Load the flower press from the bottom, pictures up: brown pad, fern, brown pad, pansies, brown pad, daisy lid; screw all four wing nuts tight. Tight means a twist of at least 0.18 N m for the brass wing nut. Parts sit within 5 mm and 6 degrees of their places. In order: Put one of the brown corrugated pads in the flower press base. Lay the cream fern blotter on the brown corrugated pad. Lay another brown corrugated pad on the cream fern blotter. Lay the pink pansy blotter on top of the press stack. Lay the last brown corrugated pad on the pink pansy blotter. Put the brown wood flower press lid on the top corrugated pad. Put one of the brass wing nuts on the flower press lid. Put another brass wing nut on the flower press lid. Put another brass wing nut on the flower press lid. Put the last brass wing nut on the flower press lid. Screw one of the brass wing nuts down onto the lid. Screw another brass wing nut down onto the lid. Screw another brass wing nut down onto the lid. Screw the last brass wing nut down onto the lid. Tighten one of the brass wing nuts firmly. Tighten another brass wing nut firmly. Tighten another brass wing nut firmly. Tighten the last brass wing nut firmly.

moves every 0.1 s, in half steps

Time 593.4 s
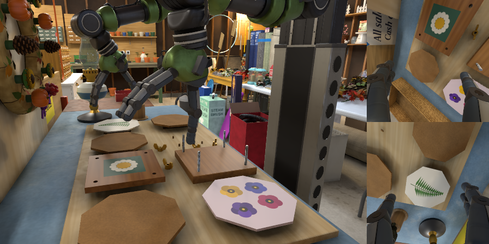C516 R443543452500600500419500441126t500425646i512574647m488574647e493457492 L489537356461588472571548552126t500575645i512426647m488426647e568475414

R505496504 L501498502
Lt500502499i500498499m500498499
Lt500510495i500490495m500490495
Lt500520488i500480489m500480489
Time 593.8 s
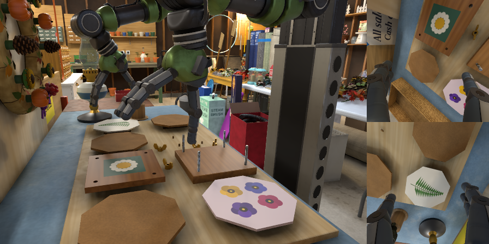C516 R443543452500600500419500441126t500425646i512574647m488574647e493457492 L489537356461588472571548552126t500581643i512420644m488420644e568474414

Lt500523484i500476485m500476485
Lt500518486i500481486m500481486
L504498502
hold
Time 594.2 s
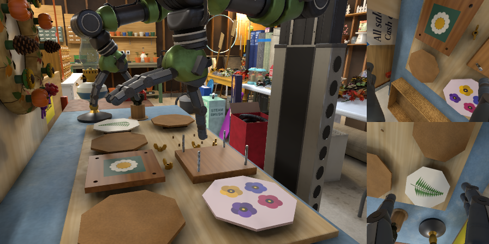C516 R443543452500600500419500441126t500425646i512574647m488574647e493457492 L489537356461588472571548552126t500601628i512399629m488399629e568474414

hold
Li500499499m500499499
Rt500498499i500503499m500503499
Rt500490495i500510495m500510495
Rt500480488i500520489m500520489
Rt500476484i500524485m500524485
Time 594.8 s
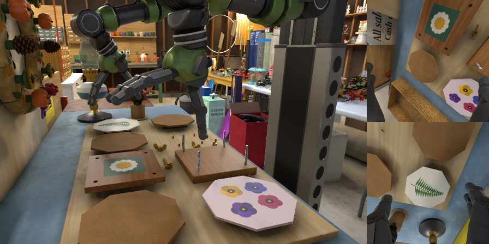C516 R443543452500600500419500441126t500415641i512583642m488583642e493456492 L489537356461588472571548552126t500601628i512399629m488399629e568475414

Rt500481486i500519486m500519486
hold
Rt500496496
hold
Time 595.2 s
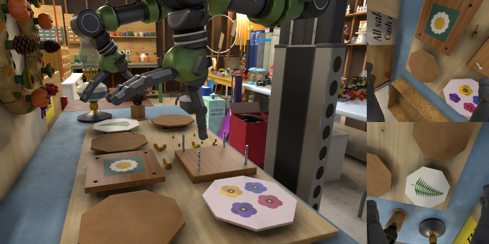C516 R443543452500600500419500441126t500397627i512601629m488601629e493456492 L489537356461588472571548552126t500601628i512399629m488399629e568475414

Rt500501500i500499501m500499501 Lt500499500i500501501m500501501
Rt500510507i500494504m500494504 L500498507501490502500t500494504i500506504m500506504
Rt500512508 L496496517503474505500t500494504
Rt500505504i500495503m500495503 L493498530505454508500t500495504i500505503m500505503
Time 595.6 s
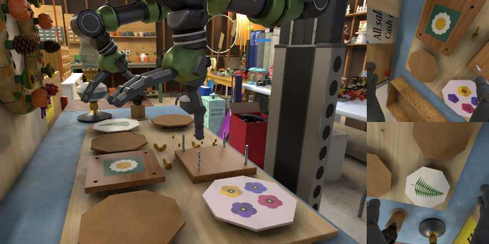C516 R443543452500600500419500441126t500405632i512597632m488597632e493456492 L488537357462588470568548556126t500596631i512403632m488403632e568475415

Rt500504502i500495502m500495502 L492500543508436512500t500495503i500505502m500505502
R506502498499512506500t500502501i500496502m500496502 L491502556511424514500i500504502m500504502
R507512488499528513500t500499499i500501500m500501500 L492504565514420515500t500499500i500501500m500501500
R512514466498550523500t500504502i500497502m500497502 L495508574516418514500t500496502i500503502m500503502
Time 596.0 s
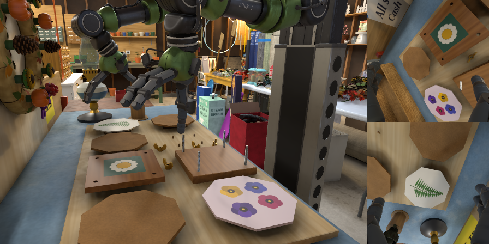C516 R443544451498600500416498446126t500408634i512593634m488593634e494459493 L487537365470587461535548580126t500592634i512408635m488408635e571479420

R517506441499566532500t500499500i500500499m500500499 L499512579516418511500t500501499i500501500m500501500
R529492419499578536500t500506504i500495503m500495503 L501514587520418509500t500496503i500504503m500504503
R542480406499584536500t500499500i500499501m500499501 L505516592524420508500t500491505i500507504m500507504
R554476413497588528500t500506503i500494504m500494504 L507518600526420507500t500487507i500510505m500510505
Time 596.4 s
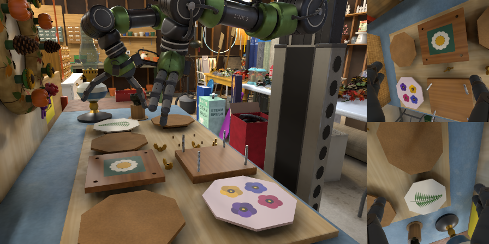C516 R446544439479598505403480486126t500411636i512590636m488590636e503466492 L486540380485590460490539591126t500587637i512412637m488412637e574483427

R563480431491590520500t500498499i500500501m500500501 L509520603528420506500t500504498i500499499m500499499
R563494462485592507500i500501500m500501500 L514520610530420502500i500495498m500495498
R563508490481590496500 L515518616533422500500i500494497m500494497
R559520521479588485500 L517516615535426499500
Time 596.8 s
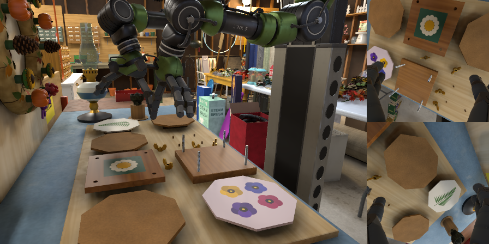C516 R456543430476596512412473539126t500410636i512590637m488590637e512475494 L489544398499596472447523581126t500589636i512411637m488411637e578488434

R554526544476584477500i500500499m500500499 L517516611534430497500
R547522543475574476500t500493495 L514512603529444498500t500513493
R538516533477562479500t500487491 L511508588525462498500t500522488
R525508517484544486500t500479488 L509502566519480500500t500528484
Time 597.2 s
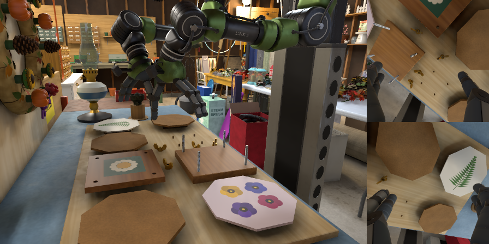C516 R465548440494600507433491573126t500429645i512590636m488590636e520486508 L491547412508599488419514556126t500570645i512410636m488410636e583491438

Rt500471484 Lt500532481
Rt500465481 Lt500535478
R504498481t500460476 L499496524t500537475
Rt500456472 Lt500539472
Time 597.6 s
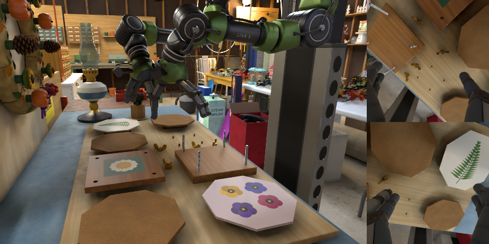C516 R466548442498600504439496579126t500432646i512590636m488590636e521488511 L492547415510599492414513550126t500574644i512410636m488410636e584491439

R506496480497506502500t500453468 Lt500541470
R506496480t500452465 Lt500540468
Lt500527473
Lt500513485
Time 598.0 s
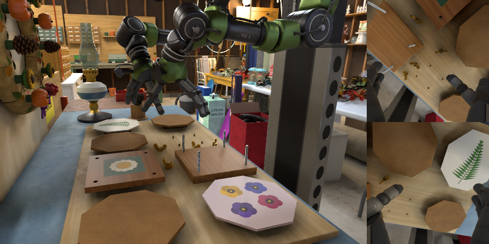C516 R467549442499600501439498580126t500398628i512590636m488590636e522489512 L492546415509600496414509549126t500603627i512410636m488410636e584491439

Rt500488486 Lt500509488 B501502499
Rt500492490 Lt500506492 B504508494
Rt500495492 Lt500504493 B509519487
Rt500496493 Lt500504492 B514530479
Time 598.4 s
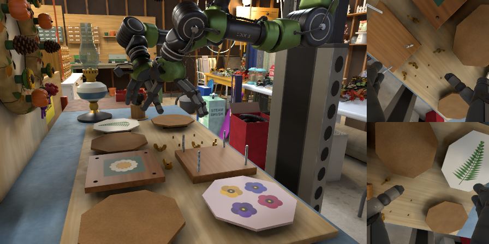C516 R466549441498600499441500581126t500400631i512590636m488590636e523489510 L490546415508600497415508551126t500601629i512410636m488410636e583491435

Rt500494491 Lt500502494 B520540472
Rt500496492 Lt500500496 B524547466
Rt500499494 Lt500506493 B527553462
Rt500496494 B529557459
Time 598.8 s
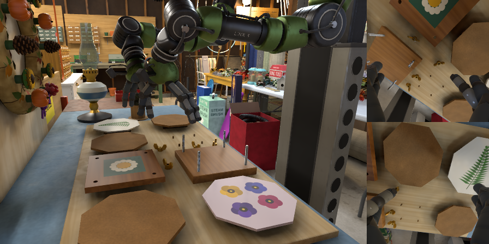C516 R464549432499600498449501586126t500410635i512590636m488590636e527489497 L486546403506600498420506559126t500588635i512410636m488410636e580491415

B530558458
Rt500488491 Lt500512491 B529557458
Rt500487490 Lt500513491 B527554461
Rt500486490 Lt500513491 B525550465
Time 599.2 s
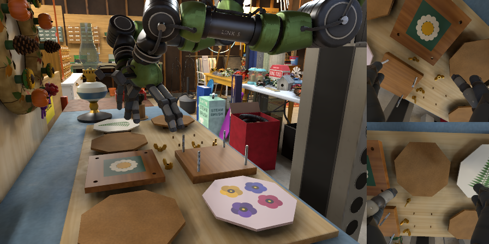C516 R459549422499600498460501592126t500413636i512590636m488590636e530489479 L477546391506600498428506569126t500590635i512410636m488410636e573491391

Rt500486490 Lt500512491 B521543470
R497490485t500486490 Lt500510492 B517534475
Lt500509493 B512523482
Rt500489492 Lt500508494 B506512491
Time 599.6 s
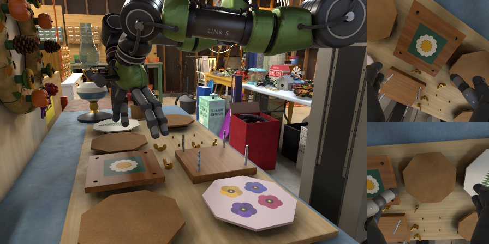C516 R455549416498600499468501595126t500407633i512590636m488590636e531489468 L471546383506600498433505574126t500594633i512410636m488410636e566491377

hold
Rt500492494 Lt500505496
Rt500494495 Lt500504497
Lt500503497
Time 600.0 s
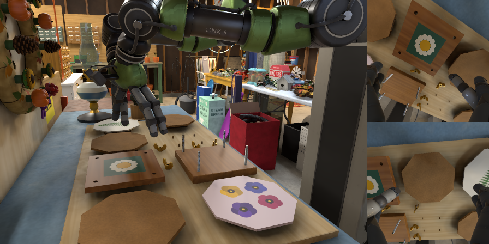C516 R456549418498600498468501595126t500405633i512590636m488590636e531489468 L471546385506600497434506575126t500595632i512410636m488410636e566491377

Rt500495496 Lt500503498
Rt500496496 Lt500502498
Rt500496496 Lt500502498
Rt500496496 Lt500502498
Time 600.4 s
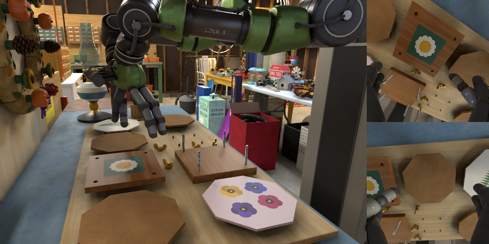C516 R455549416498600499468501595126t500408635i512590636m488590636e531489467 L471546384506600497434506575126t500593634i512410636m488410636e566491377

hold
Lt500503498
hold
hold
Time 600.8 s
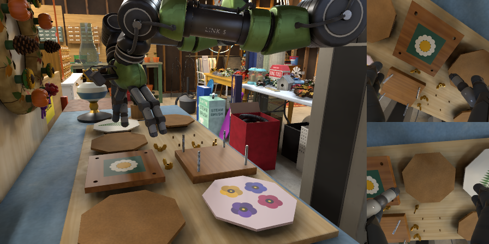C516 R456549417498600499468501595126t500409635i512590636m488590636e531489467 L471546385506600497434506575126t500592635i512410636m488410636e566491377

L509504499487518499500
L509506477487520499500t500503497
L516510447484522498500
L524516423484522498500
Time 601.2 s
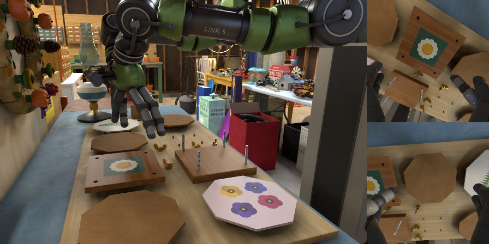C516 R456549415498600500468499595126t500406632i512590636m488590636e531489466 L471546381506600495437508577126t500595632i512410636m488410636e565491376

Rt500497498 L537524410484520498500t500499501
Rt500498499 L546528409487518499500t500498501
Rt500499499 L544524429490516499500t500497502
Rt500501501 L536518448t500496503
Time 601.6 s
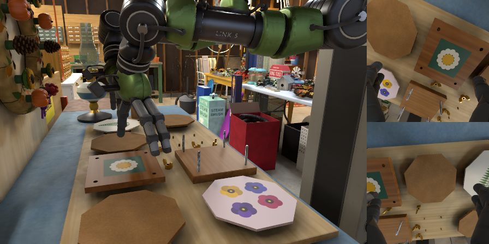C516 R455548414498600503469496595126t500404631i512590636m488590636e529488465 L477550366507599489443513581126t500593633i512410636m488410636e569492373

Rt500504503 L521508470
Rt500504503 L510504486497504499500
hold
hold
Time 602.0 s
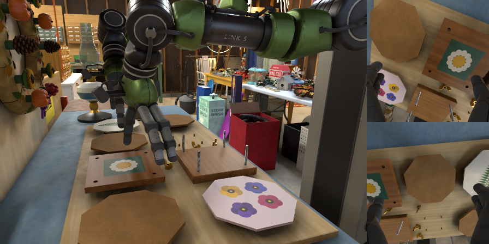C516 R455548415499600503470496595126t500408634i512590636m488590636e529488465 L479552362506599486446515583126t500591635i512410636m488410636e570493372

hold
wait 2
L503496501
L504496500
hold
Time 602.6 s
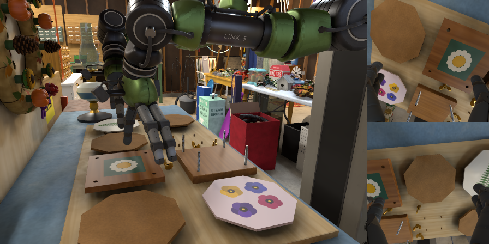C516 R454548415499600503470496595126t500408635i512590636m488590636e529488465 L479551362506599486446515583126t500591635i512410636m488410636e570493372

hold
hold
R497520507
R493546512
R490574514 L501498502
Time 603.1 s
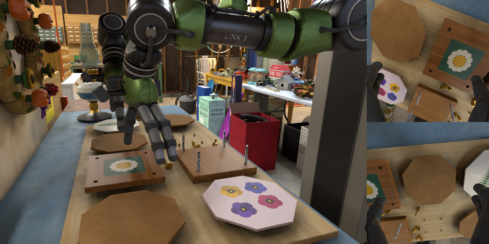C516 R454551415499600503470496595126t500408635i512590636m488590636e528487465 L479551362506599486446515583126t500591635i512410636m488410636e571493372

R491586513500502500500
R495580510
R499562506
R502536503500500500500
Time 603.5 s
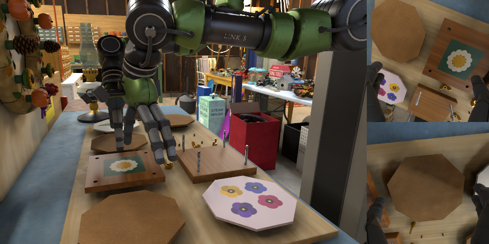C516 R452565417499600504471496596126t500408635i512590636m488590636e525485464 L479551362506599486446515583126t500591635i512410636m488410636e571493372

R503516501
hold
hold
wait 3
R503496501
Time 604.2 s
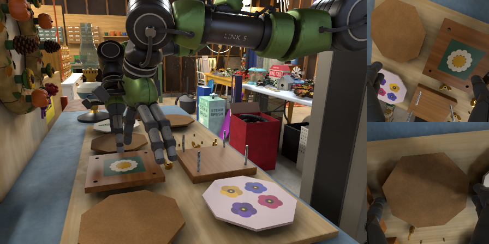C516 R452567417499600504471496596126t500408635i512590636m488590636e524485464 L479551362506599486446515583126t500591635i512410636m488410636e571493372

hold
hold
hold
Rt500505504i500497503m500497503
Rt500512509i500489508m500489508
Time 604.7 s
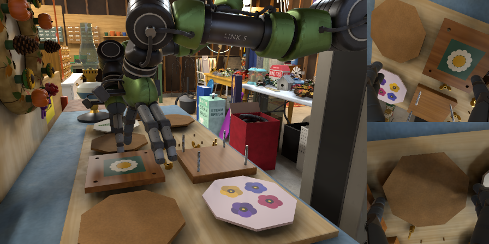C516 R452567417499600504471496596126t500411637i512589637m488589637e524485464 L479551362506599486446515583126t500591635i512410636m488410636e571493372

R503498501t500513508i500488508m500488508
Rt500503501i500497501m500497501
Rt500505502i500497501m500497501
Rt500508504i500495502m500495502
R503496501
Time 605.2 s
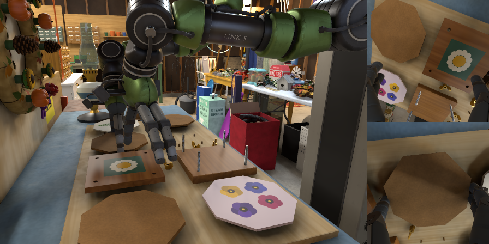C516 R453567417499600504471496596126t500417641i512583641m488583641e524485464 L479551362506599486446515583126t500591635i512410636m488410636e571493372

R503484501
R504468502t500506503i500494503m500494503
R503442501
R511422498
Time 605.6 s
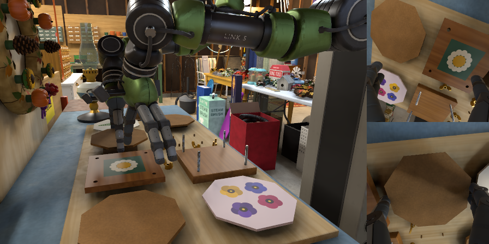C516 R453562417499600504471496596126t500417641i512583641m488583641e526486465 L479551362506599486446515583126t500591635i512410636m488410636e571493372

R538420485
R570432472
R600458459
R616480451
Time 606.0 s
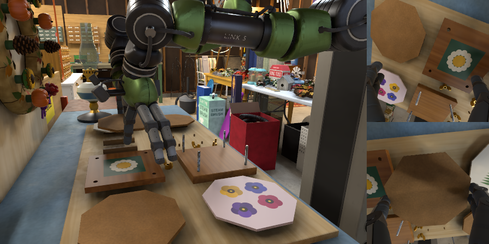C516 R462551413499600504471496596126t500417641i512583641m488583641e535491466 L479551362506599486446515583126t500591635i512410636m488410636e571493372

R624494449
R624498449
R624500449
R624500449
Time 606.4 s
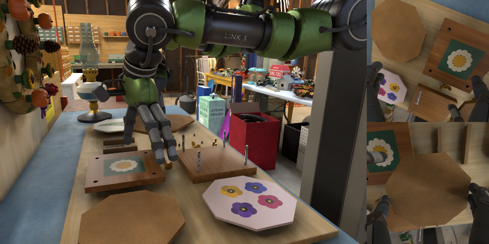C516 R483550404499600504471496596126t500417641i512583641m488583641e549496469 L479551362506599486446515583126t500591635i512410636m488410636e570493372

R624500449
R624500449
R616504451
R606510458
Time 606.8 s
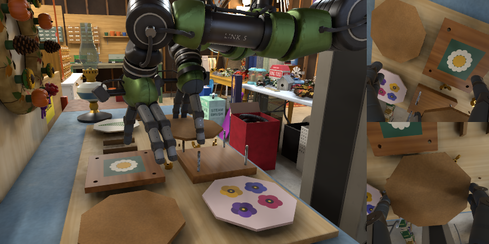C516 R504550395499600504471496596126t500417641i512583641m488583641e559498472 L479551362506599486446515583126t500591635i512410636m488410636e570493372

R583514466
R559514477
R533508488
R517504496
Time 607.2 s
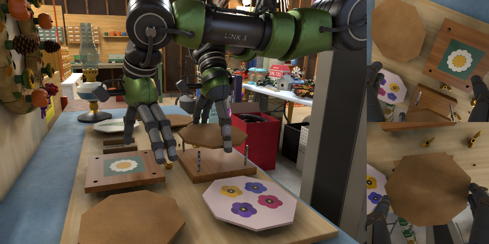C516 R515553390499600504471496596126t500417641i512583641m488583641e563498474 L479551362506599486446515583126t500591635i512410636m488410636e570493372

hold
hold
hold
R500516500497500499500
R498534501494500499500
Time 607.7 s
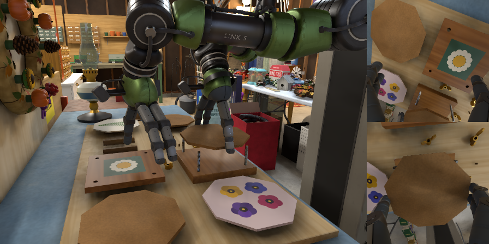C516 R516553390499600503471497596126t500417641i512583641m488583641e563498474 L479551362506599486446515583126t500591635i512410636m488410636e570493372

R498556501
R501566502
R501558502
R501542502
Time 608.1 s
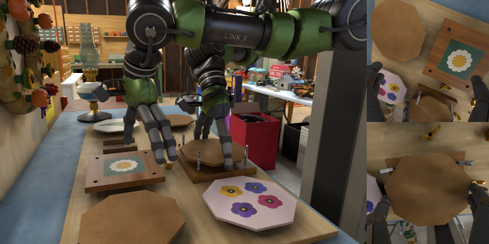C516 R516564390500600502471499596126t500417641i512583641m488583641e563498474 L479551362506599486446515583126t500591635i512410636m488410636e570493372

R501524502
hold
hold
hold
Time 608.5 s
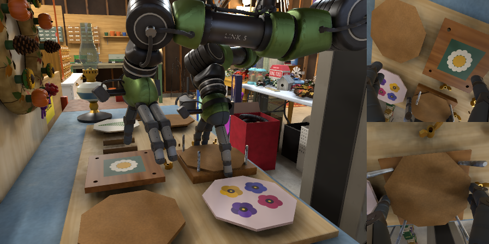C516 R516567390500600501471499596126t500417641i512583641m488583641e563498474 L479551362506599486446515583126t500591635i512410636m488410636e570493372

R503498501t500503501i500497501m500497501
R503496501t500499500i500500501m500500501
Rt500499499i500502499m500502499
R501494502t500498498i500503498m500503498
R501484502t500497498i500503497m500503497
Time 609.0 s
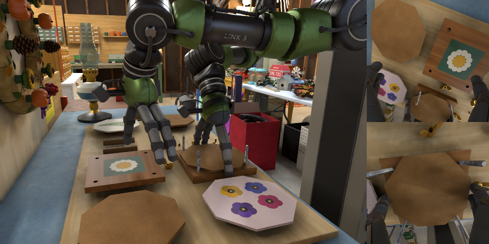C516 R516566390500600501471499596126t500415639i512586640m488585640e563498474 L479551362506599486446515583126t500591635i512410636m488410636e570493372

R501466502t500497498i500502498m500502498
R501436502497500499500i500500499m500500499
R496414505
R475414528496500498500
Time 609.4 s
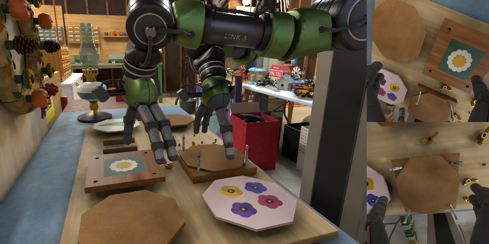C516 R515555390500600500471500596126t500413638i512586639m488586639e563499475 L479551362506599486446515583126t500591635i512410636m488410636e570493372

R451430553496500498500
R426456576496500498500
R411478591
R404494598497500499500
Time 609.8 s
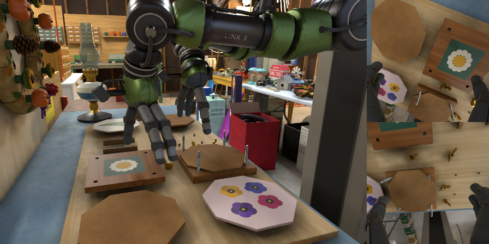C516 R502548403501600498471503596126t500413638i512586638m488586638e563499477 L479551362506599486446515583126t500591635i512410636m488410636e570493372

R402500599497500499500
R403500601496500500500
R402498599 L500498504
R403500601497500499500 L496498524
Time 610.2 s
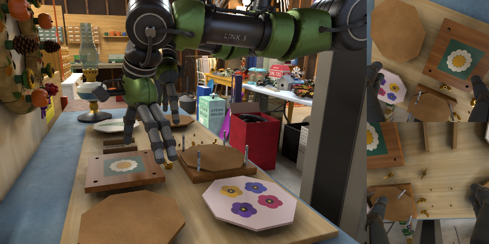C516 R485548420502600495471506595126t500413638i512586638m488586638e558498477 L479551363506599486446515583126t500591635i512410636m488410636e570493372

R402500599497500499500 L486498549501498502500
R403500601497500499500 L475498583503496501500
R403500601497500499500 L465498608503496501500
R403498601497500499500 L458498627503496501500
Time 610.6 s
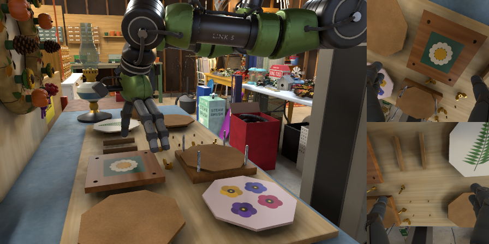C516 R468548437503600492471508595126t500413638i512586638m488586638e547496478 L474551377506599487444514582126t500591635i512410636m488410636e568492375

R402498599497500499500 L458498634503496501500
R402498599497500499500 L456496638504496502500
R404498598497502499500 L456496635506494501500
R409498595 L457496630
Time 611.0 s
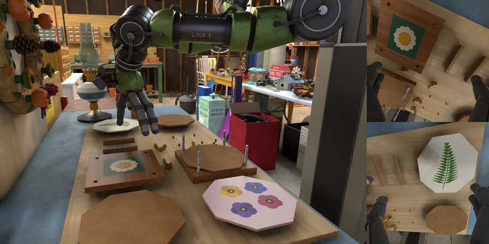C516 R451548454504599490471511595126t500413638i512586638m488586638e532491481 L466551401507599489442512581126t500591635i512410636m488410636e560488382

R418498586498500501500 L463496619506496501500
R435498568498500501500 L472496597
R453496549 L481498570
R476496525 L489498538501498502500
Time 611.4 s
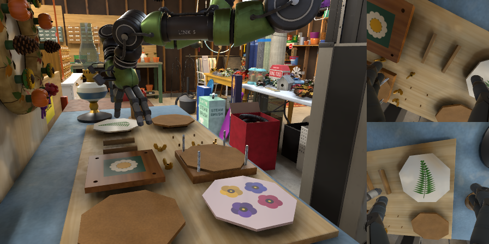C516 R439549466504599488471512595126t500413638i512586638m488586638e519484485 L461551417507599491441511580126t500591635i512410636m488410636e553483389

L498498516
hold
hold
R502498499500500500500
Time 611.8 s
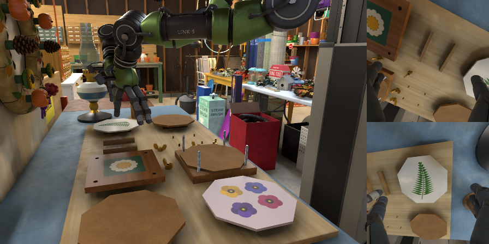C516 R439548466504599489471512595126t500413638i512586638m488586638e518483486 L460551418506599491440511580126t500591635i512410636m488410636e552483390

hold
hold
R503498498
hold
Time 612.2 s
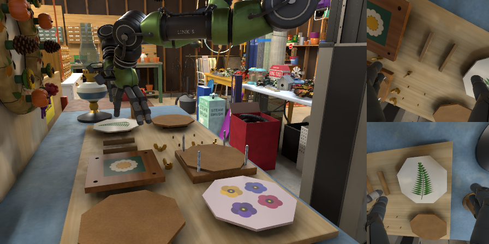C516 R438549466504599488471512595126t500413638i512586638m488586638e517483486 L460551418506599491440511580126t500591635i512410636m488410636e552483390

hold
R507498496 L504498495
L504498495
R505498497
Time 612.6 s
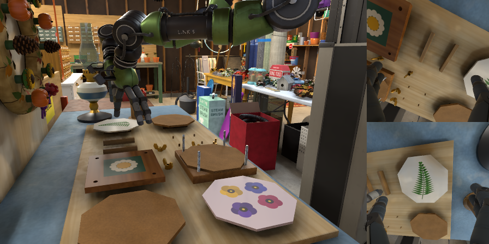C516 R439549466504599488471512595126t500413638i512586638m488586638e518483486 L461551418506599491440511580126t500591635i512410636m488410636e552483390

hold
hold
R502504496t500508505i500496504m500496504 L501504502
R503512493t500512508i500491507m500491507 L500512504
R503520493t500512507i500490507m500490507 L501520509
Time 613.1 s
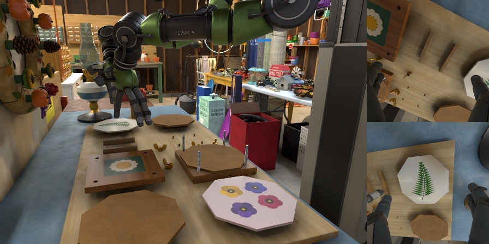C516 R439550465504599488471512595126t500421644i512581643m488581643e518483485 L460552418506599491440511580126t500591635i512410636m488410636e552483390

R505526492t500512503i500487505m500487505 L501526509
R505532492t500507501i500493503m500493503 L501532509
R503536491t500505500i500496501m500496501 L501538509
R503538493t500501500i500498500m500498500 L500538507
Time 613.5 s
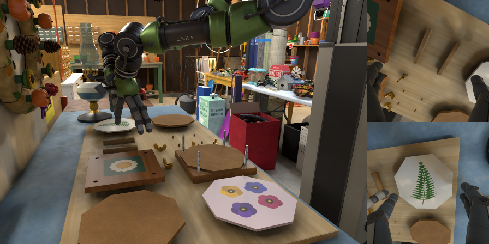C516 R439556464504599488471512595124t500430646i512572647m488572647e516482485 L460558420507599491440511580126t500591635i512410636m488410636e550481391

R502538496t500506502i500493502m500494502 L501538502
R503532498t500501500i500497500m500497500 L502532499
R504526500t500505501i500496501m500496501 L503528498
R504520500t500511502i500492502m500492502 L502520499
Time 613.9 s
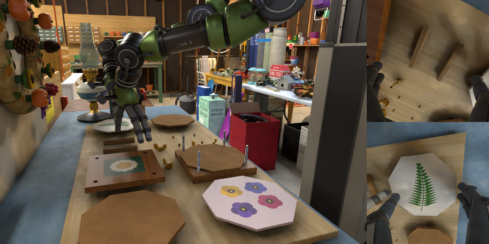C516 R439562464504599488471512595115t500435647i512567648m488567648e514481485 L460564420506599491440511580126t500591635i512410636m488410636e547479392

R504514500t500497499i500501499m500500499 L504514500
L504508500
R502502499m500504498
R502498499t500497499
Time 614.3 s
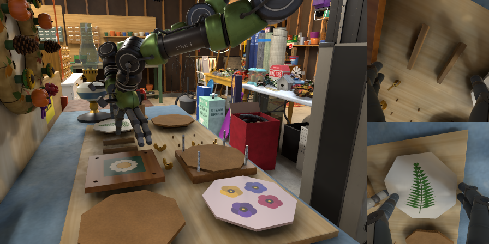C516 R439564464504599488471512595119t500431646i512568647m488567647e514480485 L460566420506599491440511580126t500591635i512410636m488410636e546478392

Rm500501500
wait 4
R503498501
hold
hold
hold
R504496495 L501498502
R503496491 L499498506
R504498488 L500496507
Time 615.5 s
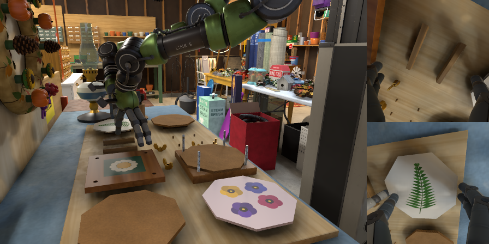C516 R439563464504599488471512595120t500431646i512568646m488568647e513480485 L460566421506599491440511580126t500591635i512410636m488410636e546478392

R505496490 L499494506
R505482492 L500482504
R506464494i500498501 L501464502
R507438496m500497501 L504438500
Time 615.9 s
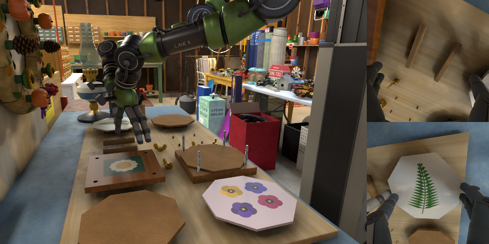C516 R439561463504599489471512595122t500431646i512570646m488570646e515481484 L459564422506599491440511579126t500589636i512410636m488410636e546478393

R513420491i500496501 L510418494t500503498
R530418473m500496501 L530418476t500504498
R554434451i500495501m500495501 L552432455t500504497
R575460432 L573458436t500505497
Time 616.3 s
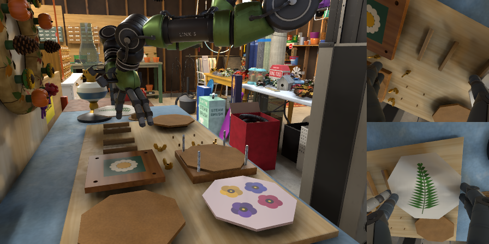C516 R442549459503599489471512595122t500431646i512570646m488570646e522486483 L463551418506599491440511579126t500589637i512410636m488410636e554484390

R586480423i500495502m500495501 L586480426
R590492418 L591492423t500506496
R591498415i500495502m500495502 L591498423
R592498417i500494502m500494502 L591498423t500506496
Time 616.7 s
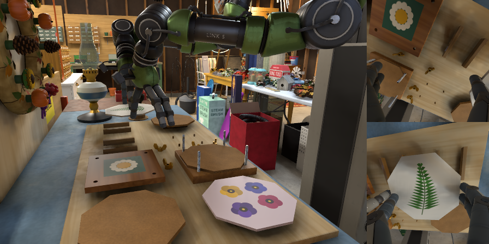C516 R457546446503599489471511595122t500431646i512570646m488570646e536493480 L477549405506599491440510579126t500590636i512410636m488410636e570493383

R592500417 L589498421
R592498417 L589498421t500506496
R593500416i500493502m500493502 L589498421t500506496
R593500416 L591498423
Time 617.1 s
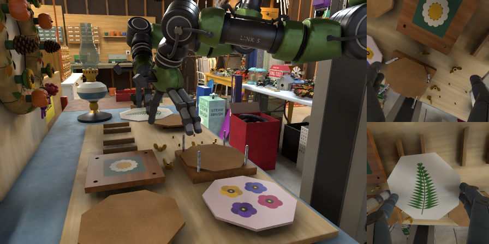C516 R471546433503599489471511595121t500431646i512569646m488569646e548496478 L492549391506599491440511579126t500590636i512410636m488410636e586497379

R592500417m500493502 L591498423t500506495
R592498417i500493502 L589498424500500500500t500507495
R592498417i500492501m500492502 L589498424
R592498417 L589498424
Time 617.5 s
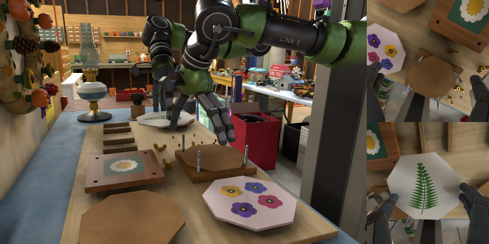C516 R487546419503599489471511595121t500431646i512569646m488569646e558498478 L507549378506599491440510579126t500590636i512410636m488410636e600499378

R592498417 L589498424
R592500417i500492502 L590500425
R592500417497498499500m500492502 L590500425t500508495
R588504419 L587504428
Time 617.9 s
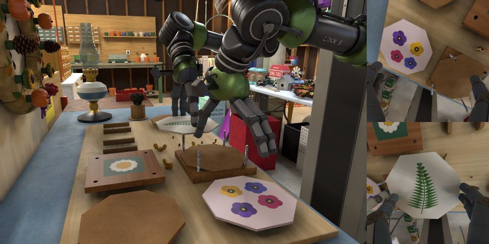C516 R502547406503599490471511595121t500431646i512569646m488569646e564499479 L522549364506599491439510579126t500590636i512410636m488410636e611499381

R583508423i500492503 L582508431
R569512437 L567512445t500508494
R553514454i500491503 L549514461
R532510472 L530510481
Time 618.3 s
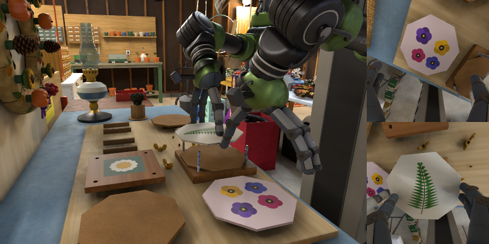C516 R513548395503599490471511595121t500431646i512569646m488569646e566499479 L534551353506599491439510579126t500590636i512410636m488410636e617498386

Rm500491503
Ri500490503
Lt500509493
Rm500491502
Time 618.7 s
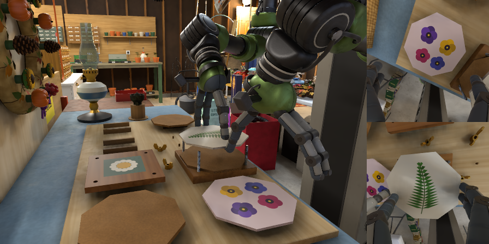C516 R515549393504599489471511595121t500431646i512569647m488569647e566499480 L535552352506599491439511579126t500590636i512410636m488410636e617498386

Ri500490502
R504504495498500501500m500491502 L503506505501500502500
R504516495498498504500 L507520507500498504500
R507536496498496504500i500490502 L510540508
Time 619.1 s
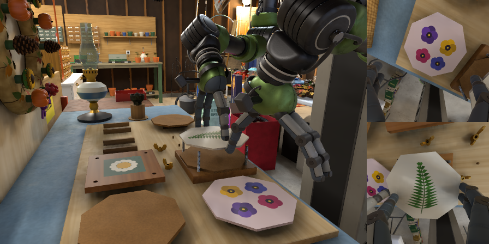C516 R515550393503599489471511595120t500431646i512568647m488568647e567499480 L536553352506599491439511578126t500590635i512410636m488410636e618498387

R505554497 L507558507t500510493
R505558497 L504560507
R502550496498500501500 L502550506
R502532496 L502532506501502502500
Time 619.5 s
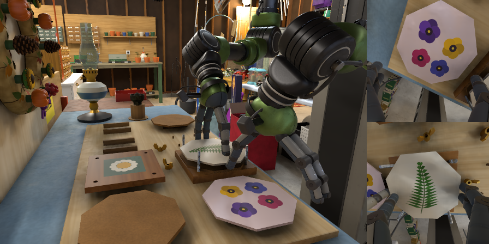C516 R516560393502599489469511594120t500431646i512568646m488568647e567499480 L536562352505599491438510578126t500591635i512410636m488410636e619498387

L502516506
hold
Ri500489503
hold
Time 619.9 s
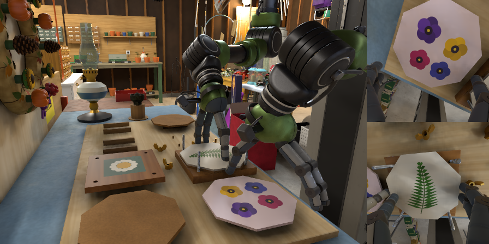C516 R516562393502599489469511595120t500431646i512568646m488568647e567499480 L536564352504599491438510578126t500591635i512410636m488410636e619497387

hold
R500496500t500491498i500499502m500500501 L503498501
R497490507500500500500t500483493i500510497m500512496 L504492495503504501500
R498470511504500502500t500480490i500518491m500520490 L505472492503508501500
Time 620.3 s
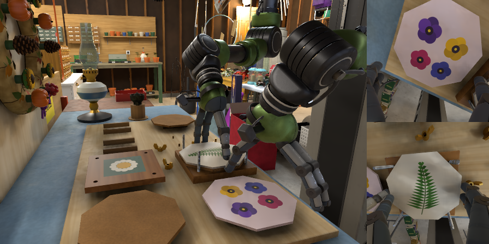C516 R515561394502599489469511595126t500419642i512574645m488575645e567499480 L537564351504600492438509578126t500597631i512410636m488410636e618498387

R497446514507500503500i500519489m500519489 L503450491501510502500t500504497
R495418522512500504500i500513492m500512492 L497422488501512502500t500501500
R490408540515502505500m500505497 L485408484503516501500t500495503
R477432572518502505500 L449428476502518499500t500493505
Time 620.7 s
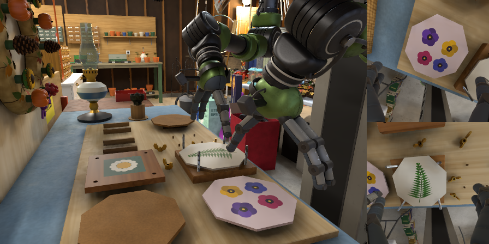C516 R514548398499600496469503595126t500409635i512590636m488590636e567499480 L535551349502600493445508583126t500596632i512410636m488410636e616498387

R464468604519502504500 L413462468502518499500
R458496622519502504500 L386490467503518501500t500497502
R455506629518502503500 L375502464503518501500
R455510629518500503500 L375506464503518501500
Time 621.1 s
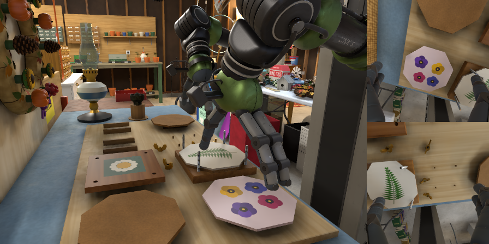C516 R506546419497600506471493595126t500409635i512590636m488590636e571499484 L516549342502600494454507589126t500591635i512410636m488410636e600499376

R456510631519500504500 L375508464503518501500
R459510624519500504500 L377508465503518501500
R464508614518500505500 L377506465504518502500
R470508591514500503500 L383506466504516502500
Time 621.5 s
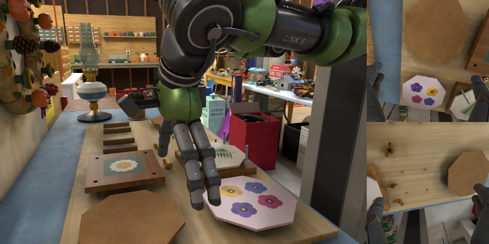C516 R499548440495599516471483594126t500409635i512590636m488590636e574499485 L494551336502600496464505593126t500591635i512410636m488410636e578495365

R478506566509500503500 L394506468501514502500
R487504539 L416504476501510502500
L443502485501508502500
R502498506503500501500 L469500492
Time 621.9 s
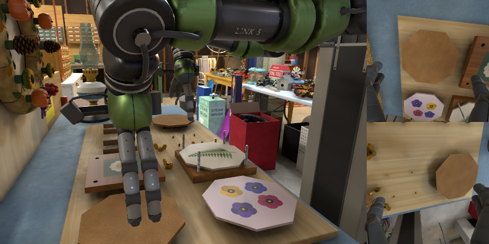C516 R496548446494598519471480594126t500409635i512590636m488590636e574499485 L480552332501600497470503595126t500591635i512410636m488410636e562487357

hold
hold
hold
hold
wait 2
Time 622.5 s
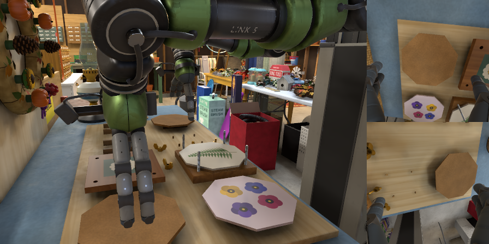C516 R497548446494598520471479593126t500409635i512590636m488590636e574499485 L479552332501600497470503595126t500591635i512410636m488410636e560486356

R501500502 L502498503
R499502503 L500498504
hold
hold
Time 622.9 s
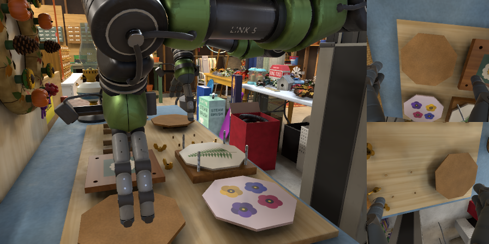C516 R496549447494598520471479593126t500409635i512590636m488590636e574499485 L479552332501600497470503595126t500591635i512410636m488410636e560486356

hold
L503518501
L503538501
L503558501
L503566501
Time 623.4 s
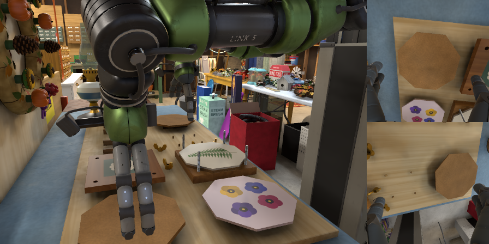C516 R496549447494598520471479593126t500409635i512590636m488590636e574499485 L479557332501600497470503595126t500591635i512410636m488410636e559485356

L501562502
L501548502
L503528501
hold
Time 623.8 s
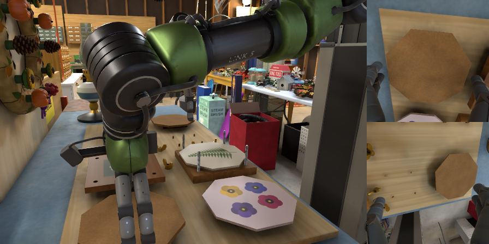C516 R496549447494598520471479593126t500409635i512590636m488590636e574499485 L479567332501600497470503595126t500591635i512410636m488410636e557483354

hold
L501498502
hold
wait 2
Lt500496503i500503503m500503503
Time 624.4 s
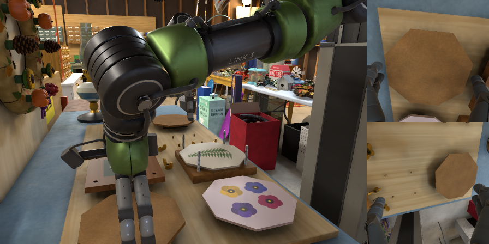C516 R496549447494598520471479593126t500409635i512590636m488590636e574499485 L479567332501600497470503595126t500591635i512410636m488410636e557483354

Lt500488508i500511508m500511508
Lt500488508i500512508m500512508
Lt500497502i500502501m500502501
Lt500498501i500502501m500502501
Lt500495502i500504502m500504502
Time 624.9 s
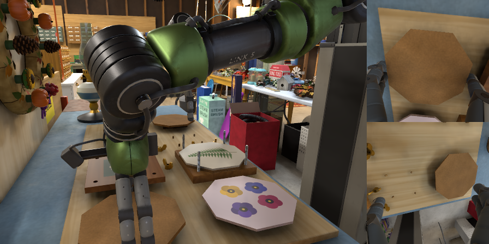C516 R496549447494598520471479593126t500409635i512590636m488590636e574499485 L479567332501600497470503595126t500584640i512416641m488416641e557483354

L503496501i500505502m500505502
L503484501t500493503i500507503m500507503
L503468501
L502442503
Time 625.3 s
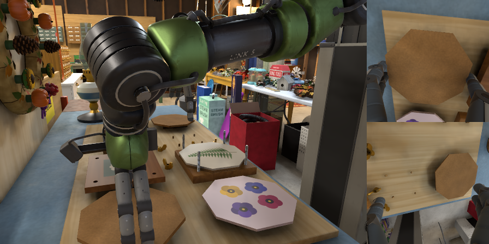C516 R496549447494598520471479593126t500409635i512590636m488590636e574499485 L479564332501600497470503595126t500583640i512417641m488417641e558484355

L506422510
L523420535
L541432564
L560458590
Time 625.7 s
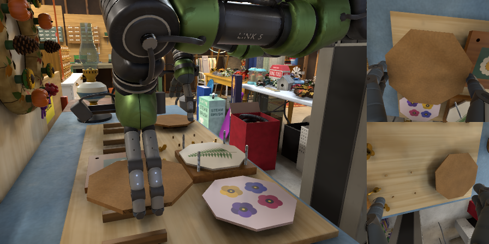C516 R496549447494598520471479593126t500409635i512590636m488590636e574499485 L483552339500600497470503595126t500583640i512417641m488417641e564489359

L568478606
L573494613
L574500614
L574500614
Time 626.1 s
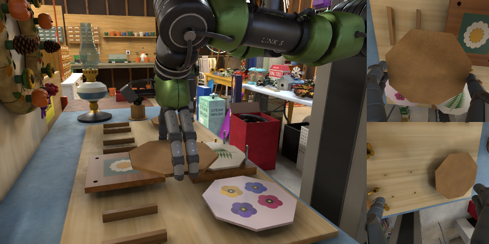C516 R496549447494598520471479593126t500409635i512590636m488590636e574499485 L495550358501600496470504595126t500583640i512417641m488417641e580496370

L574500614
L573500613
L573500613
L568504606
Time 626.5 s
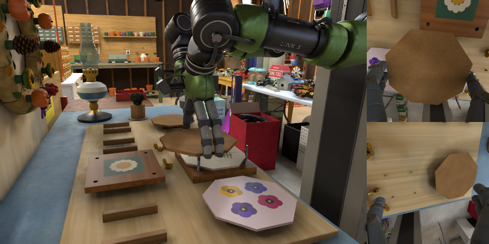C516 R496549447494598520471479593126t500409635i512590636m488590636e574499485 L507550377501600496470504595126t500583640i512417641m488417641e595499377

L563510595
L549514573
L535514551
L518510529
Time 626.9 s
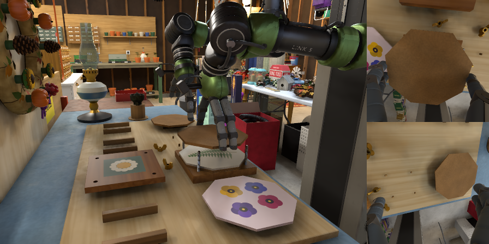C516 R496549447494598520471479593126t500409635i512590636m488590636e574499485 L515552389501600496470504595126t500583640i512417641m488417641e605499378

L509504513
hold
hold
L503500501
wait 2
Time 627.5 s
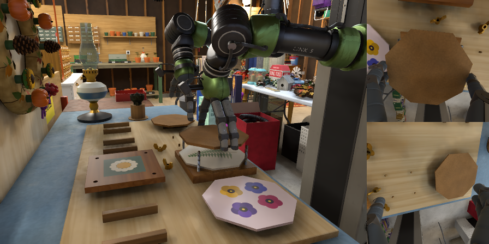C516 R496549447494598520471479593126t500409635i512590636m488590636e574499485 L515553390501600497470503595126t500583640i512417641m488417641e607499378

L502514499
L502530499
L502546499
L502552499
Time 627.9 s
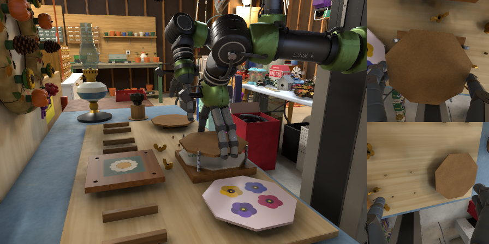C516 R496549447494598520471479593126t500409635i512590636m488590636e574499485 L515559390501600497470503595126t500583640i512417641m488417641e607499378

L503544501
L503532501
hold
L503508501
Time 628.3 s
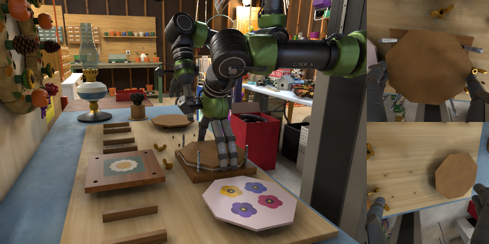C516 R496549447494598520471479593126t500409635i512590636m488590636e574499485 L515564390501600497470503595126t500583640i512417641m488417641e606499378

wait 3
L502498499t500497502i500502501m500503501
L500496500t500499500i500500501m500500501
Lt500501499i500498499m500498499
L501494502t500502498i500498498m500498498
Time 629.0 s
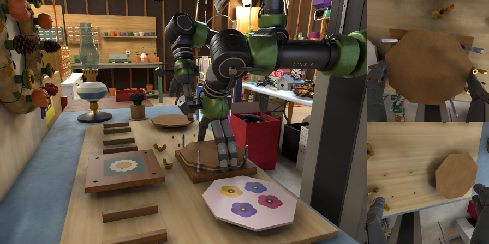C516 R496549447494598520471479593126t500409635i512590636m488590636e574499485 L515564390501600497470503595126t500584640i512416641m488416641e606499378

L503484501t500502499
R502498496 L503466501503500501500i500499499m500499499
R509498477 L503436498506500501500i500499499
R517498453 L504416488507500503500i500499499m500499499
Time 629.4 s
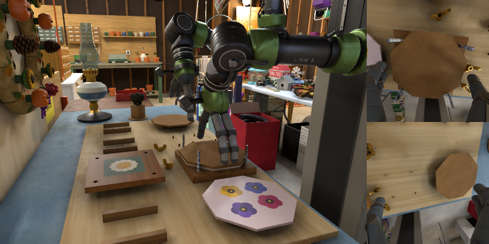C516 R497549446494598520471479593126t500409635i512590636m488590636e574499485 L515559390500600498470502595126t500586639i512415640m488415639e607499378

R527500421 L514424451508500502500t500501499
R534500395 L526448412508500502500
R540500374 L535474380508500502500m500499500
R543498368 L538490366508500502500
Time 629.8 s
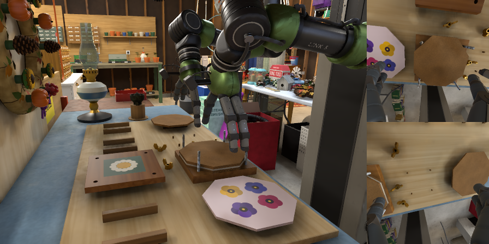C516 R502549430494598521471478593126t500409635i512590636m488590636e570499484 L519548378499600503470497595126t500587638i512414639m488414639e608499379

R544498365 L538498364508500502500
R544498365 L537500365508500502500
R543500370 L535500370
R539498382 L533500381503502501500
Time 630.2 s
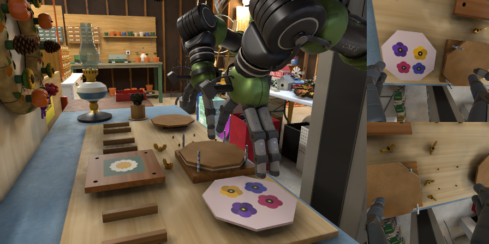C516 R509549406494598521471478593126t500409635i512590636m488590636e563499476 L525548355497600509470491595126t500587638i512414639m488413639e605499379

R532498406 L528500403503502501500
R523498433 L521502432506500501500
R514498462 L511502462
R507498486
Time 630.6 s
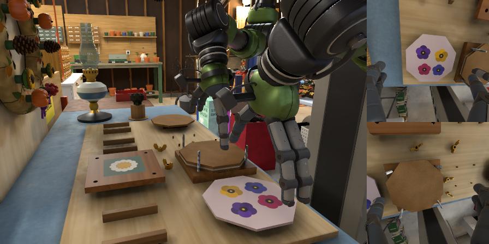C516 R513549392494598521471478593126t500409635i512590636m488590636e560497469 L528548341496599512471487595126t500587638i512414639m488413639e600499375

hold
L502498503
hold
hold
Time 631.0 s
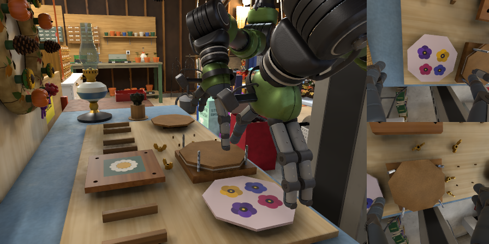C516 R513549392494598520471479593126t500409635i512590636m488590636e560497468 L529549341496599512471488595126t500587638i512414639m488413639e600499375

R502504499 L501504502t500494505i500506505m500509506
R502510496 L499510503t500490507i500510507m500512508
R503518493 L500518504t500489507i500511507m500513507
R505522492 L500522507t500487504i500513504m500513503
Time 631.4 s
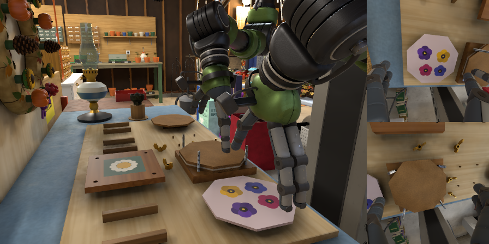C516 R513550391494598520471479593126t500409635i512590636m488590636e560497468 L528550341497599512471488595126t500579644i512422645m488423646e600499375

R505526492 L500526507t500493502i500506502m500507501
R505530490 L500530507t500495501i500505501m500504500
R505534492 L500532507t500497501i500503501m500502501
R504534495 L500534504t500490503i500509502m500507502
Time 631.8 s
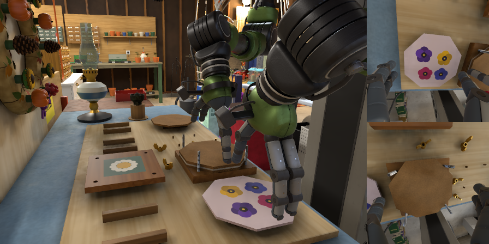C516 R514555389494598521471479593126t500409635i512590636m488590636e559497467 L528555342497599512471488595123t500570646i512430647m488432647e600499375

R502532499 L502532503t500498500i500502500m500502500
R503530501 L501530502t500493501i500505501m500506501
R501526502 L501524502t500502499i500499499m500499499
R501522502 L501520502t500504498i500498499m500496499
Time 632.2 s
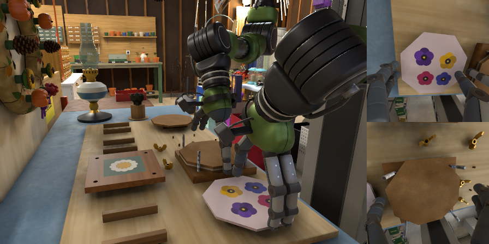C516 R514561389494598521471479593126t500409635i512590636m488590636e559497466 L528561342497599512471488595111t500564647i512435648m488437648e600499375

R501516502 L501516502t500505498
R501512502 L501512502
L501506502
hold
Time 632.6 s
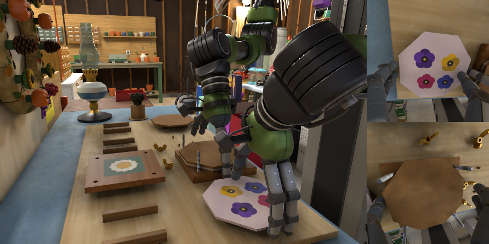C516 R514563389494598520471479593126t500409635i512590636m488590636e559497466 L528563342497599512471488595119t500569645i512433647m488432647e600499375

R502500503
hold
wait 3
R503500498 L500498507
R503500493 L499498510
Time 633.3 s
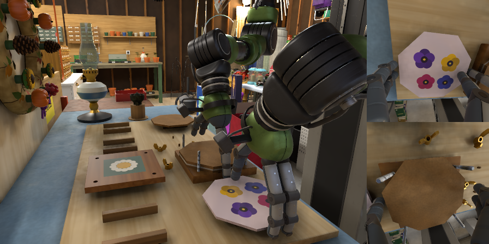C516 R514564389494598520471479593126t500409635i512590636m488590636e559497466 L528563342497599512471488595120t500569645i512433647m488432647e600499375

R503498491 L499498513
R503496493 L499496510
R502482496 L500484507
R502464499 L499464506m500502500
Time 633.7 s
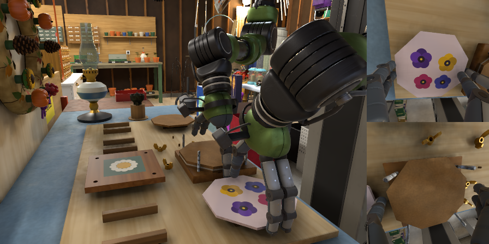C516 R514562387494598521471479593126t500411637i512590636m488590636e559497465 L528562343496599512471488595122t500569645i512430646m488430646e600499376

R501434502t500497498 L500436507
R500416512 L498416516i500503501m500503501
R493418540t500496497 L492420543m500504501
R483438573 L485438576i500504501
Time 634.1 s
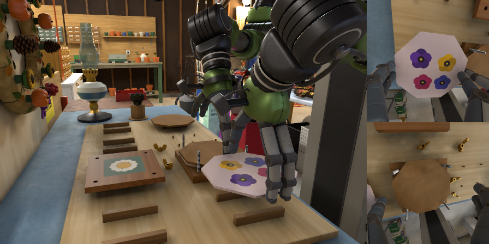C516 R514550391494598520471479593126t500411637i512590636m488590636e559497467 L527550347496599511470488595122t500569645i512430646m488430646e602499377

R475464602t500495496 L476464603
R472482615 L473482617i500505502m500505502
R471492618t500494496 L471494621
R471498618t500493496 L473498620i500506502m500506502
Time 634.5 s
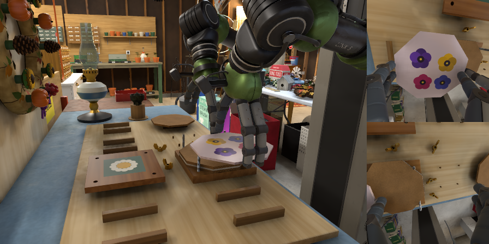C516 R509547410494598520471479593126t500411636i512590636m488590636e564499477 L522547366497599511471489595122t500569645i512430646m488430646e606499380

R472502615 L473504617
R473508610t500493496 L473508610i500507502m500507502
R479512590 L479514592m500508502
R486514566t500493495 L485514569i500508502
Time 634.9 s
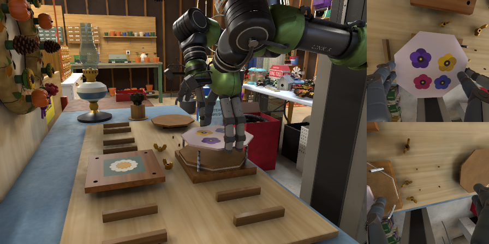C516 R504549428494598520471479593126t500410636i512590636m488590636e571499484 L517548384497599511471489595122t500569645i512430646m488430646e608499379

R492508539 L491510541m500508502
Li500508502m500508502
Li500508502m500508502
Rt500491494 Lm500509502
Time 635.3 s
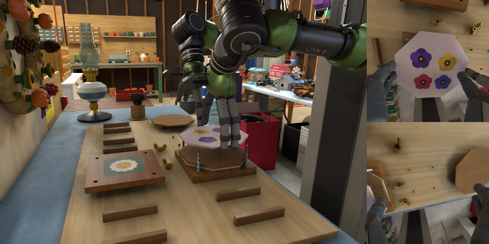C516 R503550431494598521471479593126t500411636i512590636m488590636e572499485 L516549387497599511471488595121t500569645i512431646m488431646e609499379

Li500509502
hold
Rt500491493 L501500502m500509503
R503506498498500501500 L501508502501500502500i500509502
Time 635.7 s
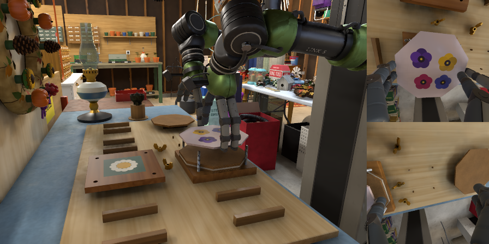C516 R503550431494598521471478593126t500411636i512590636m488590636e572499485 L516549387497599511470488595121t500569645i512431646m488431646e609499379

R505516497499502503500t500490493 L503518501500502504500
R507530496t500490493 L502532499
R504542495499500503500t500490493 L502544499500500504500m500509502
R504542495t500490493 L500546500i500510502m500510502
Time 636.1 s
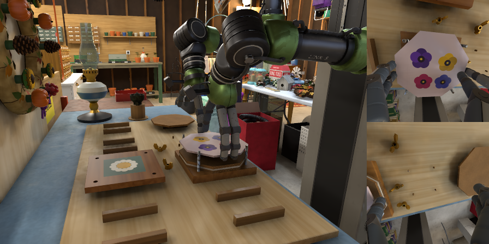C516 R503555431493597522472477593126t500410636i512590636m488590636e573499486 L517555387495599511471488595121t500569645i512431646m488431647e609499379

R502534496 L501538502
R502520496 L499522503
Rt500490492 L499510503
Li500510503
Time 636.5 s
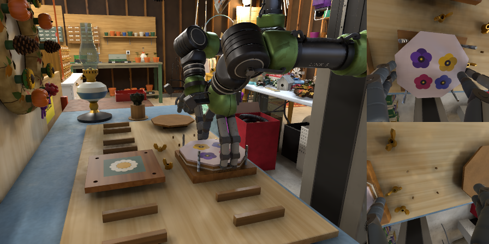C516 R503559432492597522472477593126t500409635i512590636m488590636e573499486 L517559387495599511471488595121t500569645i512431646m488431646e610499379

R504500495
hold
Lm500510503
R502498496 L500498500t500505500i500506504m500506504
R499496503497500499500 L501496494t500513496i500495500m500495500
R498488508t500490493 L504490488t500520490i500484493m500484493
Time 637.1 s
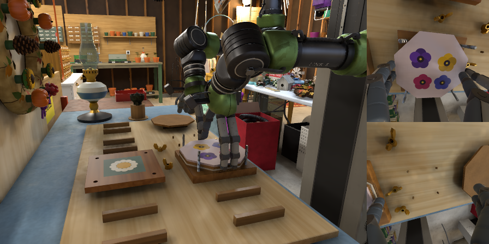C516 R503559432492597521472478593126t500407633i512590636m488590636e573499486 L517559387495599511471488595126t500575645i512428647m488428647e610499379

R498466511494500499500 L505470485499500498500t500516491i500484491m500484491
R496446517494500499500 L503448482496500498500i500485491m500485491
R489430535492500498500t500498498 L492428469492500498500t500506496
R481432560490500495500t500504503 L478426450491500497500t500503498
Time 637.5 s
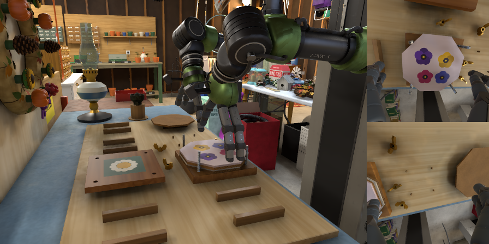C516 R502551434493598518472481594126t500402630i512590636m488590636e575499486 L517552384495599509471490595126t500590636i512412638m488412638e609499379

R469460589488500496500t500506504 L454450425488500496500t500501499
R462492610490500495500t500506504 L438480407490500495500
R456516624490500495500 L426502393490500495500
R454522625490498495500 L424508389490500495500
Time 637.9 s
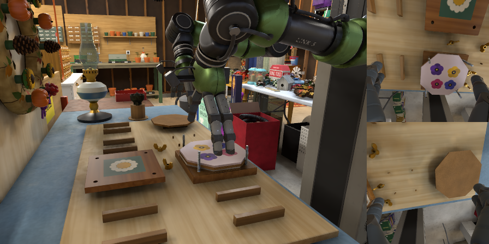C516 R496548451496599510471489595126t500408634i512590636m488590636e576499485 L507546369498600503471496596126t500591635i512410637m488410637e596499376

R456522621491498497500 L423510388488500496500
R463522609493500497500 L424508389488500496500
R471516588496500498500 L425508391488500496500
R481512562496500498500 L426508393489500498500
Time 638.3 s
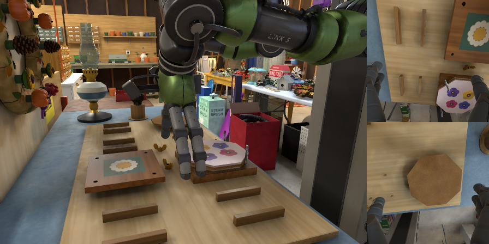C516 R489551470499600504471496596126t500409635i512590636m488590636e571499484 L494548350501600497471503596126t500591635i512410637m488410637e578495368

R488506534 L430508395489500498500
R495502515 L437508405489500498500
L451504424
L465502449493500500500
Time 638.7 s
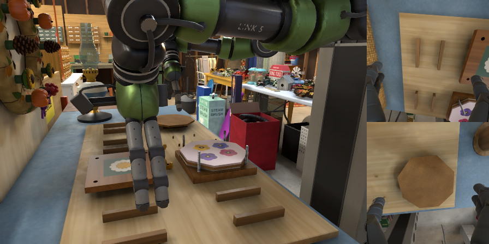C516 R487552474499600503470497595126t500409635i512590636m488590636e569499484 L482550333503600492471509595126t500591635i512410637m488410637e563488359

L483500473
hold
hold
hold
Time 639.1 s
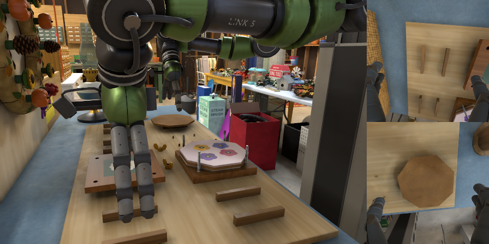C516 R488552474499600503470497595126t500409635i512590636m488590636e569499484 L480550329503599490471511595126t500591635i512410637m488410637e560486357

hold
R502518499
R502538499
R503560501
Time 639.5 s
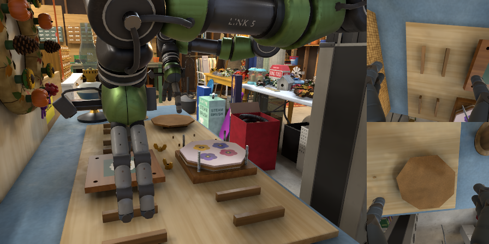C516 R487555474499600503471497595126t500409635i512590636m488590636e569499484 L480550329503599490471511595126t500591635i512410637m488410637e561486357

R503568501 L503498501
R504562502
R503548501
R503528501
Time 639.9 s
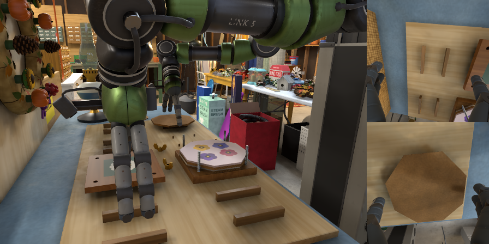C516 R488566474499600503470497595126t500409635i512590636m488590636e569499484 L480550329503599490471511595126t500591635i512410637m488410637e561486357

hold
hold
hold
Rt500503503i500496503m500495504
Rt500511508i500489508m500487508
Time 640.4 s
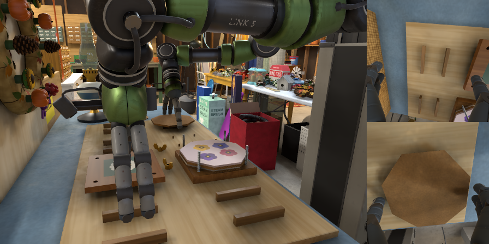C516 R488567474499600503470497595126t500409635i512589637m488589637e569499484 L480550329503599490471511595126t500591635i512410637m488410637e561486357

Rt500512508i500488508m500487508
Rt500506504i500495503m500499501
Ri500499500m500498501
Rt500506502i500497500m500495502
R501498502m500494503
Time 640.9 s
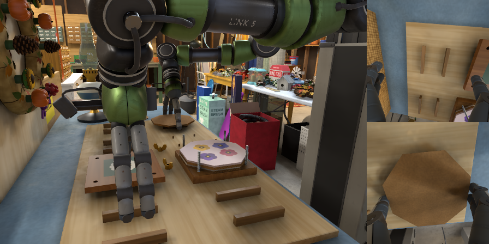C516 R488567474499600503470497595126t500416640i512583641m488583641e569499484 L480550329503599490471511595126t500591635i512410637m488410637e561486357

R501484502t500508504i500494503m500492504
R500464500
R502434496
R506414487
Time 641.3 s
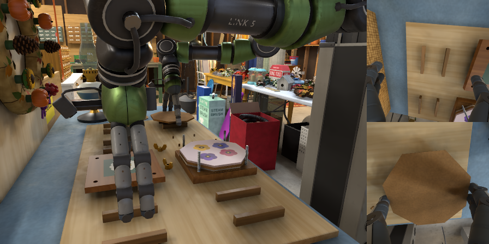C516 R488562474499600503471497595126t500417641i512583641m488582642e569499484 L480550329503599490471511595126t500591635i512410637m488410637e561486357

R519420452
R531440416
R542468385
R545484371
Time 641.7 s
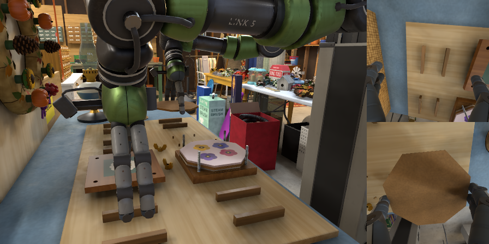C516 R491551462499600504470496595126t500417641i512583641m488582642e573499484 L480550329503599490471511595126t500591635i512410637m488410637e561486357

R549496366
R548498364
R548500364
R548500364
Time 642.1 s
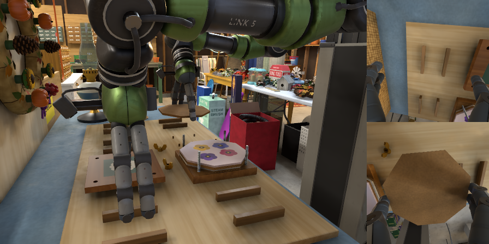C516 R499550439499600504470495595126t500417641i512583641m488582642e575499486 L480550329503599490471511595126t500591635i512410637m488410637e561486357

R548500364
R548500364
R547500363
R547502363
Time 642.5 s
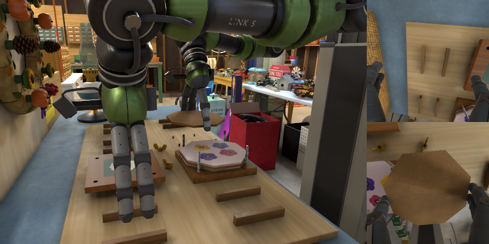C516 R508550416499600504470495595126t500417641i512583641m488582642e570499484 L480550329503599490471511595126t500591635i512410637m488410637e561486357

R544504369
R542510380
R534514405
R525514432
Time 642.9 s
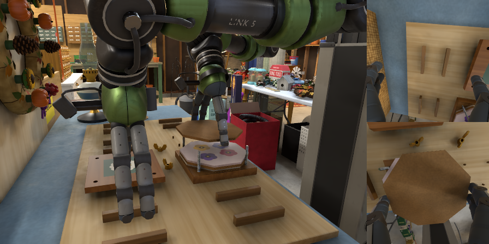C516 R515552395499600504470496595126t500417641i512582641m488582642e564499476 L480550329503599490471511595126t500591635i512410637m488410637e561486357

R514510462
hold
hold
hold
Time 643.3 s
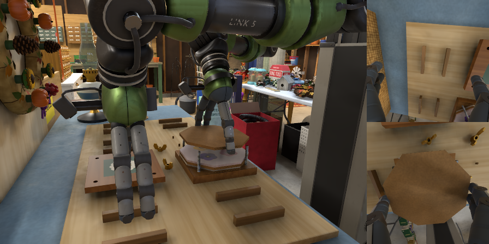C516 R516553390499600504471496595126t500417641i512582641m488582642e563498474 L480550329503599490471511595126t500591635i512410637m488410637e561486357

L501498502
Rt500507503i500493503m500493503
R501504502499500498500
R500512504500500496500
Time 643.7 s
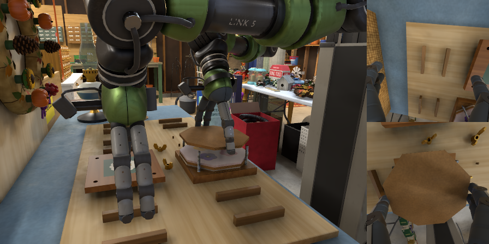C516 R516554390500600503470497595126t500416640i512582642m488582642e563498474 L480550329503599490471511595126t500591635i512410637m488410637e561486357

R500524504501500494500
R499536503
R501540502
R501534502
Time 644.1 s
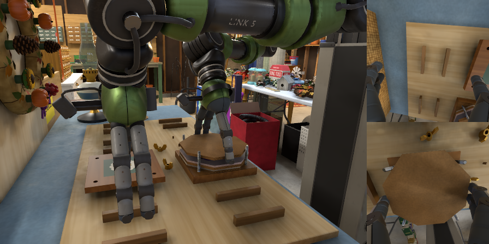C516 R516560390502600504470497595126t500416640i512582642m488582642e562498473 L480550329503599490471511595126t500591635i512410637m488410637e561486357

R501520502
R501510502
hold
hold
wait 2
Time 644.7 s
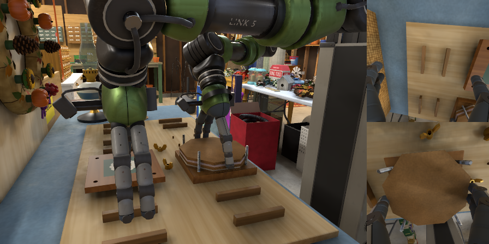C516 R516561390502600504470497595126t500416640i512582642m488582642e562498473 L480550329503599490471511595126t500591635i512410637m488410637e561486357

R502498503t500505503i500496502m500496502
Rt500502501i500499501m500499501
Rt500499499i500501499m500501499
R501494502t500498498i500502498m500502498
R501482502t500497498i500503498m500503498
R498466501497500499500
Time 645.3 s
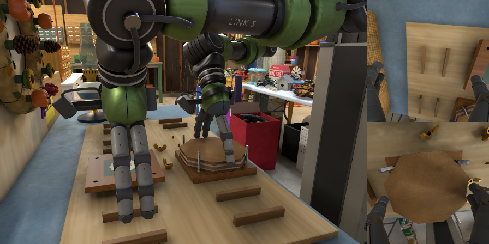C516 R516560390502600504470497595126t500413638i512585640m488585640e562498473 L480550329503599490471511595126t500591635i512410637m488410637e561486357

R493440500494500499500i500501499m500503498
R480424499492502498500i500501500
R442434492490502499500i500501500m500501499
R403458486490500499500
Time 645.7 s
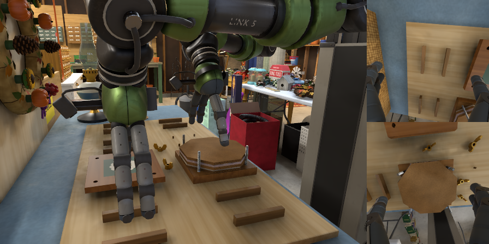C516 R510549389503600499471502596126t500412638i512586639m488587639e561498473 L480550329503599490471511595126t500591635i512410637m488410637e561486357

R375482480490500499500
R364492478490500499500
R363496479490500499500
R366496480490500499500
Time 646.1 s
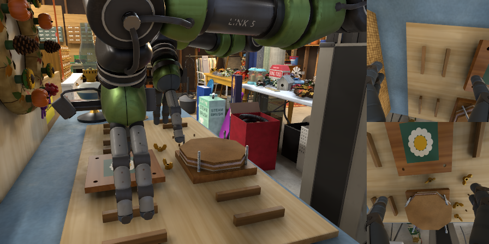C516 R487548385504600493471508595126t500412638i512586639m488587639e547494463 L479550329503599490471511595126t500591635i512410637m488410637e561486357

R372496482490500499500
R384496482490500499500
R408496486491500501500
R432496491
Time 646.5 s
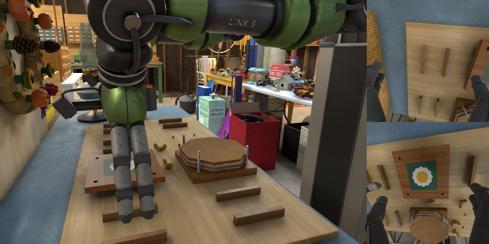C516 R468548381505599488471513595126t500412638i512586639m488587639e531486456 L480550329503599490471511595126t500591635i512410637m488410637e561486357

R463496498
R486496500
hold
hold
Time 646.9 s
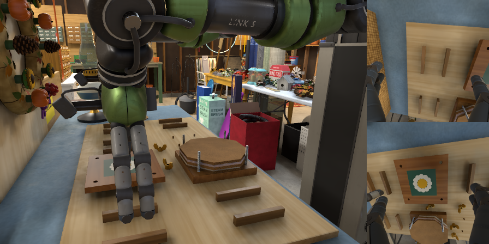C516 R464547381504599487471513595126t500412638i512586639m488587639e528484454 L480550329503599490471511595126t500591635i512410637m488410637e561486357

hold
hold
R503506501t500509506i500490506m500491506 L500504504
R502514499t500513508i500486508m500487508 L500512507
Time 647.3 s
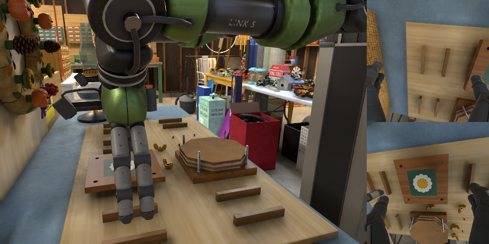C516 R464548381504599487471513595126t500416641i512582642m488583642e528484454 L480551329503599490471511595126t500591635i512410637m488410637e561486357

R503522498t500513507i500486506m500487507 L500520512
R504528495t500510503i500492502m500491503 L499526513
R504534495t500508503i500495502m500494502 L499534513
R504536495t500503500i500497500m500497500 L498538511
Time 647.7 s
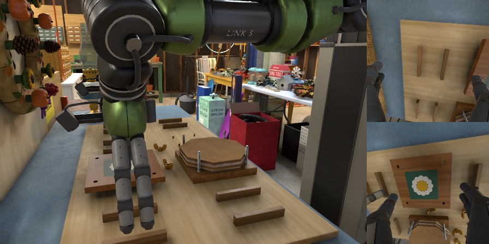C516 R464553380504599487471513595124t500430647i512571647m488571647e527483453 L479556331503599490471511595126t500591635i512410637m488410637e560486357

R503538498t500506502i500494502m500495502 L499540510
R503538501t500515503i500486503m500487503 L500536507
R502532503t500501500i500499500m500498500 L502532503
R502526503t500508501i500494501m500493501 L502526503
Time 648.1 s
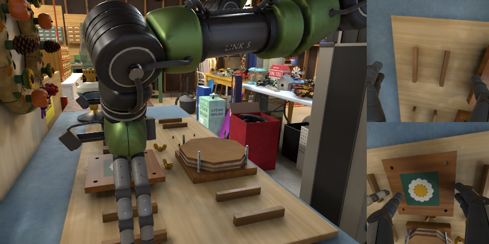C516 R465560379504599487471513595109t500437648i512563649m488564649e525481451 L479562332503599490471511595126t500591635i512410637m488410637e559485357

R502520503t500496499i500503499m500503499 L502520503
R501514502t500494497i500505498m500504498 L502514503
R503508501t500492497i500506498m500505498 L501508502
hold
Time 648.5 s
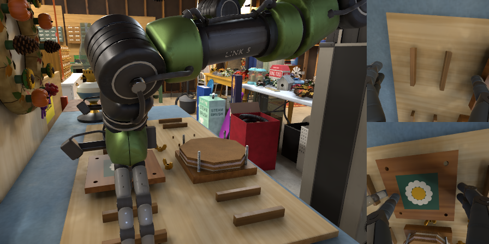C516 R465562379504599487471513595118t500432646i512567647m488567647e524480451 L479565332503599490471511595126t500591635i512410637m488410637e558485357

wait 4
R502498503
R502496503 L502496503
hold
hold
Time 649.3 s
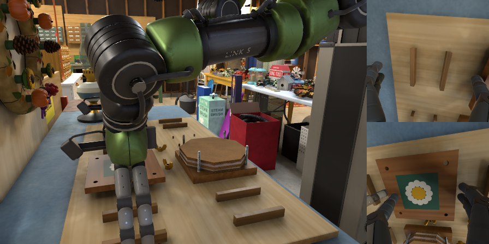C516 R465562379504599487471513595120t500431645i512568647m488568647e524480451 L479565332503599490471511595126t500591635i512410637m488410637e558485357

hold
R503498498 L502498506
R505498492 L499498510
R505498490 L499498513
R506496491 L498496511
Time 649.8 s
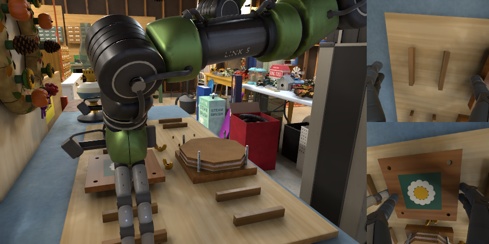C516 R465562378504599487471513595120t500431645i512569646m488569646e524480450 L478565333503599490471511595126t500590635i512410637m488410637e558485357

R504482495i500499500 L500484507
R503464498 L502466506
R504436500i500496501m500497501 L503438505
R511418502m500496501 L512418507t500504498
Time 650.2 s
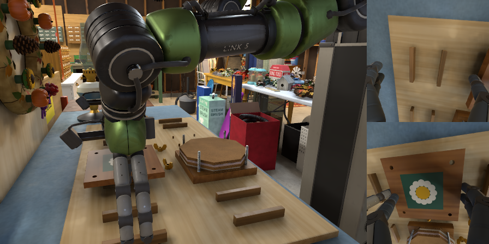C516 R465558377504599487471513595122t500431645i512571646m488571646e526481451 L478560333503599489471511595126t500588637i512410637m488410637e560486358

R538420511i500495501 L538418514t500505497
R568434521i500495502m500495502 L567434523t500506497
R595460529499500498500i500495502m500495502 L594460532t500507496
R608478535i500494502m500494502 L608480538
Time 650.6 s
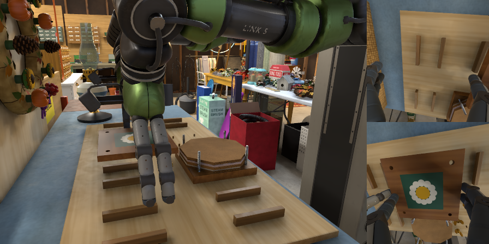C516 R474546380504599487471513595122t500431645i512570646m488571646e536489457 L487549336502599489471511595126t500588637i512410637m488410637e570491362

R615492535 L613492539t500507495
R615496535i500493502m500493502 L613496539t500507495
R614498533i500493502 L613498539t500508494
R614500533i500492502m500492502 L613500539
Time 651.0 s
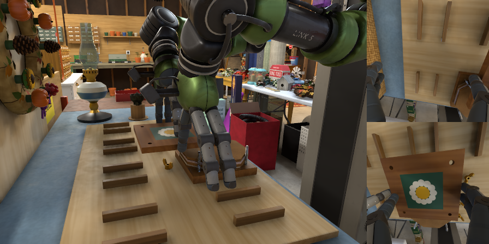C516 R493546386504599487471513595122t500431645i512570646m488570646e551496467 L506548342502599489471511595126t500589637i512410637m488410637e587497370

R612504533 L610506538t500509494
R606510532i500492502m500492502 L603512538t500509494
R587516525i500492502m500492502 L585516533t500509493
R564516518 L564516525t500509493
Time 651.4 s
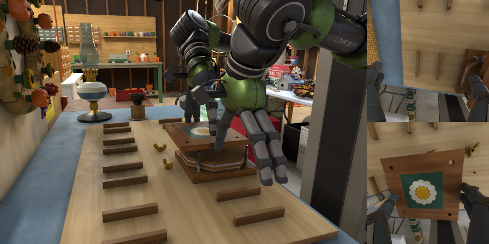C516 R511547392504599487471513595121t500431645i512570646m488570646e564499477 L524550347503599489471511595126t500589637i512410637m488410637e603499378

R537512509i500491502m500491502 L536512515
L515506509t500510493
Ri500491502 Lt500510493
Lt500511492
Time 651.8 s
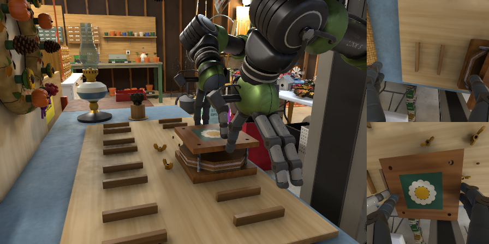C516 R515549393504599487471513595120t500431645i512569646m488569646e567499480 L528552349503599489471511595126t500589636i512410637m488410637e607499380

hold
Rm500491502
R505498497 L502498506t500511492
R505504497497500499500 L503502505502500499500
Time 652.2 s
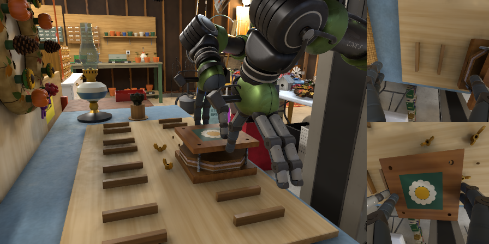C516 R515549393504599488471513595120t500431645i512569646m488569646e567499480 L528552349503599489471512595126t500590636i512410637m488410637e607499380

R504512495i500490502 L503510505t500512492
R504520495i500490503 L502520503
R504524495m500490503 L500524504
R504522495 L502524506t500512491
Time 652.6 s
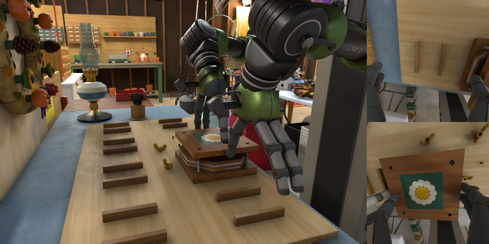C516 R515553393505599487471514595121t500431645i512570646m488569646e567499480 L529555348504599489471512595126t500591636i512410637m488410637e607499380

R502516496i500489503m500489503 L502518506
Ri500488503
Rm500488503
R502498496i500488503
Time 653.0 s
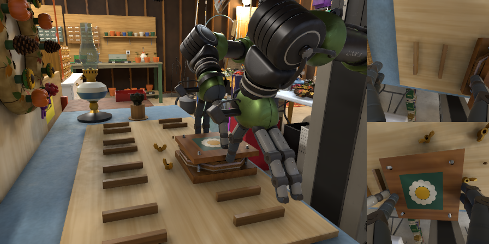C516 R515555393505599487471514595121t500431645i512569646m488569646e567499480 L529557348504599489471512595126t500591636i512410637m488410637e607499380

Rm500488503 L500498507
Ri500487503
R503496498t500504500i500493502m500493502 Lt500500501i500506504m500506504
R501494502t500512500i500498501m500498501 L502498499500500500500t500488508i500513509m500513509
R500490504500504500500t500512500i500499500m500499500 L505494492497500499500t500486508i500513508m500513508
R499486510t500511500 L506478487492500498500t500491505i500508505m500508505
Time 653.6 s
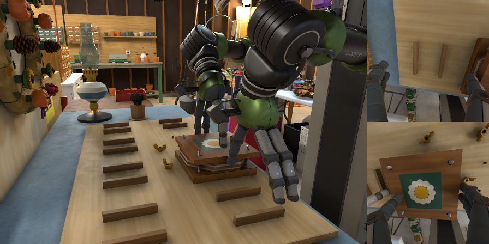C516 R515555394505599487472514595110t500441646i512568647m488568647e567499480 L529557348504599488471512595126t500582642i512420643m488420643e607499380

R498482511500506500500t500511500 L506458487489500498500t500496502
R498478511501508502500t500512500i500501500m500501500 L505434485483500496500t500493503i500506502m500506502
R499470510503512501500t500512500 L507420481481500496500t500497502i500503502m500503502
R499458510504516502500t500512500 L506424480482500495500t500493502i500506502m500506502
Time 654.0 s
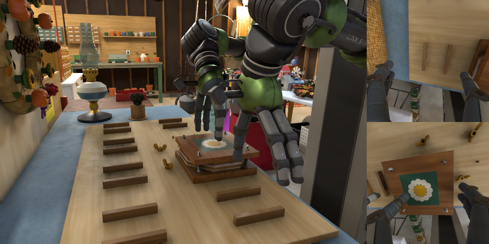C516 R515551395504599487476513596097t500455646i512569647m488569647e568499481 L530548345506598480471521594126t500574646i512426646m488426646e607499380

R493450512506520501500t500512500 L508442478485500495500t500501500i500500501m500500501
R475456521506524501500t500512500 L505466485
R456466528507528500500t500512500
R439484535508530502500t500502499i500496501m500496501
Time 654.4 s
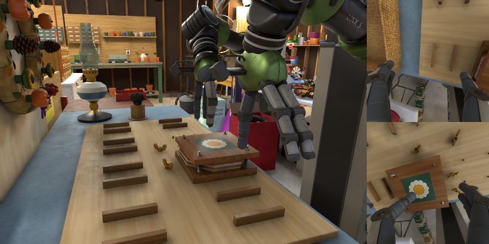C516 R511544398502600490489510599082t500469646i512569647m488569647e569499482 L530540342508596474472527592126t500575646i512425647m488426647e606499380

R430496535508528502500t500509497i500487502m500487502
R428504537508528502500t500504500i500493500m500493500
R427506538507526500500i500491499m500491499
R427506538507528500500i500492499m500492499
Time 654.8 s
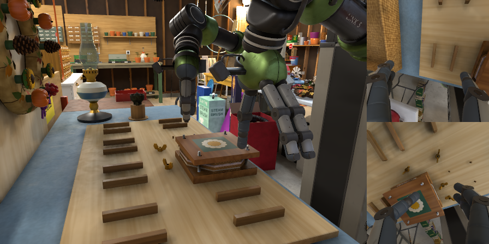C516 R498544404500600495506505600067t500475645i512559647m488559647e565499480 L530540342508596474472527592126t500575646i512426647m488426647e606499379

R428510537509526499500i500490499m500490499
R438512530507524500500i500489500m500489500
R451518524507520500500i500488500m500488500
R463530519504514500500i500488500m500488500
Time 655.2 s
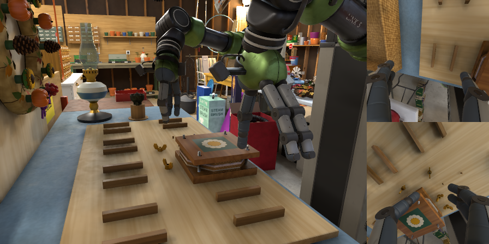C516 R487546410501600499521501598054t500475646i512546647m488546647e561498477 L530540342508596474472527592126t500575646i512426647m488426647e606499380

R470540517503508501500i500488500m500488500
R480548513i500488500m500488500
R488546508i500488500m500488500
R493538504t500502500i500495500m500495500
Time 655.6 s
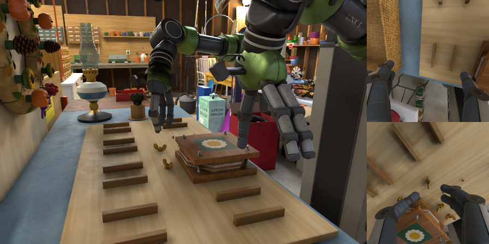C516 R483554412501600500524499597040t500475646i512531647m488531647e559498476 L530540342508596474472527592126t500575646i512426647m488426647e606499380

R498526504t500511496i500493498m500493498
R499514503t500499500i500496500m500496500
R501506502t500503499i500495499m500495499
Rt500508497i500491498m500491498
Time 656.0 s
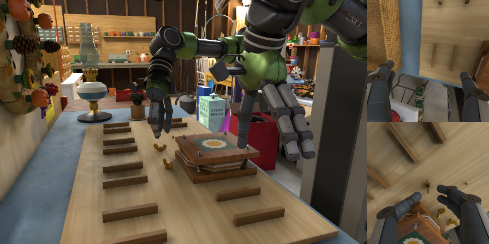C516 R482557412501600500524500597030t500478644i512525646m488525646e559498476 L530540342508596474472527592126t500575646i512426647m488426647e606499380

Rt500499500i500499500m500499500
Rt500493502i500501501m500501501
Rt500491503
hold
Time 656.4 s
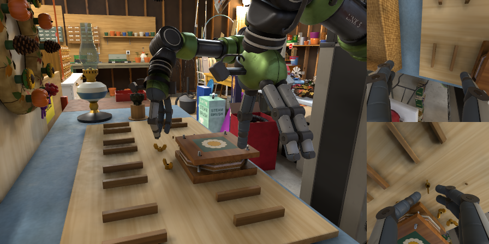C516 R482557412501600500524500597030t500476645i512523646m488524646e559498476 L530540342508596474472527592126t500575646i512426647m488426647e606499380

hold
hold
R500500500 L502500499
hold
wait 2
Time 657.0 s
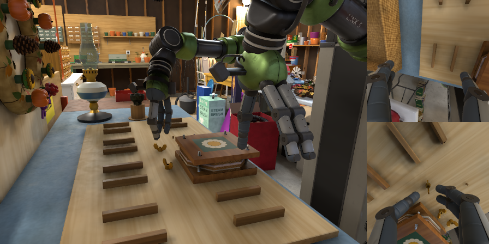C516 R482558412501600500524500597032t500475646i512524646m488524646e558498476 L530540341508596474472527592126t500575646i512426647m488426647e606499379

R503512501t500504500i500496500m500496500
R503528501t500504499i500498500m500498500
R503540501t500511496i500492498m500492498
R500544500t500503499i500498500m500498500
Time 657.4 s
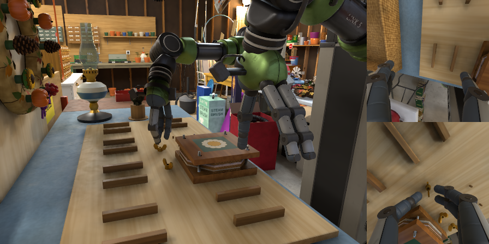C516 R482562412501600500524499597020t500482644i512519646m488519645e558498476 L530540341508596474472527592126t500575646i512426647m488426647e606499379

R500540500t500508497i500494498m500494498
R501534502t500499501i500500501m500500501
R501520502t500496502i500502501m500502501
hold
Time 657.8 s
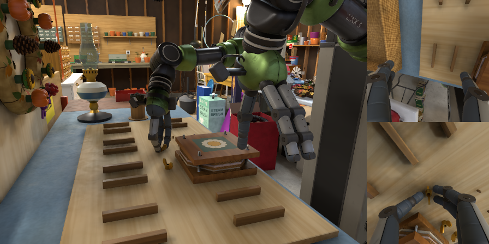C516 R482568412501600500524499597020t500481645i512519646m488519646e557498475 L530540341508596474472527592126t500575646i512426647m488426647e606499379

hold
R503500501
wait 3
Rt500503500i500496500m500496500
Rt500504500
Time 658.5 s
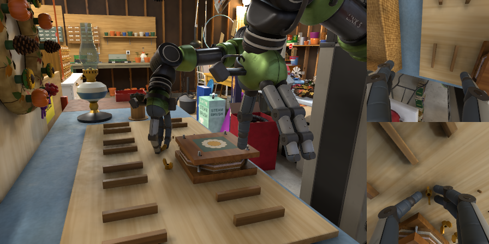C516 R482568412500600500524500597021t500480645i512518646m488518646e557498475 L530540341508596474472527592126t500575646i512426647m488426647e606499379

Rt500504500i500495500m500495500
Rt500505500i500495500m500495500
Rt500505500i500495500m500495500
Rt500505500i500495500m500495500
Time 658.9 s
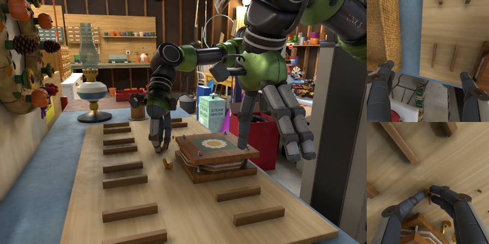C516 R482568412500600500524500597010t500485646i512512646m488512646e557498475 L530540341508596474472527592126t500575646i512426647m488426647e606499379

Rt500505500i500495500m500495500
Rt500505500i500495500m500495500
Rt500506500i500495500m500495500
Rt500502499i500499500m500499500
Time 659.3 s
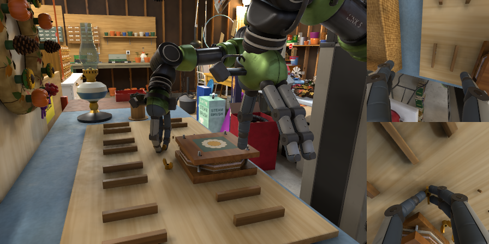C516 R482568411500600500524500597005t500487647i512509647m488509647e557498475 L530540341508596474472527592126t500575646i512426647m488426647e606499379

Rt500506497i500496498m500497498
Rt500510495i500493497m500494497
R502498503t500512494i500492496m500492496
R501484502t500511495i500492496
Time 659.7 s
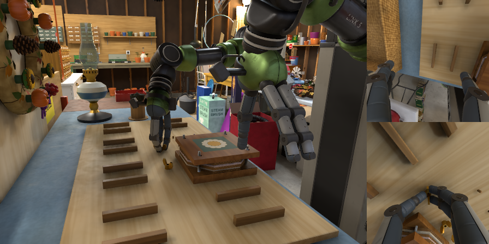C516 R482568412501600500524500597003t500489645i512509647m488508646e557498475 L530540341508596474472527592126t500575646i512426647m488426647e606499379

R501462502i500491496
R500432500498496501500t500510496m500492497
R505408497500490500500
R519408471500480500500
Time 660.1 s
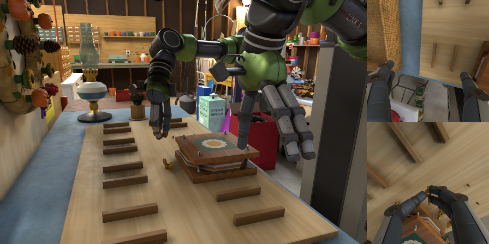C516 R482556411500600500521500598003t500489645i512509647m488508646e558498476 L530540342508596474472527592126t500575646i512426647m488426647e606499379

R539422439500472500500
R558452408500468500500
R570476391500468500500t500507498i500493497m500494498
R575492383500468500500
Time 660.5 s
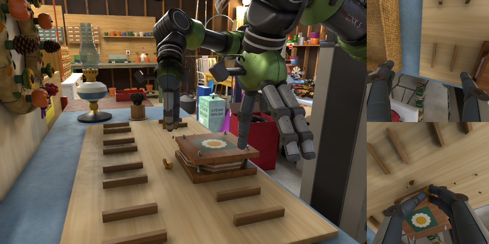C516 R492548396500600500502500600003t500488645i512509647m488508647e557497472 L530540342508596474472527592126t500575646i512426647m488426647e606499379

R576498382500468500500
R572500390499470498500t500508497i500492497m500494497
R564502404499476498500t500510496m500493497
R549508425499484498500t500511495i500491496m500492496
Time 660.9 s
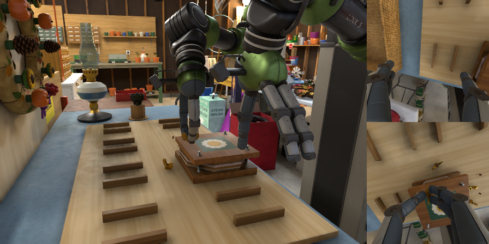C516 R503549377500600501486499599003t500489646i512509647m488508646e554496463 L530540341508596474472527592126t500575646i512426647m488426647e606499379

R536514448t500509496m500494497
R520512473m500493497
hold
hold
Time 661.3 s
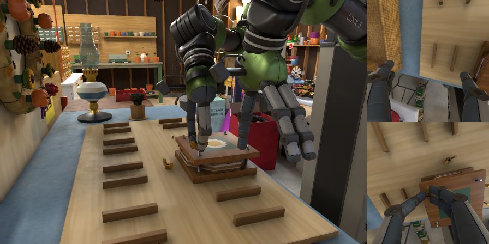C516 R507551372500600501484499599003t500489645i512509646m488508646e553494460 L530540341508596474472527592126t500575646i512426647m488426647e606499379

R502500503498500501500
Rt500507497i500493497m500495498
hold
R501500502
R501504502
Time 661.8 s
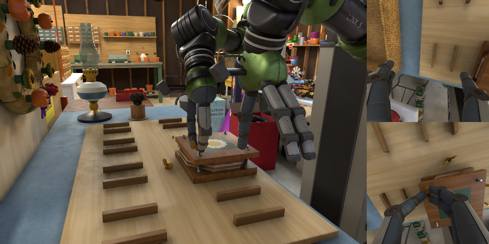C516 R507551372500600500484500599003t500488645i512509646m488508646e554495460 L530540341508596474472527592126t500575646i512426647m488426647e606499379

R502508503499500498500
R502510503
R500508504
R499508503
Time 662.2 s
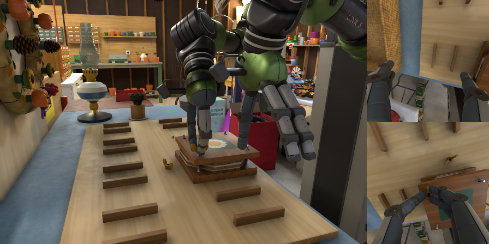C516 R507553372501600500483500599003t500488645i512509646m488508646e554495460 L530540341508596474472527592126t500575646i512426647m488426647e606499379

hold
R501502502
hold
Rt500508497i500492497m500494498
Rt500509497
Rt500510496i500491496m500492497
Rt500508497i500493497m500494498
R501500502t500503499i500498499m500498499
R501498502t500499500i500501500m500501500
Rt500498500i500502500m500502500
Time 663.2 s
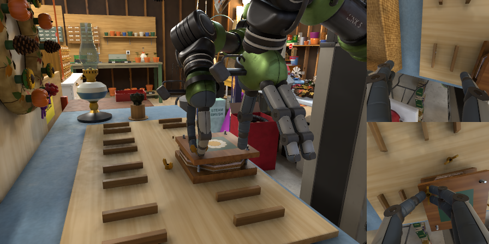C516 R507553372501600500483500599005t500487646i512510647m488509646e553495460 L530540341508596474472527592126t500575646i512426647m488426647e606499379

R501496502t500497500i500503500m500503500
R501482502t500496500i500504500m500504500
R498466504500498500500t500488500i500512500m500513500 L502498503
R479454519500488500500t500490500i500512500m500512500
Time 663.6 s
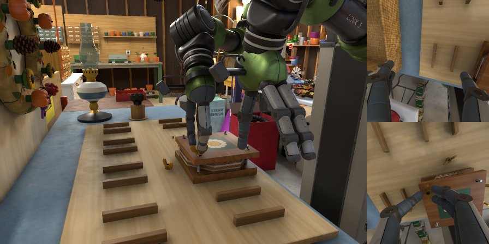C516 R506550372501600500483500598021t500479646i512518647m488517646e553495460 L530540341508596474472527592126t500575646i512426647m488426647e606499379

R453456535501478502500i500509500
R423472557501468502500
R406498568500466500500m500502500
R412530563500472500500
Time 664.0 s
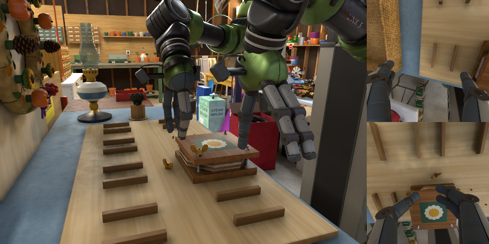C516 R493546381500600500466500594031t500475646i512524647m488524646e548494460 L530540342508596474472527592126t500575646i512426647m488426647e606499380

R435554547500482500500
R463562528
R481554515
R495536508
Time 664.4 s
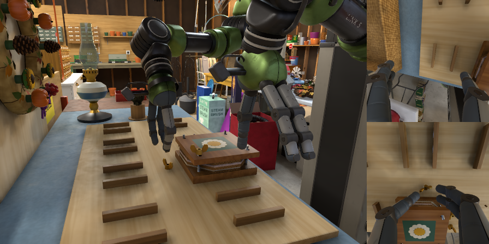C516 R486556386500600500460500592032t500475646i512524647m488524647e544492460 L530540342508596474472527592126t500575646i512426647m488426647e606499380

hold
hold
hold
hold
R501512502
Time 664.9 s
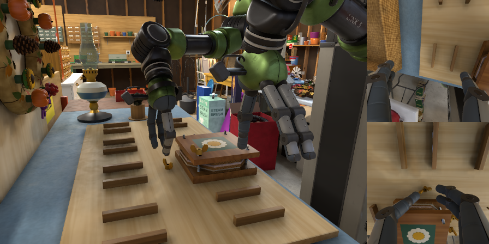C516 R486558386500600500461500592032t500475646i512524647m488524647e543492460 L530540342508596474472527592126t500575646i512426647m488426647e606499380

R501526502
R503538501
R501542502
R504540502
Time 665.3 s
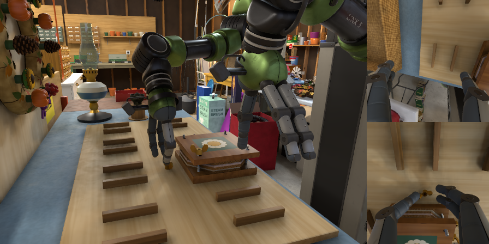C516 R486564386500600501461500592032t500475646i512524647m488524647e543492459 L530540342508596474472527592126t500575646i512426647m488426647e606499380

R505534504
R509522506
R513510506
R517502508
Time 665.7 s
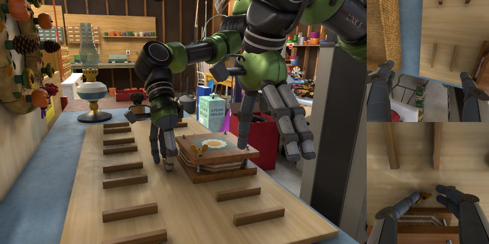C516 R487568387500600500461500592032t500475645i512524647m488524647e543492459 L530540342508596474472527592126t500575646i512426647m488426647e606499380

R518500510
R518500510
R518500510500498500500
R514500507
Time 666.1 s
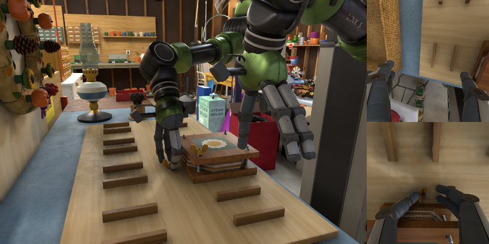C516 R490568388500600500460500592032t500475645i512524647m488524647e545493461 L530540342508596474472527592126t500575646i512426647m488426647e606499380

R511500502
R505500497
R501500490t500499500
R499500487
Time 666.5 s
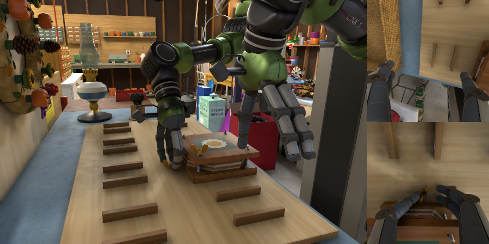C516 R491568387500600500460500592032t500476645i512525647m488524647e546493461 L530540342508596474472527592126t500575646i512426647m488426647e606499380

R496500486
hold
Ri500498500
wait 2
Rt500504500i500495500m500495500
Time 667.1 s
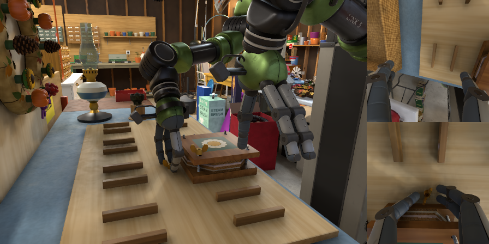C516 R490568386500600501460500592032t500475645i512525647m488524647e544492459 L530540342508596474472527592126t500575646i512426647m488426647e606499380

hold
Rt500504500i500495500m500495500
R502500499t500504500i500494499m500495500
Rt500504500m500495500
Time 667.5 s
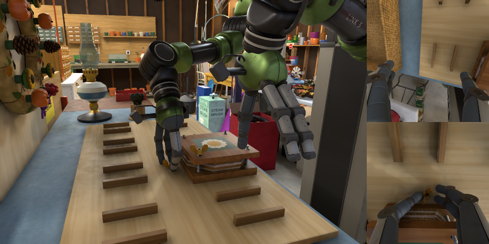C516 R490568386500600501460499592024t500480645i512523647m488518647e544492459 L530540342508596474472527592126t500575646i512426647m488426647e606499380

Rt500504500i500494499m500495500
Rt500504500i500495500m500495500
Rt500504500m500495500
Rt500505500i500496500m500495500
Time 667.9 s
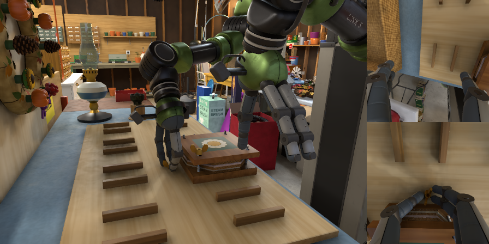C516 R490568385500600500460500592014t500484645i512516646m488512647e544492459 L530540341508596474472527592126t500575646i512426647m488426647e606499380

Rt500505500i500495500m500495500
Rt500505500m500495500
Rt500505500i500496500m500495500
Rt500501500i500495500
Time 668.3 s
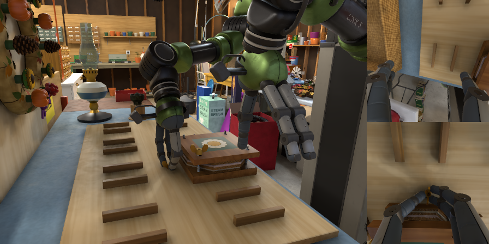C516 R490568385500600500460500592006t500487646i512512647m488508647e544492459 L530540342508596474472527592126t500575646i512426647m488426647e606499380

Rt500502499i500499500m500499499
Rt500506498i500497499m500496498
Rt500511496i500495498m500493497
Rt500513494i500493496m500491496
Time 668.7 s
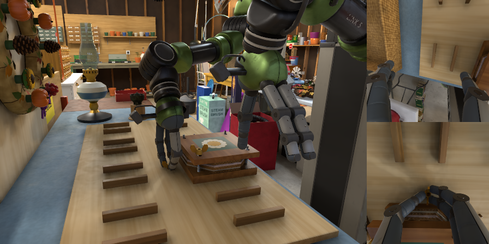C516 R490568385500600500460500592004t500488646i512511647m488507647e544492459 L530540342508596474472527592126t500575646i512426647m488426647e606499380

hold
R502490503t500511495i500492497m500491496
R502474503
R501444502
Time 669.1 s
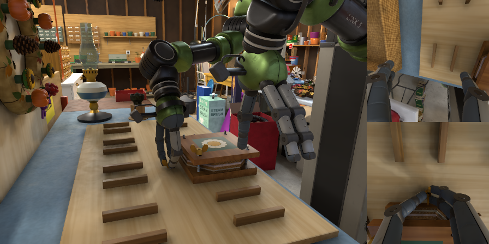C516 R490567386500600500460500592003t500489645i512511646m488507647e545493460 L530540342508596474472527592126t500575646i512426647m488426647e606499380

R501414502
R516398499
R546400497
R584424491
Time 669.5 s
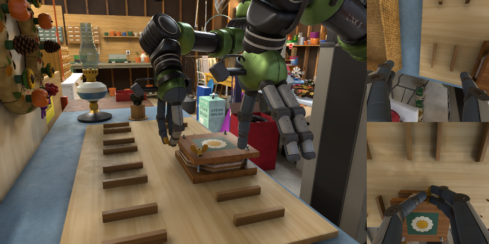C516 R493551385500600500460500592003t500489645i512511647m488507647e548494462 L530540342508596474472527592126t500575646i512426647m488426647e606499380

R616456487500498500500
R636482486
R644494483
R636502486
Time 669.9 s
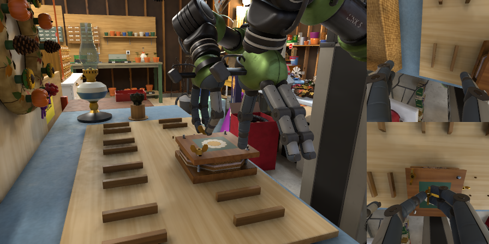C516 R514546383499600500459499591003t500489645i512511647m488507647e558497468 L530540342508596474472527592126t500575646i512426647m488426647e606499380

R618508488499498498500
R592518491
R565528494
R538528497
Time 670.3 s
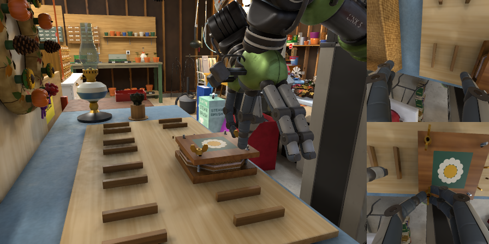C516 R531548380500600500458500591003t500489645i512511647m488507647e564498473 L530540342508596474472527592126t500575646i512426647m488426647e606499379

R519518500
hold
hold
R501500502t500510496i500491496m500490496
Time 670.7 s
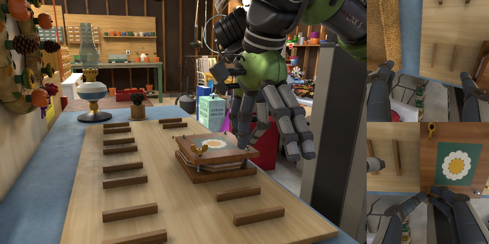C516 R533551380500600500458500591003t500489645i512511647m488507647e565498473 L530540342508596474472527592126t500575646i512426647m488426647e606499379

hold
hold
R501500502504500500500
R501504502507500500500
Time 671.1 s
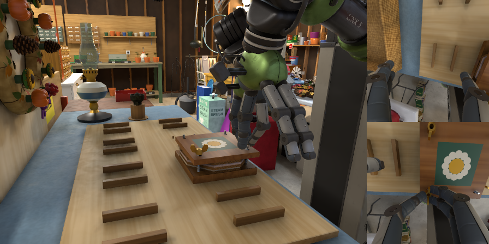C516 R533551380500600501458499591003t500489645i512511646m488507647e565498473 L530540342508596474472527592126t500575646i512426647m488426647e606499379

R500506500507500500500
R503510501
R503510501
R501508502
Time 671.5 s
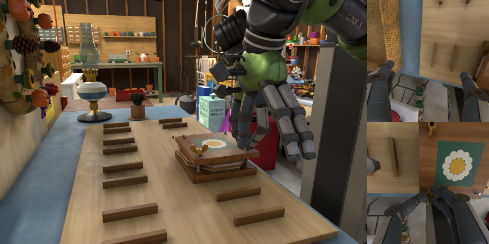C516 R533553380500600504458497591003t500489645i512511646m488507647e564498472 L530540341508596474472527592126t500575646i512426647m488426647e606499379

R501504502
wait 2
Rt500505498i500496498m500495498
R501498502t500499500i500499500m500499500
Rt500498500i500501500m500501500
R501496502t500498500i500503500m500503500
R501484502t500497500i500504500m500504500
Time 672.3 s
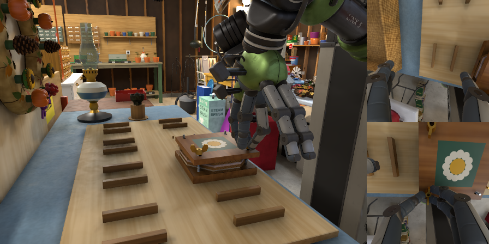C516 R533553380500600504458497591007t500486645i512512646m488508647e564498472 L530540342508596474472527592126t500575646i512426647m488426647e606499379

R501466502500498500500t500492500i500508500m500512500
R497450509498484501500t500493500i500506500
R488444522498468501500
R470452546504448507500
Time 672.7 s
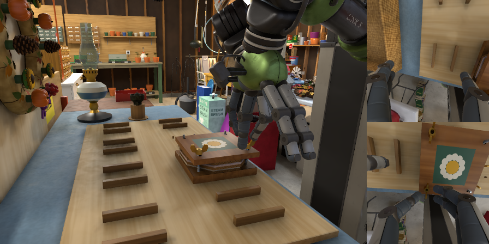C516 R533546381500600503451497587023t500479645i512519646m488519647e564498471 L530540341508596474472527592126t500575646i512426647m488426647e606499379

R457462563513434513500i500501500
R461476561517422520500
R471486547521418525500
R482492535522416531500
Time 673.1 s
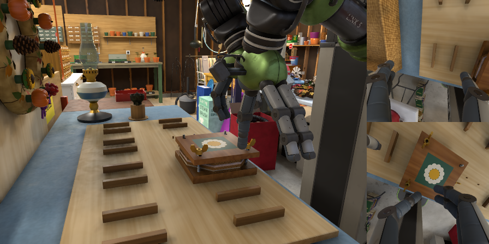C516 R526541391487599508421485559024t500479645i512520646m488520647e562498470 L530540342508596474472527592126t500575646i512426647m488426647e606499379

R488494529521418536500
R490494528515420542500
R488494529510422546500
R487496532505420542500
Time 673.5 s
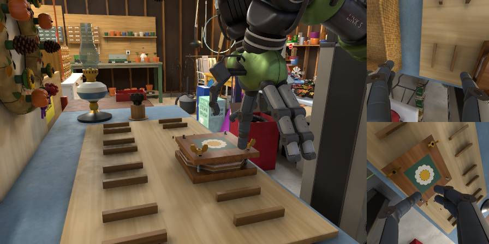C516 R523540395460592505409460514024t500479645i512520646m488520647e565498472 L530540341508596474472527592126t500575646i512426647m488426647e606499380

R487496532501416535500
R486498533497412525500
R483498532496410519500
R481500534496408512500
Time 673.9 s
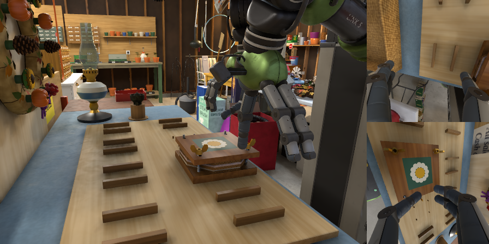C516 R519540400448583480422444470024t500479645i512520646m488520647e570499483 L530540342508596474472527592126t500575646i512426647m488426647e606499379

R481500534495408508500
R479500535498408504500
R478498533499408503500
R476500532501408502500
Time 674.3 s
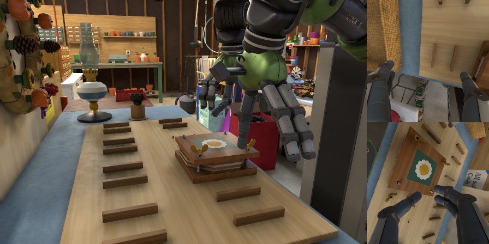C516 R516540405464581453451441436024t500479645i512520646m488520647e575499490 L530540342508596474472527592126t500575646i512426647m488426647e606499379

R474500533504408500500
R476502532506408498500
R476502530511408498500
R479504526517408501500
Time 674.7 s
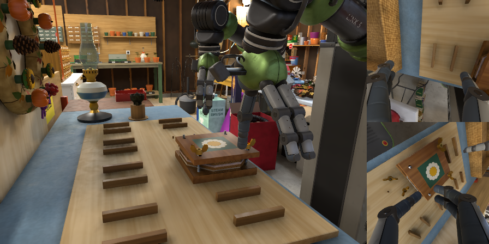C516 R512540410494583444491444418024t500479645i512520646m488520647e574499487 L530540342508596474472527592126t500575646i512426647m488426647e606499379

R482506521524410504500
R485506517531414508500
R489508512538418514500
R491508508542422521500
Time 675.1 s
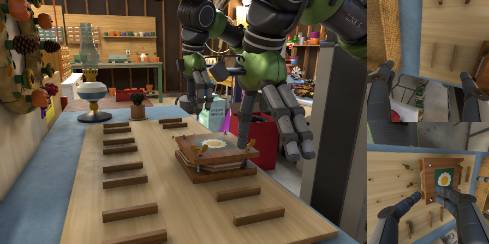C516 R509542414516591462537458417024t500479645i512520646m488520647e567499480 L530540342508596474472527592126t500575646i512426647m488426647e606499379

R494510506542424528500
R496510505536422529500
R498512504527418528500
R498514504519414526500
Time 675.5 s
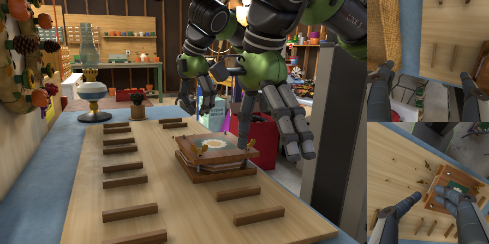C516 R507544415512599490577484438024t500479645i512520646m488520647e566499478 L530540342508596474472527592126t500575646i512426647m488426647e606499380

R499516503512412523500
R500520500506412517500
R499522498501410513500
R499524498499412510500
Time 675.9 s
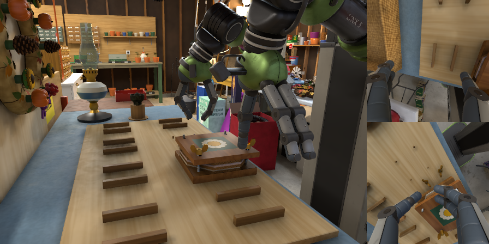C516 R507547415504600500599496485024t500479645i512520646m488520647e570499484 L530540342508596474472527592126t500575646i512426647m488426647e606499379

R499524498497418507500
R501526497498436504500
R502530499498456504500
R501538502499476503500
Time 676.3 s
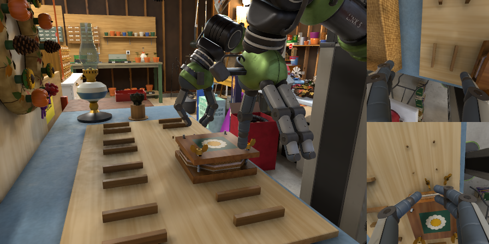C516 R506552415501600500596499526024t500479645i512520646m488520647e574499489 L530540342508596474472527592126t500575646i512426647m488426647e606499379

R501540502
R501530502500496500500
R503516501
hold
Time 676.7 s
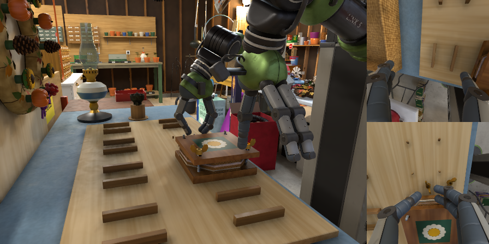C516 R506557415500600500595500531024t500479645i512520646m488520647e574499489 L530540342508596474472527592126t500575646i512426647m488426647e606499379

hold
hold
R501512502
R500528500
R502540499
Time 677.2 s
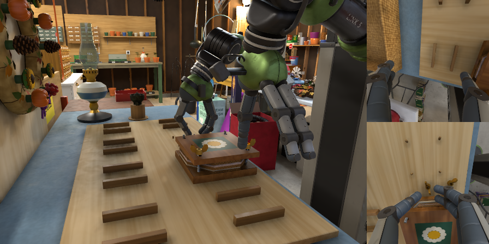C516 R506560415500600500595500531024t500479645i512520646m488520647e574499489 L530540342508596474472527592126t500575646i512426647m488426647e606499379

R502544499
R503540501
R501534502
R501520502
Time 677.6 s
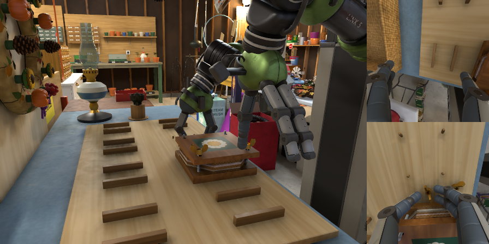C516 R506567414500600500595500531024t500479645i512520646m488520647e574499489 L530540342508596474472527592126t500575646i512426647m488426647e606499379

R501510502
hold
hold
Rt500504500i500496500m500495499
Rt500505500m500494500
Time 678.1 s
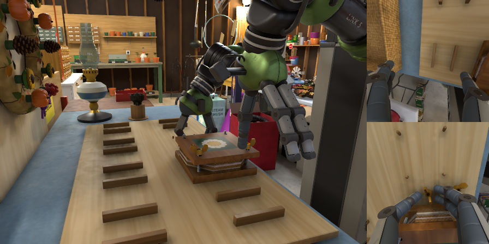C516 R506568414500600500595500531023t500479645i512519646m488520647e574499488 L530540342508596474472527592126t500575646i512426647m488426647e606499379

Rt500505500i500496500
Rt500505500i500495500m500495500
Rt500505500m500494500
Rt500505500i500495500
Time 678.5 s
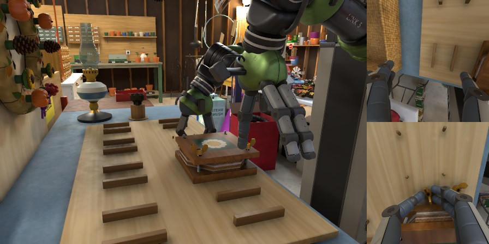C516 R506568414500600500595500531011t500486645i512514646m488515647e574499489 L530540342508596474472527592126t500575646i512426647m488426647e606499379

Rt500505500i500495500m500493499
Rt500505500i500495500m500493499
Rt500501500i500495500m500493499
Rt500503498i500498499m500496498
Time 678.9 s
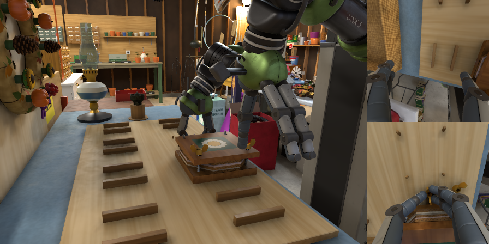C516 R507568414500600500595500531005t500489646i512510647m488512648e574499488 L530540342508596474472527592126t500575646i512426647m488426647e606499379

Rt500507497i500496498m500493497
Rt500512495i500494497m500491496
R501498502t500511495i500493497
R501482502m500490496
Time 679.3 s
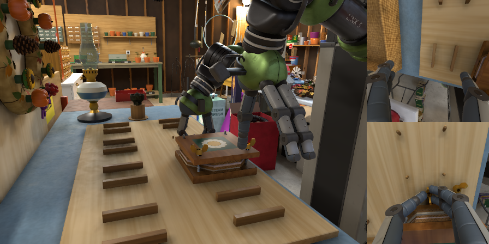C516 R506568414500600500595500531003t500490645i512510647m488511647e574499488 L530540342508596474472527592126t500575646i512426647m488426647e606499379

R501462502i500492496
R503430501500498500500
R501406497500494500500
R489398476500488500500
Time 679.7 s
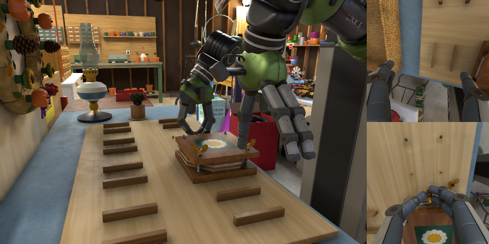C516 R506558414500600500595500532003t500490645i512510646m488511647e574499489 L530540342508596474472527592126t500575646i512426647m488426647e606499379

R474408452500484500500
R462444434500486500500
R459482429500488500500
R468514440
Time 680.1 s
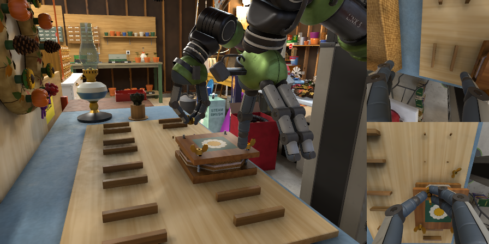C516 R501547405500600500592500540003t500490645i512510646m488511647e568499481 L530540342508596474472527592126t500575646i512426647m488426647e606499379

R477526457
R490522478
hold
hold
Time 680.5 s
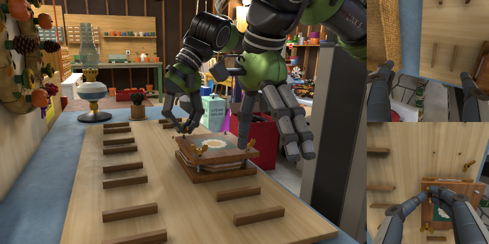C516 R498551399500600500591500541003t500490645i512510646m488511647e565499476 L530540342508596474472527592126t500575646i512426647m488426647e606499380

hold
hold
R499504503498500497500
R498506501498500494500
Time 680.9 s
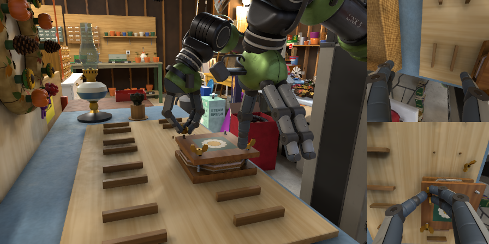C516 R498551399500600500591500541003t500490645i512510646m488511647e565499476 L530540342508596474472527592126t500575646i512426647m488426647e606499379

R498508501
R501508502
R501510502
R501508502
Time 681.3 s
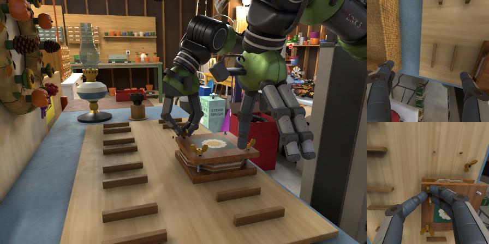C516 R497553399503600500591498542003t500490645i512510646m488511647e564499476 L530540342508596474472527592126t500575646i512426647m488426647e606499380

R501506502
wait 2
R501500502t500507497i500494498m500492497
R501498502t500502499i500498499m500497499
Rt500499500i500501500m500501500
R501496502t500498500i500502500m500502500
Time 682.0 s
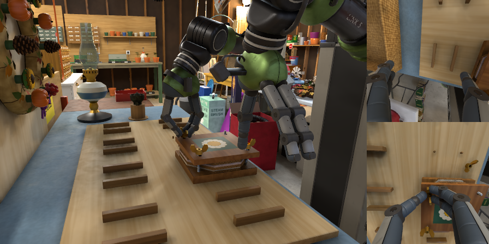C516 R497553399503600499591498541005t500489645i512511646m488512647e564499475 L530540342508596474472527592126t500575646i512426647m488426647e606499379

R501484502t500497500i500503500m500503500
R503470505500502500500t500496500i500504500m500504500
R517456515500510500500t500491500i500509500m500508499
R535454532501522502500t500492500
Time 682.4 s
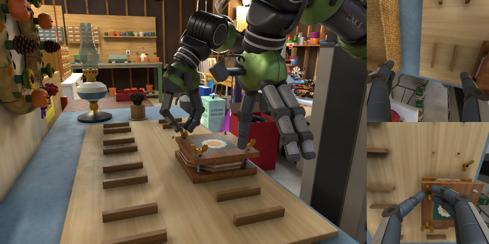C516 R498549400503600499592498540015t500484645i512515646m488517647e564499476 L530540342508596474472527592126t500575646i512426647m488426647e606499379

R561466558501532502500t500494500
R580484577501538502500m500502500
R588502586501540502500
R585516581502538503500
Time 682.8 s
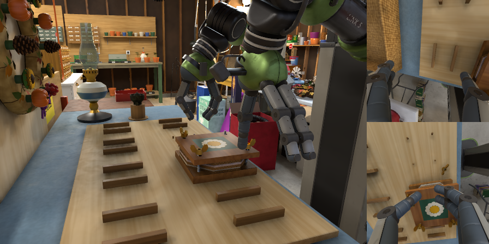C516 R510545411501600499598499520025t500478645i512521646m488521646e572499487 L530540342508596474472527592126t500575646i512426647m488426647e606499380

R567538564502528503500
R548556545501516502500
R529562527
R516554514
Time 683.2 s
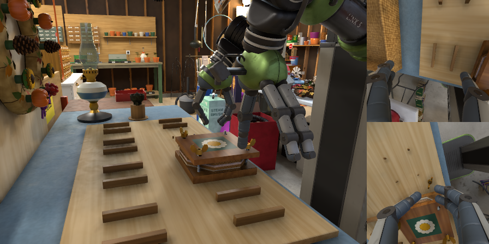C516 R519553420500600500600500508025t500478645i512521646m488521646e577498497 L530540342508596474472527592126t500575646i512426647m488426647e606499379

R509534506
hold
hold
R501500502
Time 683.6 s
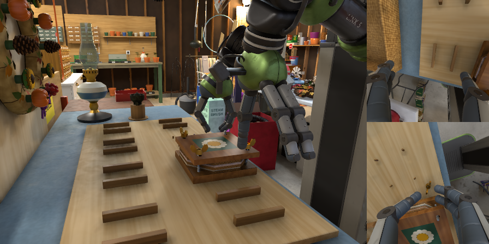C516 R520558420500600500600500508025t500478645i512521646m488521646e578498498 L530540342508596474472527592126t500575646i512426647m488426647e606499379

hold
hold
R502512499
R502528499
R502540499
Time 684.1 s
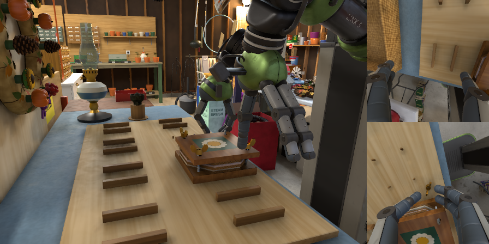C516 R520561420500600500600500508025t500478645i512521646m488521646e578498498 L530540342508596474472527592126t500575646i512426647m488426647e606499379

R500544500
R501540502
R501534502
R503520501
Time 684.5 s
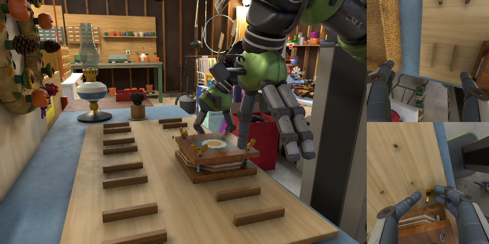C516 R520567420500600500600500508025t500478645i512521646m488521646e577498497 L530540342508596474472527592126t500575646i512426647m488426647e606499379

hold
R503502501
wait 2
Rt500504500i500496500m500496500
hold
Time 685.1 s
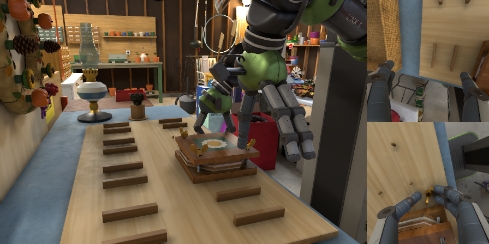C516 R520568420500600500600500508022t500480645i512519646m488520646e577498497 L530540342508596474472527592126t500575646i512426647m488426647e606499379

Ri500496500m500495500
Rt500504500i500496500m500495500
Rt500504500i500496500m500495500
Rt500504500i500496500m500495500
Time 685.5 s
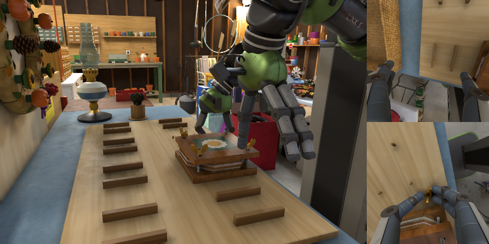C516 R520568420500600500600500508013t500485645i512515646m488515647e577498497 L530540342508596474472527592126t500575646i512426647m488426647e606499379

Rt500504500i500496500m500495500
Rt500504500i500496500m500495500
Rt500504500i500496500m500494499
Rt500504500i500495500m500494499
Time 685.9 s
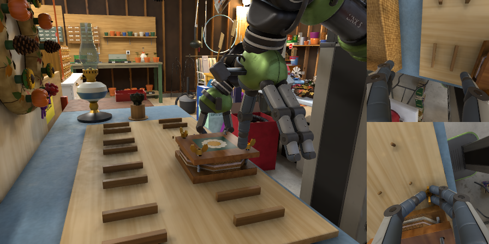C516 R520568420500600500600500508005t500488645i512511647m488511647e577498497 L530540342508596474472527592126t500575646i512426647m488426647e606499379

Rt500499500i500501500m500494500
Rt500502499i500498499m500498499
Rt500506497i500495498m500496498
Rt500511496i500491497m500494497
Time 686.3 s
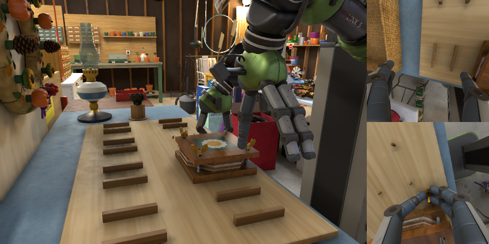C516 R520568420500600500600500508004t500489645i512511647m488510647e577498497 L530540342508596474472527592126t500575646i512426647m488426647e606499379

R500492500t500510496m500493497
R501476502i500491497
R501452502i500491496
R503424501500498500500
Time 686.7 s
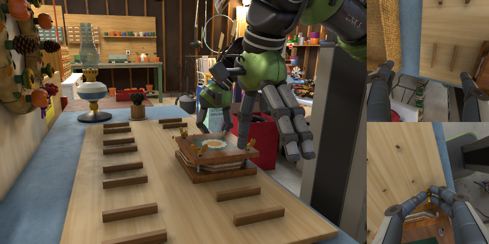C516 R520563420500600500600500508003t500490645i512510647m488509646e577498497 L530540342508596474472527592126t500575646i512426647m488426647e606499379

R506406491500494500500
R511396476500488500500
R518418458500486500500
R523456440500488500500
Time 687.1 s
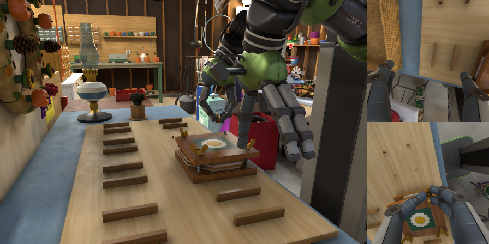C516 R522548415500600500599500514003t500490645i512510646m488509646e576498497 L530540342508596474472527592126t500575646i512426647m488426647e606499379

R523498440500492500500
R519522452
R515526471
hold
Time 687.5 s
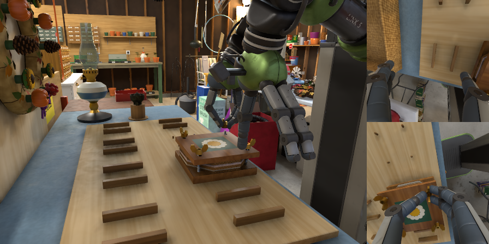C516 R525550407500600500599500516003t500490645i512510646m488509646e573499491 L530540341508596474472527592126t500575646i512426647m488426647e606499379

hold
hold
R501500502
hold
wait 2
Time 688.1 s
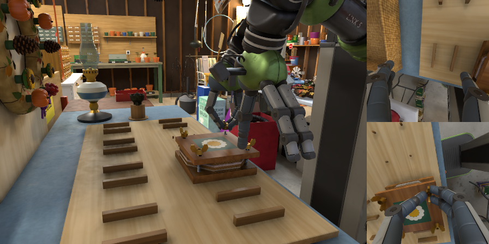C516 R525551407500600500599500516003t500490645i512510646m488509646e573499491 L530540342508596474472527592126t500575646i512426647m488426647e606499379

R502502499501500497500
R501504497
R501508497501500497500
R500508500
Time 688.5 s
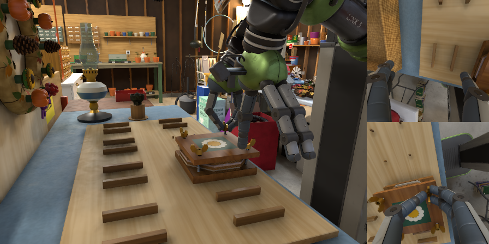C516 R525552407502600500599498516003t500490645i512510646m488509646e573499490 L530540342508596474472527592126t500575646i512426647m488426647e606499379

R500508500
R501508502
hold
hold
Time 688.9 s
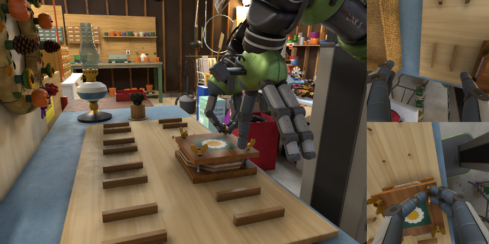C516 R525553407502600500599498516003t500490645i512510646m488509646e573499490 L530540342508596474472527592126t500575646i512426647m488426647e606499379

hold
Rt500504498i500496498m500496498 L479500511
R502498499t500500501i500499500m500500501 L455502522
Rt500499500i500501500m500502500 L426502536
R500496500t500498500i500503500m500503500 L410502541
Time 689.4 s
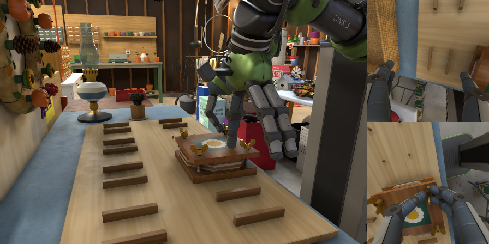C516 R525553407502600500599498516005t500488645i512511647m488511647e573499490 L524541345508596474472528592126t500575646i512426647m488426647e602499377

R501484502t500496499i500504499m500504499 L418502539
R501468502500502500500t500493500i500507500m500507500 L438502530
R502456503500516500500 L465500520
R499452506502534499500m500505500 L485498510
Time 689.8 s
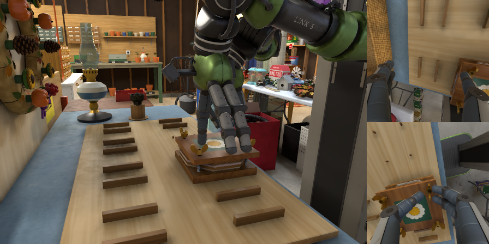C516 R524549407502600500599498514017t500482645i512517646m488517647e572499490 L512541350508596474472528592126t500575646i512426647m488426647e593499375

R487452513500560493500t500498500
R475456521499580484500
R470464524493596471500 L501500502
R472474523485604462500
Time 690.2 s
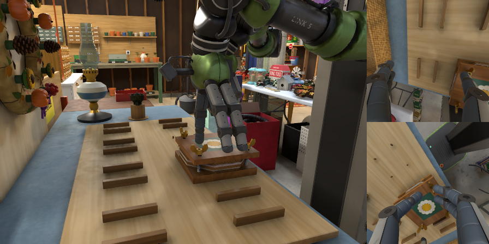C516 R521542409510599496596490472021t500481645i512519647m488519646e570499483 L511541350508596474472527592126t500575646i512426647m488426647e592498375

R475482521475606457500
R479488519467606457500 L501498502
R483492518463606464500
R486494516461608473500
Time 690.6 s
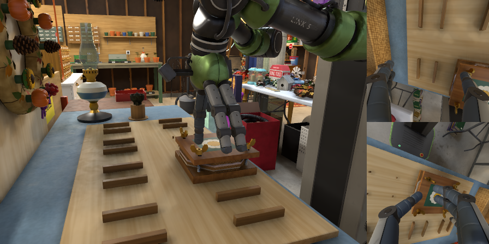C516 R517539412523592467555460427021t500480645i512519647m488519646e569499482 L511541350508596474472527592126t500575646i512426647m488426647e592498375

R490496514465612482500
R489496509470616491500
R492496505480618499500
R494496499487620501500
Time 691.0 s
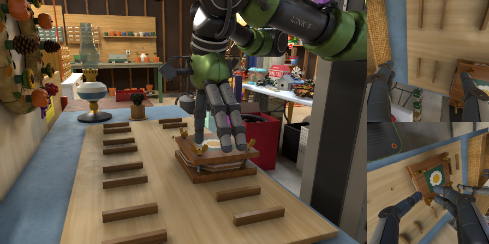C516 R515538413497582443497443418021t500480645i512519647m488519646e576499489 L511541351508596474472527592126t500575646i512426647m488426647e592498375

R497498492492620503500
R499498487496622500500
R500498481498622501500
R502496477500622500500
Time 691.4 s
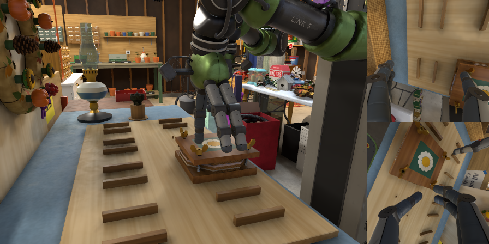C516 R513538411459580457445440442021t500480645i512519647m488519646e577498493 L511541350508596474472527592126t500575646i512426647m488426647e592498375

R502498473502622496500
R502498470502620489500
R502498470502618477500
R500496471499614462500
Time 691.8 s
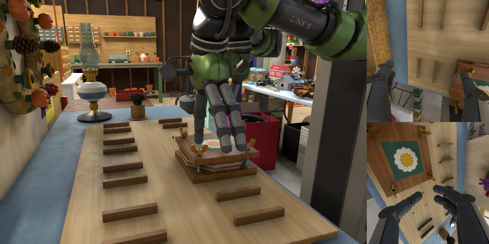C516 R513538406445583494417444492021t500480645i512519647m488519646e569499482 L511541350508596474472527592126t500575646i512426647m488426647e592498375

R497496476491606446500
R494498480481598434500
R493500485467590431500
R495502489457588433500
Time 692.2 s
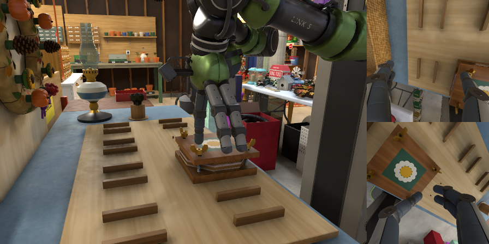C516 R513538402480597511415477548021t500480645i512519647m488519646e561498472 L511541350508596474472527592126t500575646i512426647m488426647e592498375

R496504491448590441500
R499510491443590449500
R500524496437578455500
R500540500433560462500
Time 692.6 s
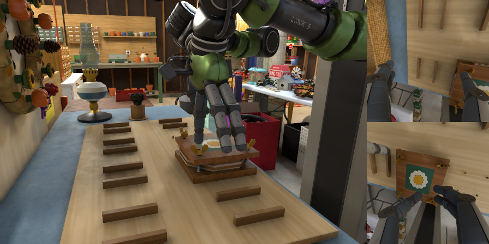C516 R513540400512597480451523584021t500480645i512519647m488519646e565499479 L511541350508596474472527592126t500575646i512426647m488426647e593498375

R499546503442542473500
R500544504456530483500
R501530502476518492500
R503518501486510497500
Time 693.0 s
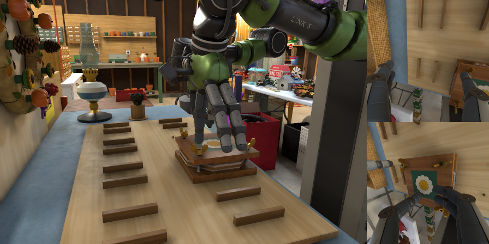C516 R513547399517585450474552581021t500480645i512519647m488519646e573499485 L511541350508596474472527592126t500575646i512426647m488426647e592498375

hold
hold
hold
R503512501 L503510501
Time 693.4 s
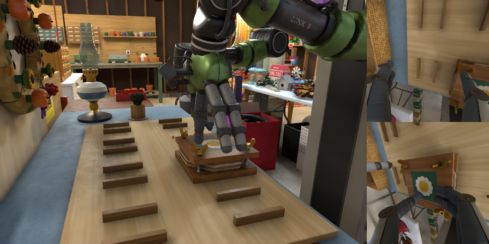C516 R513548399516584448476555580021t500480645i512519647m488519646e574499486 L511541350508596474472527592126t500575646i512426647m488426647e592498375

R502526499 L503522501
R500536500 L503530501
R500532500 L500526500
R501522502 L489516505
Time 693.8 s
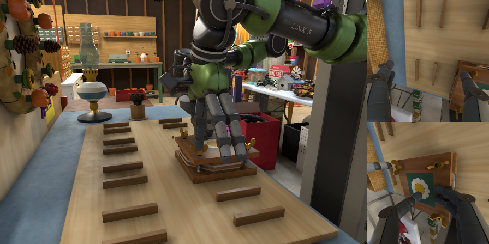C516 R512553399516584448475555580020t500480645i512517646m488517646e573499485 L511545350508596474472527592126t500575646i512426647m488426647e593498375

L479508511
Ri500504502m500504502 L474502522
Ri500506503m500506503 L480500527
Ri500508503m500507503 L491500534
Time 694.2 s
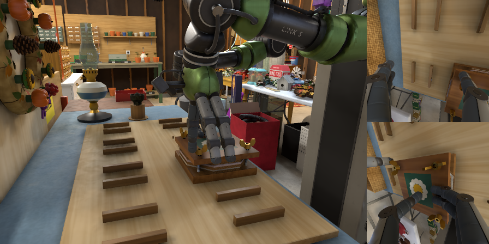C516 R512553400516584448475554580016t500480645i512514645m488514644e572499485 L507546353508596473472528592126t500573647i512426647m488426647e590498375

Ri500509503m500508503 L502498537
Ri500510503m500509504 L516498535t500504498
Ri500511503m500510504 L526498529
Ri500512503m500511504 L534500519t500504498
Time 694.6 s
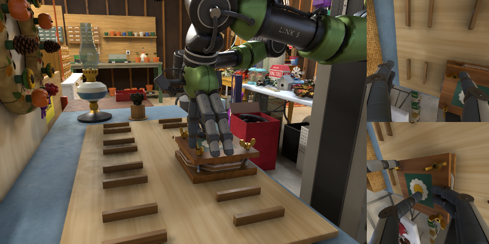C516 R512553399516584448475554580017t500480645i512514645m488515645e572499485 L508546359508596473472528592126t500574646i512426647m488426647e593498376

Ri500512504m500512504 L538500507
Ri500513504m500513504 L538500492t500502499
Ri500514504 L533500481
Ri500514504m500514504 L525500472t500499500
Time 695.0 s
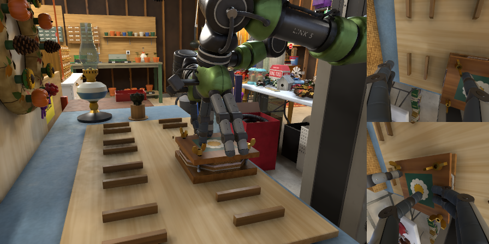C516 R512553399516584448475554580018t500480645i512516646m488516646e572499485 L514546359508596474472527592126t500579644i512426647m488426647e598499377

Ri500514504 L513500465t500498501
Ri500515504m500515504 L501500464t500496502
Rm500515504 L489498464
Ri500516503m500515504 L477498472t500494503
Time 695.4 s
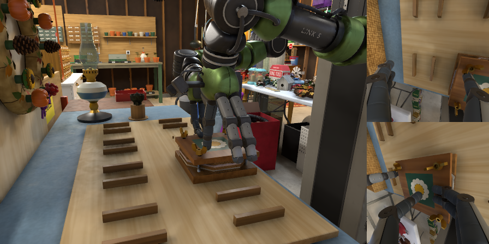C516 R512553399516584448475554580019t500480645i512517646m488516646e572499485 L515547353508596474472527592126t500579644i512426647m488426647e598499376

Rm500516504 L468500480t500494503
L462500493t500495502
Ri500516503m500516504 L460500504t500497501
Ri500516504m500516504 L465498520
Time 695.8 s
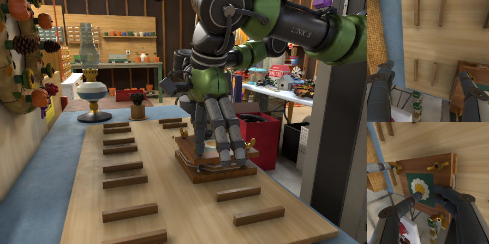C516 R512553399516584448475554580020t500480645i512518646m488518646e572499485 L510547351508596474472527592126t500572647i512426647m488426647e592498375

Rm500516504 L473498529
Ri500516504 L488500536t500503499
Rm500517504 L501500538
Ri500516503 L514500536t500506498
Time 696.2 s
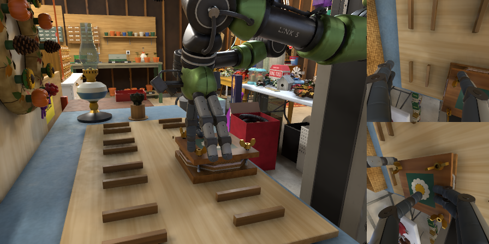C516 R512553399516584448475554580021t500480645i512518647m488518647e572499485 L507547356508596473472528592126t500571647i512426647m488426647e590498375

L522498531t500506498
Ri500517503 L532500520t500506498
L537500509t500505498
L538500497
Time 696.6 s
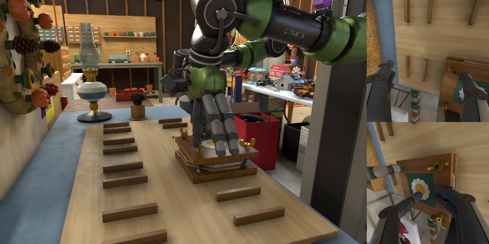C516 R512553399516584448475554580021t500480645i512518646m488518647e572499485 L511547360508596474472527592126t500577645i512426647m488426647e595499377

Rm500518503 L535500484t500501499
L526500474t500499500
L516500466t500497501
L502500463t500495501
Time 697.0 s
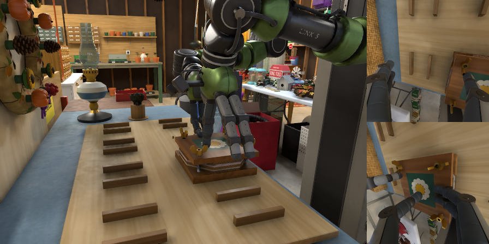C516 R512552399516584448475555580021t500480645i512519646m488518646e572499485 L516547356508596474472527592126t500580643i512426647m488426647e599499377

L489500464t500495502
L476500470t500494502
L467498478t500494503
L464498492
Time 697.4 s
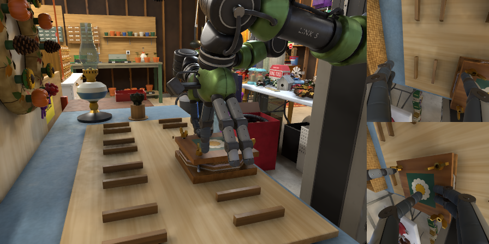C516 R512552399515584448475554580021t500480645i512519646m488519646e572499485 L513547351508596474472527592126t500575645i512426647m488426647e595499376

Ri500517504m500518504 L463498505t500497502
L467500519
L472500527
L485500536t500503499
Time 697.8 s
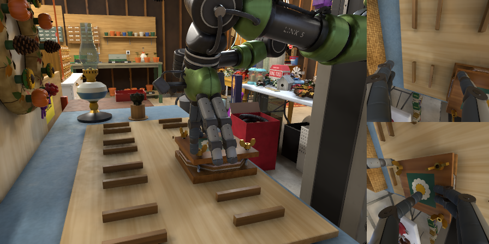C516 R512552399515584448475554580022t500480645i512520647m488519647e572499485 L508547353508596474472528592126t500570648i512426647m488426647e590498375

Ri500516503 L496500538t500504498
Rm500517503 L509500537t500506497
L521500532t500507497
L519500521t500506497
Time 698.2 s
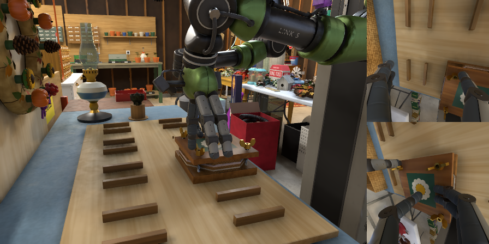C516 R512552399515584448475554580022t500480645i512519647m488519647e572499485 L508547358508596473472528592126t500573646i512426647m488426647e592498376

L512500511t500505498
Ri500516503 Lt500504499
Ri500515503
Lt500501500
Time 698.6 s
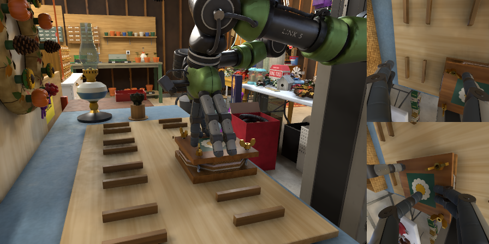C516 R512552399515584448475554580022t500480645i512519647m488519647e572499485 L509547360508596474472527592126t500579644i512426647m488426647e594499376

Lt500498501
Lt500497501
Rm500516503 Lt500496501
Lt500496501
Lt500496501
hold
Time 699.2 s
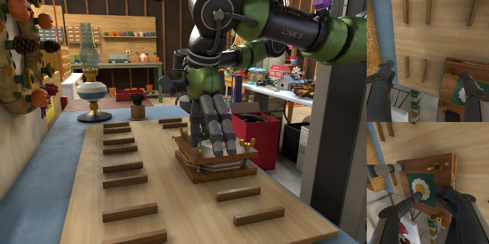C516 R512552399515584448475554580022t500480645i512519647m488519646e572499485 L509547360508596474472527592126t500576644i512426647m488426647e594499376

Rm500517504 Lt500496502
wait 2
L513500501t500496502
Ri500515504 L527500502
L534500494
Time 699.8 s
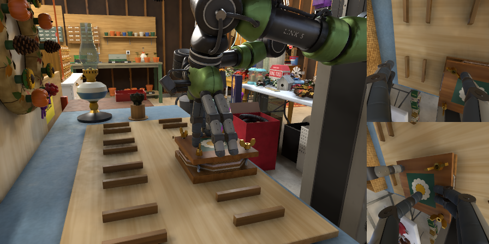C516 R512552399516584448475554580022t500480645i512519647m488519647e572499485 L511547360508596474472527592126t500575645i512426647m488426647e595499377

Rm500516504 L535500484
L527500475
L517502468
Ri500514503 L503500465
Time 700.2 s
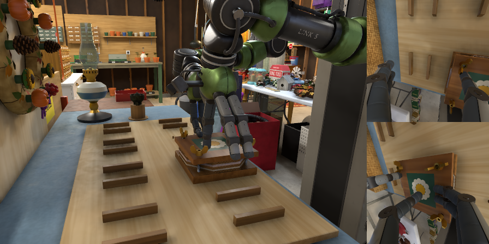C516 R512552399515584448475554580022t500480645i512519647m488519647e572499485 L516547357508596474472527592126t500575646i512426647m488426647e599499377

L491500463
Rm500516503 L478500469
L469500477
L465500489
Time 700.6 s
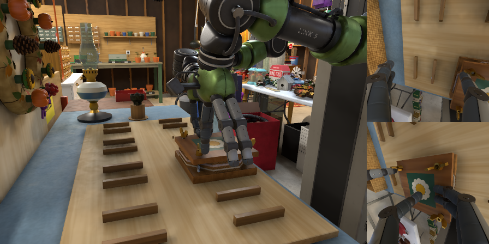C516 R512552399515584448475554580022t500480645i512519647m488519647e572499485 L513547351508596474472527592126t500574646i512426647m488426647e595499376

L463500502t500499500
L466500517t500501499
L472500527t500503499
L484500534t500504498
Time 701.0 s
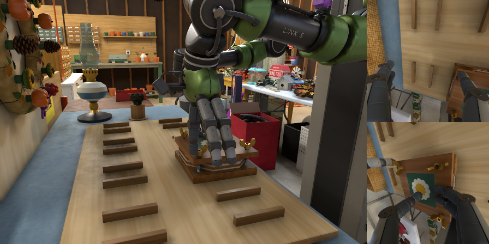C516 R512552399515584448475554580022t500480645i512519647m488519647e572499485 L507547353508596474472528592126t500571647i512426647m488426647e590498375

L495500537t500505498
L509500537t500506497
Ri500514502 L522500534t500506498
L531500523t500505498
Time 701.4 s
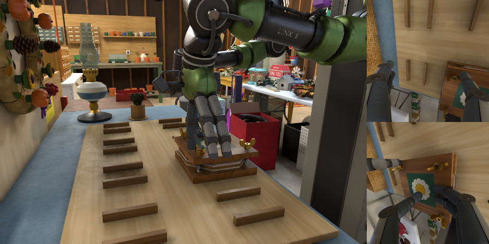C516 R512552399515584448475554580021t500480645i512519647m488519647e572499485 L508547359508596473472528592126t500574646i512426647m488426647e592498376

L536500512
Ri500514503 L538500497t500502499
L536500486
L529500474t500499501
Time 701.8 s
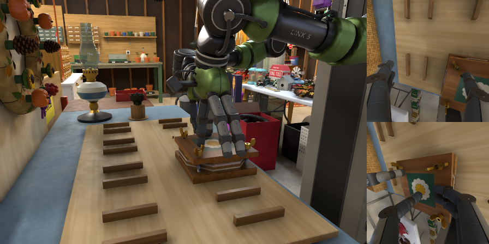C516 R512552399516584448475554580021t500480645i512519646m488519647e572499485 L514547359508596474472527592126t500579643i512426647m488426647e598499377

L520500468t500497501
L505500463t500496502
L493500464t500495502
L481500470t500494503
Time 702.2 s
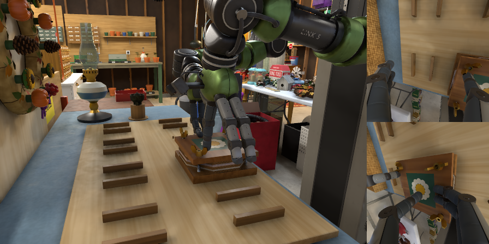C516 R512552399515584448475554580021t500480645i512519646m488519647e572499485 L515547354508596474472527592126t500580643i512426647m488426647e598499377

L470500476
L464500488t500493503
L461500499
Ri500513503 L463500512
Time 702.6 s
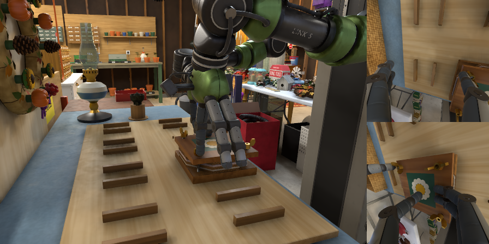C516 R512552399515584448475554580022t500480645i512519646m488519647e572499485 L511547351508596474473527592126t500572647i512426647m488426647e593498375

L470500524
L483500532t500502499
L493500538t500504499
L508498538t500506498
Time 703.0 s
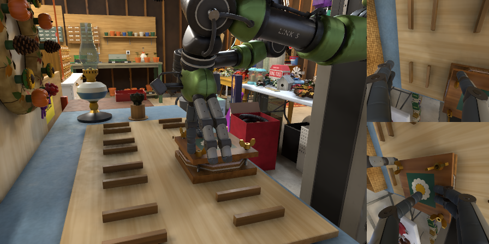C516 R512552399515584448475554580022t500480645i512519646m488519647e572499485 L507547355508596473472528592126t500569648i512426647m488426647e590498375

L518498536t500507497
L531500525t500506497
L534496516t500506497
L529478508
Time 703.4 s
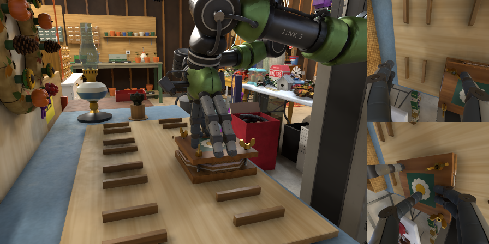C516 R512552399516584448475554580022t500480645i512519646m488519647e572499485 L510547360508596473472528592126t500576645i512426647m488426647e595499376

L524460504
L548462497
L584476494t500498501
Ri500512503 L614490493t500497501
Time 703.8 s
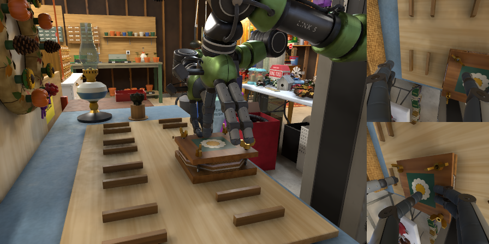C516 R512552399516584448475554580021t500480645i512519646m488519647e572499485 L518542360507596474472527592126t500578644i512426647m488426647e601499378

Ri500512504 L620496494
L599498495
L571498495t500500501
L539498498
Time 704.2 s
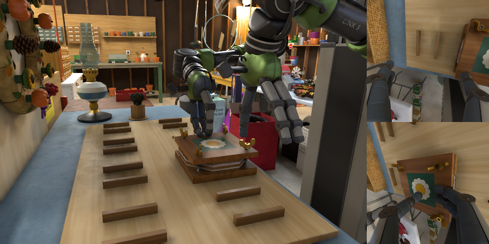C516 R512552399515584448475554580022t500480645i512519647m488519647e572499485 L536541359507596474472527592126t500575645i512426647m488426647e617498383

L521500499
hold
hold
Ri500512503
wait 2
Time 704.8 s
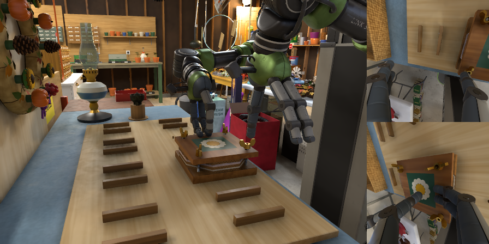C516 R512552399515584448475554580021t500480645i512519647m488519647e572499485 L539541359508596474472527592126t500576646i512426647m488426647e620498384

L499512498
L501524497
L501530497
L500528500
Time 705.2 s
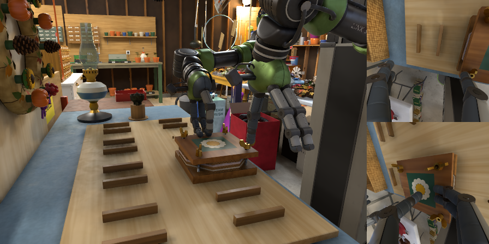C516 R512552399515584448475554580022t500480645i512519647m488519647e572499485 L539545358508596474472527592126t500576646i512426647m488426647e620498384

L488518503
L477508508
L470502517
L474500526
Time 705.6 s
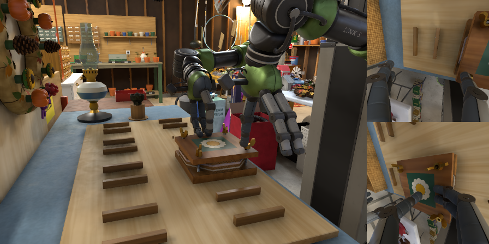C516 R512552399515584448475554580022t500480645i512519647m488519647e572499485 L535546360508596474472528592126t500574646i512426647m488426647e618498383

L486500533
L496500538t500502498
Ri500511502 L509500537t500504498
L521500532
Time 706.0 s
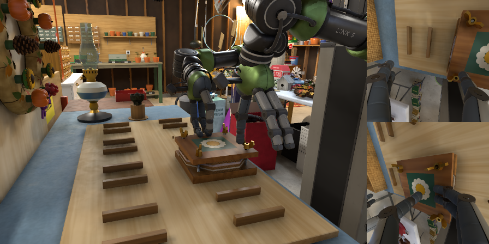C516 R512552399515584448475554580021t500480645i512519647m488519647e572499485 L535546366508596473472528592126t500573646i512426647m488426647e619498381

L530500521t500505498
L536500512t500504498
L538500497
L535500484
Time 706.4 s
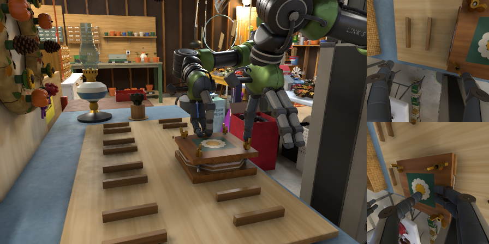C516 R512552399515584448475554580021t500480645i512519646m488519646e572499485 L540546368508596474472527592126t500579644i512426647m488426647e625497382

L526500474t500499500
L516500466t500497501
L502500463t500496502
L491500463t500495502
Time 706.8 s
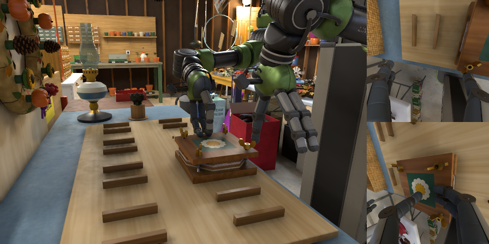C516 R512552399515584448475554580021t500480645i512519646m488519646e572499485 L543546362508596474472527592126t500579643i512426647m488426647e626496385

L478500469t500494503
L469502477t500494503
R506516501 L463500491t500494503
Ri500511503 L462500503
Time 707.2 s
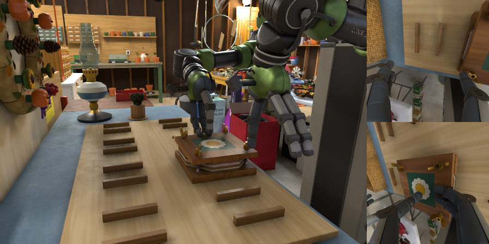C516 R512552399515584448475554580021t500480645i512519646m488519646e572499485 L538547359508596474472527592126t500572647i512426647m488426647e621497384

L465500516
L471500526t500501500
L484500534t500503499
L496500538t500504498
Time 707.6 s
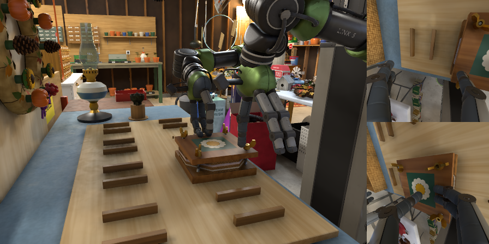C516 R512552399515584448475554580021t500480645i512519646m488519646e572499485 L534547363508596473472528592126t500569648i512426647m488426647e617498382

L509500537t500506497
L523500533t500507497
L533500522t500507497
L539500513t500506497
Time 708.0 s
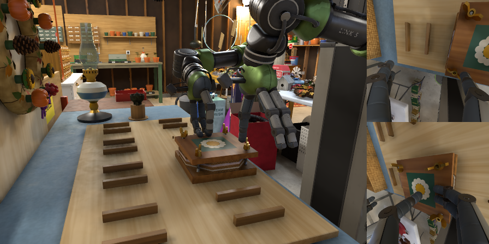C516 R512552399515584448475554580021t500480645i512519646m488519646e572499485 L537547368508596473472528592126t500576645i512426647m488426647e621497382

L539500498t500504498
L535500484
L526500474t500499501
L516502466t500496502
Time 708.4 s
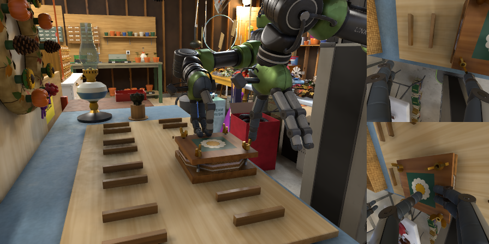C516 R512552399515584448475554580021t500480645i512519646m488519646e572499485 L543546366508596474472527592126t500582642i512426647m488426647e627496384

Rm500517504 L502502463t500494503
L488502463t500492504
L473500465t500491504
L461502473t500492504
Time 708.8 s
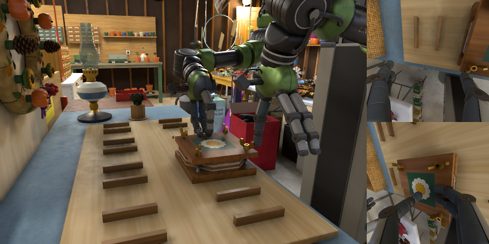C516 R512552399515584448475554580022t500480645i512520647m488519647e572499485 L542547360508596474473527593126t500575646i512426647m488426647e624497385

Ri500510503 L456502488t500496502
L459502503
L465500516
L472500527t500501499
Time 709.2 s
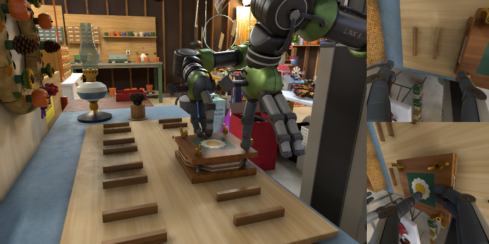C516 R512552399515584448475554580021t500480645i512519647m488519647e572499485 L535547360508596474472528592126t500570648i512426647m488426647e618498383

L484500534t500503499
L495500537t500505498
L509500537t500508497
Rm500517503 L521500532t500508496
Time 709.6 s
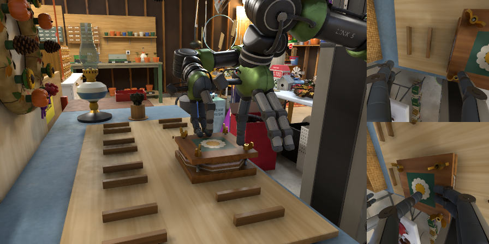C516 R512552399515584448475554580021t500480645i512519647m488519647e572499485 L534547366508596473472528592126t500572647i512426647m488426647e619498381

L519500521t500507497
Ri500510503 Lt500506497
hold
Lt500501499
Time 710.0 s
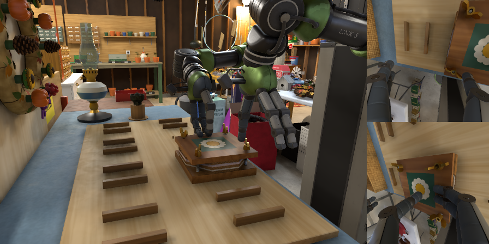C516 R512552399515584448475554580021t500480645i512519647m488519647e572499485 L536547368508596474472527592126t500579644i512426647m488426647e621497381

Lt500499501
Lt500497502
Rm500518503 L507498500
L519500500t500497501
L530500495t500496501
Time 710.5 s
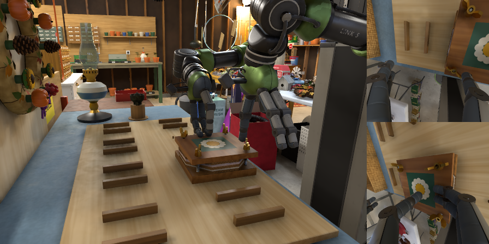C516 R512552399515584448475554580021t500480645i512519647m488519647e572499485 L537547368508596474472527592126t500577645i512426647m488426647e622497382

L535500487
L531500478
L521500470t500497501
L511502465t500497502
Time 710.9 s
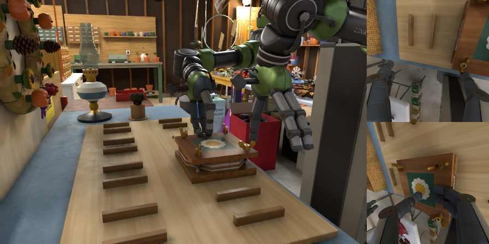C516 R512552399515584448475554580021t500480645i512519647m488519647e572499485 L543547365508596474472527592126t500576645i512426647m488426647e626496384

L497500462
L484500468
L473500472
L466500484t500497501
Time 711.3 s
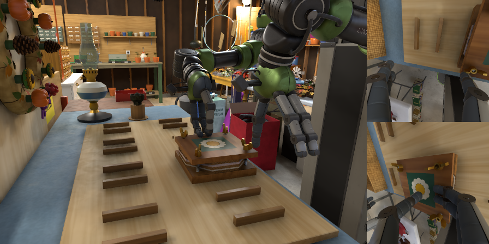C516 R512552399515584448475554580021t500480645i512519647m488519647e572499485 L541547359508596474472527592126t500575646i512426647m488426647e623497385

Rm500519503 L462500496
L463500509
L466500522
L477500531t500502499
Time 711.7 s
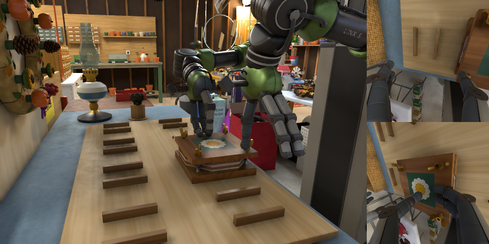C516 R512552399515584448475554580021t500480645i512519647m488519647e572499485 L535547360508596474472528592126t500571647i512426647m488426647e618498382

L491500537t500503499
L505500537t500505498
L517500534t500506497
L527500528t500506497
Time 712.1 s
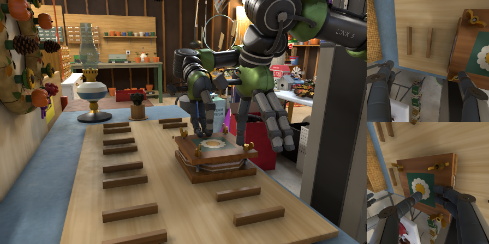C516 R512552399515584448475554580021t500480645i512519647m488519646e573499485 L534547366508596473472528592126t500572647i512426647m488426647e619498381

L535500518t500506497
L539502506t500505498
L538500492
L532502479
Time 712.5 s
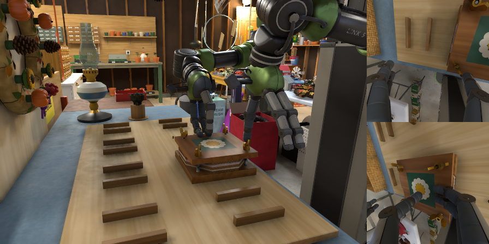C516 R512552399515584448475554580021t500480645i512519647m488519646e572499485 L540547367508596474472527592126t500580643i512426647m488426647e625497383

L521500470t500498502
L509500463t500496502
Rm500519504 L497500462t500494503
L483502466t500493503
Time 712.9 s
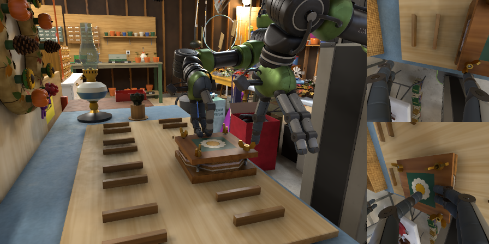C516 R512552399515584448475554580021t500480645i512519647m488519646e572499485 L543547362507596474472527592126t500579644i512426647m488426647e626496385

L473502472t500494503
L466500484t500494503
L462500496t500495502
L463500509
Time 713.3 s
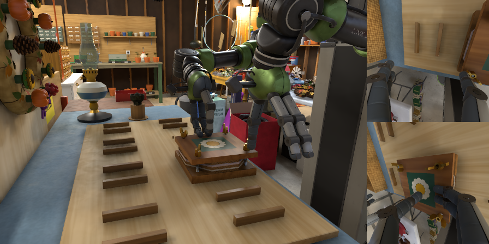C516 R512552399515584448475554580022t500480645i512519647m488519647e572499485 L538547359508596474472527592126t500573647i512426647m488426647e620498384

L466500522
L477500531
L489500535t500503498
Ri500509503 L505500537t500505498
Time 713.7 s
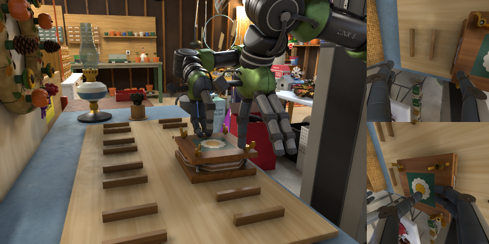C516 R512552399515584448475554580022t500480645i512519647m488519647e572499485 L534547363508596473472528592125t500568648i512426647m488426647e617498382

L516500535t500508497
L527500528t500508497
L535500518t500508497
L534492512
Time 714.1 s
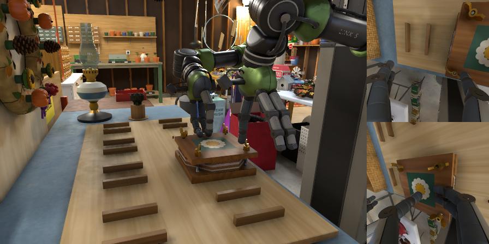C516 R512552399515584448475554580021t500480645i512519647m488519647e573499485 L537547367508596473471528592126t500576645i512426647m488426647e622497382

L520474506
L496466498
L465466487t500498501
L441476479t500497501
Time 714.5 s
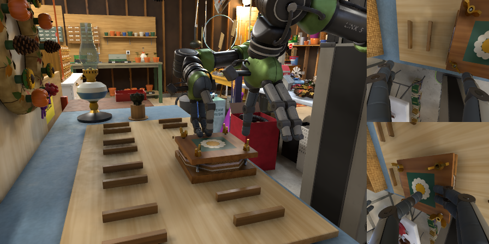C516 R512552399515584448475554580022t500480645i512519647m488519647e572499485 L538543367507596474472527592126t500578644i512426647m488426647e622497382

L429484474t500497501
Ri500509502 L434490476
L449494480
L468496487
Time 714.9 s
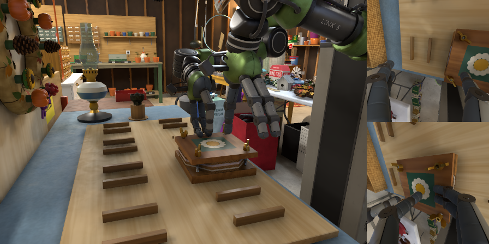C516 R512552399515584448475554580021t500480645i512519647m488519647e573499485 L527540363508596474472527592126t500575645i512426647m488426647e610499380

L481498493
L491500497
Rm500519503
hold
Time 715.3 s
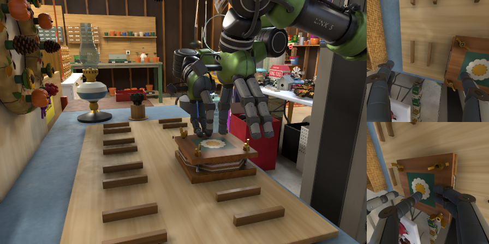C516 R512552399515584448475554580021t500480645i512519647m488519647e572499485 L524540362508596474472527592126t500575645i512426647m488426647e607499379

hold
R507498500519500504500
R508478497540498510500
R506454498564498518500
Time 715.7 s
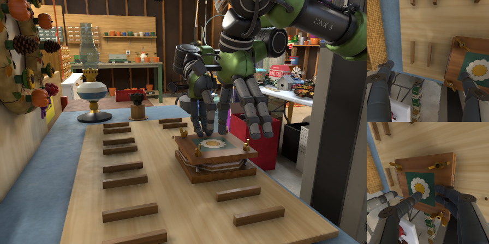C516 R513552399514589456474546585026t500480645i512523648m488524648e572499485 L524540362508596474472527592126t500575645i512426647m488426647e607499379

R502438503577500524500i500502500m500513502
R496440519584502527500i500494498m500494499
R491454537582502528500i500493498m500485497
R488470544570502524500i500494498m500485497
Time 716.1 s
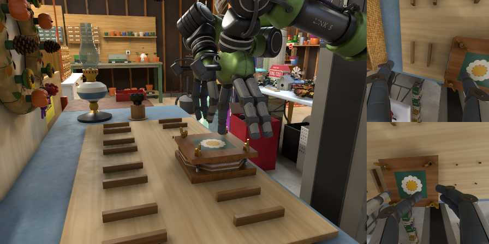C516 R512543403500600502470498595028t500480645i512522647m488529649e566499480 L524540362508596474472527592126t500575645i512426647m488426647e607499379

R489482538554502518500i500497499m500490498
R495490525533502510500i500498500
hold
hold
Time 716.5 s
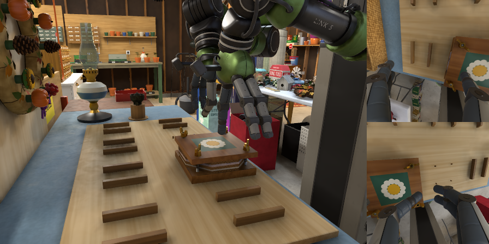C516 R510541408492596526472473592022t500480645i512519647m488519647e563499475 L524540362508596474472527592126t500575645i512426647m488426647e607499379

hold
hold
Rt500499500
Rt500492503i500508502m500508502
Rt500477505i500524504m500524504
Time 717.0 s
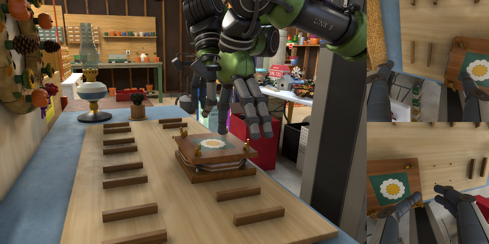C516 R510541408492596526472473592030t500476647i512523648m488523648e563499475 L524540362508596474472527592126t500575645i512426647m488426647e607499379

Rt500458503i500543502m500543502
Rt500458499i500545498m500545498
Rt500471496
Rt500483495i500516496m500516496
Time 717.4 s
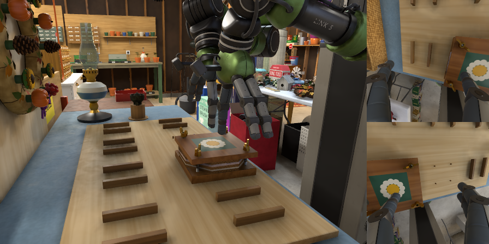C516 R510541408492596526472473592121t500431647i512570648m488570648e563499475 L524540362508596474472527592126t500575645i512426647m488426647e607499379

hold
hold
R484498505t500498500 L495506515
R465496513 L493512526
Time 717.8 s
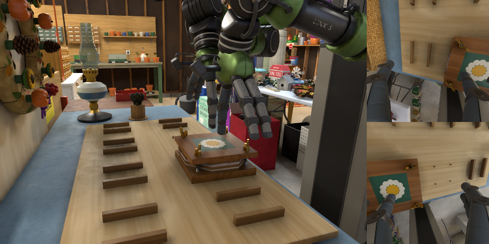C516 R509540409492596526472473592126t500425645i512573647m488573647e563499475 L523541363508596474472527592126t500575645i512426647m488426647e607499379

R439496520 L493520526
R424496525 L498524516
R416498528 L499522506
R420496528 L501514502
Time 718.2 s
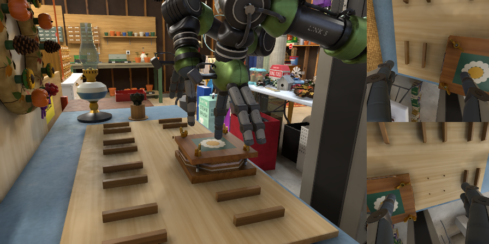C516 R496540413493596526472473592126t500425646i512573647m488573647e558498472 L522545366508596474472528592126t500575645i512426647m488426647e607499379

R438502521
R458506515
R478508510
R489506505
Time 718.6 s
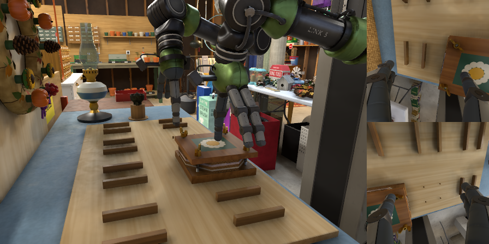C516 R488541415492596526472473592126t500425646i512573647m488573647e554497470 L522545366508596474472527592126t500575645i512426647m488426647e607499379

R497502502
hold
hold
R501512502 L501514502
R503522501 L501528502
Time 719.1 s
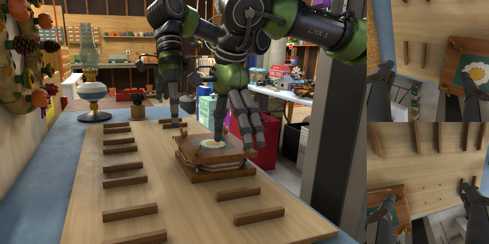C516 R488542415492596526472473592126t500425646i512573647m488573647e554497470 L522546366508596474472527592126t500575645i512426647m488426647e607499379

R503528501 L503538501
R502526503 L503534501
R501518513 L503522501
R505510526
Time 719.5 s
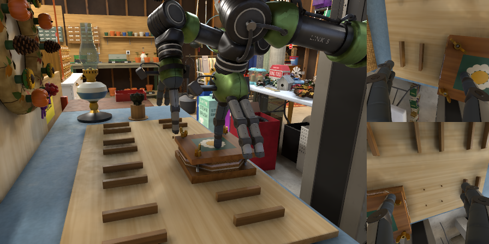C516 R488547416492596526472473592126t500425646i512573647m488573647e554497471 L522550366507597476472525593126t500575645i512426647m488426647e608499379

R511502531
R518500531
R527500523
R535500513
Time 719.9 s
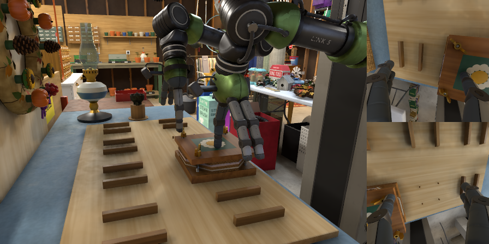C516 R491547420492596526473473592126t500424645i512573647m488573647e558498474 L522550366507597477472524593126t500575645i512426647m488426647e608499379

R539498501
R538500490502498499500t500501500
R531498478 L503512501
R521500470
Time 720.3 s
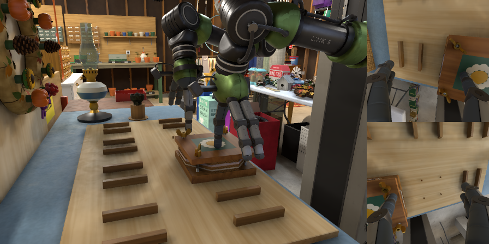C516 R497547419492596527472472592126t500428647i512573647m488573647e561498476 L522550366506597477472524593126t500574646i512426647m488426647e608499379

R506500465t500497498
R495500463t500495498 Lt500502500
R481498467
R472498475t500495498
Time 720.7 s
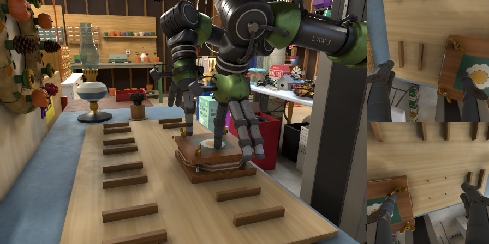C516 R496547413492596527472472592126t500426646i512573647m488573647e558498473 L522550366506597477472524593126t500575646i512426647m488426647e608499379

R465498487t500496498 Lt500502499
R461498499
R465500513
R470500524
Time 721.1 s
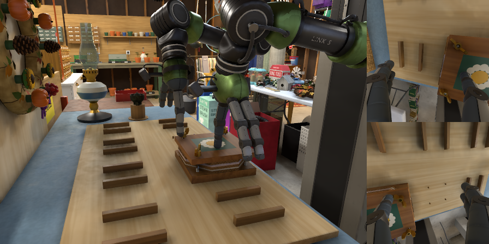C516 R490547412492596527471472592126t500421643i512573647m488573647e554497470 L522550366506597477472524593126t500575646i512426647m488426647e608499379

R481500534t500502501
R492500539t500503502 Lt500501499
R503500538t500504503
R514500536t500506503
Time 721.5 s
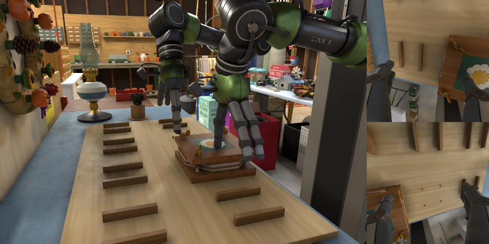C516 R489547418492596526472473592126t500420644i512573647m488573647e555497472 L522550366506597477472524593126t500575645i512426647m488426647e608499379

R526502529t500507503
R535502521t500507503
R539500506t500505502
R538500492
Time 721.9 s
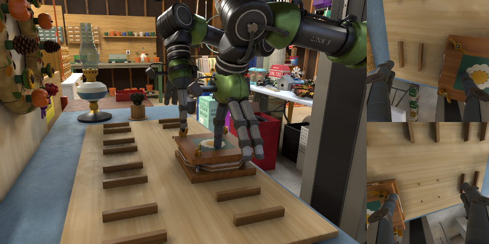C516 R494547421492596527472472592126t500428647i512573647m488573647e560498475 L522550366506597477472524593126t500575645i512426647m488426647e608499379

R530500481
R522500472t500498499
R511500465t500497499
R499500462t500495498 Lt500502499
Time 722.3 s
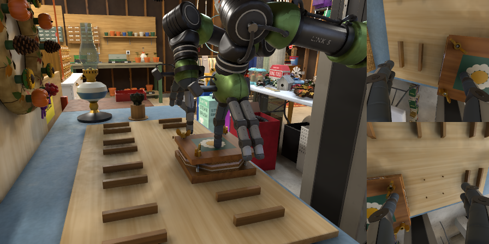C516 R497547416492596527472472592126t500430648i512573647m488573647e561498475 L522550366506597477472524593126t500575645i512426647m488426647e608499379

R486500466
R475498473t500493497
R468498483
R462498493t500494497 Lt500502500
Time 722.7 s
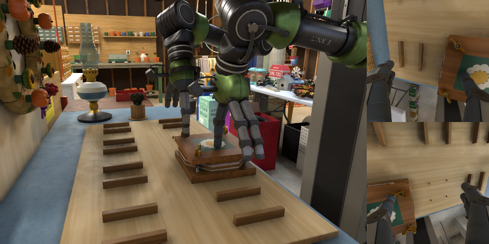C516 R494547412492596527471472592126t500424645i512573647m488573647e557497471 L522550366506597477472524593126t500575645i512426647m488426647e608499379

R462500508 Lt500502500
R465500520
R476500532t500501501
R489500538t500504502
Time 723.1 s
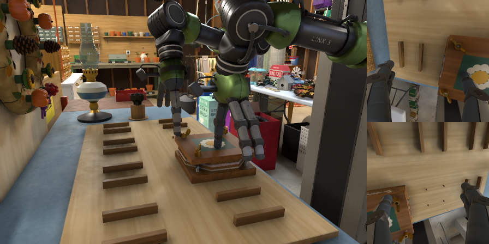C516 R488547414492596526472472592126t500419643i512573647m488573647e554497470 L522550366506597477472524593126t500576646i512426647m488426647e608499379

R502500539t500505503
R512500537t500506503
R522500531t500507503
R531502523t500507503
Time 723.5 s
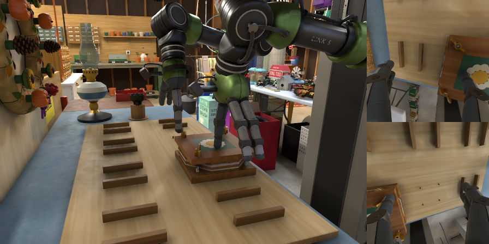C516 R490547420492596526472473592126t500424645i512573647m488573647e557498473 L522550366506597477472524593126t500575646i512426647m488426647e608499379

R537502509t500506502
R538502499
R528500496
Rt500499500 Lt500502499
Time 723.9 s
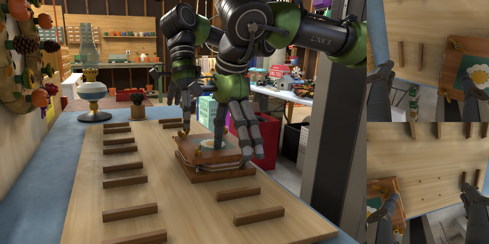C516 R496547420492596527472472592126t500430647i512573647m488573647e561498476 L522550366506597477472524593126t500575646i512426647m488426647e608499379

Rt500497499
Rt500496499
Rt500495498
Rt500495498
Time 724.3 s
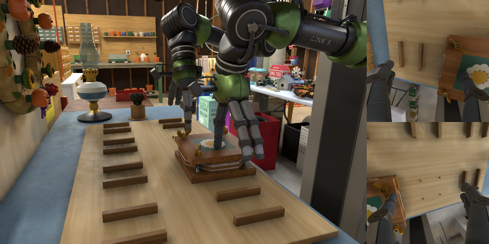C516 R496547420492596527472472592126t500428647i512573647m488573647e561498476 L522550366506597477472524593126t500575646i512426647m488426647e608499379

Rt500495498
Rt500495498
R505498490t500495498
R510500479t500495498
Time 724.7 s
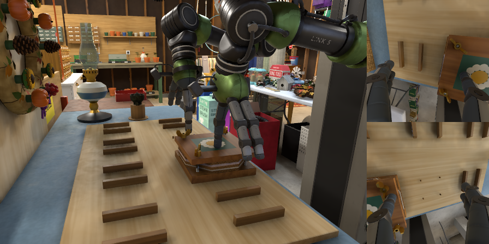C516 R496547420492596527472472592126t500426646i512573647m488573647e561498476 L522550366506597477472524593126t500575646i512426647m488426647e608499379

R511500469
R503500465t500496498
R492498465t500496498
R481500470t500497498 Lt500503498
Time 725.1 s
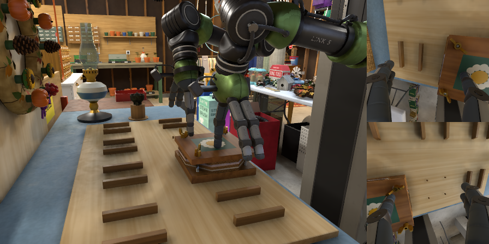C516 R497547414492596527472472592126t500424645i512573647m488573647e559498474 L522550366506597477472524593126t500575646i512426647m488426647e608499379

R472500478
R465500489
R463498502t500500499 Lt500502499
R465500516t500502501
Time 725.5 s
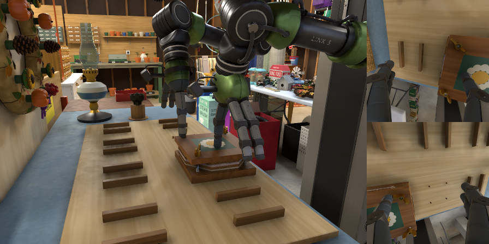C516 R491547412492596527471472592126t500420643i512573647m488573647e555497470 L522551366506597477472524593126t500576645i512426647m488426647e608499379

R472500527 Lt500502500
R482502535t500504502 Lt500501500
R494502539t500505503
R507500541t500506503 Lt500501500
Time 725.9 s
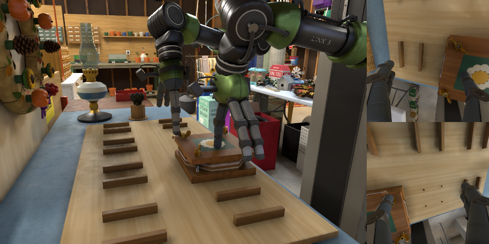C516 R488547417492596526472473592126t500421644i512573647m488573647e554497471 L522550366506597477472524593126t500576645i512426647m488426647e608499379

R520500535t500506503
R529500527t500506503
R536500515t500506502
R537500502
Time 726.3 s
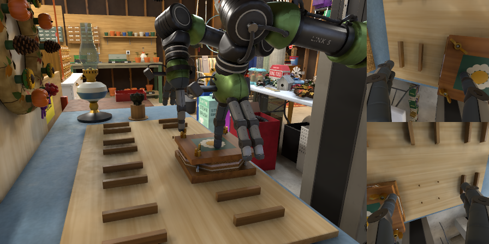C516 R493547421492596527472472592126t500428647i512573647m488573647e559498475 L522550366506597477472524593126t500575646i512426647m488426647e608499379

R536500489
R529500479t500499500
R519500471t500496499
R509500466t500495498
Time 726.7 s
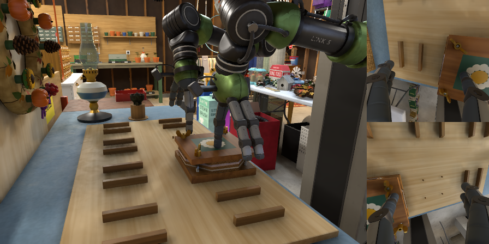C516 R497547417492596527472472592126t500430648i512573647m488573647e561498476 L522550366506597477472524593126t500575646i512426647m488426647e608499379

R495500463t500494498
R483500466t500493497
R472500475t500493497
R466500484
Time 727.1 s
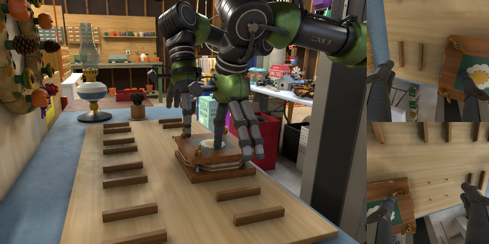C516 R495547412492596527471472592126t500424645i512573647m488573647e557498472 L522550366506597477472524593126t500575646i512426647m488426647e608499379

R463498498 Lt500502499
R464500511
R470500524
R478500533t500502501
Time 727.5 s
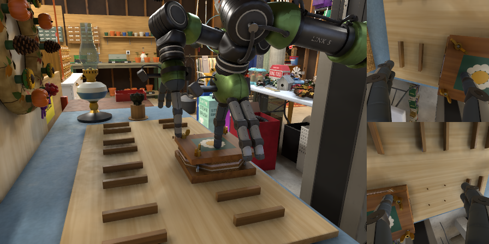C516 R489547413492596527471472592126t500420643i512573647m488573647e554497470 L522550366506597477472524593126t500576645i512426647m488426647e608499379

R492500539t500503502
R502500539t500504502
R516502535t500505502
R524500530t500506503
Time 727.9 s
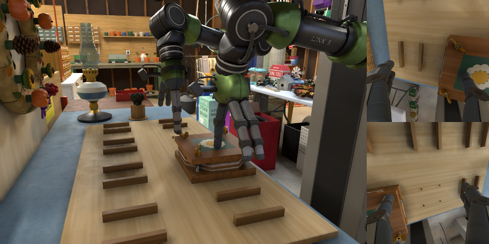C516 R489547419492596526472473592126t500422644i512573647m488573647e556497473 L522550366506597477472524593126t500576645i512426647m488426647e608499379

R535502521t500506503
R537500509t500505502 Lt500501499
R530486502t500504501
R517466501t500501500
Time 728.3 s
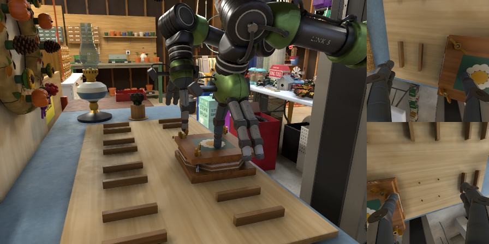C516 R494546421492596527472472592126t500429647i512573647m488573647e560498476 L522550366506597477472524593126t500575645i512426647m488426647e608499379

R529460505t500499499
R557470511t500497499
R582484516t500497499
R593492519 Lt500501500
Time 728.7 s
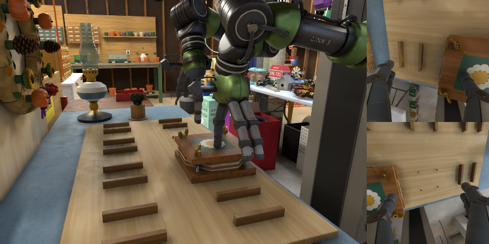C516 R504541422492596527472472592126t500426646i512573647m488573647e565499479 L522551366506597477472524593126t500575645i512426647m488426647e608499379

R582496516
R561500513
R536500508
R519500504
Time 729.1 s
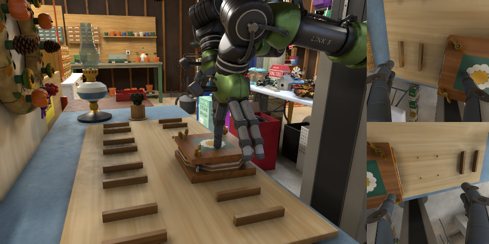C516 R514541424492596527472472592126t500425646i512573647m488573647e573499486 L522550366506597477472524593126t500575645i512426647m488426647e608499379

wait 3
Lt500501500
hold
R498502501
hold
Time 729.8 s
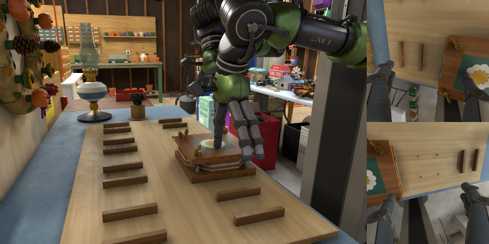C516 R515541424492596527472472592126t500425646i512573647m488573647e573499487 L522550366506597477472524593126t500575646i512426647m488426647e608499379

hold
R498500501
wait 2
R500512500
R500522500
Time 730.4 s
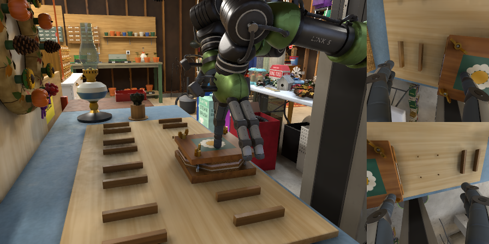C516 R515542424492596527472472592126t500425646i512573647m488573647e573499487 L522550366506597477472524593126t500575646i512426647m488426647e608499379

R501530502
R500528504 Lt500502500
R506518513
R512508523
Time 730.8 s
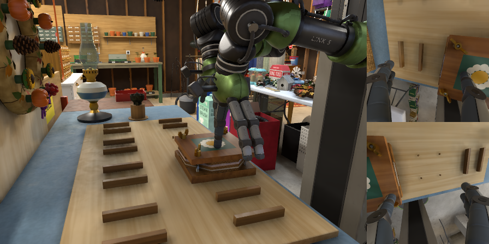C516 R515546425492596527472472592126t500425646i512573647m488573647e574499487 L522550366506597477472524593126t500575646i512426647m488426647e608499379

R522502526
R528500522 Lt500501499
R535500511
R538502499
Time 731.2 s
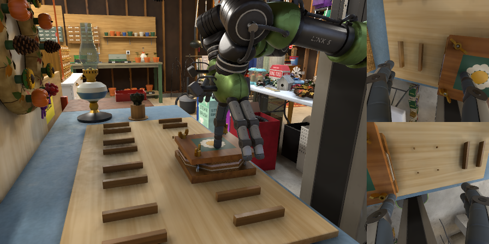C516 R520546428492596527472472592126t500426646i512573647m488573647e578498492 L522550366506597477472524593126t500575646i512426647m488426647e608499379

R536502486 Lt500501499
R529500474
R515500464t500498499
R503500460 Lt500502499
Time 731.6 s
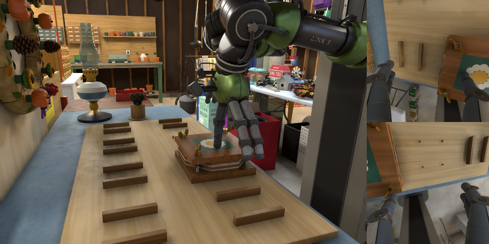C516 R524547424492596527472472592126t500428647i512573647m488573647e578498493 L522550366506597477472524593126t500575646i512426647m488426647e608499379

R488500463t500495498
R478498469t500495498
R466500481t500495498
R461500492t500496498
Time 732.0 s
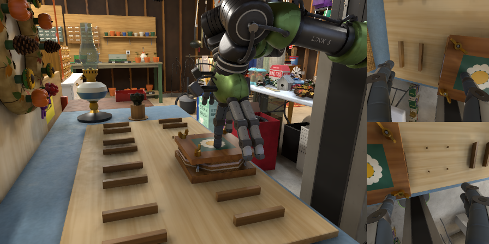C516 R521547419492596527471472592126t500424645i512573647m488573647e574499488 L522550366506597477472524593126t500576645i512426647m488426647e608499379

R461500506
R467500519
R476500530t500501501
R486500538t500503502
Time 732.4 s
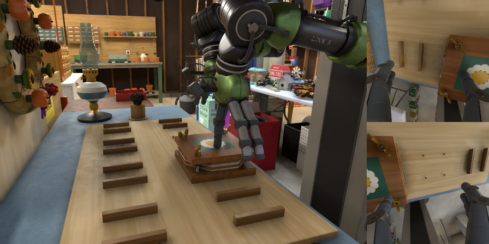C516 R515547422492596526472472592126t500419643i512573647m488573647e572499486 L522550366506597477472524593126t500576645i512426647m488426647e608499379

R500500540t500505502 Lt500501500
R510500538t500506502 Lt500500499
R525502531t500506502 Lt500499500
R533502522t500506503 Lt500499500
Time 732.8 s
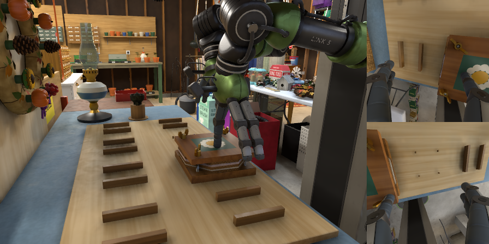C516 R517547428492596526472472592126t500424645i512573647m488573647e576499490 L522551366506597477472524593126t500575645i512426647m488426647e608499379

R539502508 Lt500500501
R537500495t500503502
R533500481t500501500
R524500470t500499499
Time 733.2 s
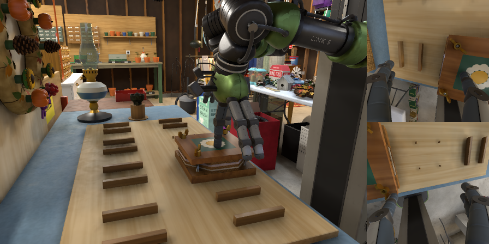C516 R523547427492596527472472592126t500430648i512573647m488573647e578498493 L522550366506597477472524593126t500575646i512426647m488426647e608499379

R512500464t500497499
R499500462t500495498
R487500465t500493498
R474500471t500493497
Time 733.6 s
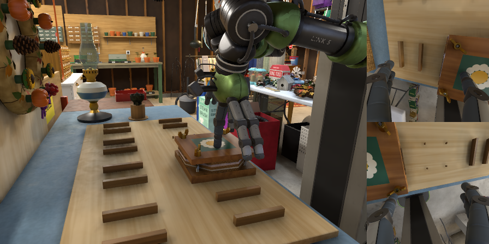C516 R523547421492596527472472592126t500427647i512573647m488573647e575499490 L522550366506597477472524593126t500575646i512426647m488426647e608499379

R466500481t500494497
R460498493
R462500508
R466500522
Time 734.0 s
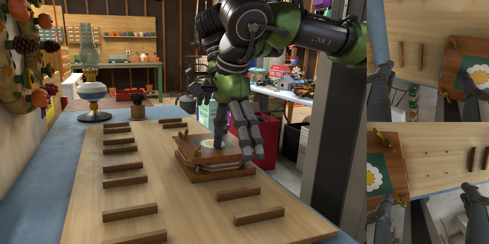C516 R517547420492596527471472592126t500421644i512573647m488573647e572499486 L522550366506597477472524593126t500576646i512426647m488426647e608499379

R477500531
R489500538t500503501
R502500539t500504502 Lt500500499
R515500538t500505503
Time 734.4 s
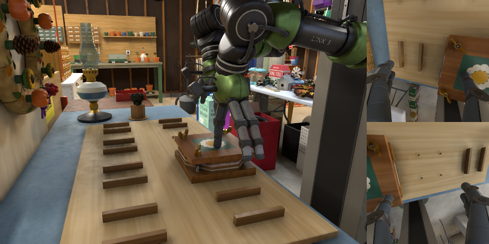C516 R515547425492596526472473592126t500421643i512573647m488573647e574499488 L522550366506597477472524593126t500576645i512426647m488426647e608499379

R527502530t500505503
R534500519t500506503
R539502506t500505502 Lt500500501
R538500492
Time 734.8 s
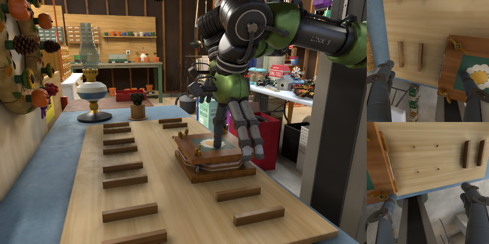C516 R521547428492596527472472592126t500428647i512573647m488573647e578498492 L522550366506597477472524593126t500575645i512426647m488426647e608499379

R534500478t500501500
R524500470
R513500475t500497499
Rt500495498
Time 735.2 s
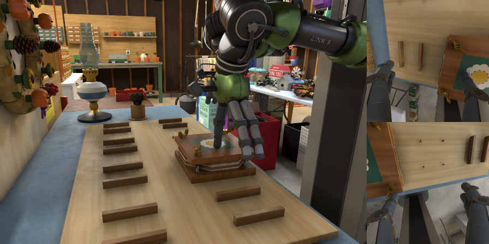C516 R524547424492596527472472592126t500430647i512573647m488573647e577498493 L522550366506597477472524593126t500575646i512426647m488426647e608499379

Rt500494498
R502500499t500494498
Rt500494497
hold
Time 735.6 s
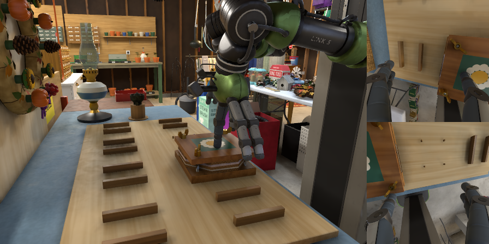C516 R525547424492596527472472592126t500426646i512573647m488573647e577498492 L522550366506597477472524593126t500575646i512426647m488426647e608499379

Rt500496498
R499500498t500496498
R495500489t500497499
R490500478
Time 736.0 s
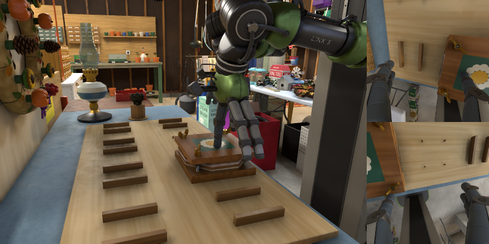C516 R524547423492596527472472592126t500424645i512573647m488573647e577499492 L522550366506597477472524593126t500575646i512426647m488426647e608499379

R482500471
R473500472t500498499
R466500484t500499500
R462500496
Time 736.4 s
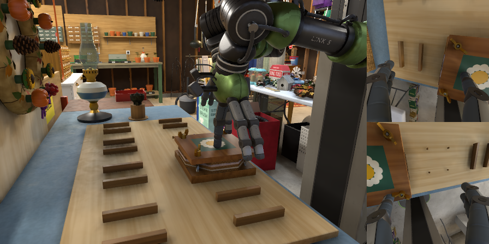C516 R520547419492596527471472592126t500421644i512573647m488573647e573499487 L522550366506597477472524593126t500575645i512426647m488426647e608499379

R464500511t500501501 Lt500500499
R467500523t500503501
R478500533t500504501
R490500540t500505502
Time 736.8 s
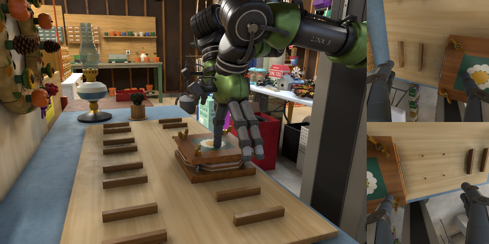C516 R515547423492596526472472592126t500422644i512573647m488573647e573499486 L522551366506597477472524593126t500576644i512426647m488426647e608499379

R506500539t500505502 Lt500499501
R518500536t500505502
R529502527t500505502
R535500518t500505502
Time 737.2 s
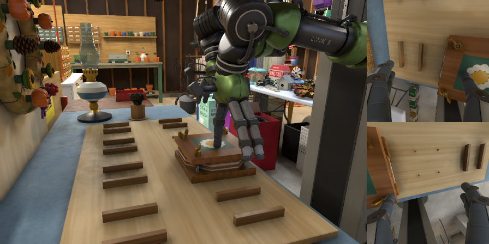C516 R518547428492596526472472592126t500425646i512573647m488573647e577499490 L522550366506597477472524593126t500575645i512426647m488426647e608499379

R538500504 Lt500499501
R537500491
R530500476t500499500
R520500468t500497499
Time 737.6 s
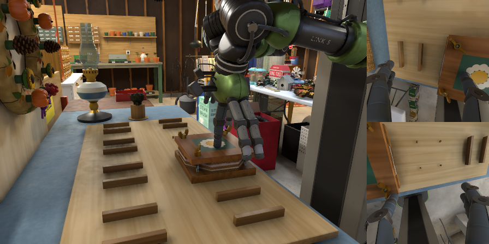C516 R524547426492596527472472592126t500430647i512573647m488573647e578498493 L522550366506597477472524593126t500575646i512426647m488426647e608499379

R507500462t500496498
R495500463t500495498
R481500467t500493497
R471500473t500493497
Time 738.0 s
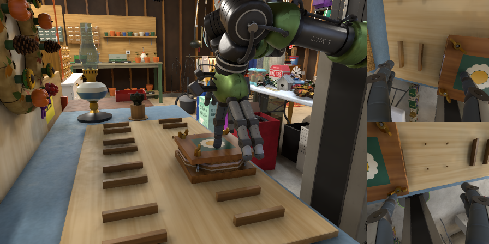C516 R523547421492596527471472592126t500427646i512573647m488573647e575499490 L522550366506597477472524593126t500575646i512426647m488426647e608499379

R462500486 Lt500501500
R461500499t500496498
R464500514
R471500526
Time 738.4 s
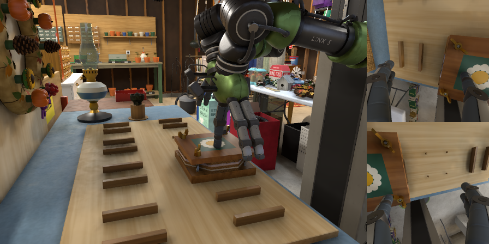C516 R517547420492596527471472592126t500420643i512573647m488573647e572499486 L522550366506597477472524593126t500576646i512426647m488426647e608499379

R482500535t500502502 Lt500499500
R493500540t500504502
R506500539t500505503
R520502535t500506503
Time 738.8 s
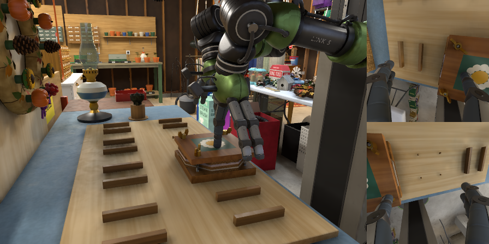C516 R516547426492596526472473592126t500420644i512573647m488573647e575499488 L522550366506597477472524593126t500575645i512426647m488426647e608499379

R531502525t500506503
R536500515t500507503
R539500501
R537500488
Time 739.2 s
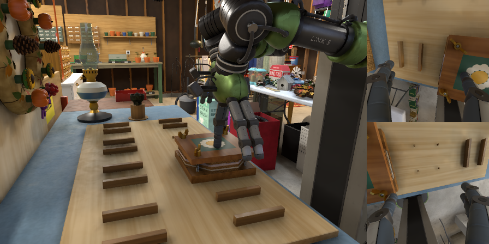C516 R521547428492596527472472592126t500429647i512573647m488573647e578498493 L522550366506597477472524593126t500575645i512426647m488426647e608499379

R529500474
R518500465t500498499
R504500462t500497498
R493498464t500495498
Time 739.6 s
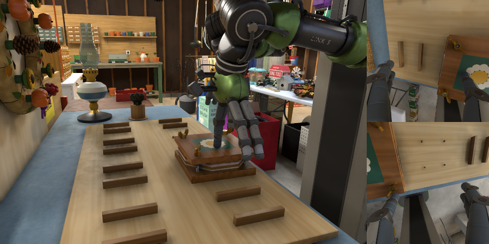C516 R524548423492596527472472592125t500431648i512573647m488573647e577499492 L522550366506597477472524593126t500575645i512426647m488426647e608499379

R493484474t500493497
R493468485t500492497
R476462492t500492497
R451468491t500494497
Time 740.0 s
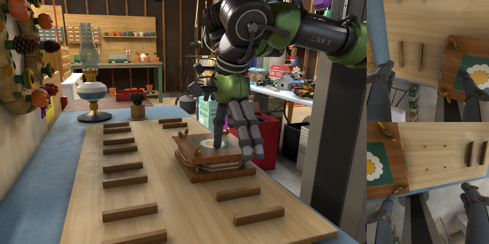C516 R522543420492596527472472592126t500423645i512573647m488573647e574499489 L522550366506597477472524593126t500575645i512426647m488426647e608499379

R429478489t500500499
R422486486t500502501
R433492488
R452496493t500502501
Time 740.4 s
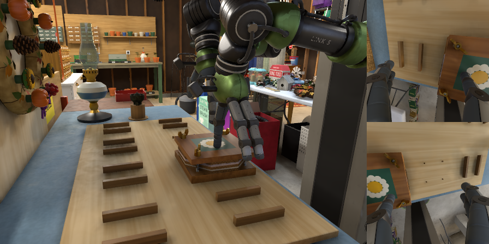C516 R509541418492596527472472592126t500424645i512573647m488573647e568499481 L522550366506597477472524593126t500575645i512426647m488426647e608499379

R472498497
R484498498 Lt500499501
hold
hold
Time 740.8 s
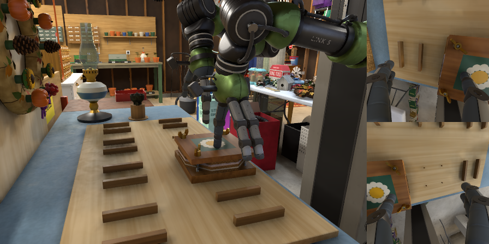C516 R507540417492596527472472592126t500425645i512573647m488573647e565499479 L522550366506597477472524593126t500575646i512426647m488426647e608499379

hold
R499500498501486502500t500504500i500497500m500497500 L504492500508498502500t500496500i500504499m500504499
R498498497504470502500t500512500i500488500m500488500 L504472500529498508500t500488500i500512500m500512500
R497498492507450503500t500512500 L502450503556500516500m500511499
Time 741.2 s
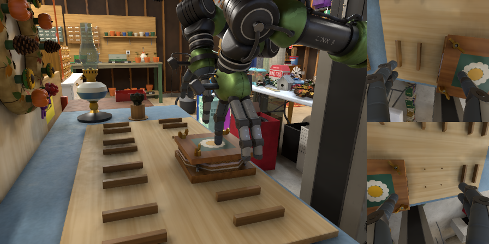C516 R506540417489596527463471588115t500433646i512565647m488565647e565499478 L522548366504599488471513595116t500567646i512434647m488434647e608499379

R499496491508436505500t500511500i500489500m500489500 L499440513575500523500t500490499i500510499m500510499
R501496487510422508500t500511500i500489500m500489500 L491458534587500527500t500490499i500510499m500510499
R499494487511414510500t500511500i500489500m500489500 L484484553587500527500t500489500i500511500m500512500
R499494487511408514500t500511500i500489500m500489500 L482504554572500523500t500488500i500512500m500512500
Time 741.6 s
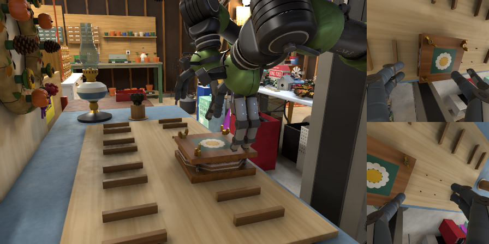C516 R505540415472593523429463560088t500447646i512552647m488552647e564499476 L520542373489593536473462589090t500554646i512447647m488448646e607499380

R497496488512408518500t500511500i500489500m500489500 L487514542551498517500t500488500i500512500m500513500
R498496489511408524500t500511500i500489500m500489500 L493526526530498509500t500489500i500512500m500512500
R496498491509408525500t500511500i500489500m500489500 L499534517t500489500i500512500m500512500
R497500492503406524500t500511500i500489500m500489500 L501528509t500488500i500512500m500512500
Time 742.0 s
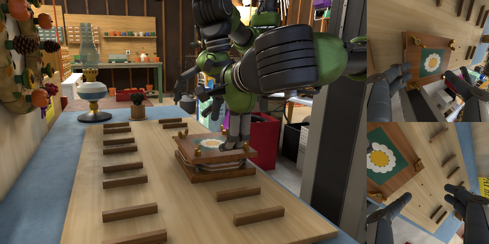C516 R504539412451587507414450513062t500460646i512539647m488539647e566499478 L518547378484584552475445580062t500540646i512461647m488462646e605499379

R496504491501406521500t500512500i500488500m500488500 Lt500488500i500512500m500512500
R495506492499404513500t500512500i500488500m500488500 Lt500488500i500512500m500512500
R494506490498404508500t500502499i500498499m500498499 Lt500488500i500512500m500512500
R491506489498404504500t500506499i500495499m500495499 L501500502t500497500i500501500m500501500
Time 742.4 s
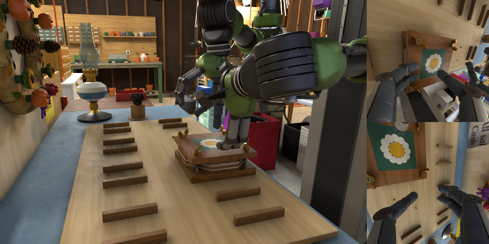C516 R502540410449583477425444466042t500470645i512529647m488529647e570499483 L518548378484584552475446580033t500526646i512475647m488476647e605499379

R491506489499404503500t500502500i500499500m500499500 Lt500492498i500506499m500506499
R491506489501402502500t500506499i500495499m500495499 Lt500496500i500504500m500503500
R490506488500402500500t500508498i500493499m500493499 Lt500495500i500505500m500505500
R490506488502402499500t500501500i500499500m500499500 Lt500499500i500502500m500501500
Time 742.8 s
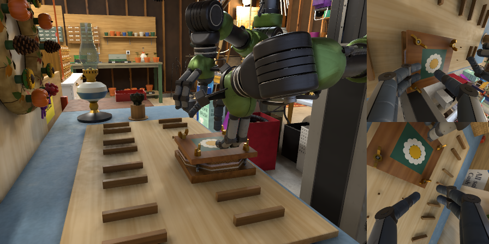C516 R501541407469582452455443431029t500478644i512524646m488524646e570499483 L518548378484584552475446580025t500521645i512479647m488479646e605499379

R490506488506404498500t500503500i500498500m500498500 Lt500489496i500509497m500509497
R489506486511404498500t500497502i500501501m500500501 Lt500499500i500502500m500502500
R489508486516404499500t500498501 Lt500495499i500504499m500504499
R489508483519406500500 Lt500504502i500498501m500497501
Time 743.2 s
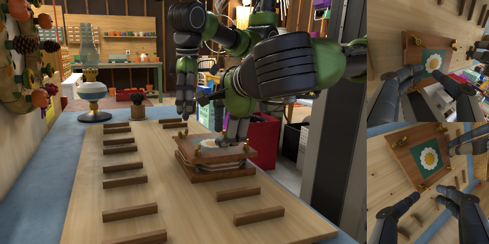C516 R499543404500586449500449414031t500476646i512524647m488524647e563499477 L518548378484584552475446580016t500516644i512483646m488483645e605499379

R489506483521406503500 Li500498501m500498501
R492506484520406506500 Lt500504501
R492506484517408508500
R494504487514418507500
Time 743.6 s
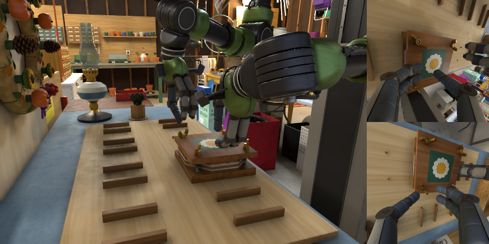C516 R497544401522591465548459423032t500475646i512525647m488524647e555497469 L518548378484584552475446580022t500520645i512481647m488481646e605499379

R494504487510430508500
R496502491506446506500
R498502494503462505500
R501500497502478503500
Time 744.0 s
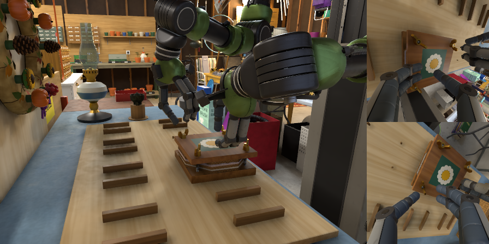C516 R497545400528593477571464440032t500475646i512525647m488524647e553496465 L518548378484584552475446580022t500520645i512481647m488481646e605499379

hold
hold
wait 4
R504498502
hold
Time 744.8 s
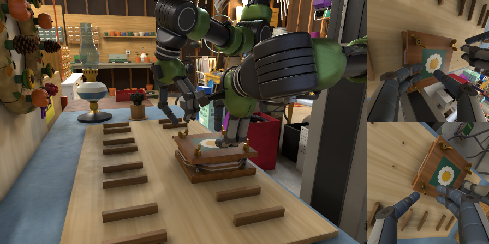C516 R497545400528593478573464442032t500475646i512525647m488524647e553496465 L518548378484584552475446580022t500520645i512481647m488481646e605499379

hold
hold
R501510502t500505500i500495500m500496500 L501514502
R504522502m500495500 L502528503
R504534502t500505500i500495500m500495500 L502536503
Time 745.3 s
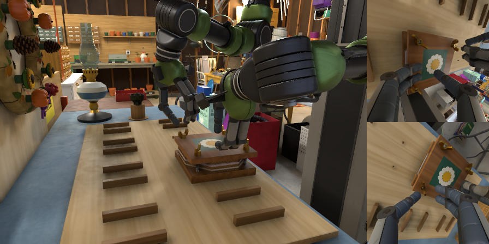C516 R497546400528593478573464442026t500478646i512521647m488521647e553496465 L518550378484584552475446580022t500520645i512481647m488481646e605499379

R504536502t500505500i500495500m500495500 L504532502
R501534502t500505500i500495500m500495500 L503520501
R501526502t500505500i500495500m500495500
R501516502t500505500i500495500m500495500 Li500496502m500496502
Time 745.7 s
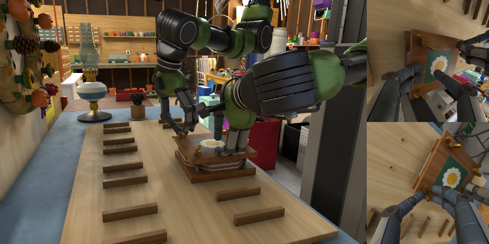C516 R497552400528593478573464442014t500484646i512516647m488515647e553496465 L519553378484584552475446580018t500520645i512485645m488485645e605499379

Rt500505500i500495500m500495500 Li500494502m500495502
Rt500499500i500494500m500495500 Li500493502m500493502
R501500502500502500500t500499500i500494500m500494500 Li500492503m500493503
R504500502500518500500i500494500m500494500 Li500491503m500492503
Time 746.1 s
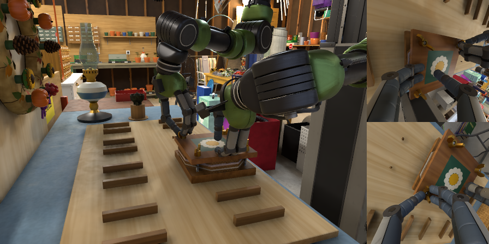C516 R497553400528593478573464441007t500486646i512510647m488510647e553496465 L519553378484584552475446580018t500520645i512485645m488485645e605499379

R504500502500538500500t500501500i500499500m500499500 Li500491503m500491503
R505500504500562500500t500507497i500496497m500495497 Li500490503m500490503
R503502505500580500500t500513494i500492495m500491495 Li500489504m500490504
R505500504500592500500t500517492i500489494m500486493 Li500488504m500489504
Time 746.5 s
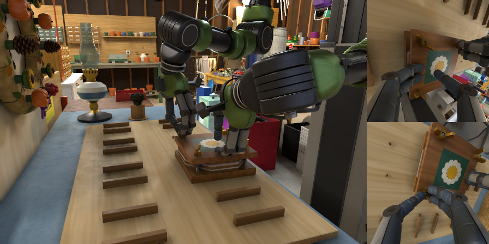C516 R498553400520593470551464422004t500487645i512507646m488510647e554496466 L519553378484584552475446580019t500520645i512485645m488484645e605499379

R505500504500596500500t500515494i500490496 Li500488504m500488504
R507498503500596500500m500485493 L502510503i500488504
R506500501499596498500t500509497i500488495 Li500487503m500488503
R507500500497596499500i500487494m500484492 Lm500487503
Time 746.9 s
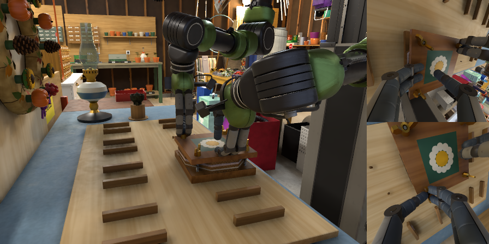C516 R498553400500593464501464407000t500491643i512507646m488510647e556497468 L519553378484584552475446580019t500520645i512484646m488484646e604499379

R507500500496596500500 Li500486503m500487504
R507502500494596502500 Lm500486504
R506502498494596502500 Li500485504
R505502497496596500500 Lm500485504
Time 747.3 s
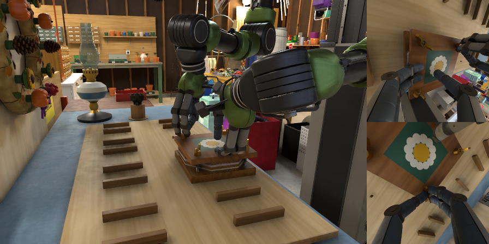C516 R499553400479593468451462422000t500491643i512507646m488510647e558497469 L519553378484584552475446580020t500520645i512483646m488483646e604499379

R505500497499598498500 Li500484504
R502500496501598497500 Lm500485504
R502500496502596496500 Lm500484504
R502500496501596497500t500508497m500483491 Li500483503
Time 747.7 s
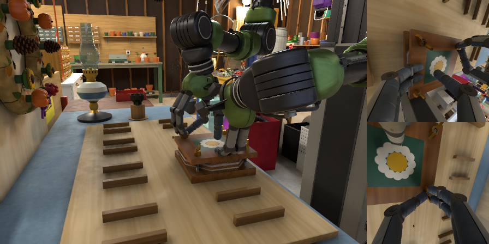C516 R499553400467593485416463461000t500491643i512507646m488510647e557497468 L518553378484584552475446580020t500520645i512483646m488483646e604499379

R502500496499596498500 Li500483504
R501500497500598500500 Li500482504m500483504
R501500497500598500500
R500500496500598500500 Lm500483504
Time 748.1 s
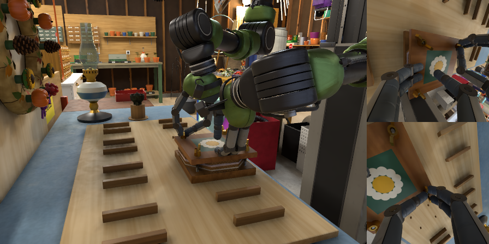C516 R499553399465593506408464513000t500491643i512507646m488510647e556496466 L518553378484584552475446580020t500520645i512483646m488483646e605499379

R500500496498598501500 Li500481503m500482504
R498500497498598501500
R499500498499598503500
R499500498501598502500 Lm500482504
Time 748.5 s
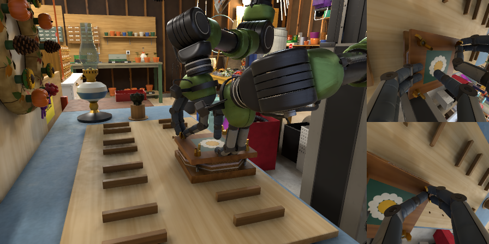C516 R498553399474594524430465562000t500491643i512507646m488510647e555496464 L518553378484584552475446580021t500520645i512482646m488482646e605499379

R499500498501596502500 Li500481504
R497500499501596502500t500507498m500482491 Lm500481504
R497500499501596502500
R497500499501596502500
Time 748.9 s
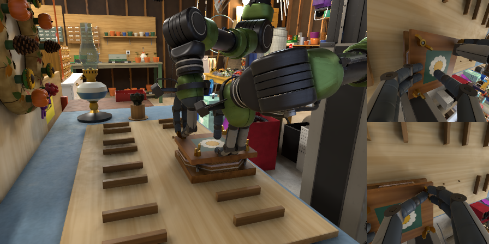C516 R498553399491593535475464590000t500491643i512506646m488510647e553495462 L518553378484584552475446580021t500520645i512482646m488482647e605499379

R497502499501590502500
R498502501501574502500 Li500481503
R498502501501556502500 Lm500481503
R500502500501534502500i500492495m500480490
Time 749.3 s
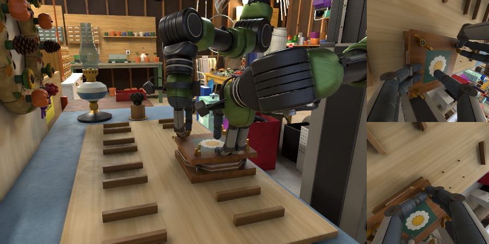C516 R498553399507593535517464592001t500491643i512503645m488514649e552495462 L518552378484584552475446580022t500520645i512481646m488481647e605499379

Ri500494497
Li500481504m500481504
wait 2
R504500500t500503499i500498499m500488495
Rt500499500i500500499m500499500
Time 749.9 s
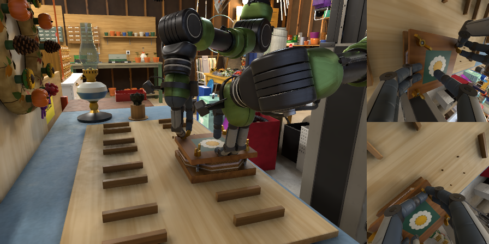C516 R498553399509594534523465591001t500491643i512503645m488515649e552495462 L518552379484584552475446580022t500520645i512481646m488481647e605499379

Rt500498500i500502500m500502500
R502498499t500497500i500503500m500503499
R502486499t500496500i500504500m500503499
R500474500t500490501i500512501m500506499
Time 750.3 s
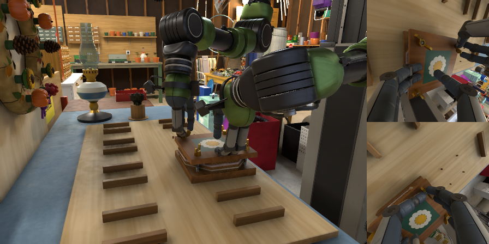C516 R498552399509593535524464590007t500488643i512506644m488518649e552495462 L518552378484584552475446580022t500520645i512481646m488481646e605499379

R500460500500492500500t500485502i500517502m500508499
R503458501500482500500t500490502m500505499
R508466502500458500500i500509501m500502499
R514480503500436500500m500500499 Li500482504
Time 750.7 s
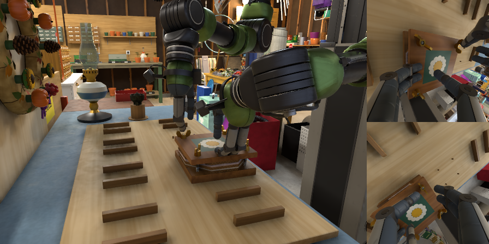C516 R499546399506593535514464592030t500476645i512521646m488524647e552495462 L518552378484584552475446580022t500520645i512481646m488481646e605499379

R519490504500410500500i500502500
R522494505500394500500
R525494505503384501500i500501500
R525494505504380502500
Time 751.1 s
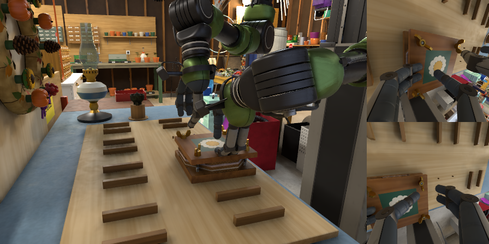C516 R501544400485593533461464585031t500475645i512523646m488524647e555496464 L518552378484584552475446580022t500520645i512481647m488481647e605499379

R524496508505378504500
R524500508506378506500
R524502508506380510500
R523502509506380513500
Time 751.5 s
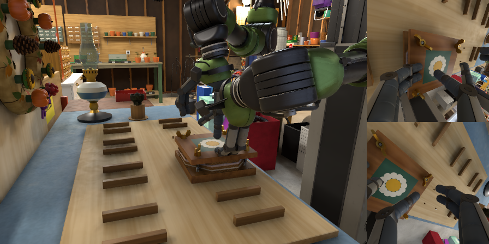C516 R505544401462591516417459537031t500475645i512524647m488524647e560497469 L518552378484584552475446580022t500520645i512481647m488481647e605499379

R524500511503380519500
R524498511500382522500
R523498509496382519500
R521498510497380514500
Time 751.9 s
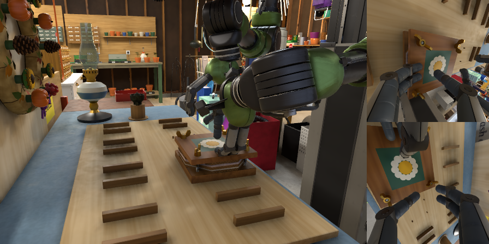C516 R509543403451586484418449476032t500475645i512524647m488524647e567499479 L518552378483584552475446580022t500520645i512481647m488481647e605499379

R518500510498378508500
R516502511499378506500
R515502509501378502500
R516502506502378499500
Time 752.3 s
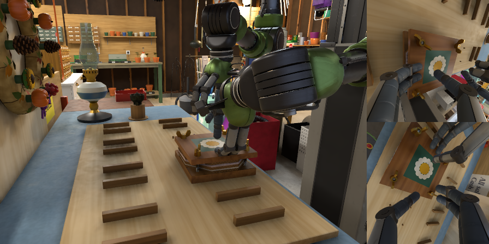C516 R512543404471584453456445429032t500475645i512524647m488524647e571499485 L518552378483584552475446580022t500520645i512481647m488481647e605499379

R516502506508378497500
R515502505513380499500
R517502504520380501500 Li500483504
R517504501520380506500 Lm500482504
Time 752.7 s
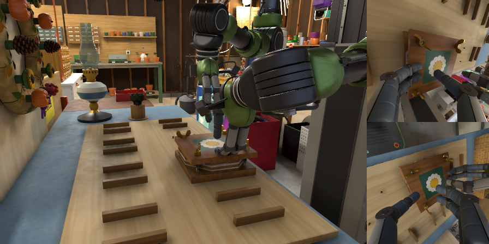C516 R515544405508587451515450414032t500475645i512524647m488524647e568499482 L518552378483584552475446580022t500520645i512481647m488481647e605499379

R517504501520380509500
R518502503516378511500
R518502503511378510500
R520502501508378509500
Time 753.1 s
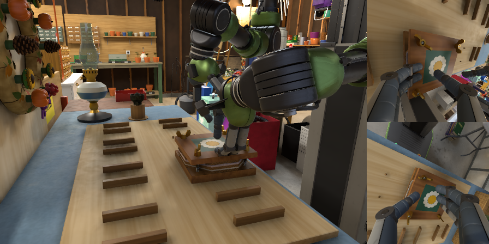C516 R519544406531592475571460442032t500475645i512524647m488524647e565499477 L518552378483584552475446580022t500520645i512481647m488481647e605499379

R520500501504380507500
R520500501500380504500
R518500503499388503500 Li500483503
R518500503499398503500
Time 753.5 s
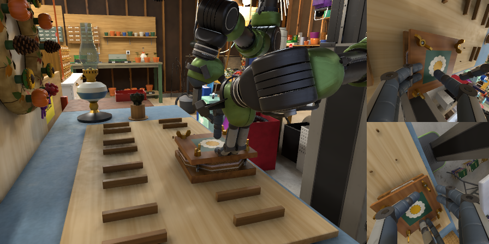C516 R522545406537593501593463503032t500475645i512524647m488524647e566499477 L518552378483584552475446580022t500520645i512481647m488481647e605499379

R514500503499420503500
R510500501500440500500 Lm500481503
R506500501500466500500
hold
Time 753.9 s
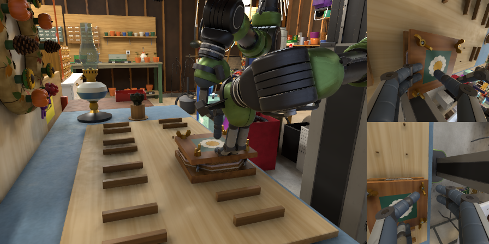C516 R524545407532593516585464539032t500475645i512524647m488524647e566499477 L518552378483584552475446580022t500520645i512481647m488481647e605499379

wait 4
R499500498
hold
hold
R501512497t500505500i500495500m500495500
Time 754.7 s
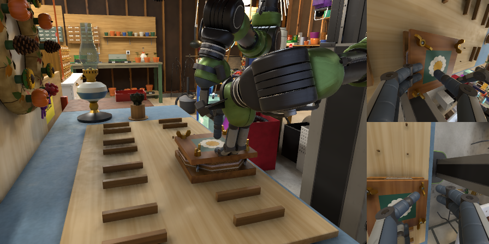C516 R524545407532593516584464541032t500475645i512524647m488524647e566499477 L518552378483584552475446580022t500520645i512481647m488481647e605499379

R501524497
R501536497t500505500i500495500m500495500
R502538499t500505500i500495500m500495500 Li500482502
R502534499t500505500i500495500m500495500
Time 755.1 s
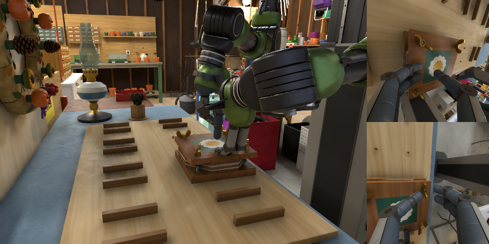C516 R524549407532593516584464541020t500481645i512518647m488519647e566499478 L518552378483584552475446580022t500520645i512481647m488481647e605499379

R502528499t500505500i500495500m500495500
Rt500505500i500495500m500495500 Li500483503
R500508500t500505500i500495500m500495500
Rt500505500i500495500m500494500
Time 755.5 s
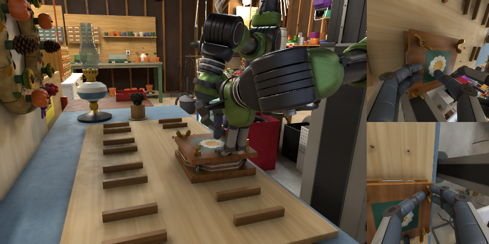C516 R524553407532593516584464540008t500487646i512512647m488513647e567499478 L518552378484584552475446580022t500520645i512480646m488481647e604499379

R500502500500504500500t500499500i500495500m500494500
R500502500500518500500t500501500i500499500m500499500 Li500484504
R501502502500538500500t500507497i500495498m500495498
R499500503500562500500t500514494i500492496m500491495
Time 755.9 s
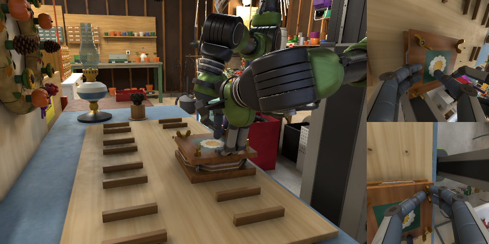C516 R524553407533593513588464533005t500488646i512510647m488511648e567499478 L518552378484584552475446580022t500520645i512480646m488481647e604499379

R500500504500580500500t500517492i500489495m500486494
R500500504500592500500m500486493
R503500505500596500500m500485493
R503502505499596498500t500511496i500489495
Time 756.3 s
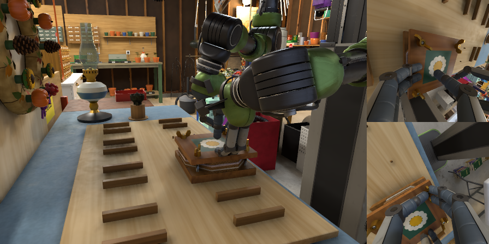C516 R524553407535593494592465486000t500493643i512509646m488511647e568499480 L518552378484584552475446580022t500520645i512480646m488481647e605499379

R505502504499596498500 Li500485504
R504502502501598497500
R506502501502598499500
R506502501502598499500t500510496m500484492
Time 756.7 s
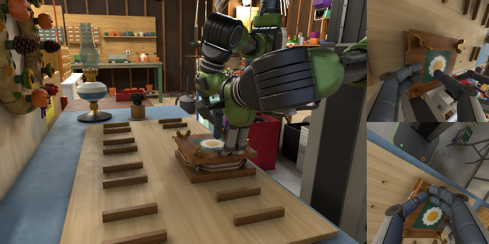C516 R524553408526593476570464438000t500493643i512509646m488511647e569499482 L518552378483584551475446580022t500520645i512480646m488481647e605499379

R507502500499596498500 Li500485504
R506502498499596498500
R506502498499596498500
R505502497496598498500
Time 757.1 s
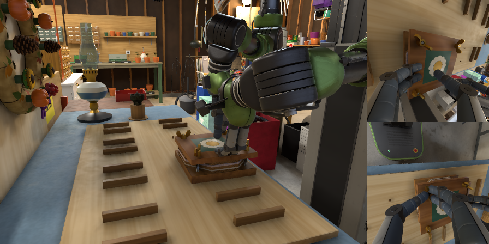C516 R525553408509593465525464410000t500493643i512509646m488511647e570499484 L518552378483584551475446580023t500520645i512480647m488481647e605499379

R505502497492598498500 Li500486504
R505502497490596499500
R506502494491596501500m500483491
R506502494493596500500
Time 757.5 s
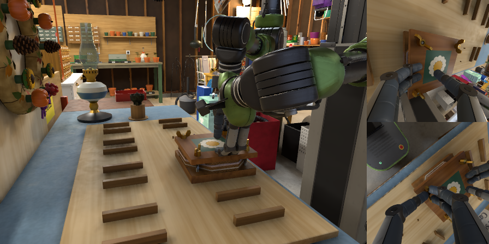C516 R526553408487592463473461412001t500493643i512509646m488512647e572499487 L518552378483584551475446580022t500520645i512481647m488481647e605499379

R505502492497598499500
R502502492501598497500
R501500490503596493500t500509497i500488494m500481491
R499500491503596493500
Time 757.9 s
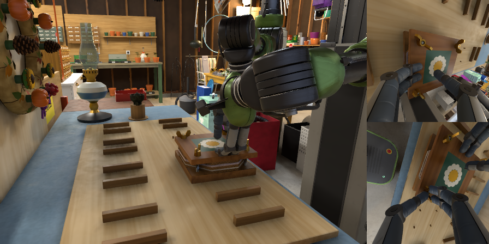C516 R526553408470592476429462441001t500493643i512509646m488512647e571499486 L518552378483584551475446580022t500520645i512481647m488481647e605499379

R499500491501596494500 Lm500482503
R499502491499598498500
R497502492497598499500
R497502492498598501500
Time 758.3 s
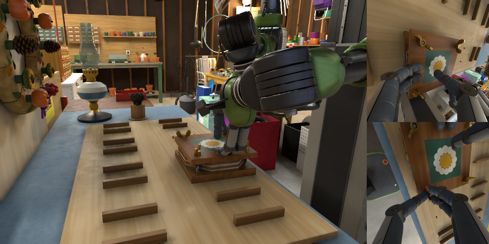C516 R526553407464593496407464489001t500492644i512508646m488511647e570499483 L518552378483584552475446580022t500520645i512481647m488481647e605499379

R496502493498598501500
R496502493498596501500
R496502493498590501500
R495502496498574501500t500509497i500491496m500481490
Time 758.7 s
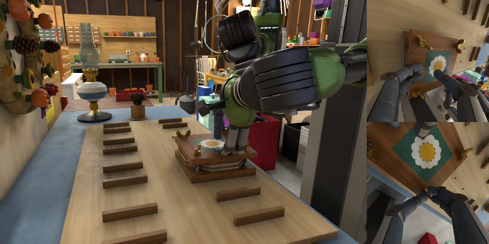C516 R526553406468593516416464540001t500492644i512506645m488514649e569499481 L518552378483584552475446580022t500520645i512481647m488481647e605499379

R496504498500556500500i500494497m500481490 Li500486503
R498504501501534502500
Ri500498499m500478489
Lm500482504
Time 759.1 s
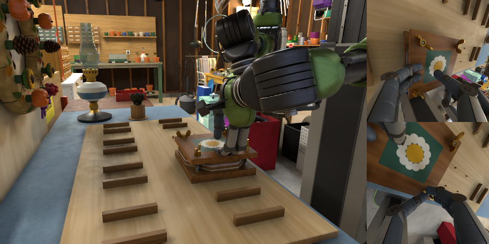C516 R526553406473594523427465559002t500492644i512504644m488518649e568499480 L518552378483584552475446580022t500520645i512481647m488481646e605499379

hold
hold
R498502501t500504499i500499500m500487496 Lt500505500i500479502m500477502
Rt500501500i500499500m500499500 Li500478502m500476502
Rt500498500i500501500m500501500 Li500478502m500475502
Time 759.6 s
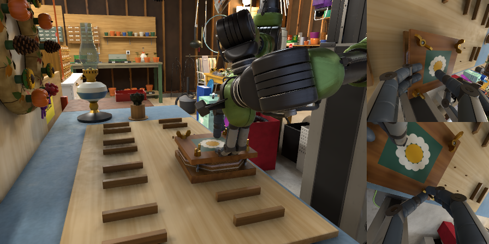C516 R526553406473593523428465560003t500492644i512504645m488519650e568499480 L518552378483584552475446580027t500524645i512480646m488480646e605499379

R498500501t500497500i500503500m500503499 Li500478502m500475503
R498490501t500496500i500505500m500503499 Li500478502m500475503
R499476498500502500500t500491501i500510501m500505499 L504514500499498498500i500478503m500475503
R495462496495504496500t500490501i500510501m500501498 L503502501487486494500i500478503m500474503
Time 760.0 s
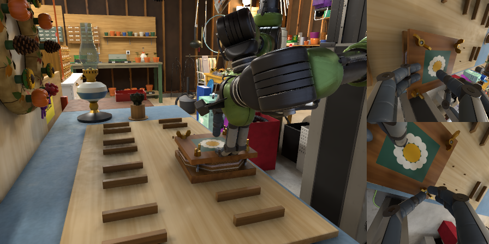C516 R526551407473593523429464560012t500487644i512509645m488523649e568499480 L518552379483584551475446580030t500525645i512478646m488478646e605499379

R490458495488510489500t500493501i500509501m500498498 L504486502472470487500i500478503
R478464492475520476500m500497499 L505466504455450474500i500479503m500475503
R469478492462532463500i500503501m500497499 L499450503442432466500m500481502
R459486491443544451500i500502501 L477450498436420456500i500496500m500491500
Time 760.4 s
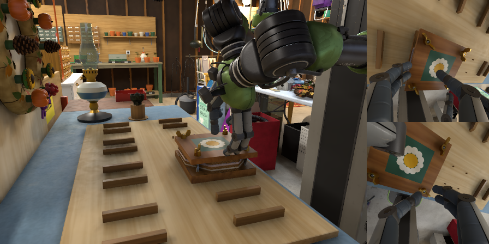C516 R523545405487598514432481571022t500480645i512518646m488521647e568499480 L519548378487595527449470581051t500525645i512458649m488455649e615499383

R451490491428554447500 L452462488438416447500i500513498m500515498
R450492492420556449500 L433482481444418443500i500517498m500520498
R452496493422552457500 L429496479456422443500i500515498m500518498
R463498495436542470500 L440502481469436451500i500508499m500510499
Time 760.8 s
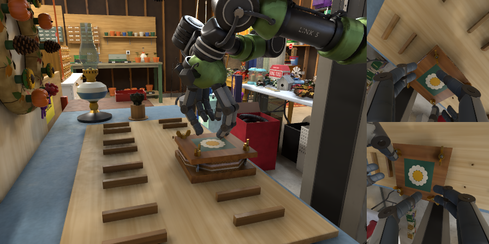C516 R515544402514594470459533585022t500480645i512519647m488519646e570499484 L510544375515599493415517550036t500525645i512472647m488471647e601499378

R477504498452532481500 L459500484479452464500
R489518498473520491500 L480498491488474477500
R498530497
R501526497
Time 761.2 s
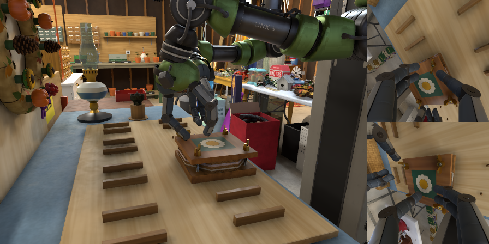C516 R512546401516584448476554581022t500480645i512519647m488519646e574499486 L505544373534593489411536529033t500525645i512475647m488476647e587498378

R502514499498500501500
R500506500
hold
hold
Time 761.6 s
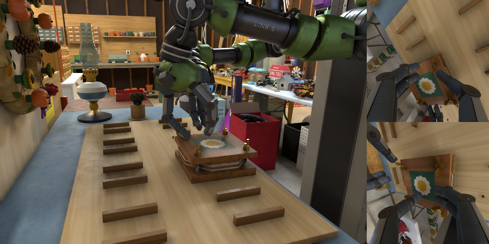C516 R511548401516584448476555580022t500480645i512519647m488519646e573499485 L505544373535593489411536529032t500525645i512475647m488476647e587498378

hold
R503498501
hold
R504498500 L504500500
R503498501
R503498501
hold
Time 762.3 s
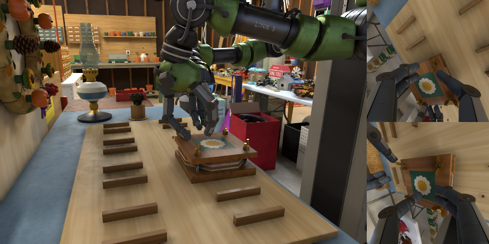C516 R512548401516584448476555580022t500480645i512519647m488519646e574499485 L505545373534593489411536529032t500525645i512475647m488476647e587498378

hold
R504514502 L503510501t500495500i500505500m500506500
R504528502 L503522501
R504536502 L503534501i500505500m500506500
R501532502 L501538502t500495500i500505500m500506500
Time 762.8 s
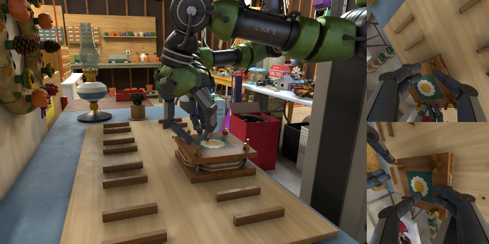C516 R512552401516584448475555580022t500480645i512519647m488519646e573499485 L505548373534593489411536529023t500521645i512480647m488481647e587498378

R500522500 L501534502i500505500m500506500
L503526501t500495500i500505500m500506500
Ri500504502m500503502 L502516499t500495500i500505500m500506500
Ri500506502m500505502 L502508499t500495500i500505500m500506500
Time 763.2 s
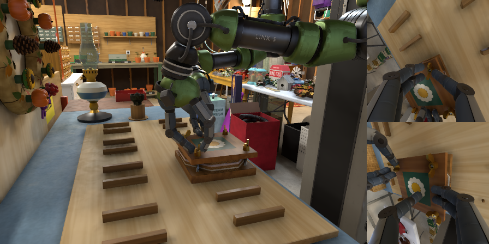C516 R512553402516584448475554580018t500480645i512515645m488515645e573499485 L505553373534593489411536529011t500515645i512486647m488488647e588498378

Rm500506503 Lt500501500i500505500m500506499
Ri500508503m500507503 L502500499500502500500t500502500i500505500m500506499
Ri500509503m500508503 L503500501500518500500i500505500m500501499
Ri500510503m500509503 L503500501500538500500i500505500
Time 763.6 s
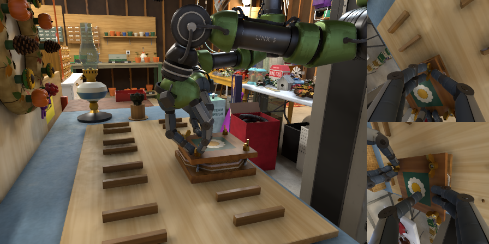C516 R512553402516584448476554580018t500480645i512515645m488515645e573499485 L505553373534593488412536531007t500515645i512491647m488492647e588498378

R503508498i500510503m500510503 L502500503501562502500t500499500i500501500m500502500
R503508498i500511504m500510504 L503500505501580502500t500493498i500505497m500506498
Ri500511504m500511504 L503500505500590500500t500488495i500510495m500510496
Ri500512504 L505500504500596500500t500485493i500515492m500512494
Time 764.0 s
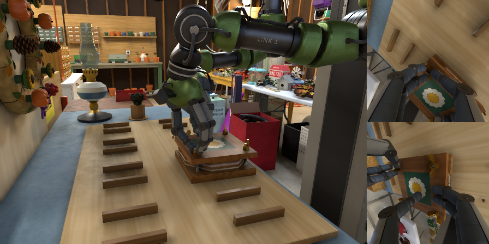C516 R512553402516584448475554580019t500480645i512516646m488516646e573499485 L505553373526593475433536564004t500513645i512490647m488496646e589498378

Rm500511503 L504500502500596500500t500491496i500512494m500506497
Ri500512503m500511503 L504498502502598499500t500493498i500513494m500505498
Ri500513503m500512503 L504500502502596499500t500496499i500514494
L506500501500596500500t500493497i500512495m500507497
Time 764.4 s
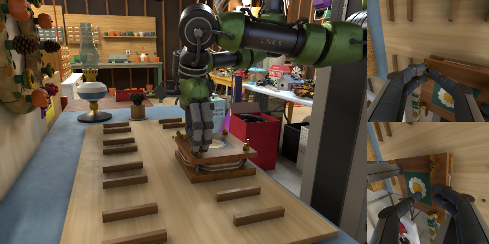C516 R512553401516584448475554580020t500480645i512517646m488517646e573499485 L506553373508593465479536591001t500510643i512489647m488496646e591498378

Ri500513503 L506500501500596500500t500491496i500513494m500508496
Ri500513503m500512503 L504500500500598500500t500490495i500515493m500509495
Ri500514503 L504500500499598498500t500491496
Rm500513504 L504500500499598498500i500516493
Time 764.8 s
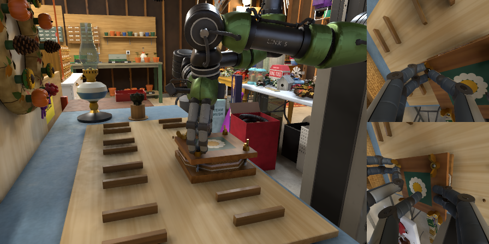C516 R512553401516584448475554580021t500480645i512518646m488518646e573499485 L506553373487593466532536588000t500509642i512488648m488496645e594499378

L504500500500596500500
Ri500514503m500513504 L504498500500596500500
Ri500514503 L504500500498596504500
Rm500514503 L504500500494598506500
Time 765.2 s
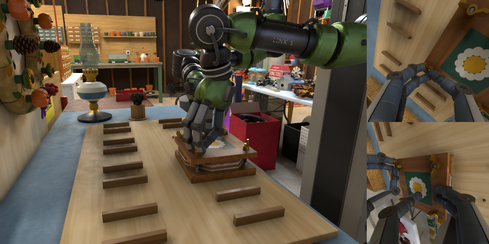C516 R512553401516584448475554580021t500480645i512518646m488518646e573499485 L506553372470593479574536557000t500509642i512488648m488496645e596499378

L504500500495598508500
Ri500515503 L504500500496598505500
L502500499498596504500
L502500499497596499500
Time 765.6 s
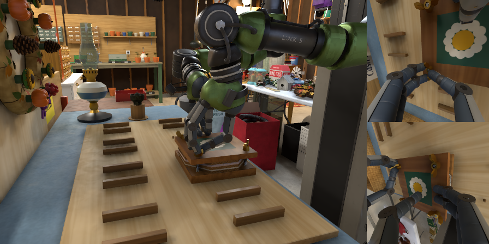C516 R512553401516584448475554580022t500480645i512518646m488518646e573499485 L506553372460591498591540507000t500509642i512488648m488496645e599499378

L502498499497598495500t500492497i500518491m500510495
L500498500496598491500
L500498500497598492500
L503500501497598495500
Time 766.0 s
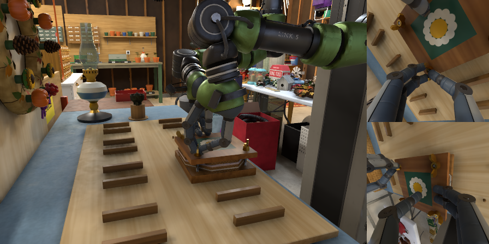C516 R512553401516584448476554580021t500480645i512518646m488518646e573499485 L506553371468593518582537455000t500509642i512488648m488496645e595499378

Rm500514504 L503500501499598498500
Ri500516504m500515504 L503500501498596501500
L503500501500594500500
L503500501500590500500
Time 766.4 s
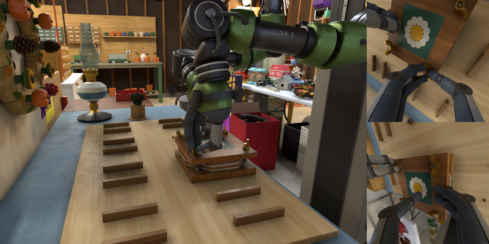C516 R512553401516584448476554580021t500480645i512518646m488518646e573499485 L505553371483593532545536418000t500509642i512488648m488496645e593499377

L503500501499574498500
L503500501498556501500i500517492m500508496
L504500500500534500500
Lm500505498
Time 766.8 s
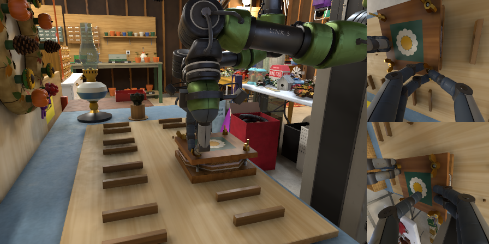C516 R512553401516584448475555580021t500480645i512518647m488518647e573499485 L505553372495593535513536407001t500510643i512485649m488499644e591498377

Ri500517503
hold
Rm500516503
Lm500503498
L506500501t500496499i500511496m500502499
L506498501t500501500i500501500m500501500
Ri500517503m500516504 Lt500502500i500499500m500499500
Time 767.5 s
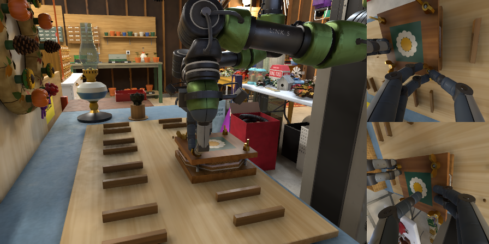C516 R512553401516584448475555580022t500480645i512519646m488519646e573499485 L506553372496593536511536407004t500511643i512482650m488498645e591498377

Lt500503500i500498499m500497500
Ri500517503m500516504 L502492499t500503500i500497499m500496500
Ri500517503 L499482498t500509501i500493498m500487500
L499468498503496501500t500512502i500492498m500482501
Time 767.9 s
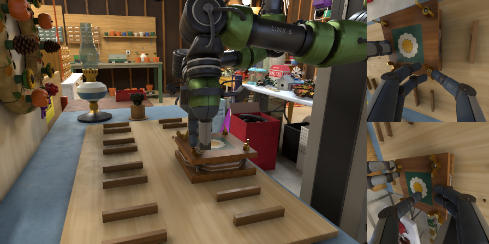C516 R512552401516584448475555580022t500480645i512519647m488519647e573499485 L506551372497593536510536407017t500517643i512478648m488490645e592498377

L503458501506488501500t500509502i500495498m500484501
L508460502508470502500i500499499
L515474505509448503500t500502501
L520488506512422504500i500501500
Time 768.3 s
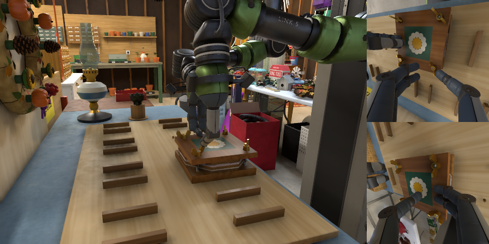C516 R512552401516584448475555580022t500480645i512519647m488519647e573499485 L507545372487591539528541413031t500524645i512475647m488477646e593499377

L526494507514404507500m500499500
L530496509515392509500i500501500
L531496511513388513500
L530496514511384514500
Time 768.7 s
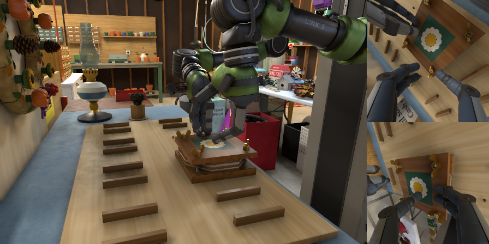C516 R512552401516584448475555580022t500480645i512519647m488519647e573499485 L512544373459586529570550450032t500525646i512476647m488477646e605499378

Rm500516503 L529496515508384512500
L528498513504382507500
L525498513502382503500
L525500513502382499500
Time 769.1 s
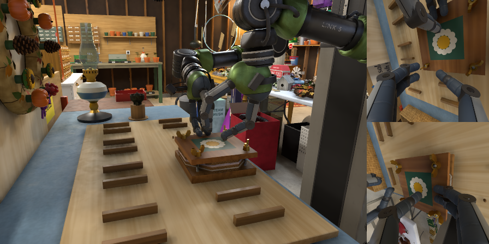C516 R512552401516584448475555580022t500480645i512519647m488519647e573499485 L516543375445584496583555507032t500525646i512476647m488476646e616498379

Ri500516503 L523500514501382494500
L522502512503384491500
L522502512509384487500
L521502510513384487500
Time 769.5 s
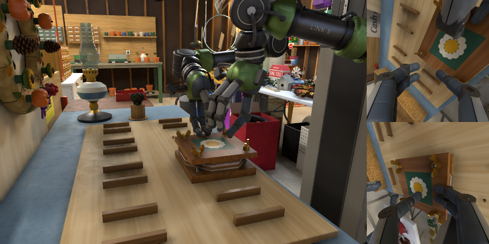C516 R512552401516584448475555580022t500480645i512519647m488519647e573499485 L520544377464587466562550561032t500525646i512476647m488476646e615498377

L520502509517384486500
L520504509518384491500
Rm500515503 L520502509516384495500
Ri500515503 L523502509513382499500
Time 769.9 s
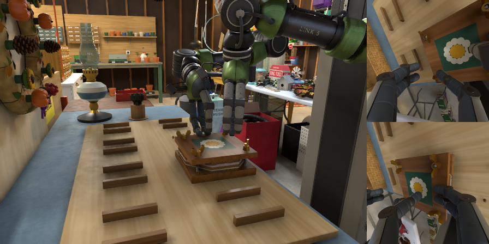C516 R512552401516584448475555580022t500480645i512519647m488519647e573499485 L524544378495592460509540591032t500525646i512476647m488476646e610499378

L522500508510382501500
L523500506507382500500
L522500508503384501500
Ri500515504 L522500508503388501500
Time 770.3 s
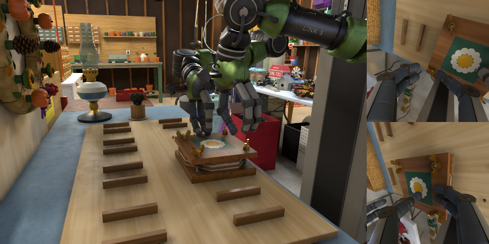C516 R512552401516584448475555580022t500480645i512519647m488519647e573499485 L529544379521593470448537577032t500525646i512476647m488476646e611499378

L519500507501396502500
L518500505501412502500
L512500504500434500500
L508500502500458500500
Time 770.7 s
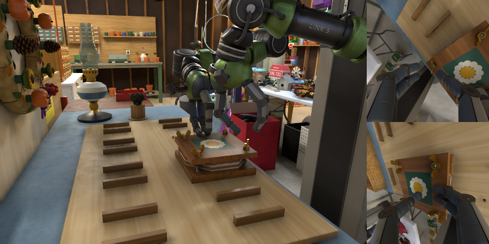C516 R512552401516584448475555580022t500480645i512519647m488519647e573499485 L532544380532593484417536543032t500525646i512476647m488476646e614499378

L503500501500478500500
Ri500515503
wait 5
L498500501
hold
hold
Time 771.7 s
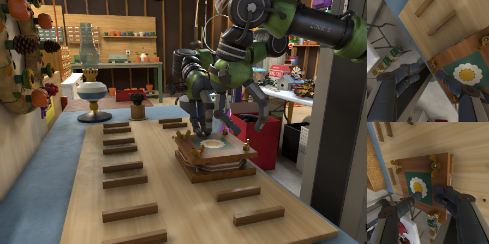C516 R512552401516584448475555580022t500480645i512519647m488519647e573499485 L532544380533593486414536538032t500525646i512476647m488476646e614499378

L498512501t500495500i500505500m500504500
L498524501
L498536501t500495500i500505500m500504500
L498538501t500495500i500505500m500504500
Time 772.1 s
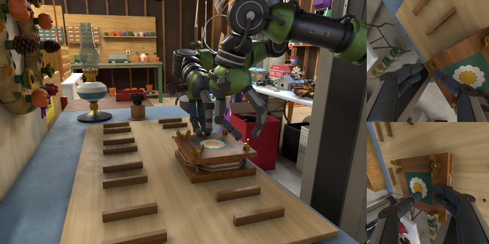C516 R512552401516584448475555580022t500480645i512519647m488519647e573499485 L532548380533593486415536538022t500520646i512481647m488480646e614499378

L500536500t500495500i500505500m500504500
L500528500t500495500i500505500m500504500
Lt500495500i500506500m500504500
Lt500495500i500506500m500504500
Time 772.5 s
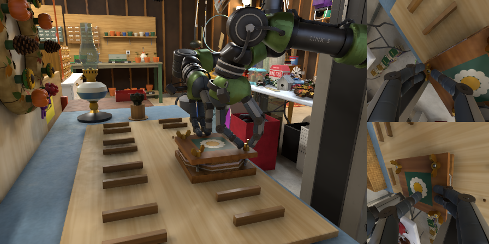C516 R512552401516584448475555580022t500480645i512519647m488519647e573499485 L532553380533593486415536538011t500514646i512487647m488485646e614499378

L500502500t500499500i500506500m500504500
L501502502500502500500t500501500i500506500m500504501
L501502502500518500500i500501499m500504500
L501502502500538500500i500500499m500505500
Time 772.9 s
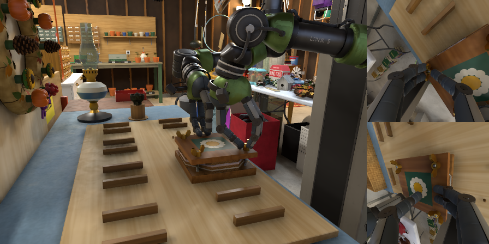C516 R512552401516584448475555580022t500480645i512519647m488519647e573499485 L532553380532593484417536542008t500514646i512490647m488490647e615498378

Ri500515502 L502500503500562500500m500506500
L503500505500580500500m500505500
L503500505500590500500t500496499i500504499m500502499
Rm500515503 L503500505500596500500t500490496i500509496m500505497
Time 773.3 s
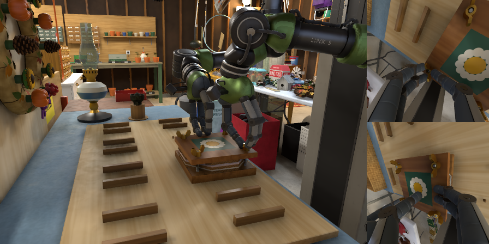C516 R512553401516584448475554580022t500480645i512519646m488519647e573499485 L532553381521593471444536575006t500514646i512488647m488494647e616498377

Ri500514503 L502500503500596500500t500485493i500514494m500509495
L504500502500596500500t500485493i500515494m500510495
L504500502500596500500i500515494
L506500501500598500500m500511495
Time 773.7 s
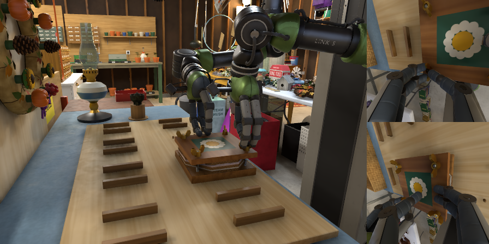C516 R512553401516584448475554580022t500480645i512519646m488519646e573499485 L533553381501593464494536593000t500509643i512489647m488494646e618498377

L504500500500598500500t500491497i500516493m500512494
L504500500499596498500
L503500498499596498500
Ri500514504 L503502498499596498500
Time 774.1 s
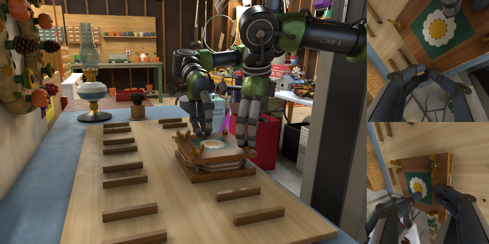C516 R512553401516584448475554580022t500480645i512519646m488519646e573499485 L533553381482593469546536581000t500509643i512489647m488494646e621498377

L503502498500596500500
L503502498500596500500
L501502497498598501500
L501502497498598504500
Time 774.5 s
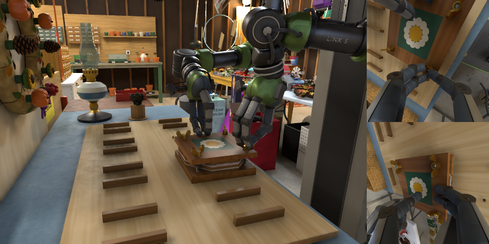C516 R512552401516584448475554580022t500480645i512519647m488519647e573499485 L533553380468593484583536543000t500509643i512489647m488494646e623497377

L501502497497596507500t500492497i500517492m500513493
L501502497497596507500
L498500497497596502500
L498500497499598498500
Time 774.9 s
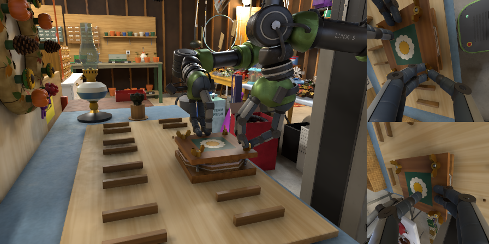C516 R512552401515584448475554580022t500480645i512519647m488519647e573499485 L534553380462592504592538491000t500509643i512489648m488494646e625497378

Ri500513503 L496500498498598497500
L496500498498596497500
L496500498498596497500
L496502498499598498500
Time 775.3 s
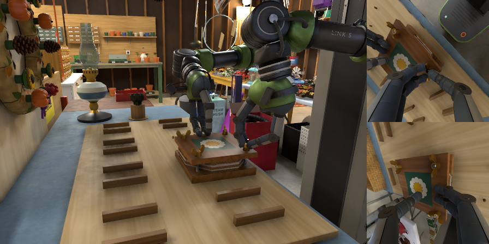C516 R512552401516584448475554580022t500480645i512519647m488519647e573499485 L533553379473593523573536442000t500509643i512489648m488494646e622497379

Ri500513504 L494502499498598501500
L494502499499598503500t500493498i500518491
L496502500499594503500
L496502500501590502500
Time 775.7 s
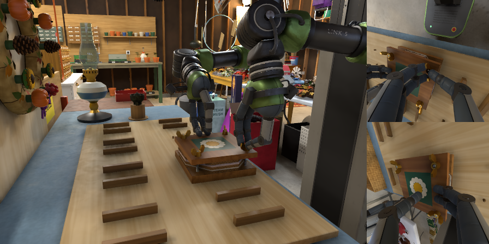C516 R512552401515584448475554580022t500480645i512519647m488519647e573499485 L533553379489593534531536412000t500509643i512488648m488495646e620498379

L496502500500574500500
L497502499500556500500i500518491m500509495
L500502500501534502500
Ri500514503 Li500521490m500505497
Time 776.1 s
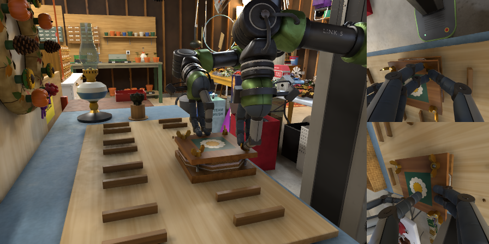C516 R512552401516584448476555580022t500480645i512518647m488519646e573499485 L532553379500594535503535406001t500509643i512484649m488498644e618498379

Rm500515504
hold
hold
R503498501508500502500t500492500i500524501m500525502 Lt500496499i500512495m500502499
R503482498515500505500t500483501i500535500m500536500 L501500502t500501500i500501500m500501500
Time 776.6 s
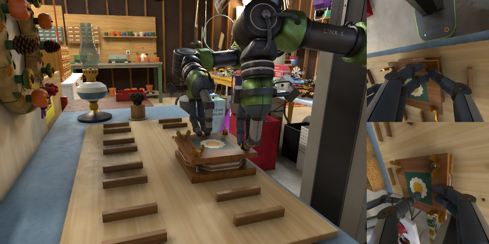C516 R512552401515585450475552581031t500476645i512524647m488524647e573499485 L532553379500594535503535406002t500509643i512483649m488497644e618498379

R503464498523500506500t500478500i500544497m500541498 Lt500502500i500499500m500499500
R504454502529500508500i500539495m500540495 L502498503t500503500i500498499m500498499
R504448517533500510500i500525495m500526495 L501492502t500504500i500498499m500496499
R501444531535500511500i500492500m500494500 L501484502t500510501i500495498m500487500
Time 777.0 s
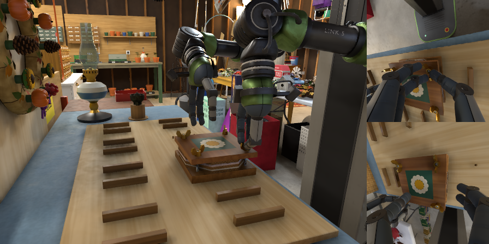C516 R512544403511593465473536589090t500457645i512564643m488564644e573499485 L533552379500593536501536407009t500513643i512480649m488494644e619498379

R500446552541500512500i500481503m500481502 L500472500t500521502i500488498m500478502
R501448568545500514500i500481503m500481502 L500464500t500525501i500483498m500473502
R501450580549500516500m500489501 L500456486496500500500t500525501i500481499m500473502
R501452583549500516500 L502450470493500500500t500514501m500481501
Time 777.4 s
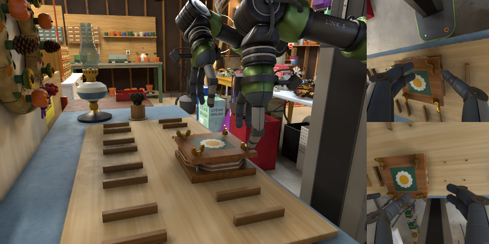C516 R511536415503600491471510595071t500456645i512544647m488544646e574499486 L532546378500594535501535406060t500540645i512462647m488464647e618498379

R501458575545500514500 L504446450487500499500
R501464564540500510500 L502446437483500499500t500502500
R501472549531500508500 L502446430481500500500
R501480535523500506500 L501448428481500500500
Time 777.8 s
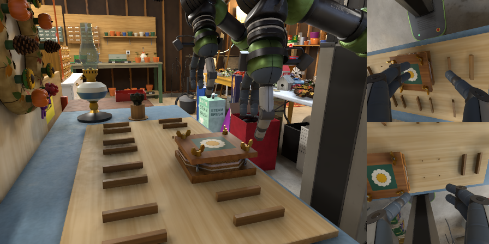C516 R511530426496599513471487595070t500456645i512544647m488543646e573499486 L532537367500597526501526403070t500544646i512457647m488458647e616498380

R501488521 L502454437484500501500
L503460446487500499500
L503470460490500499500
L503478472493500500500
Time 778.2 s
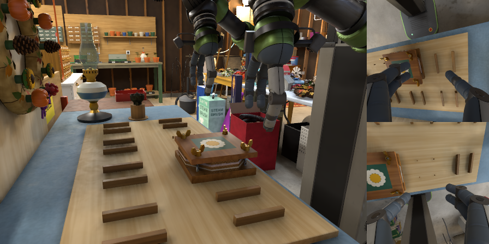C516 R511529428495598517471483594070t500456645i512544647m488543646e573499486 L533530357500598519501519402070t500544646i512457647m488458647e613499380

L502488484
R503500501
hold
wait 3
R501502502 L502498503
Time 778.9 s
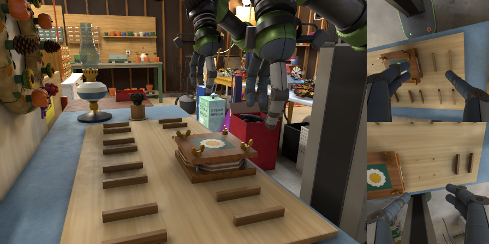C516 R511529428495598517471483594070t500456645i512543647m488543646e573499486 L533529356500598518501518402070t500544646i512457647m488458647e613499380

hold
hold
hold
hold
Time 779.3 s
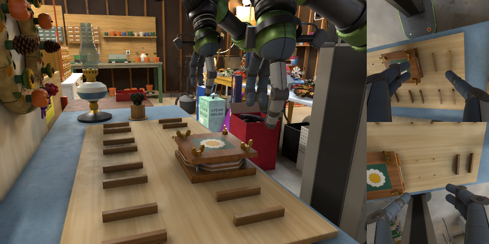C516 R511529428495598517471483594070t500456645i512543647m488543646e573499486 L533529356500598518501518402070t500544646i512457647m488458647e613499380

L503500501
hold
hold
hold
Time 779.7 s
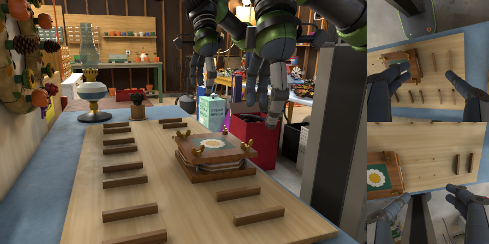C516 R511529428495598517471483594070t500456645i512543647m488543646e573499486 L533529356500598518501518402070t500544646i512457647m488458647e613499380

hold
hold
hold
hold
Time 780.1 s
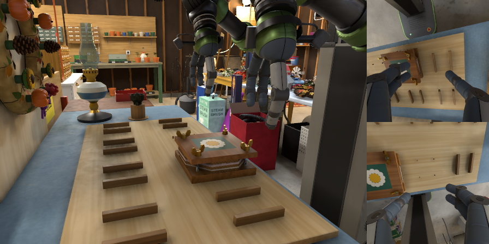C516 R511529428495598517471483594070t500456645i512543647m488543646e573499486 L533529356500598518501518402070t500544646i512457647m488458647e613499380

done
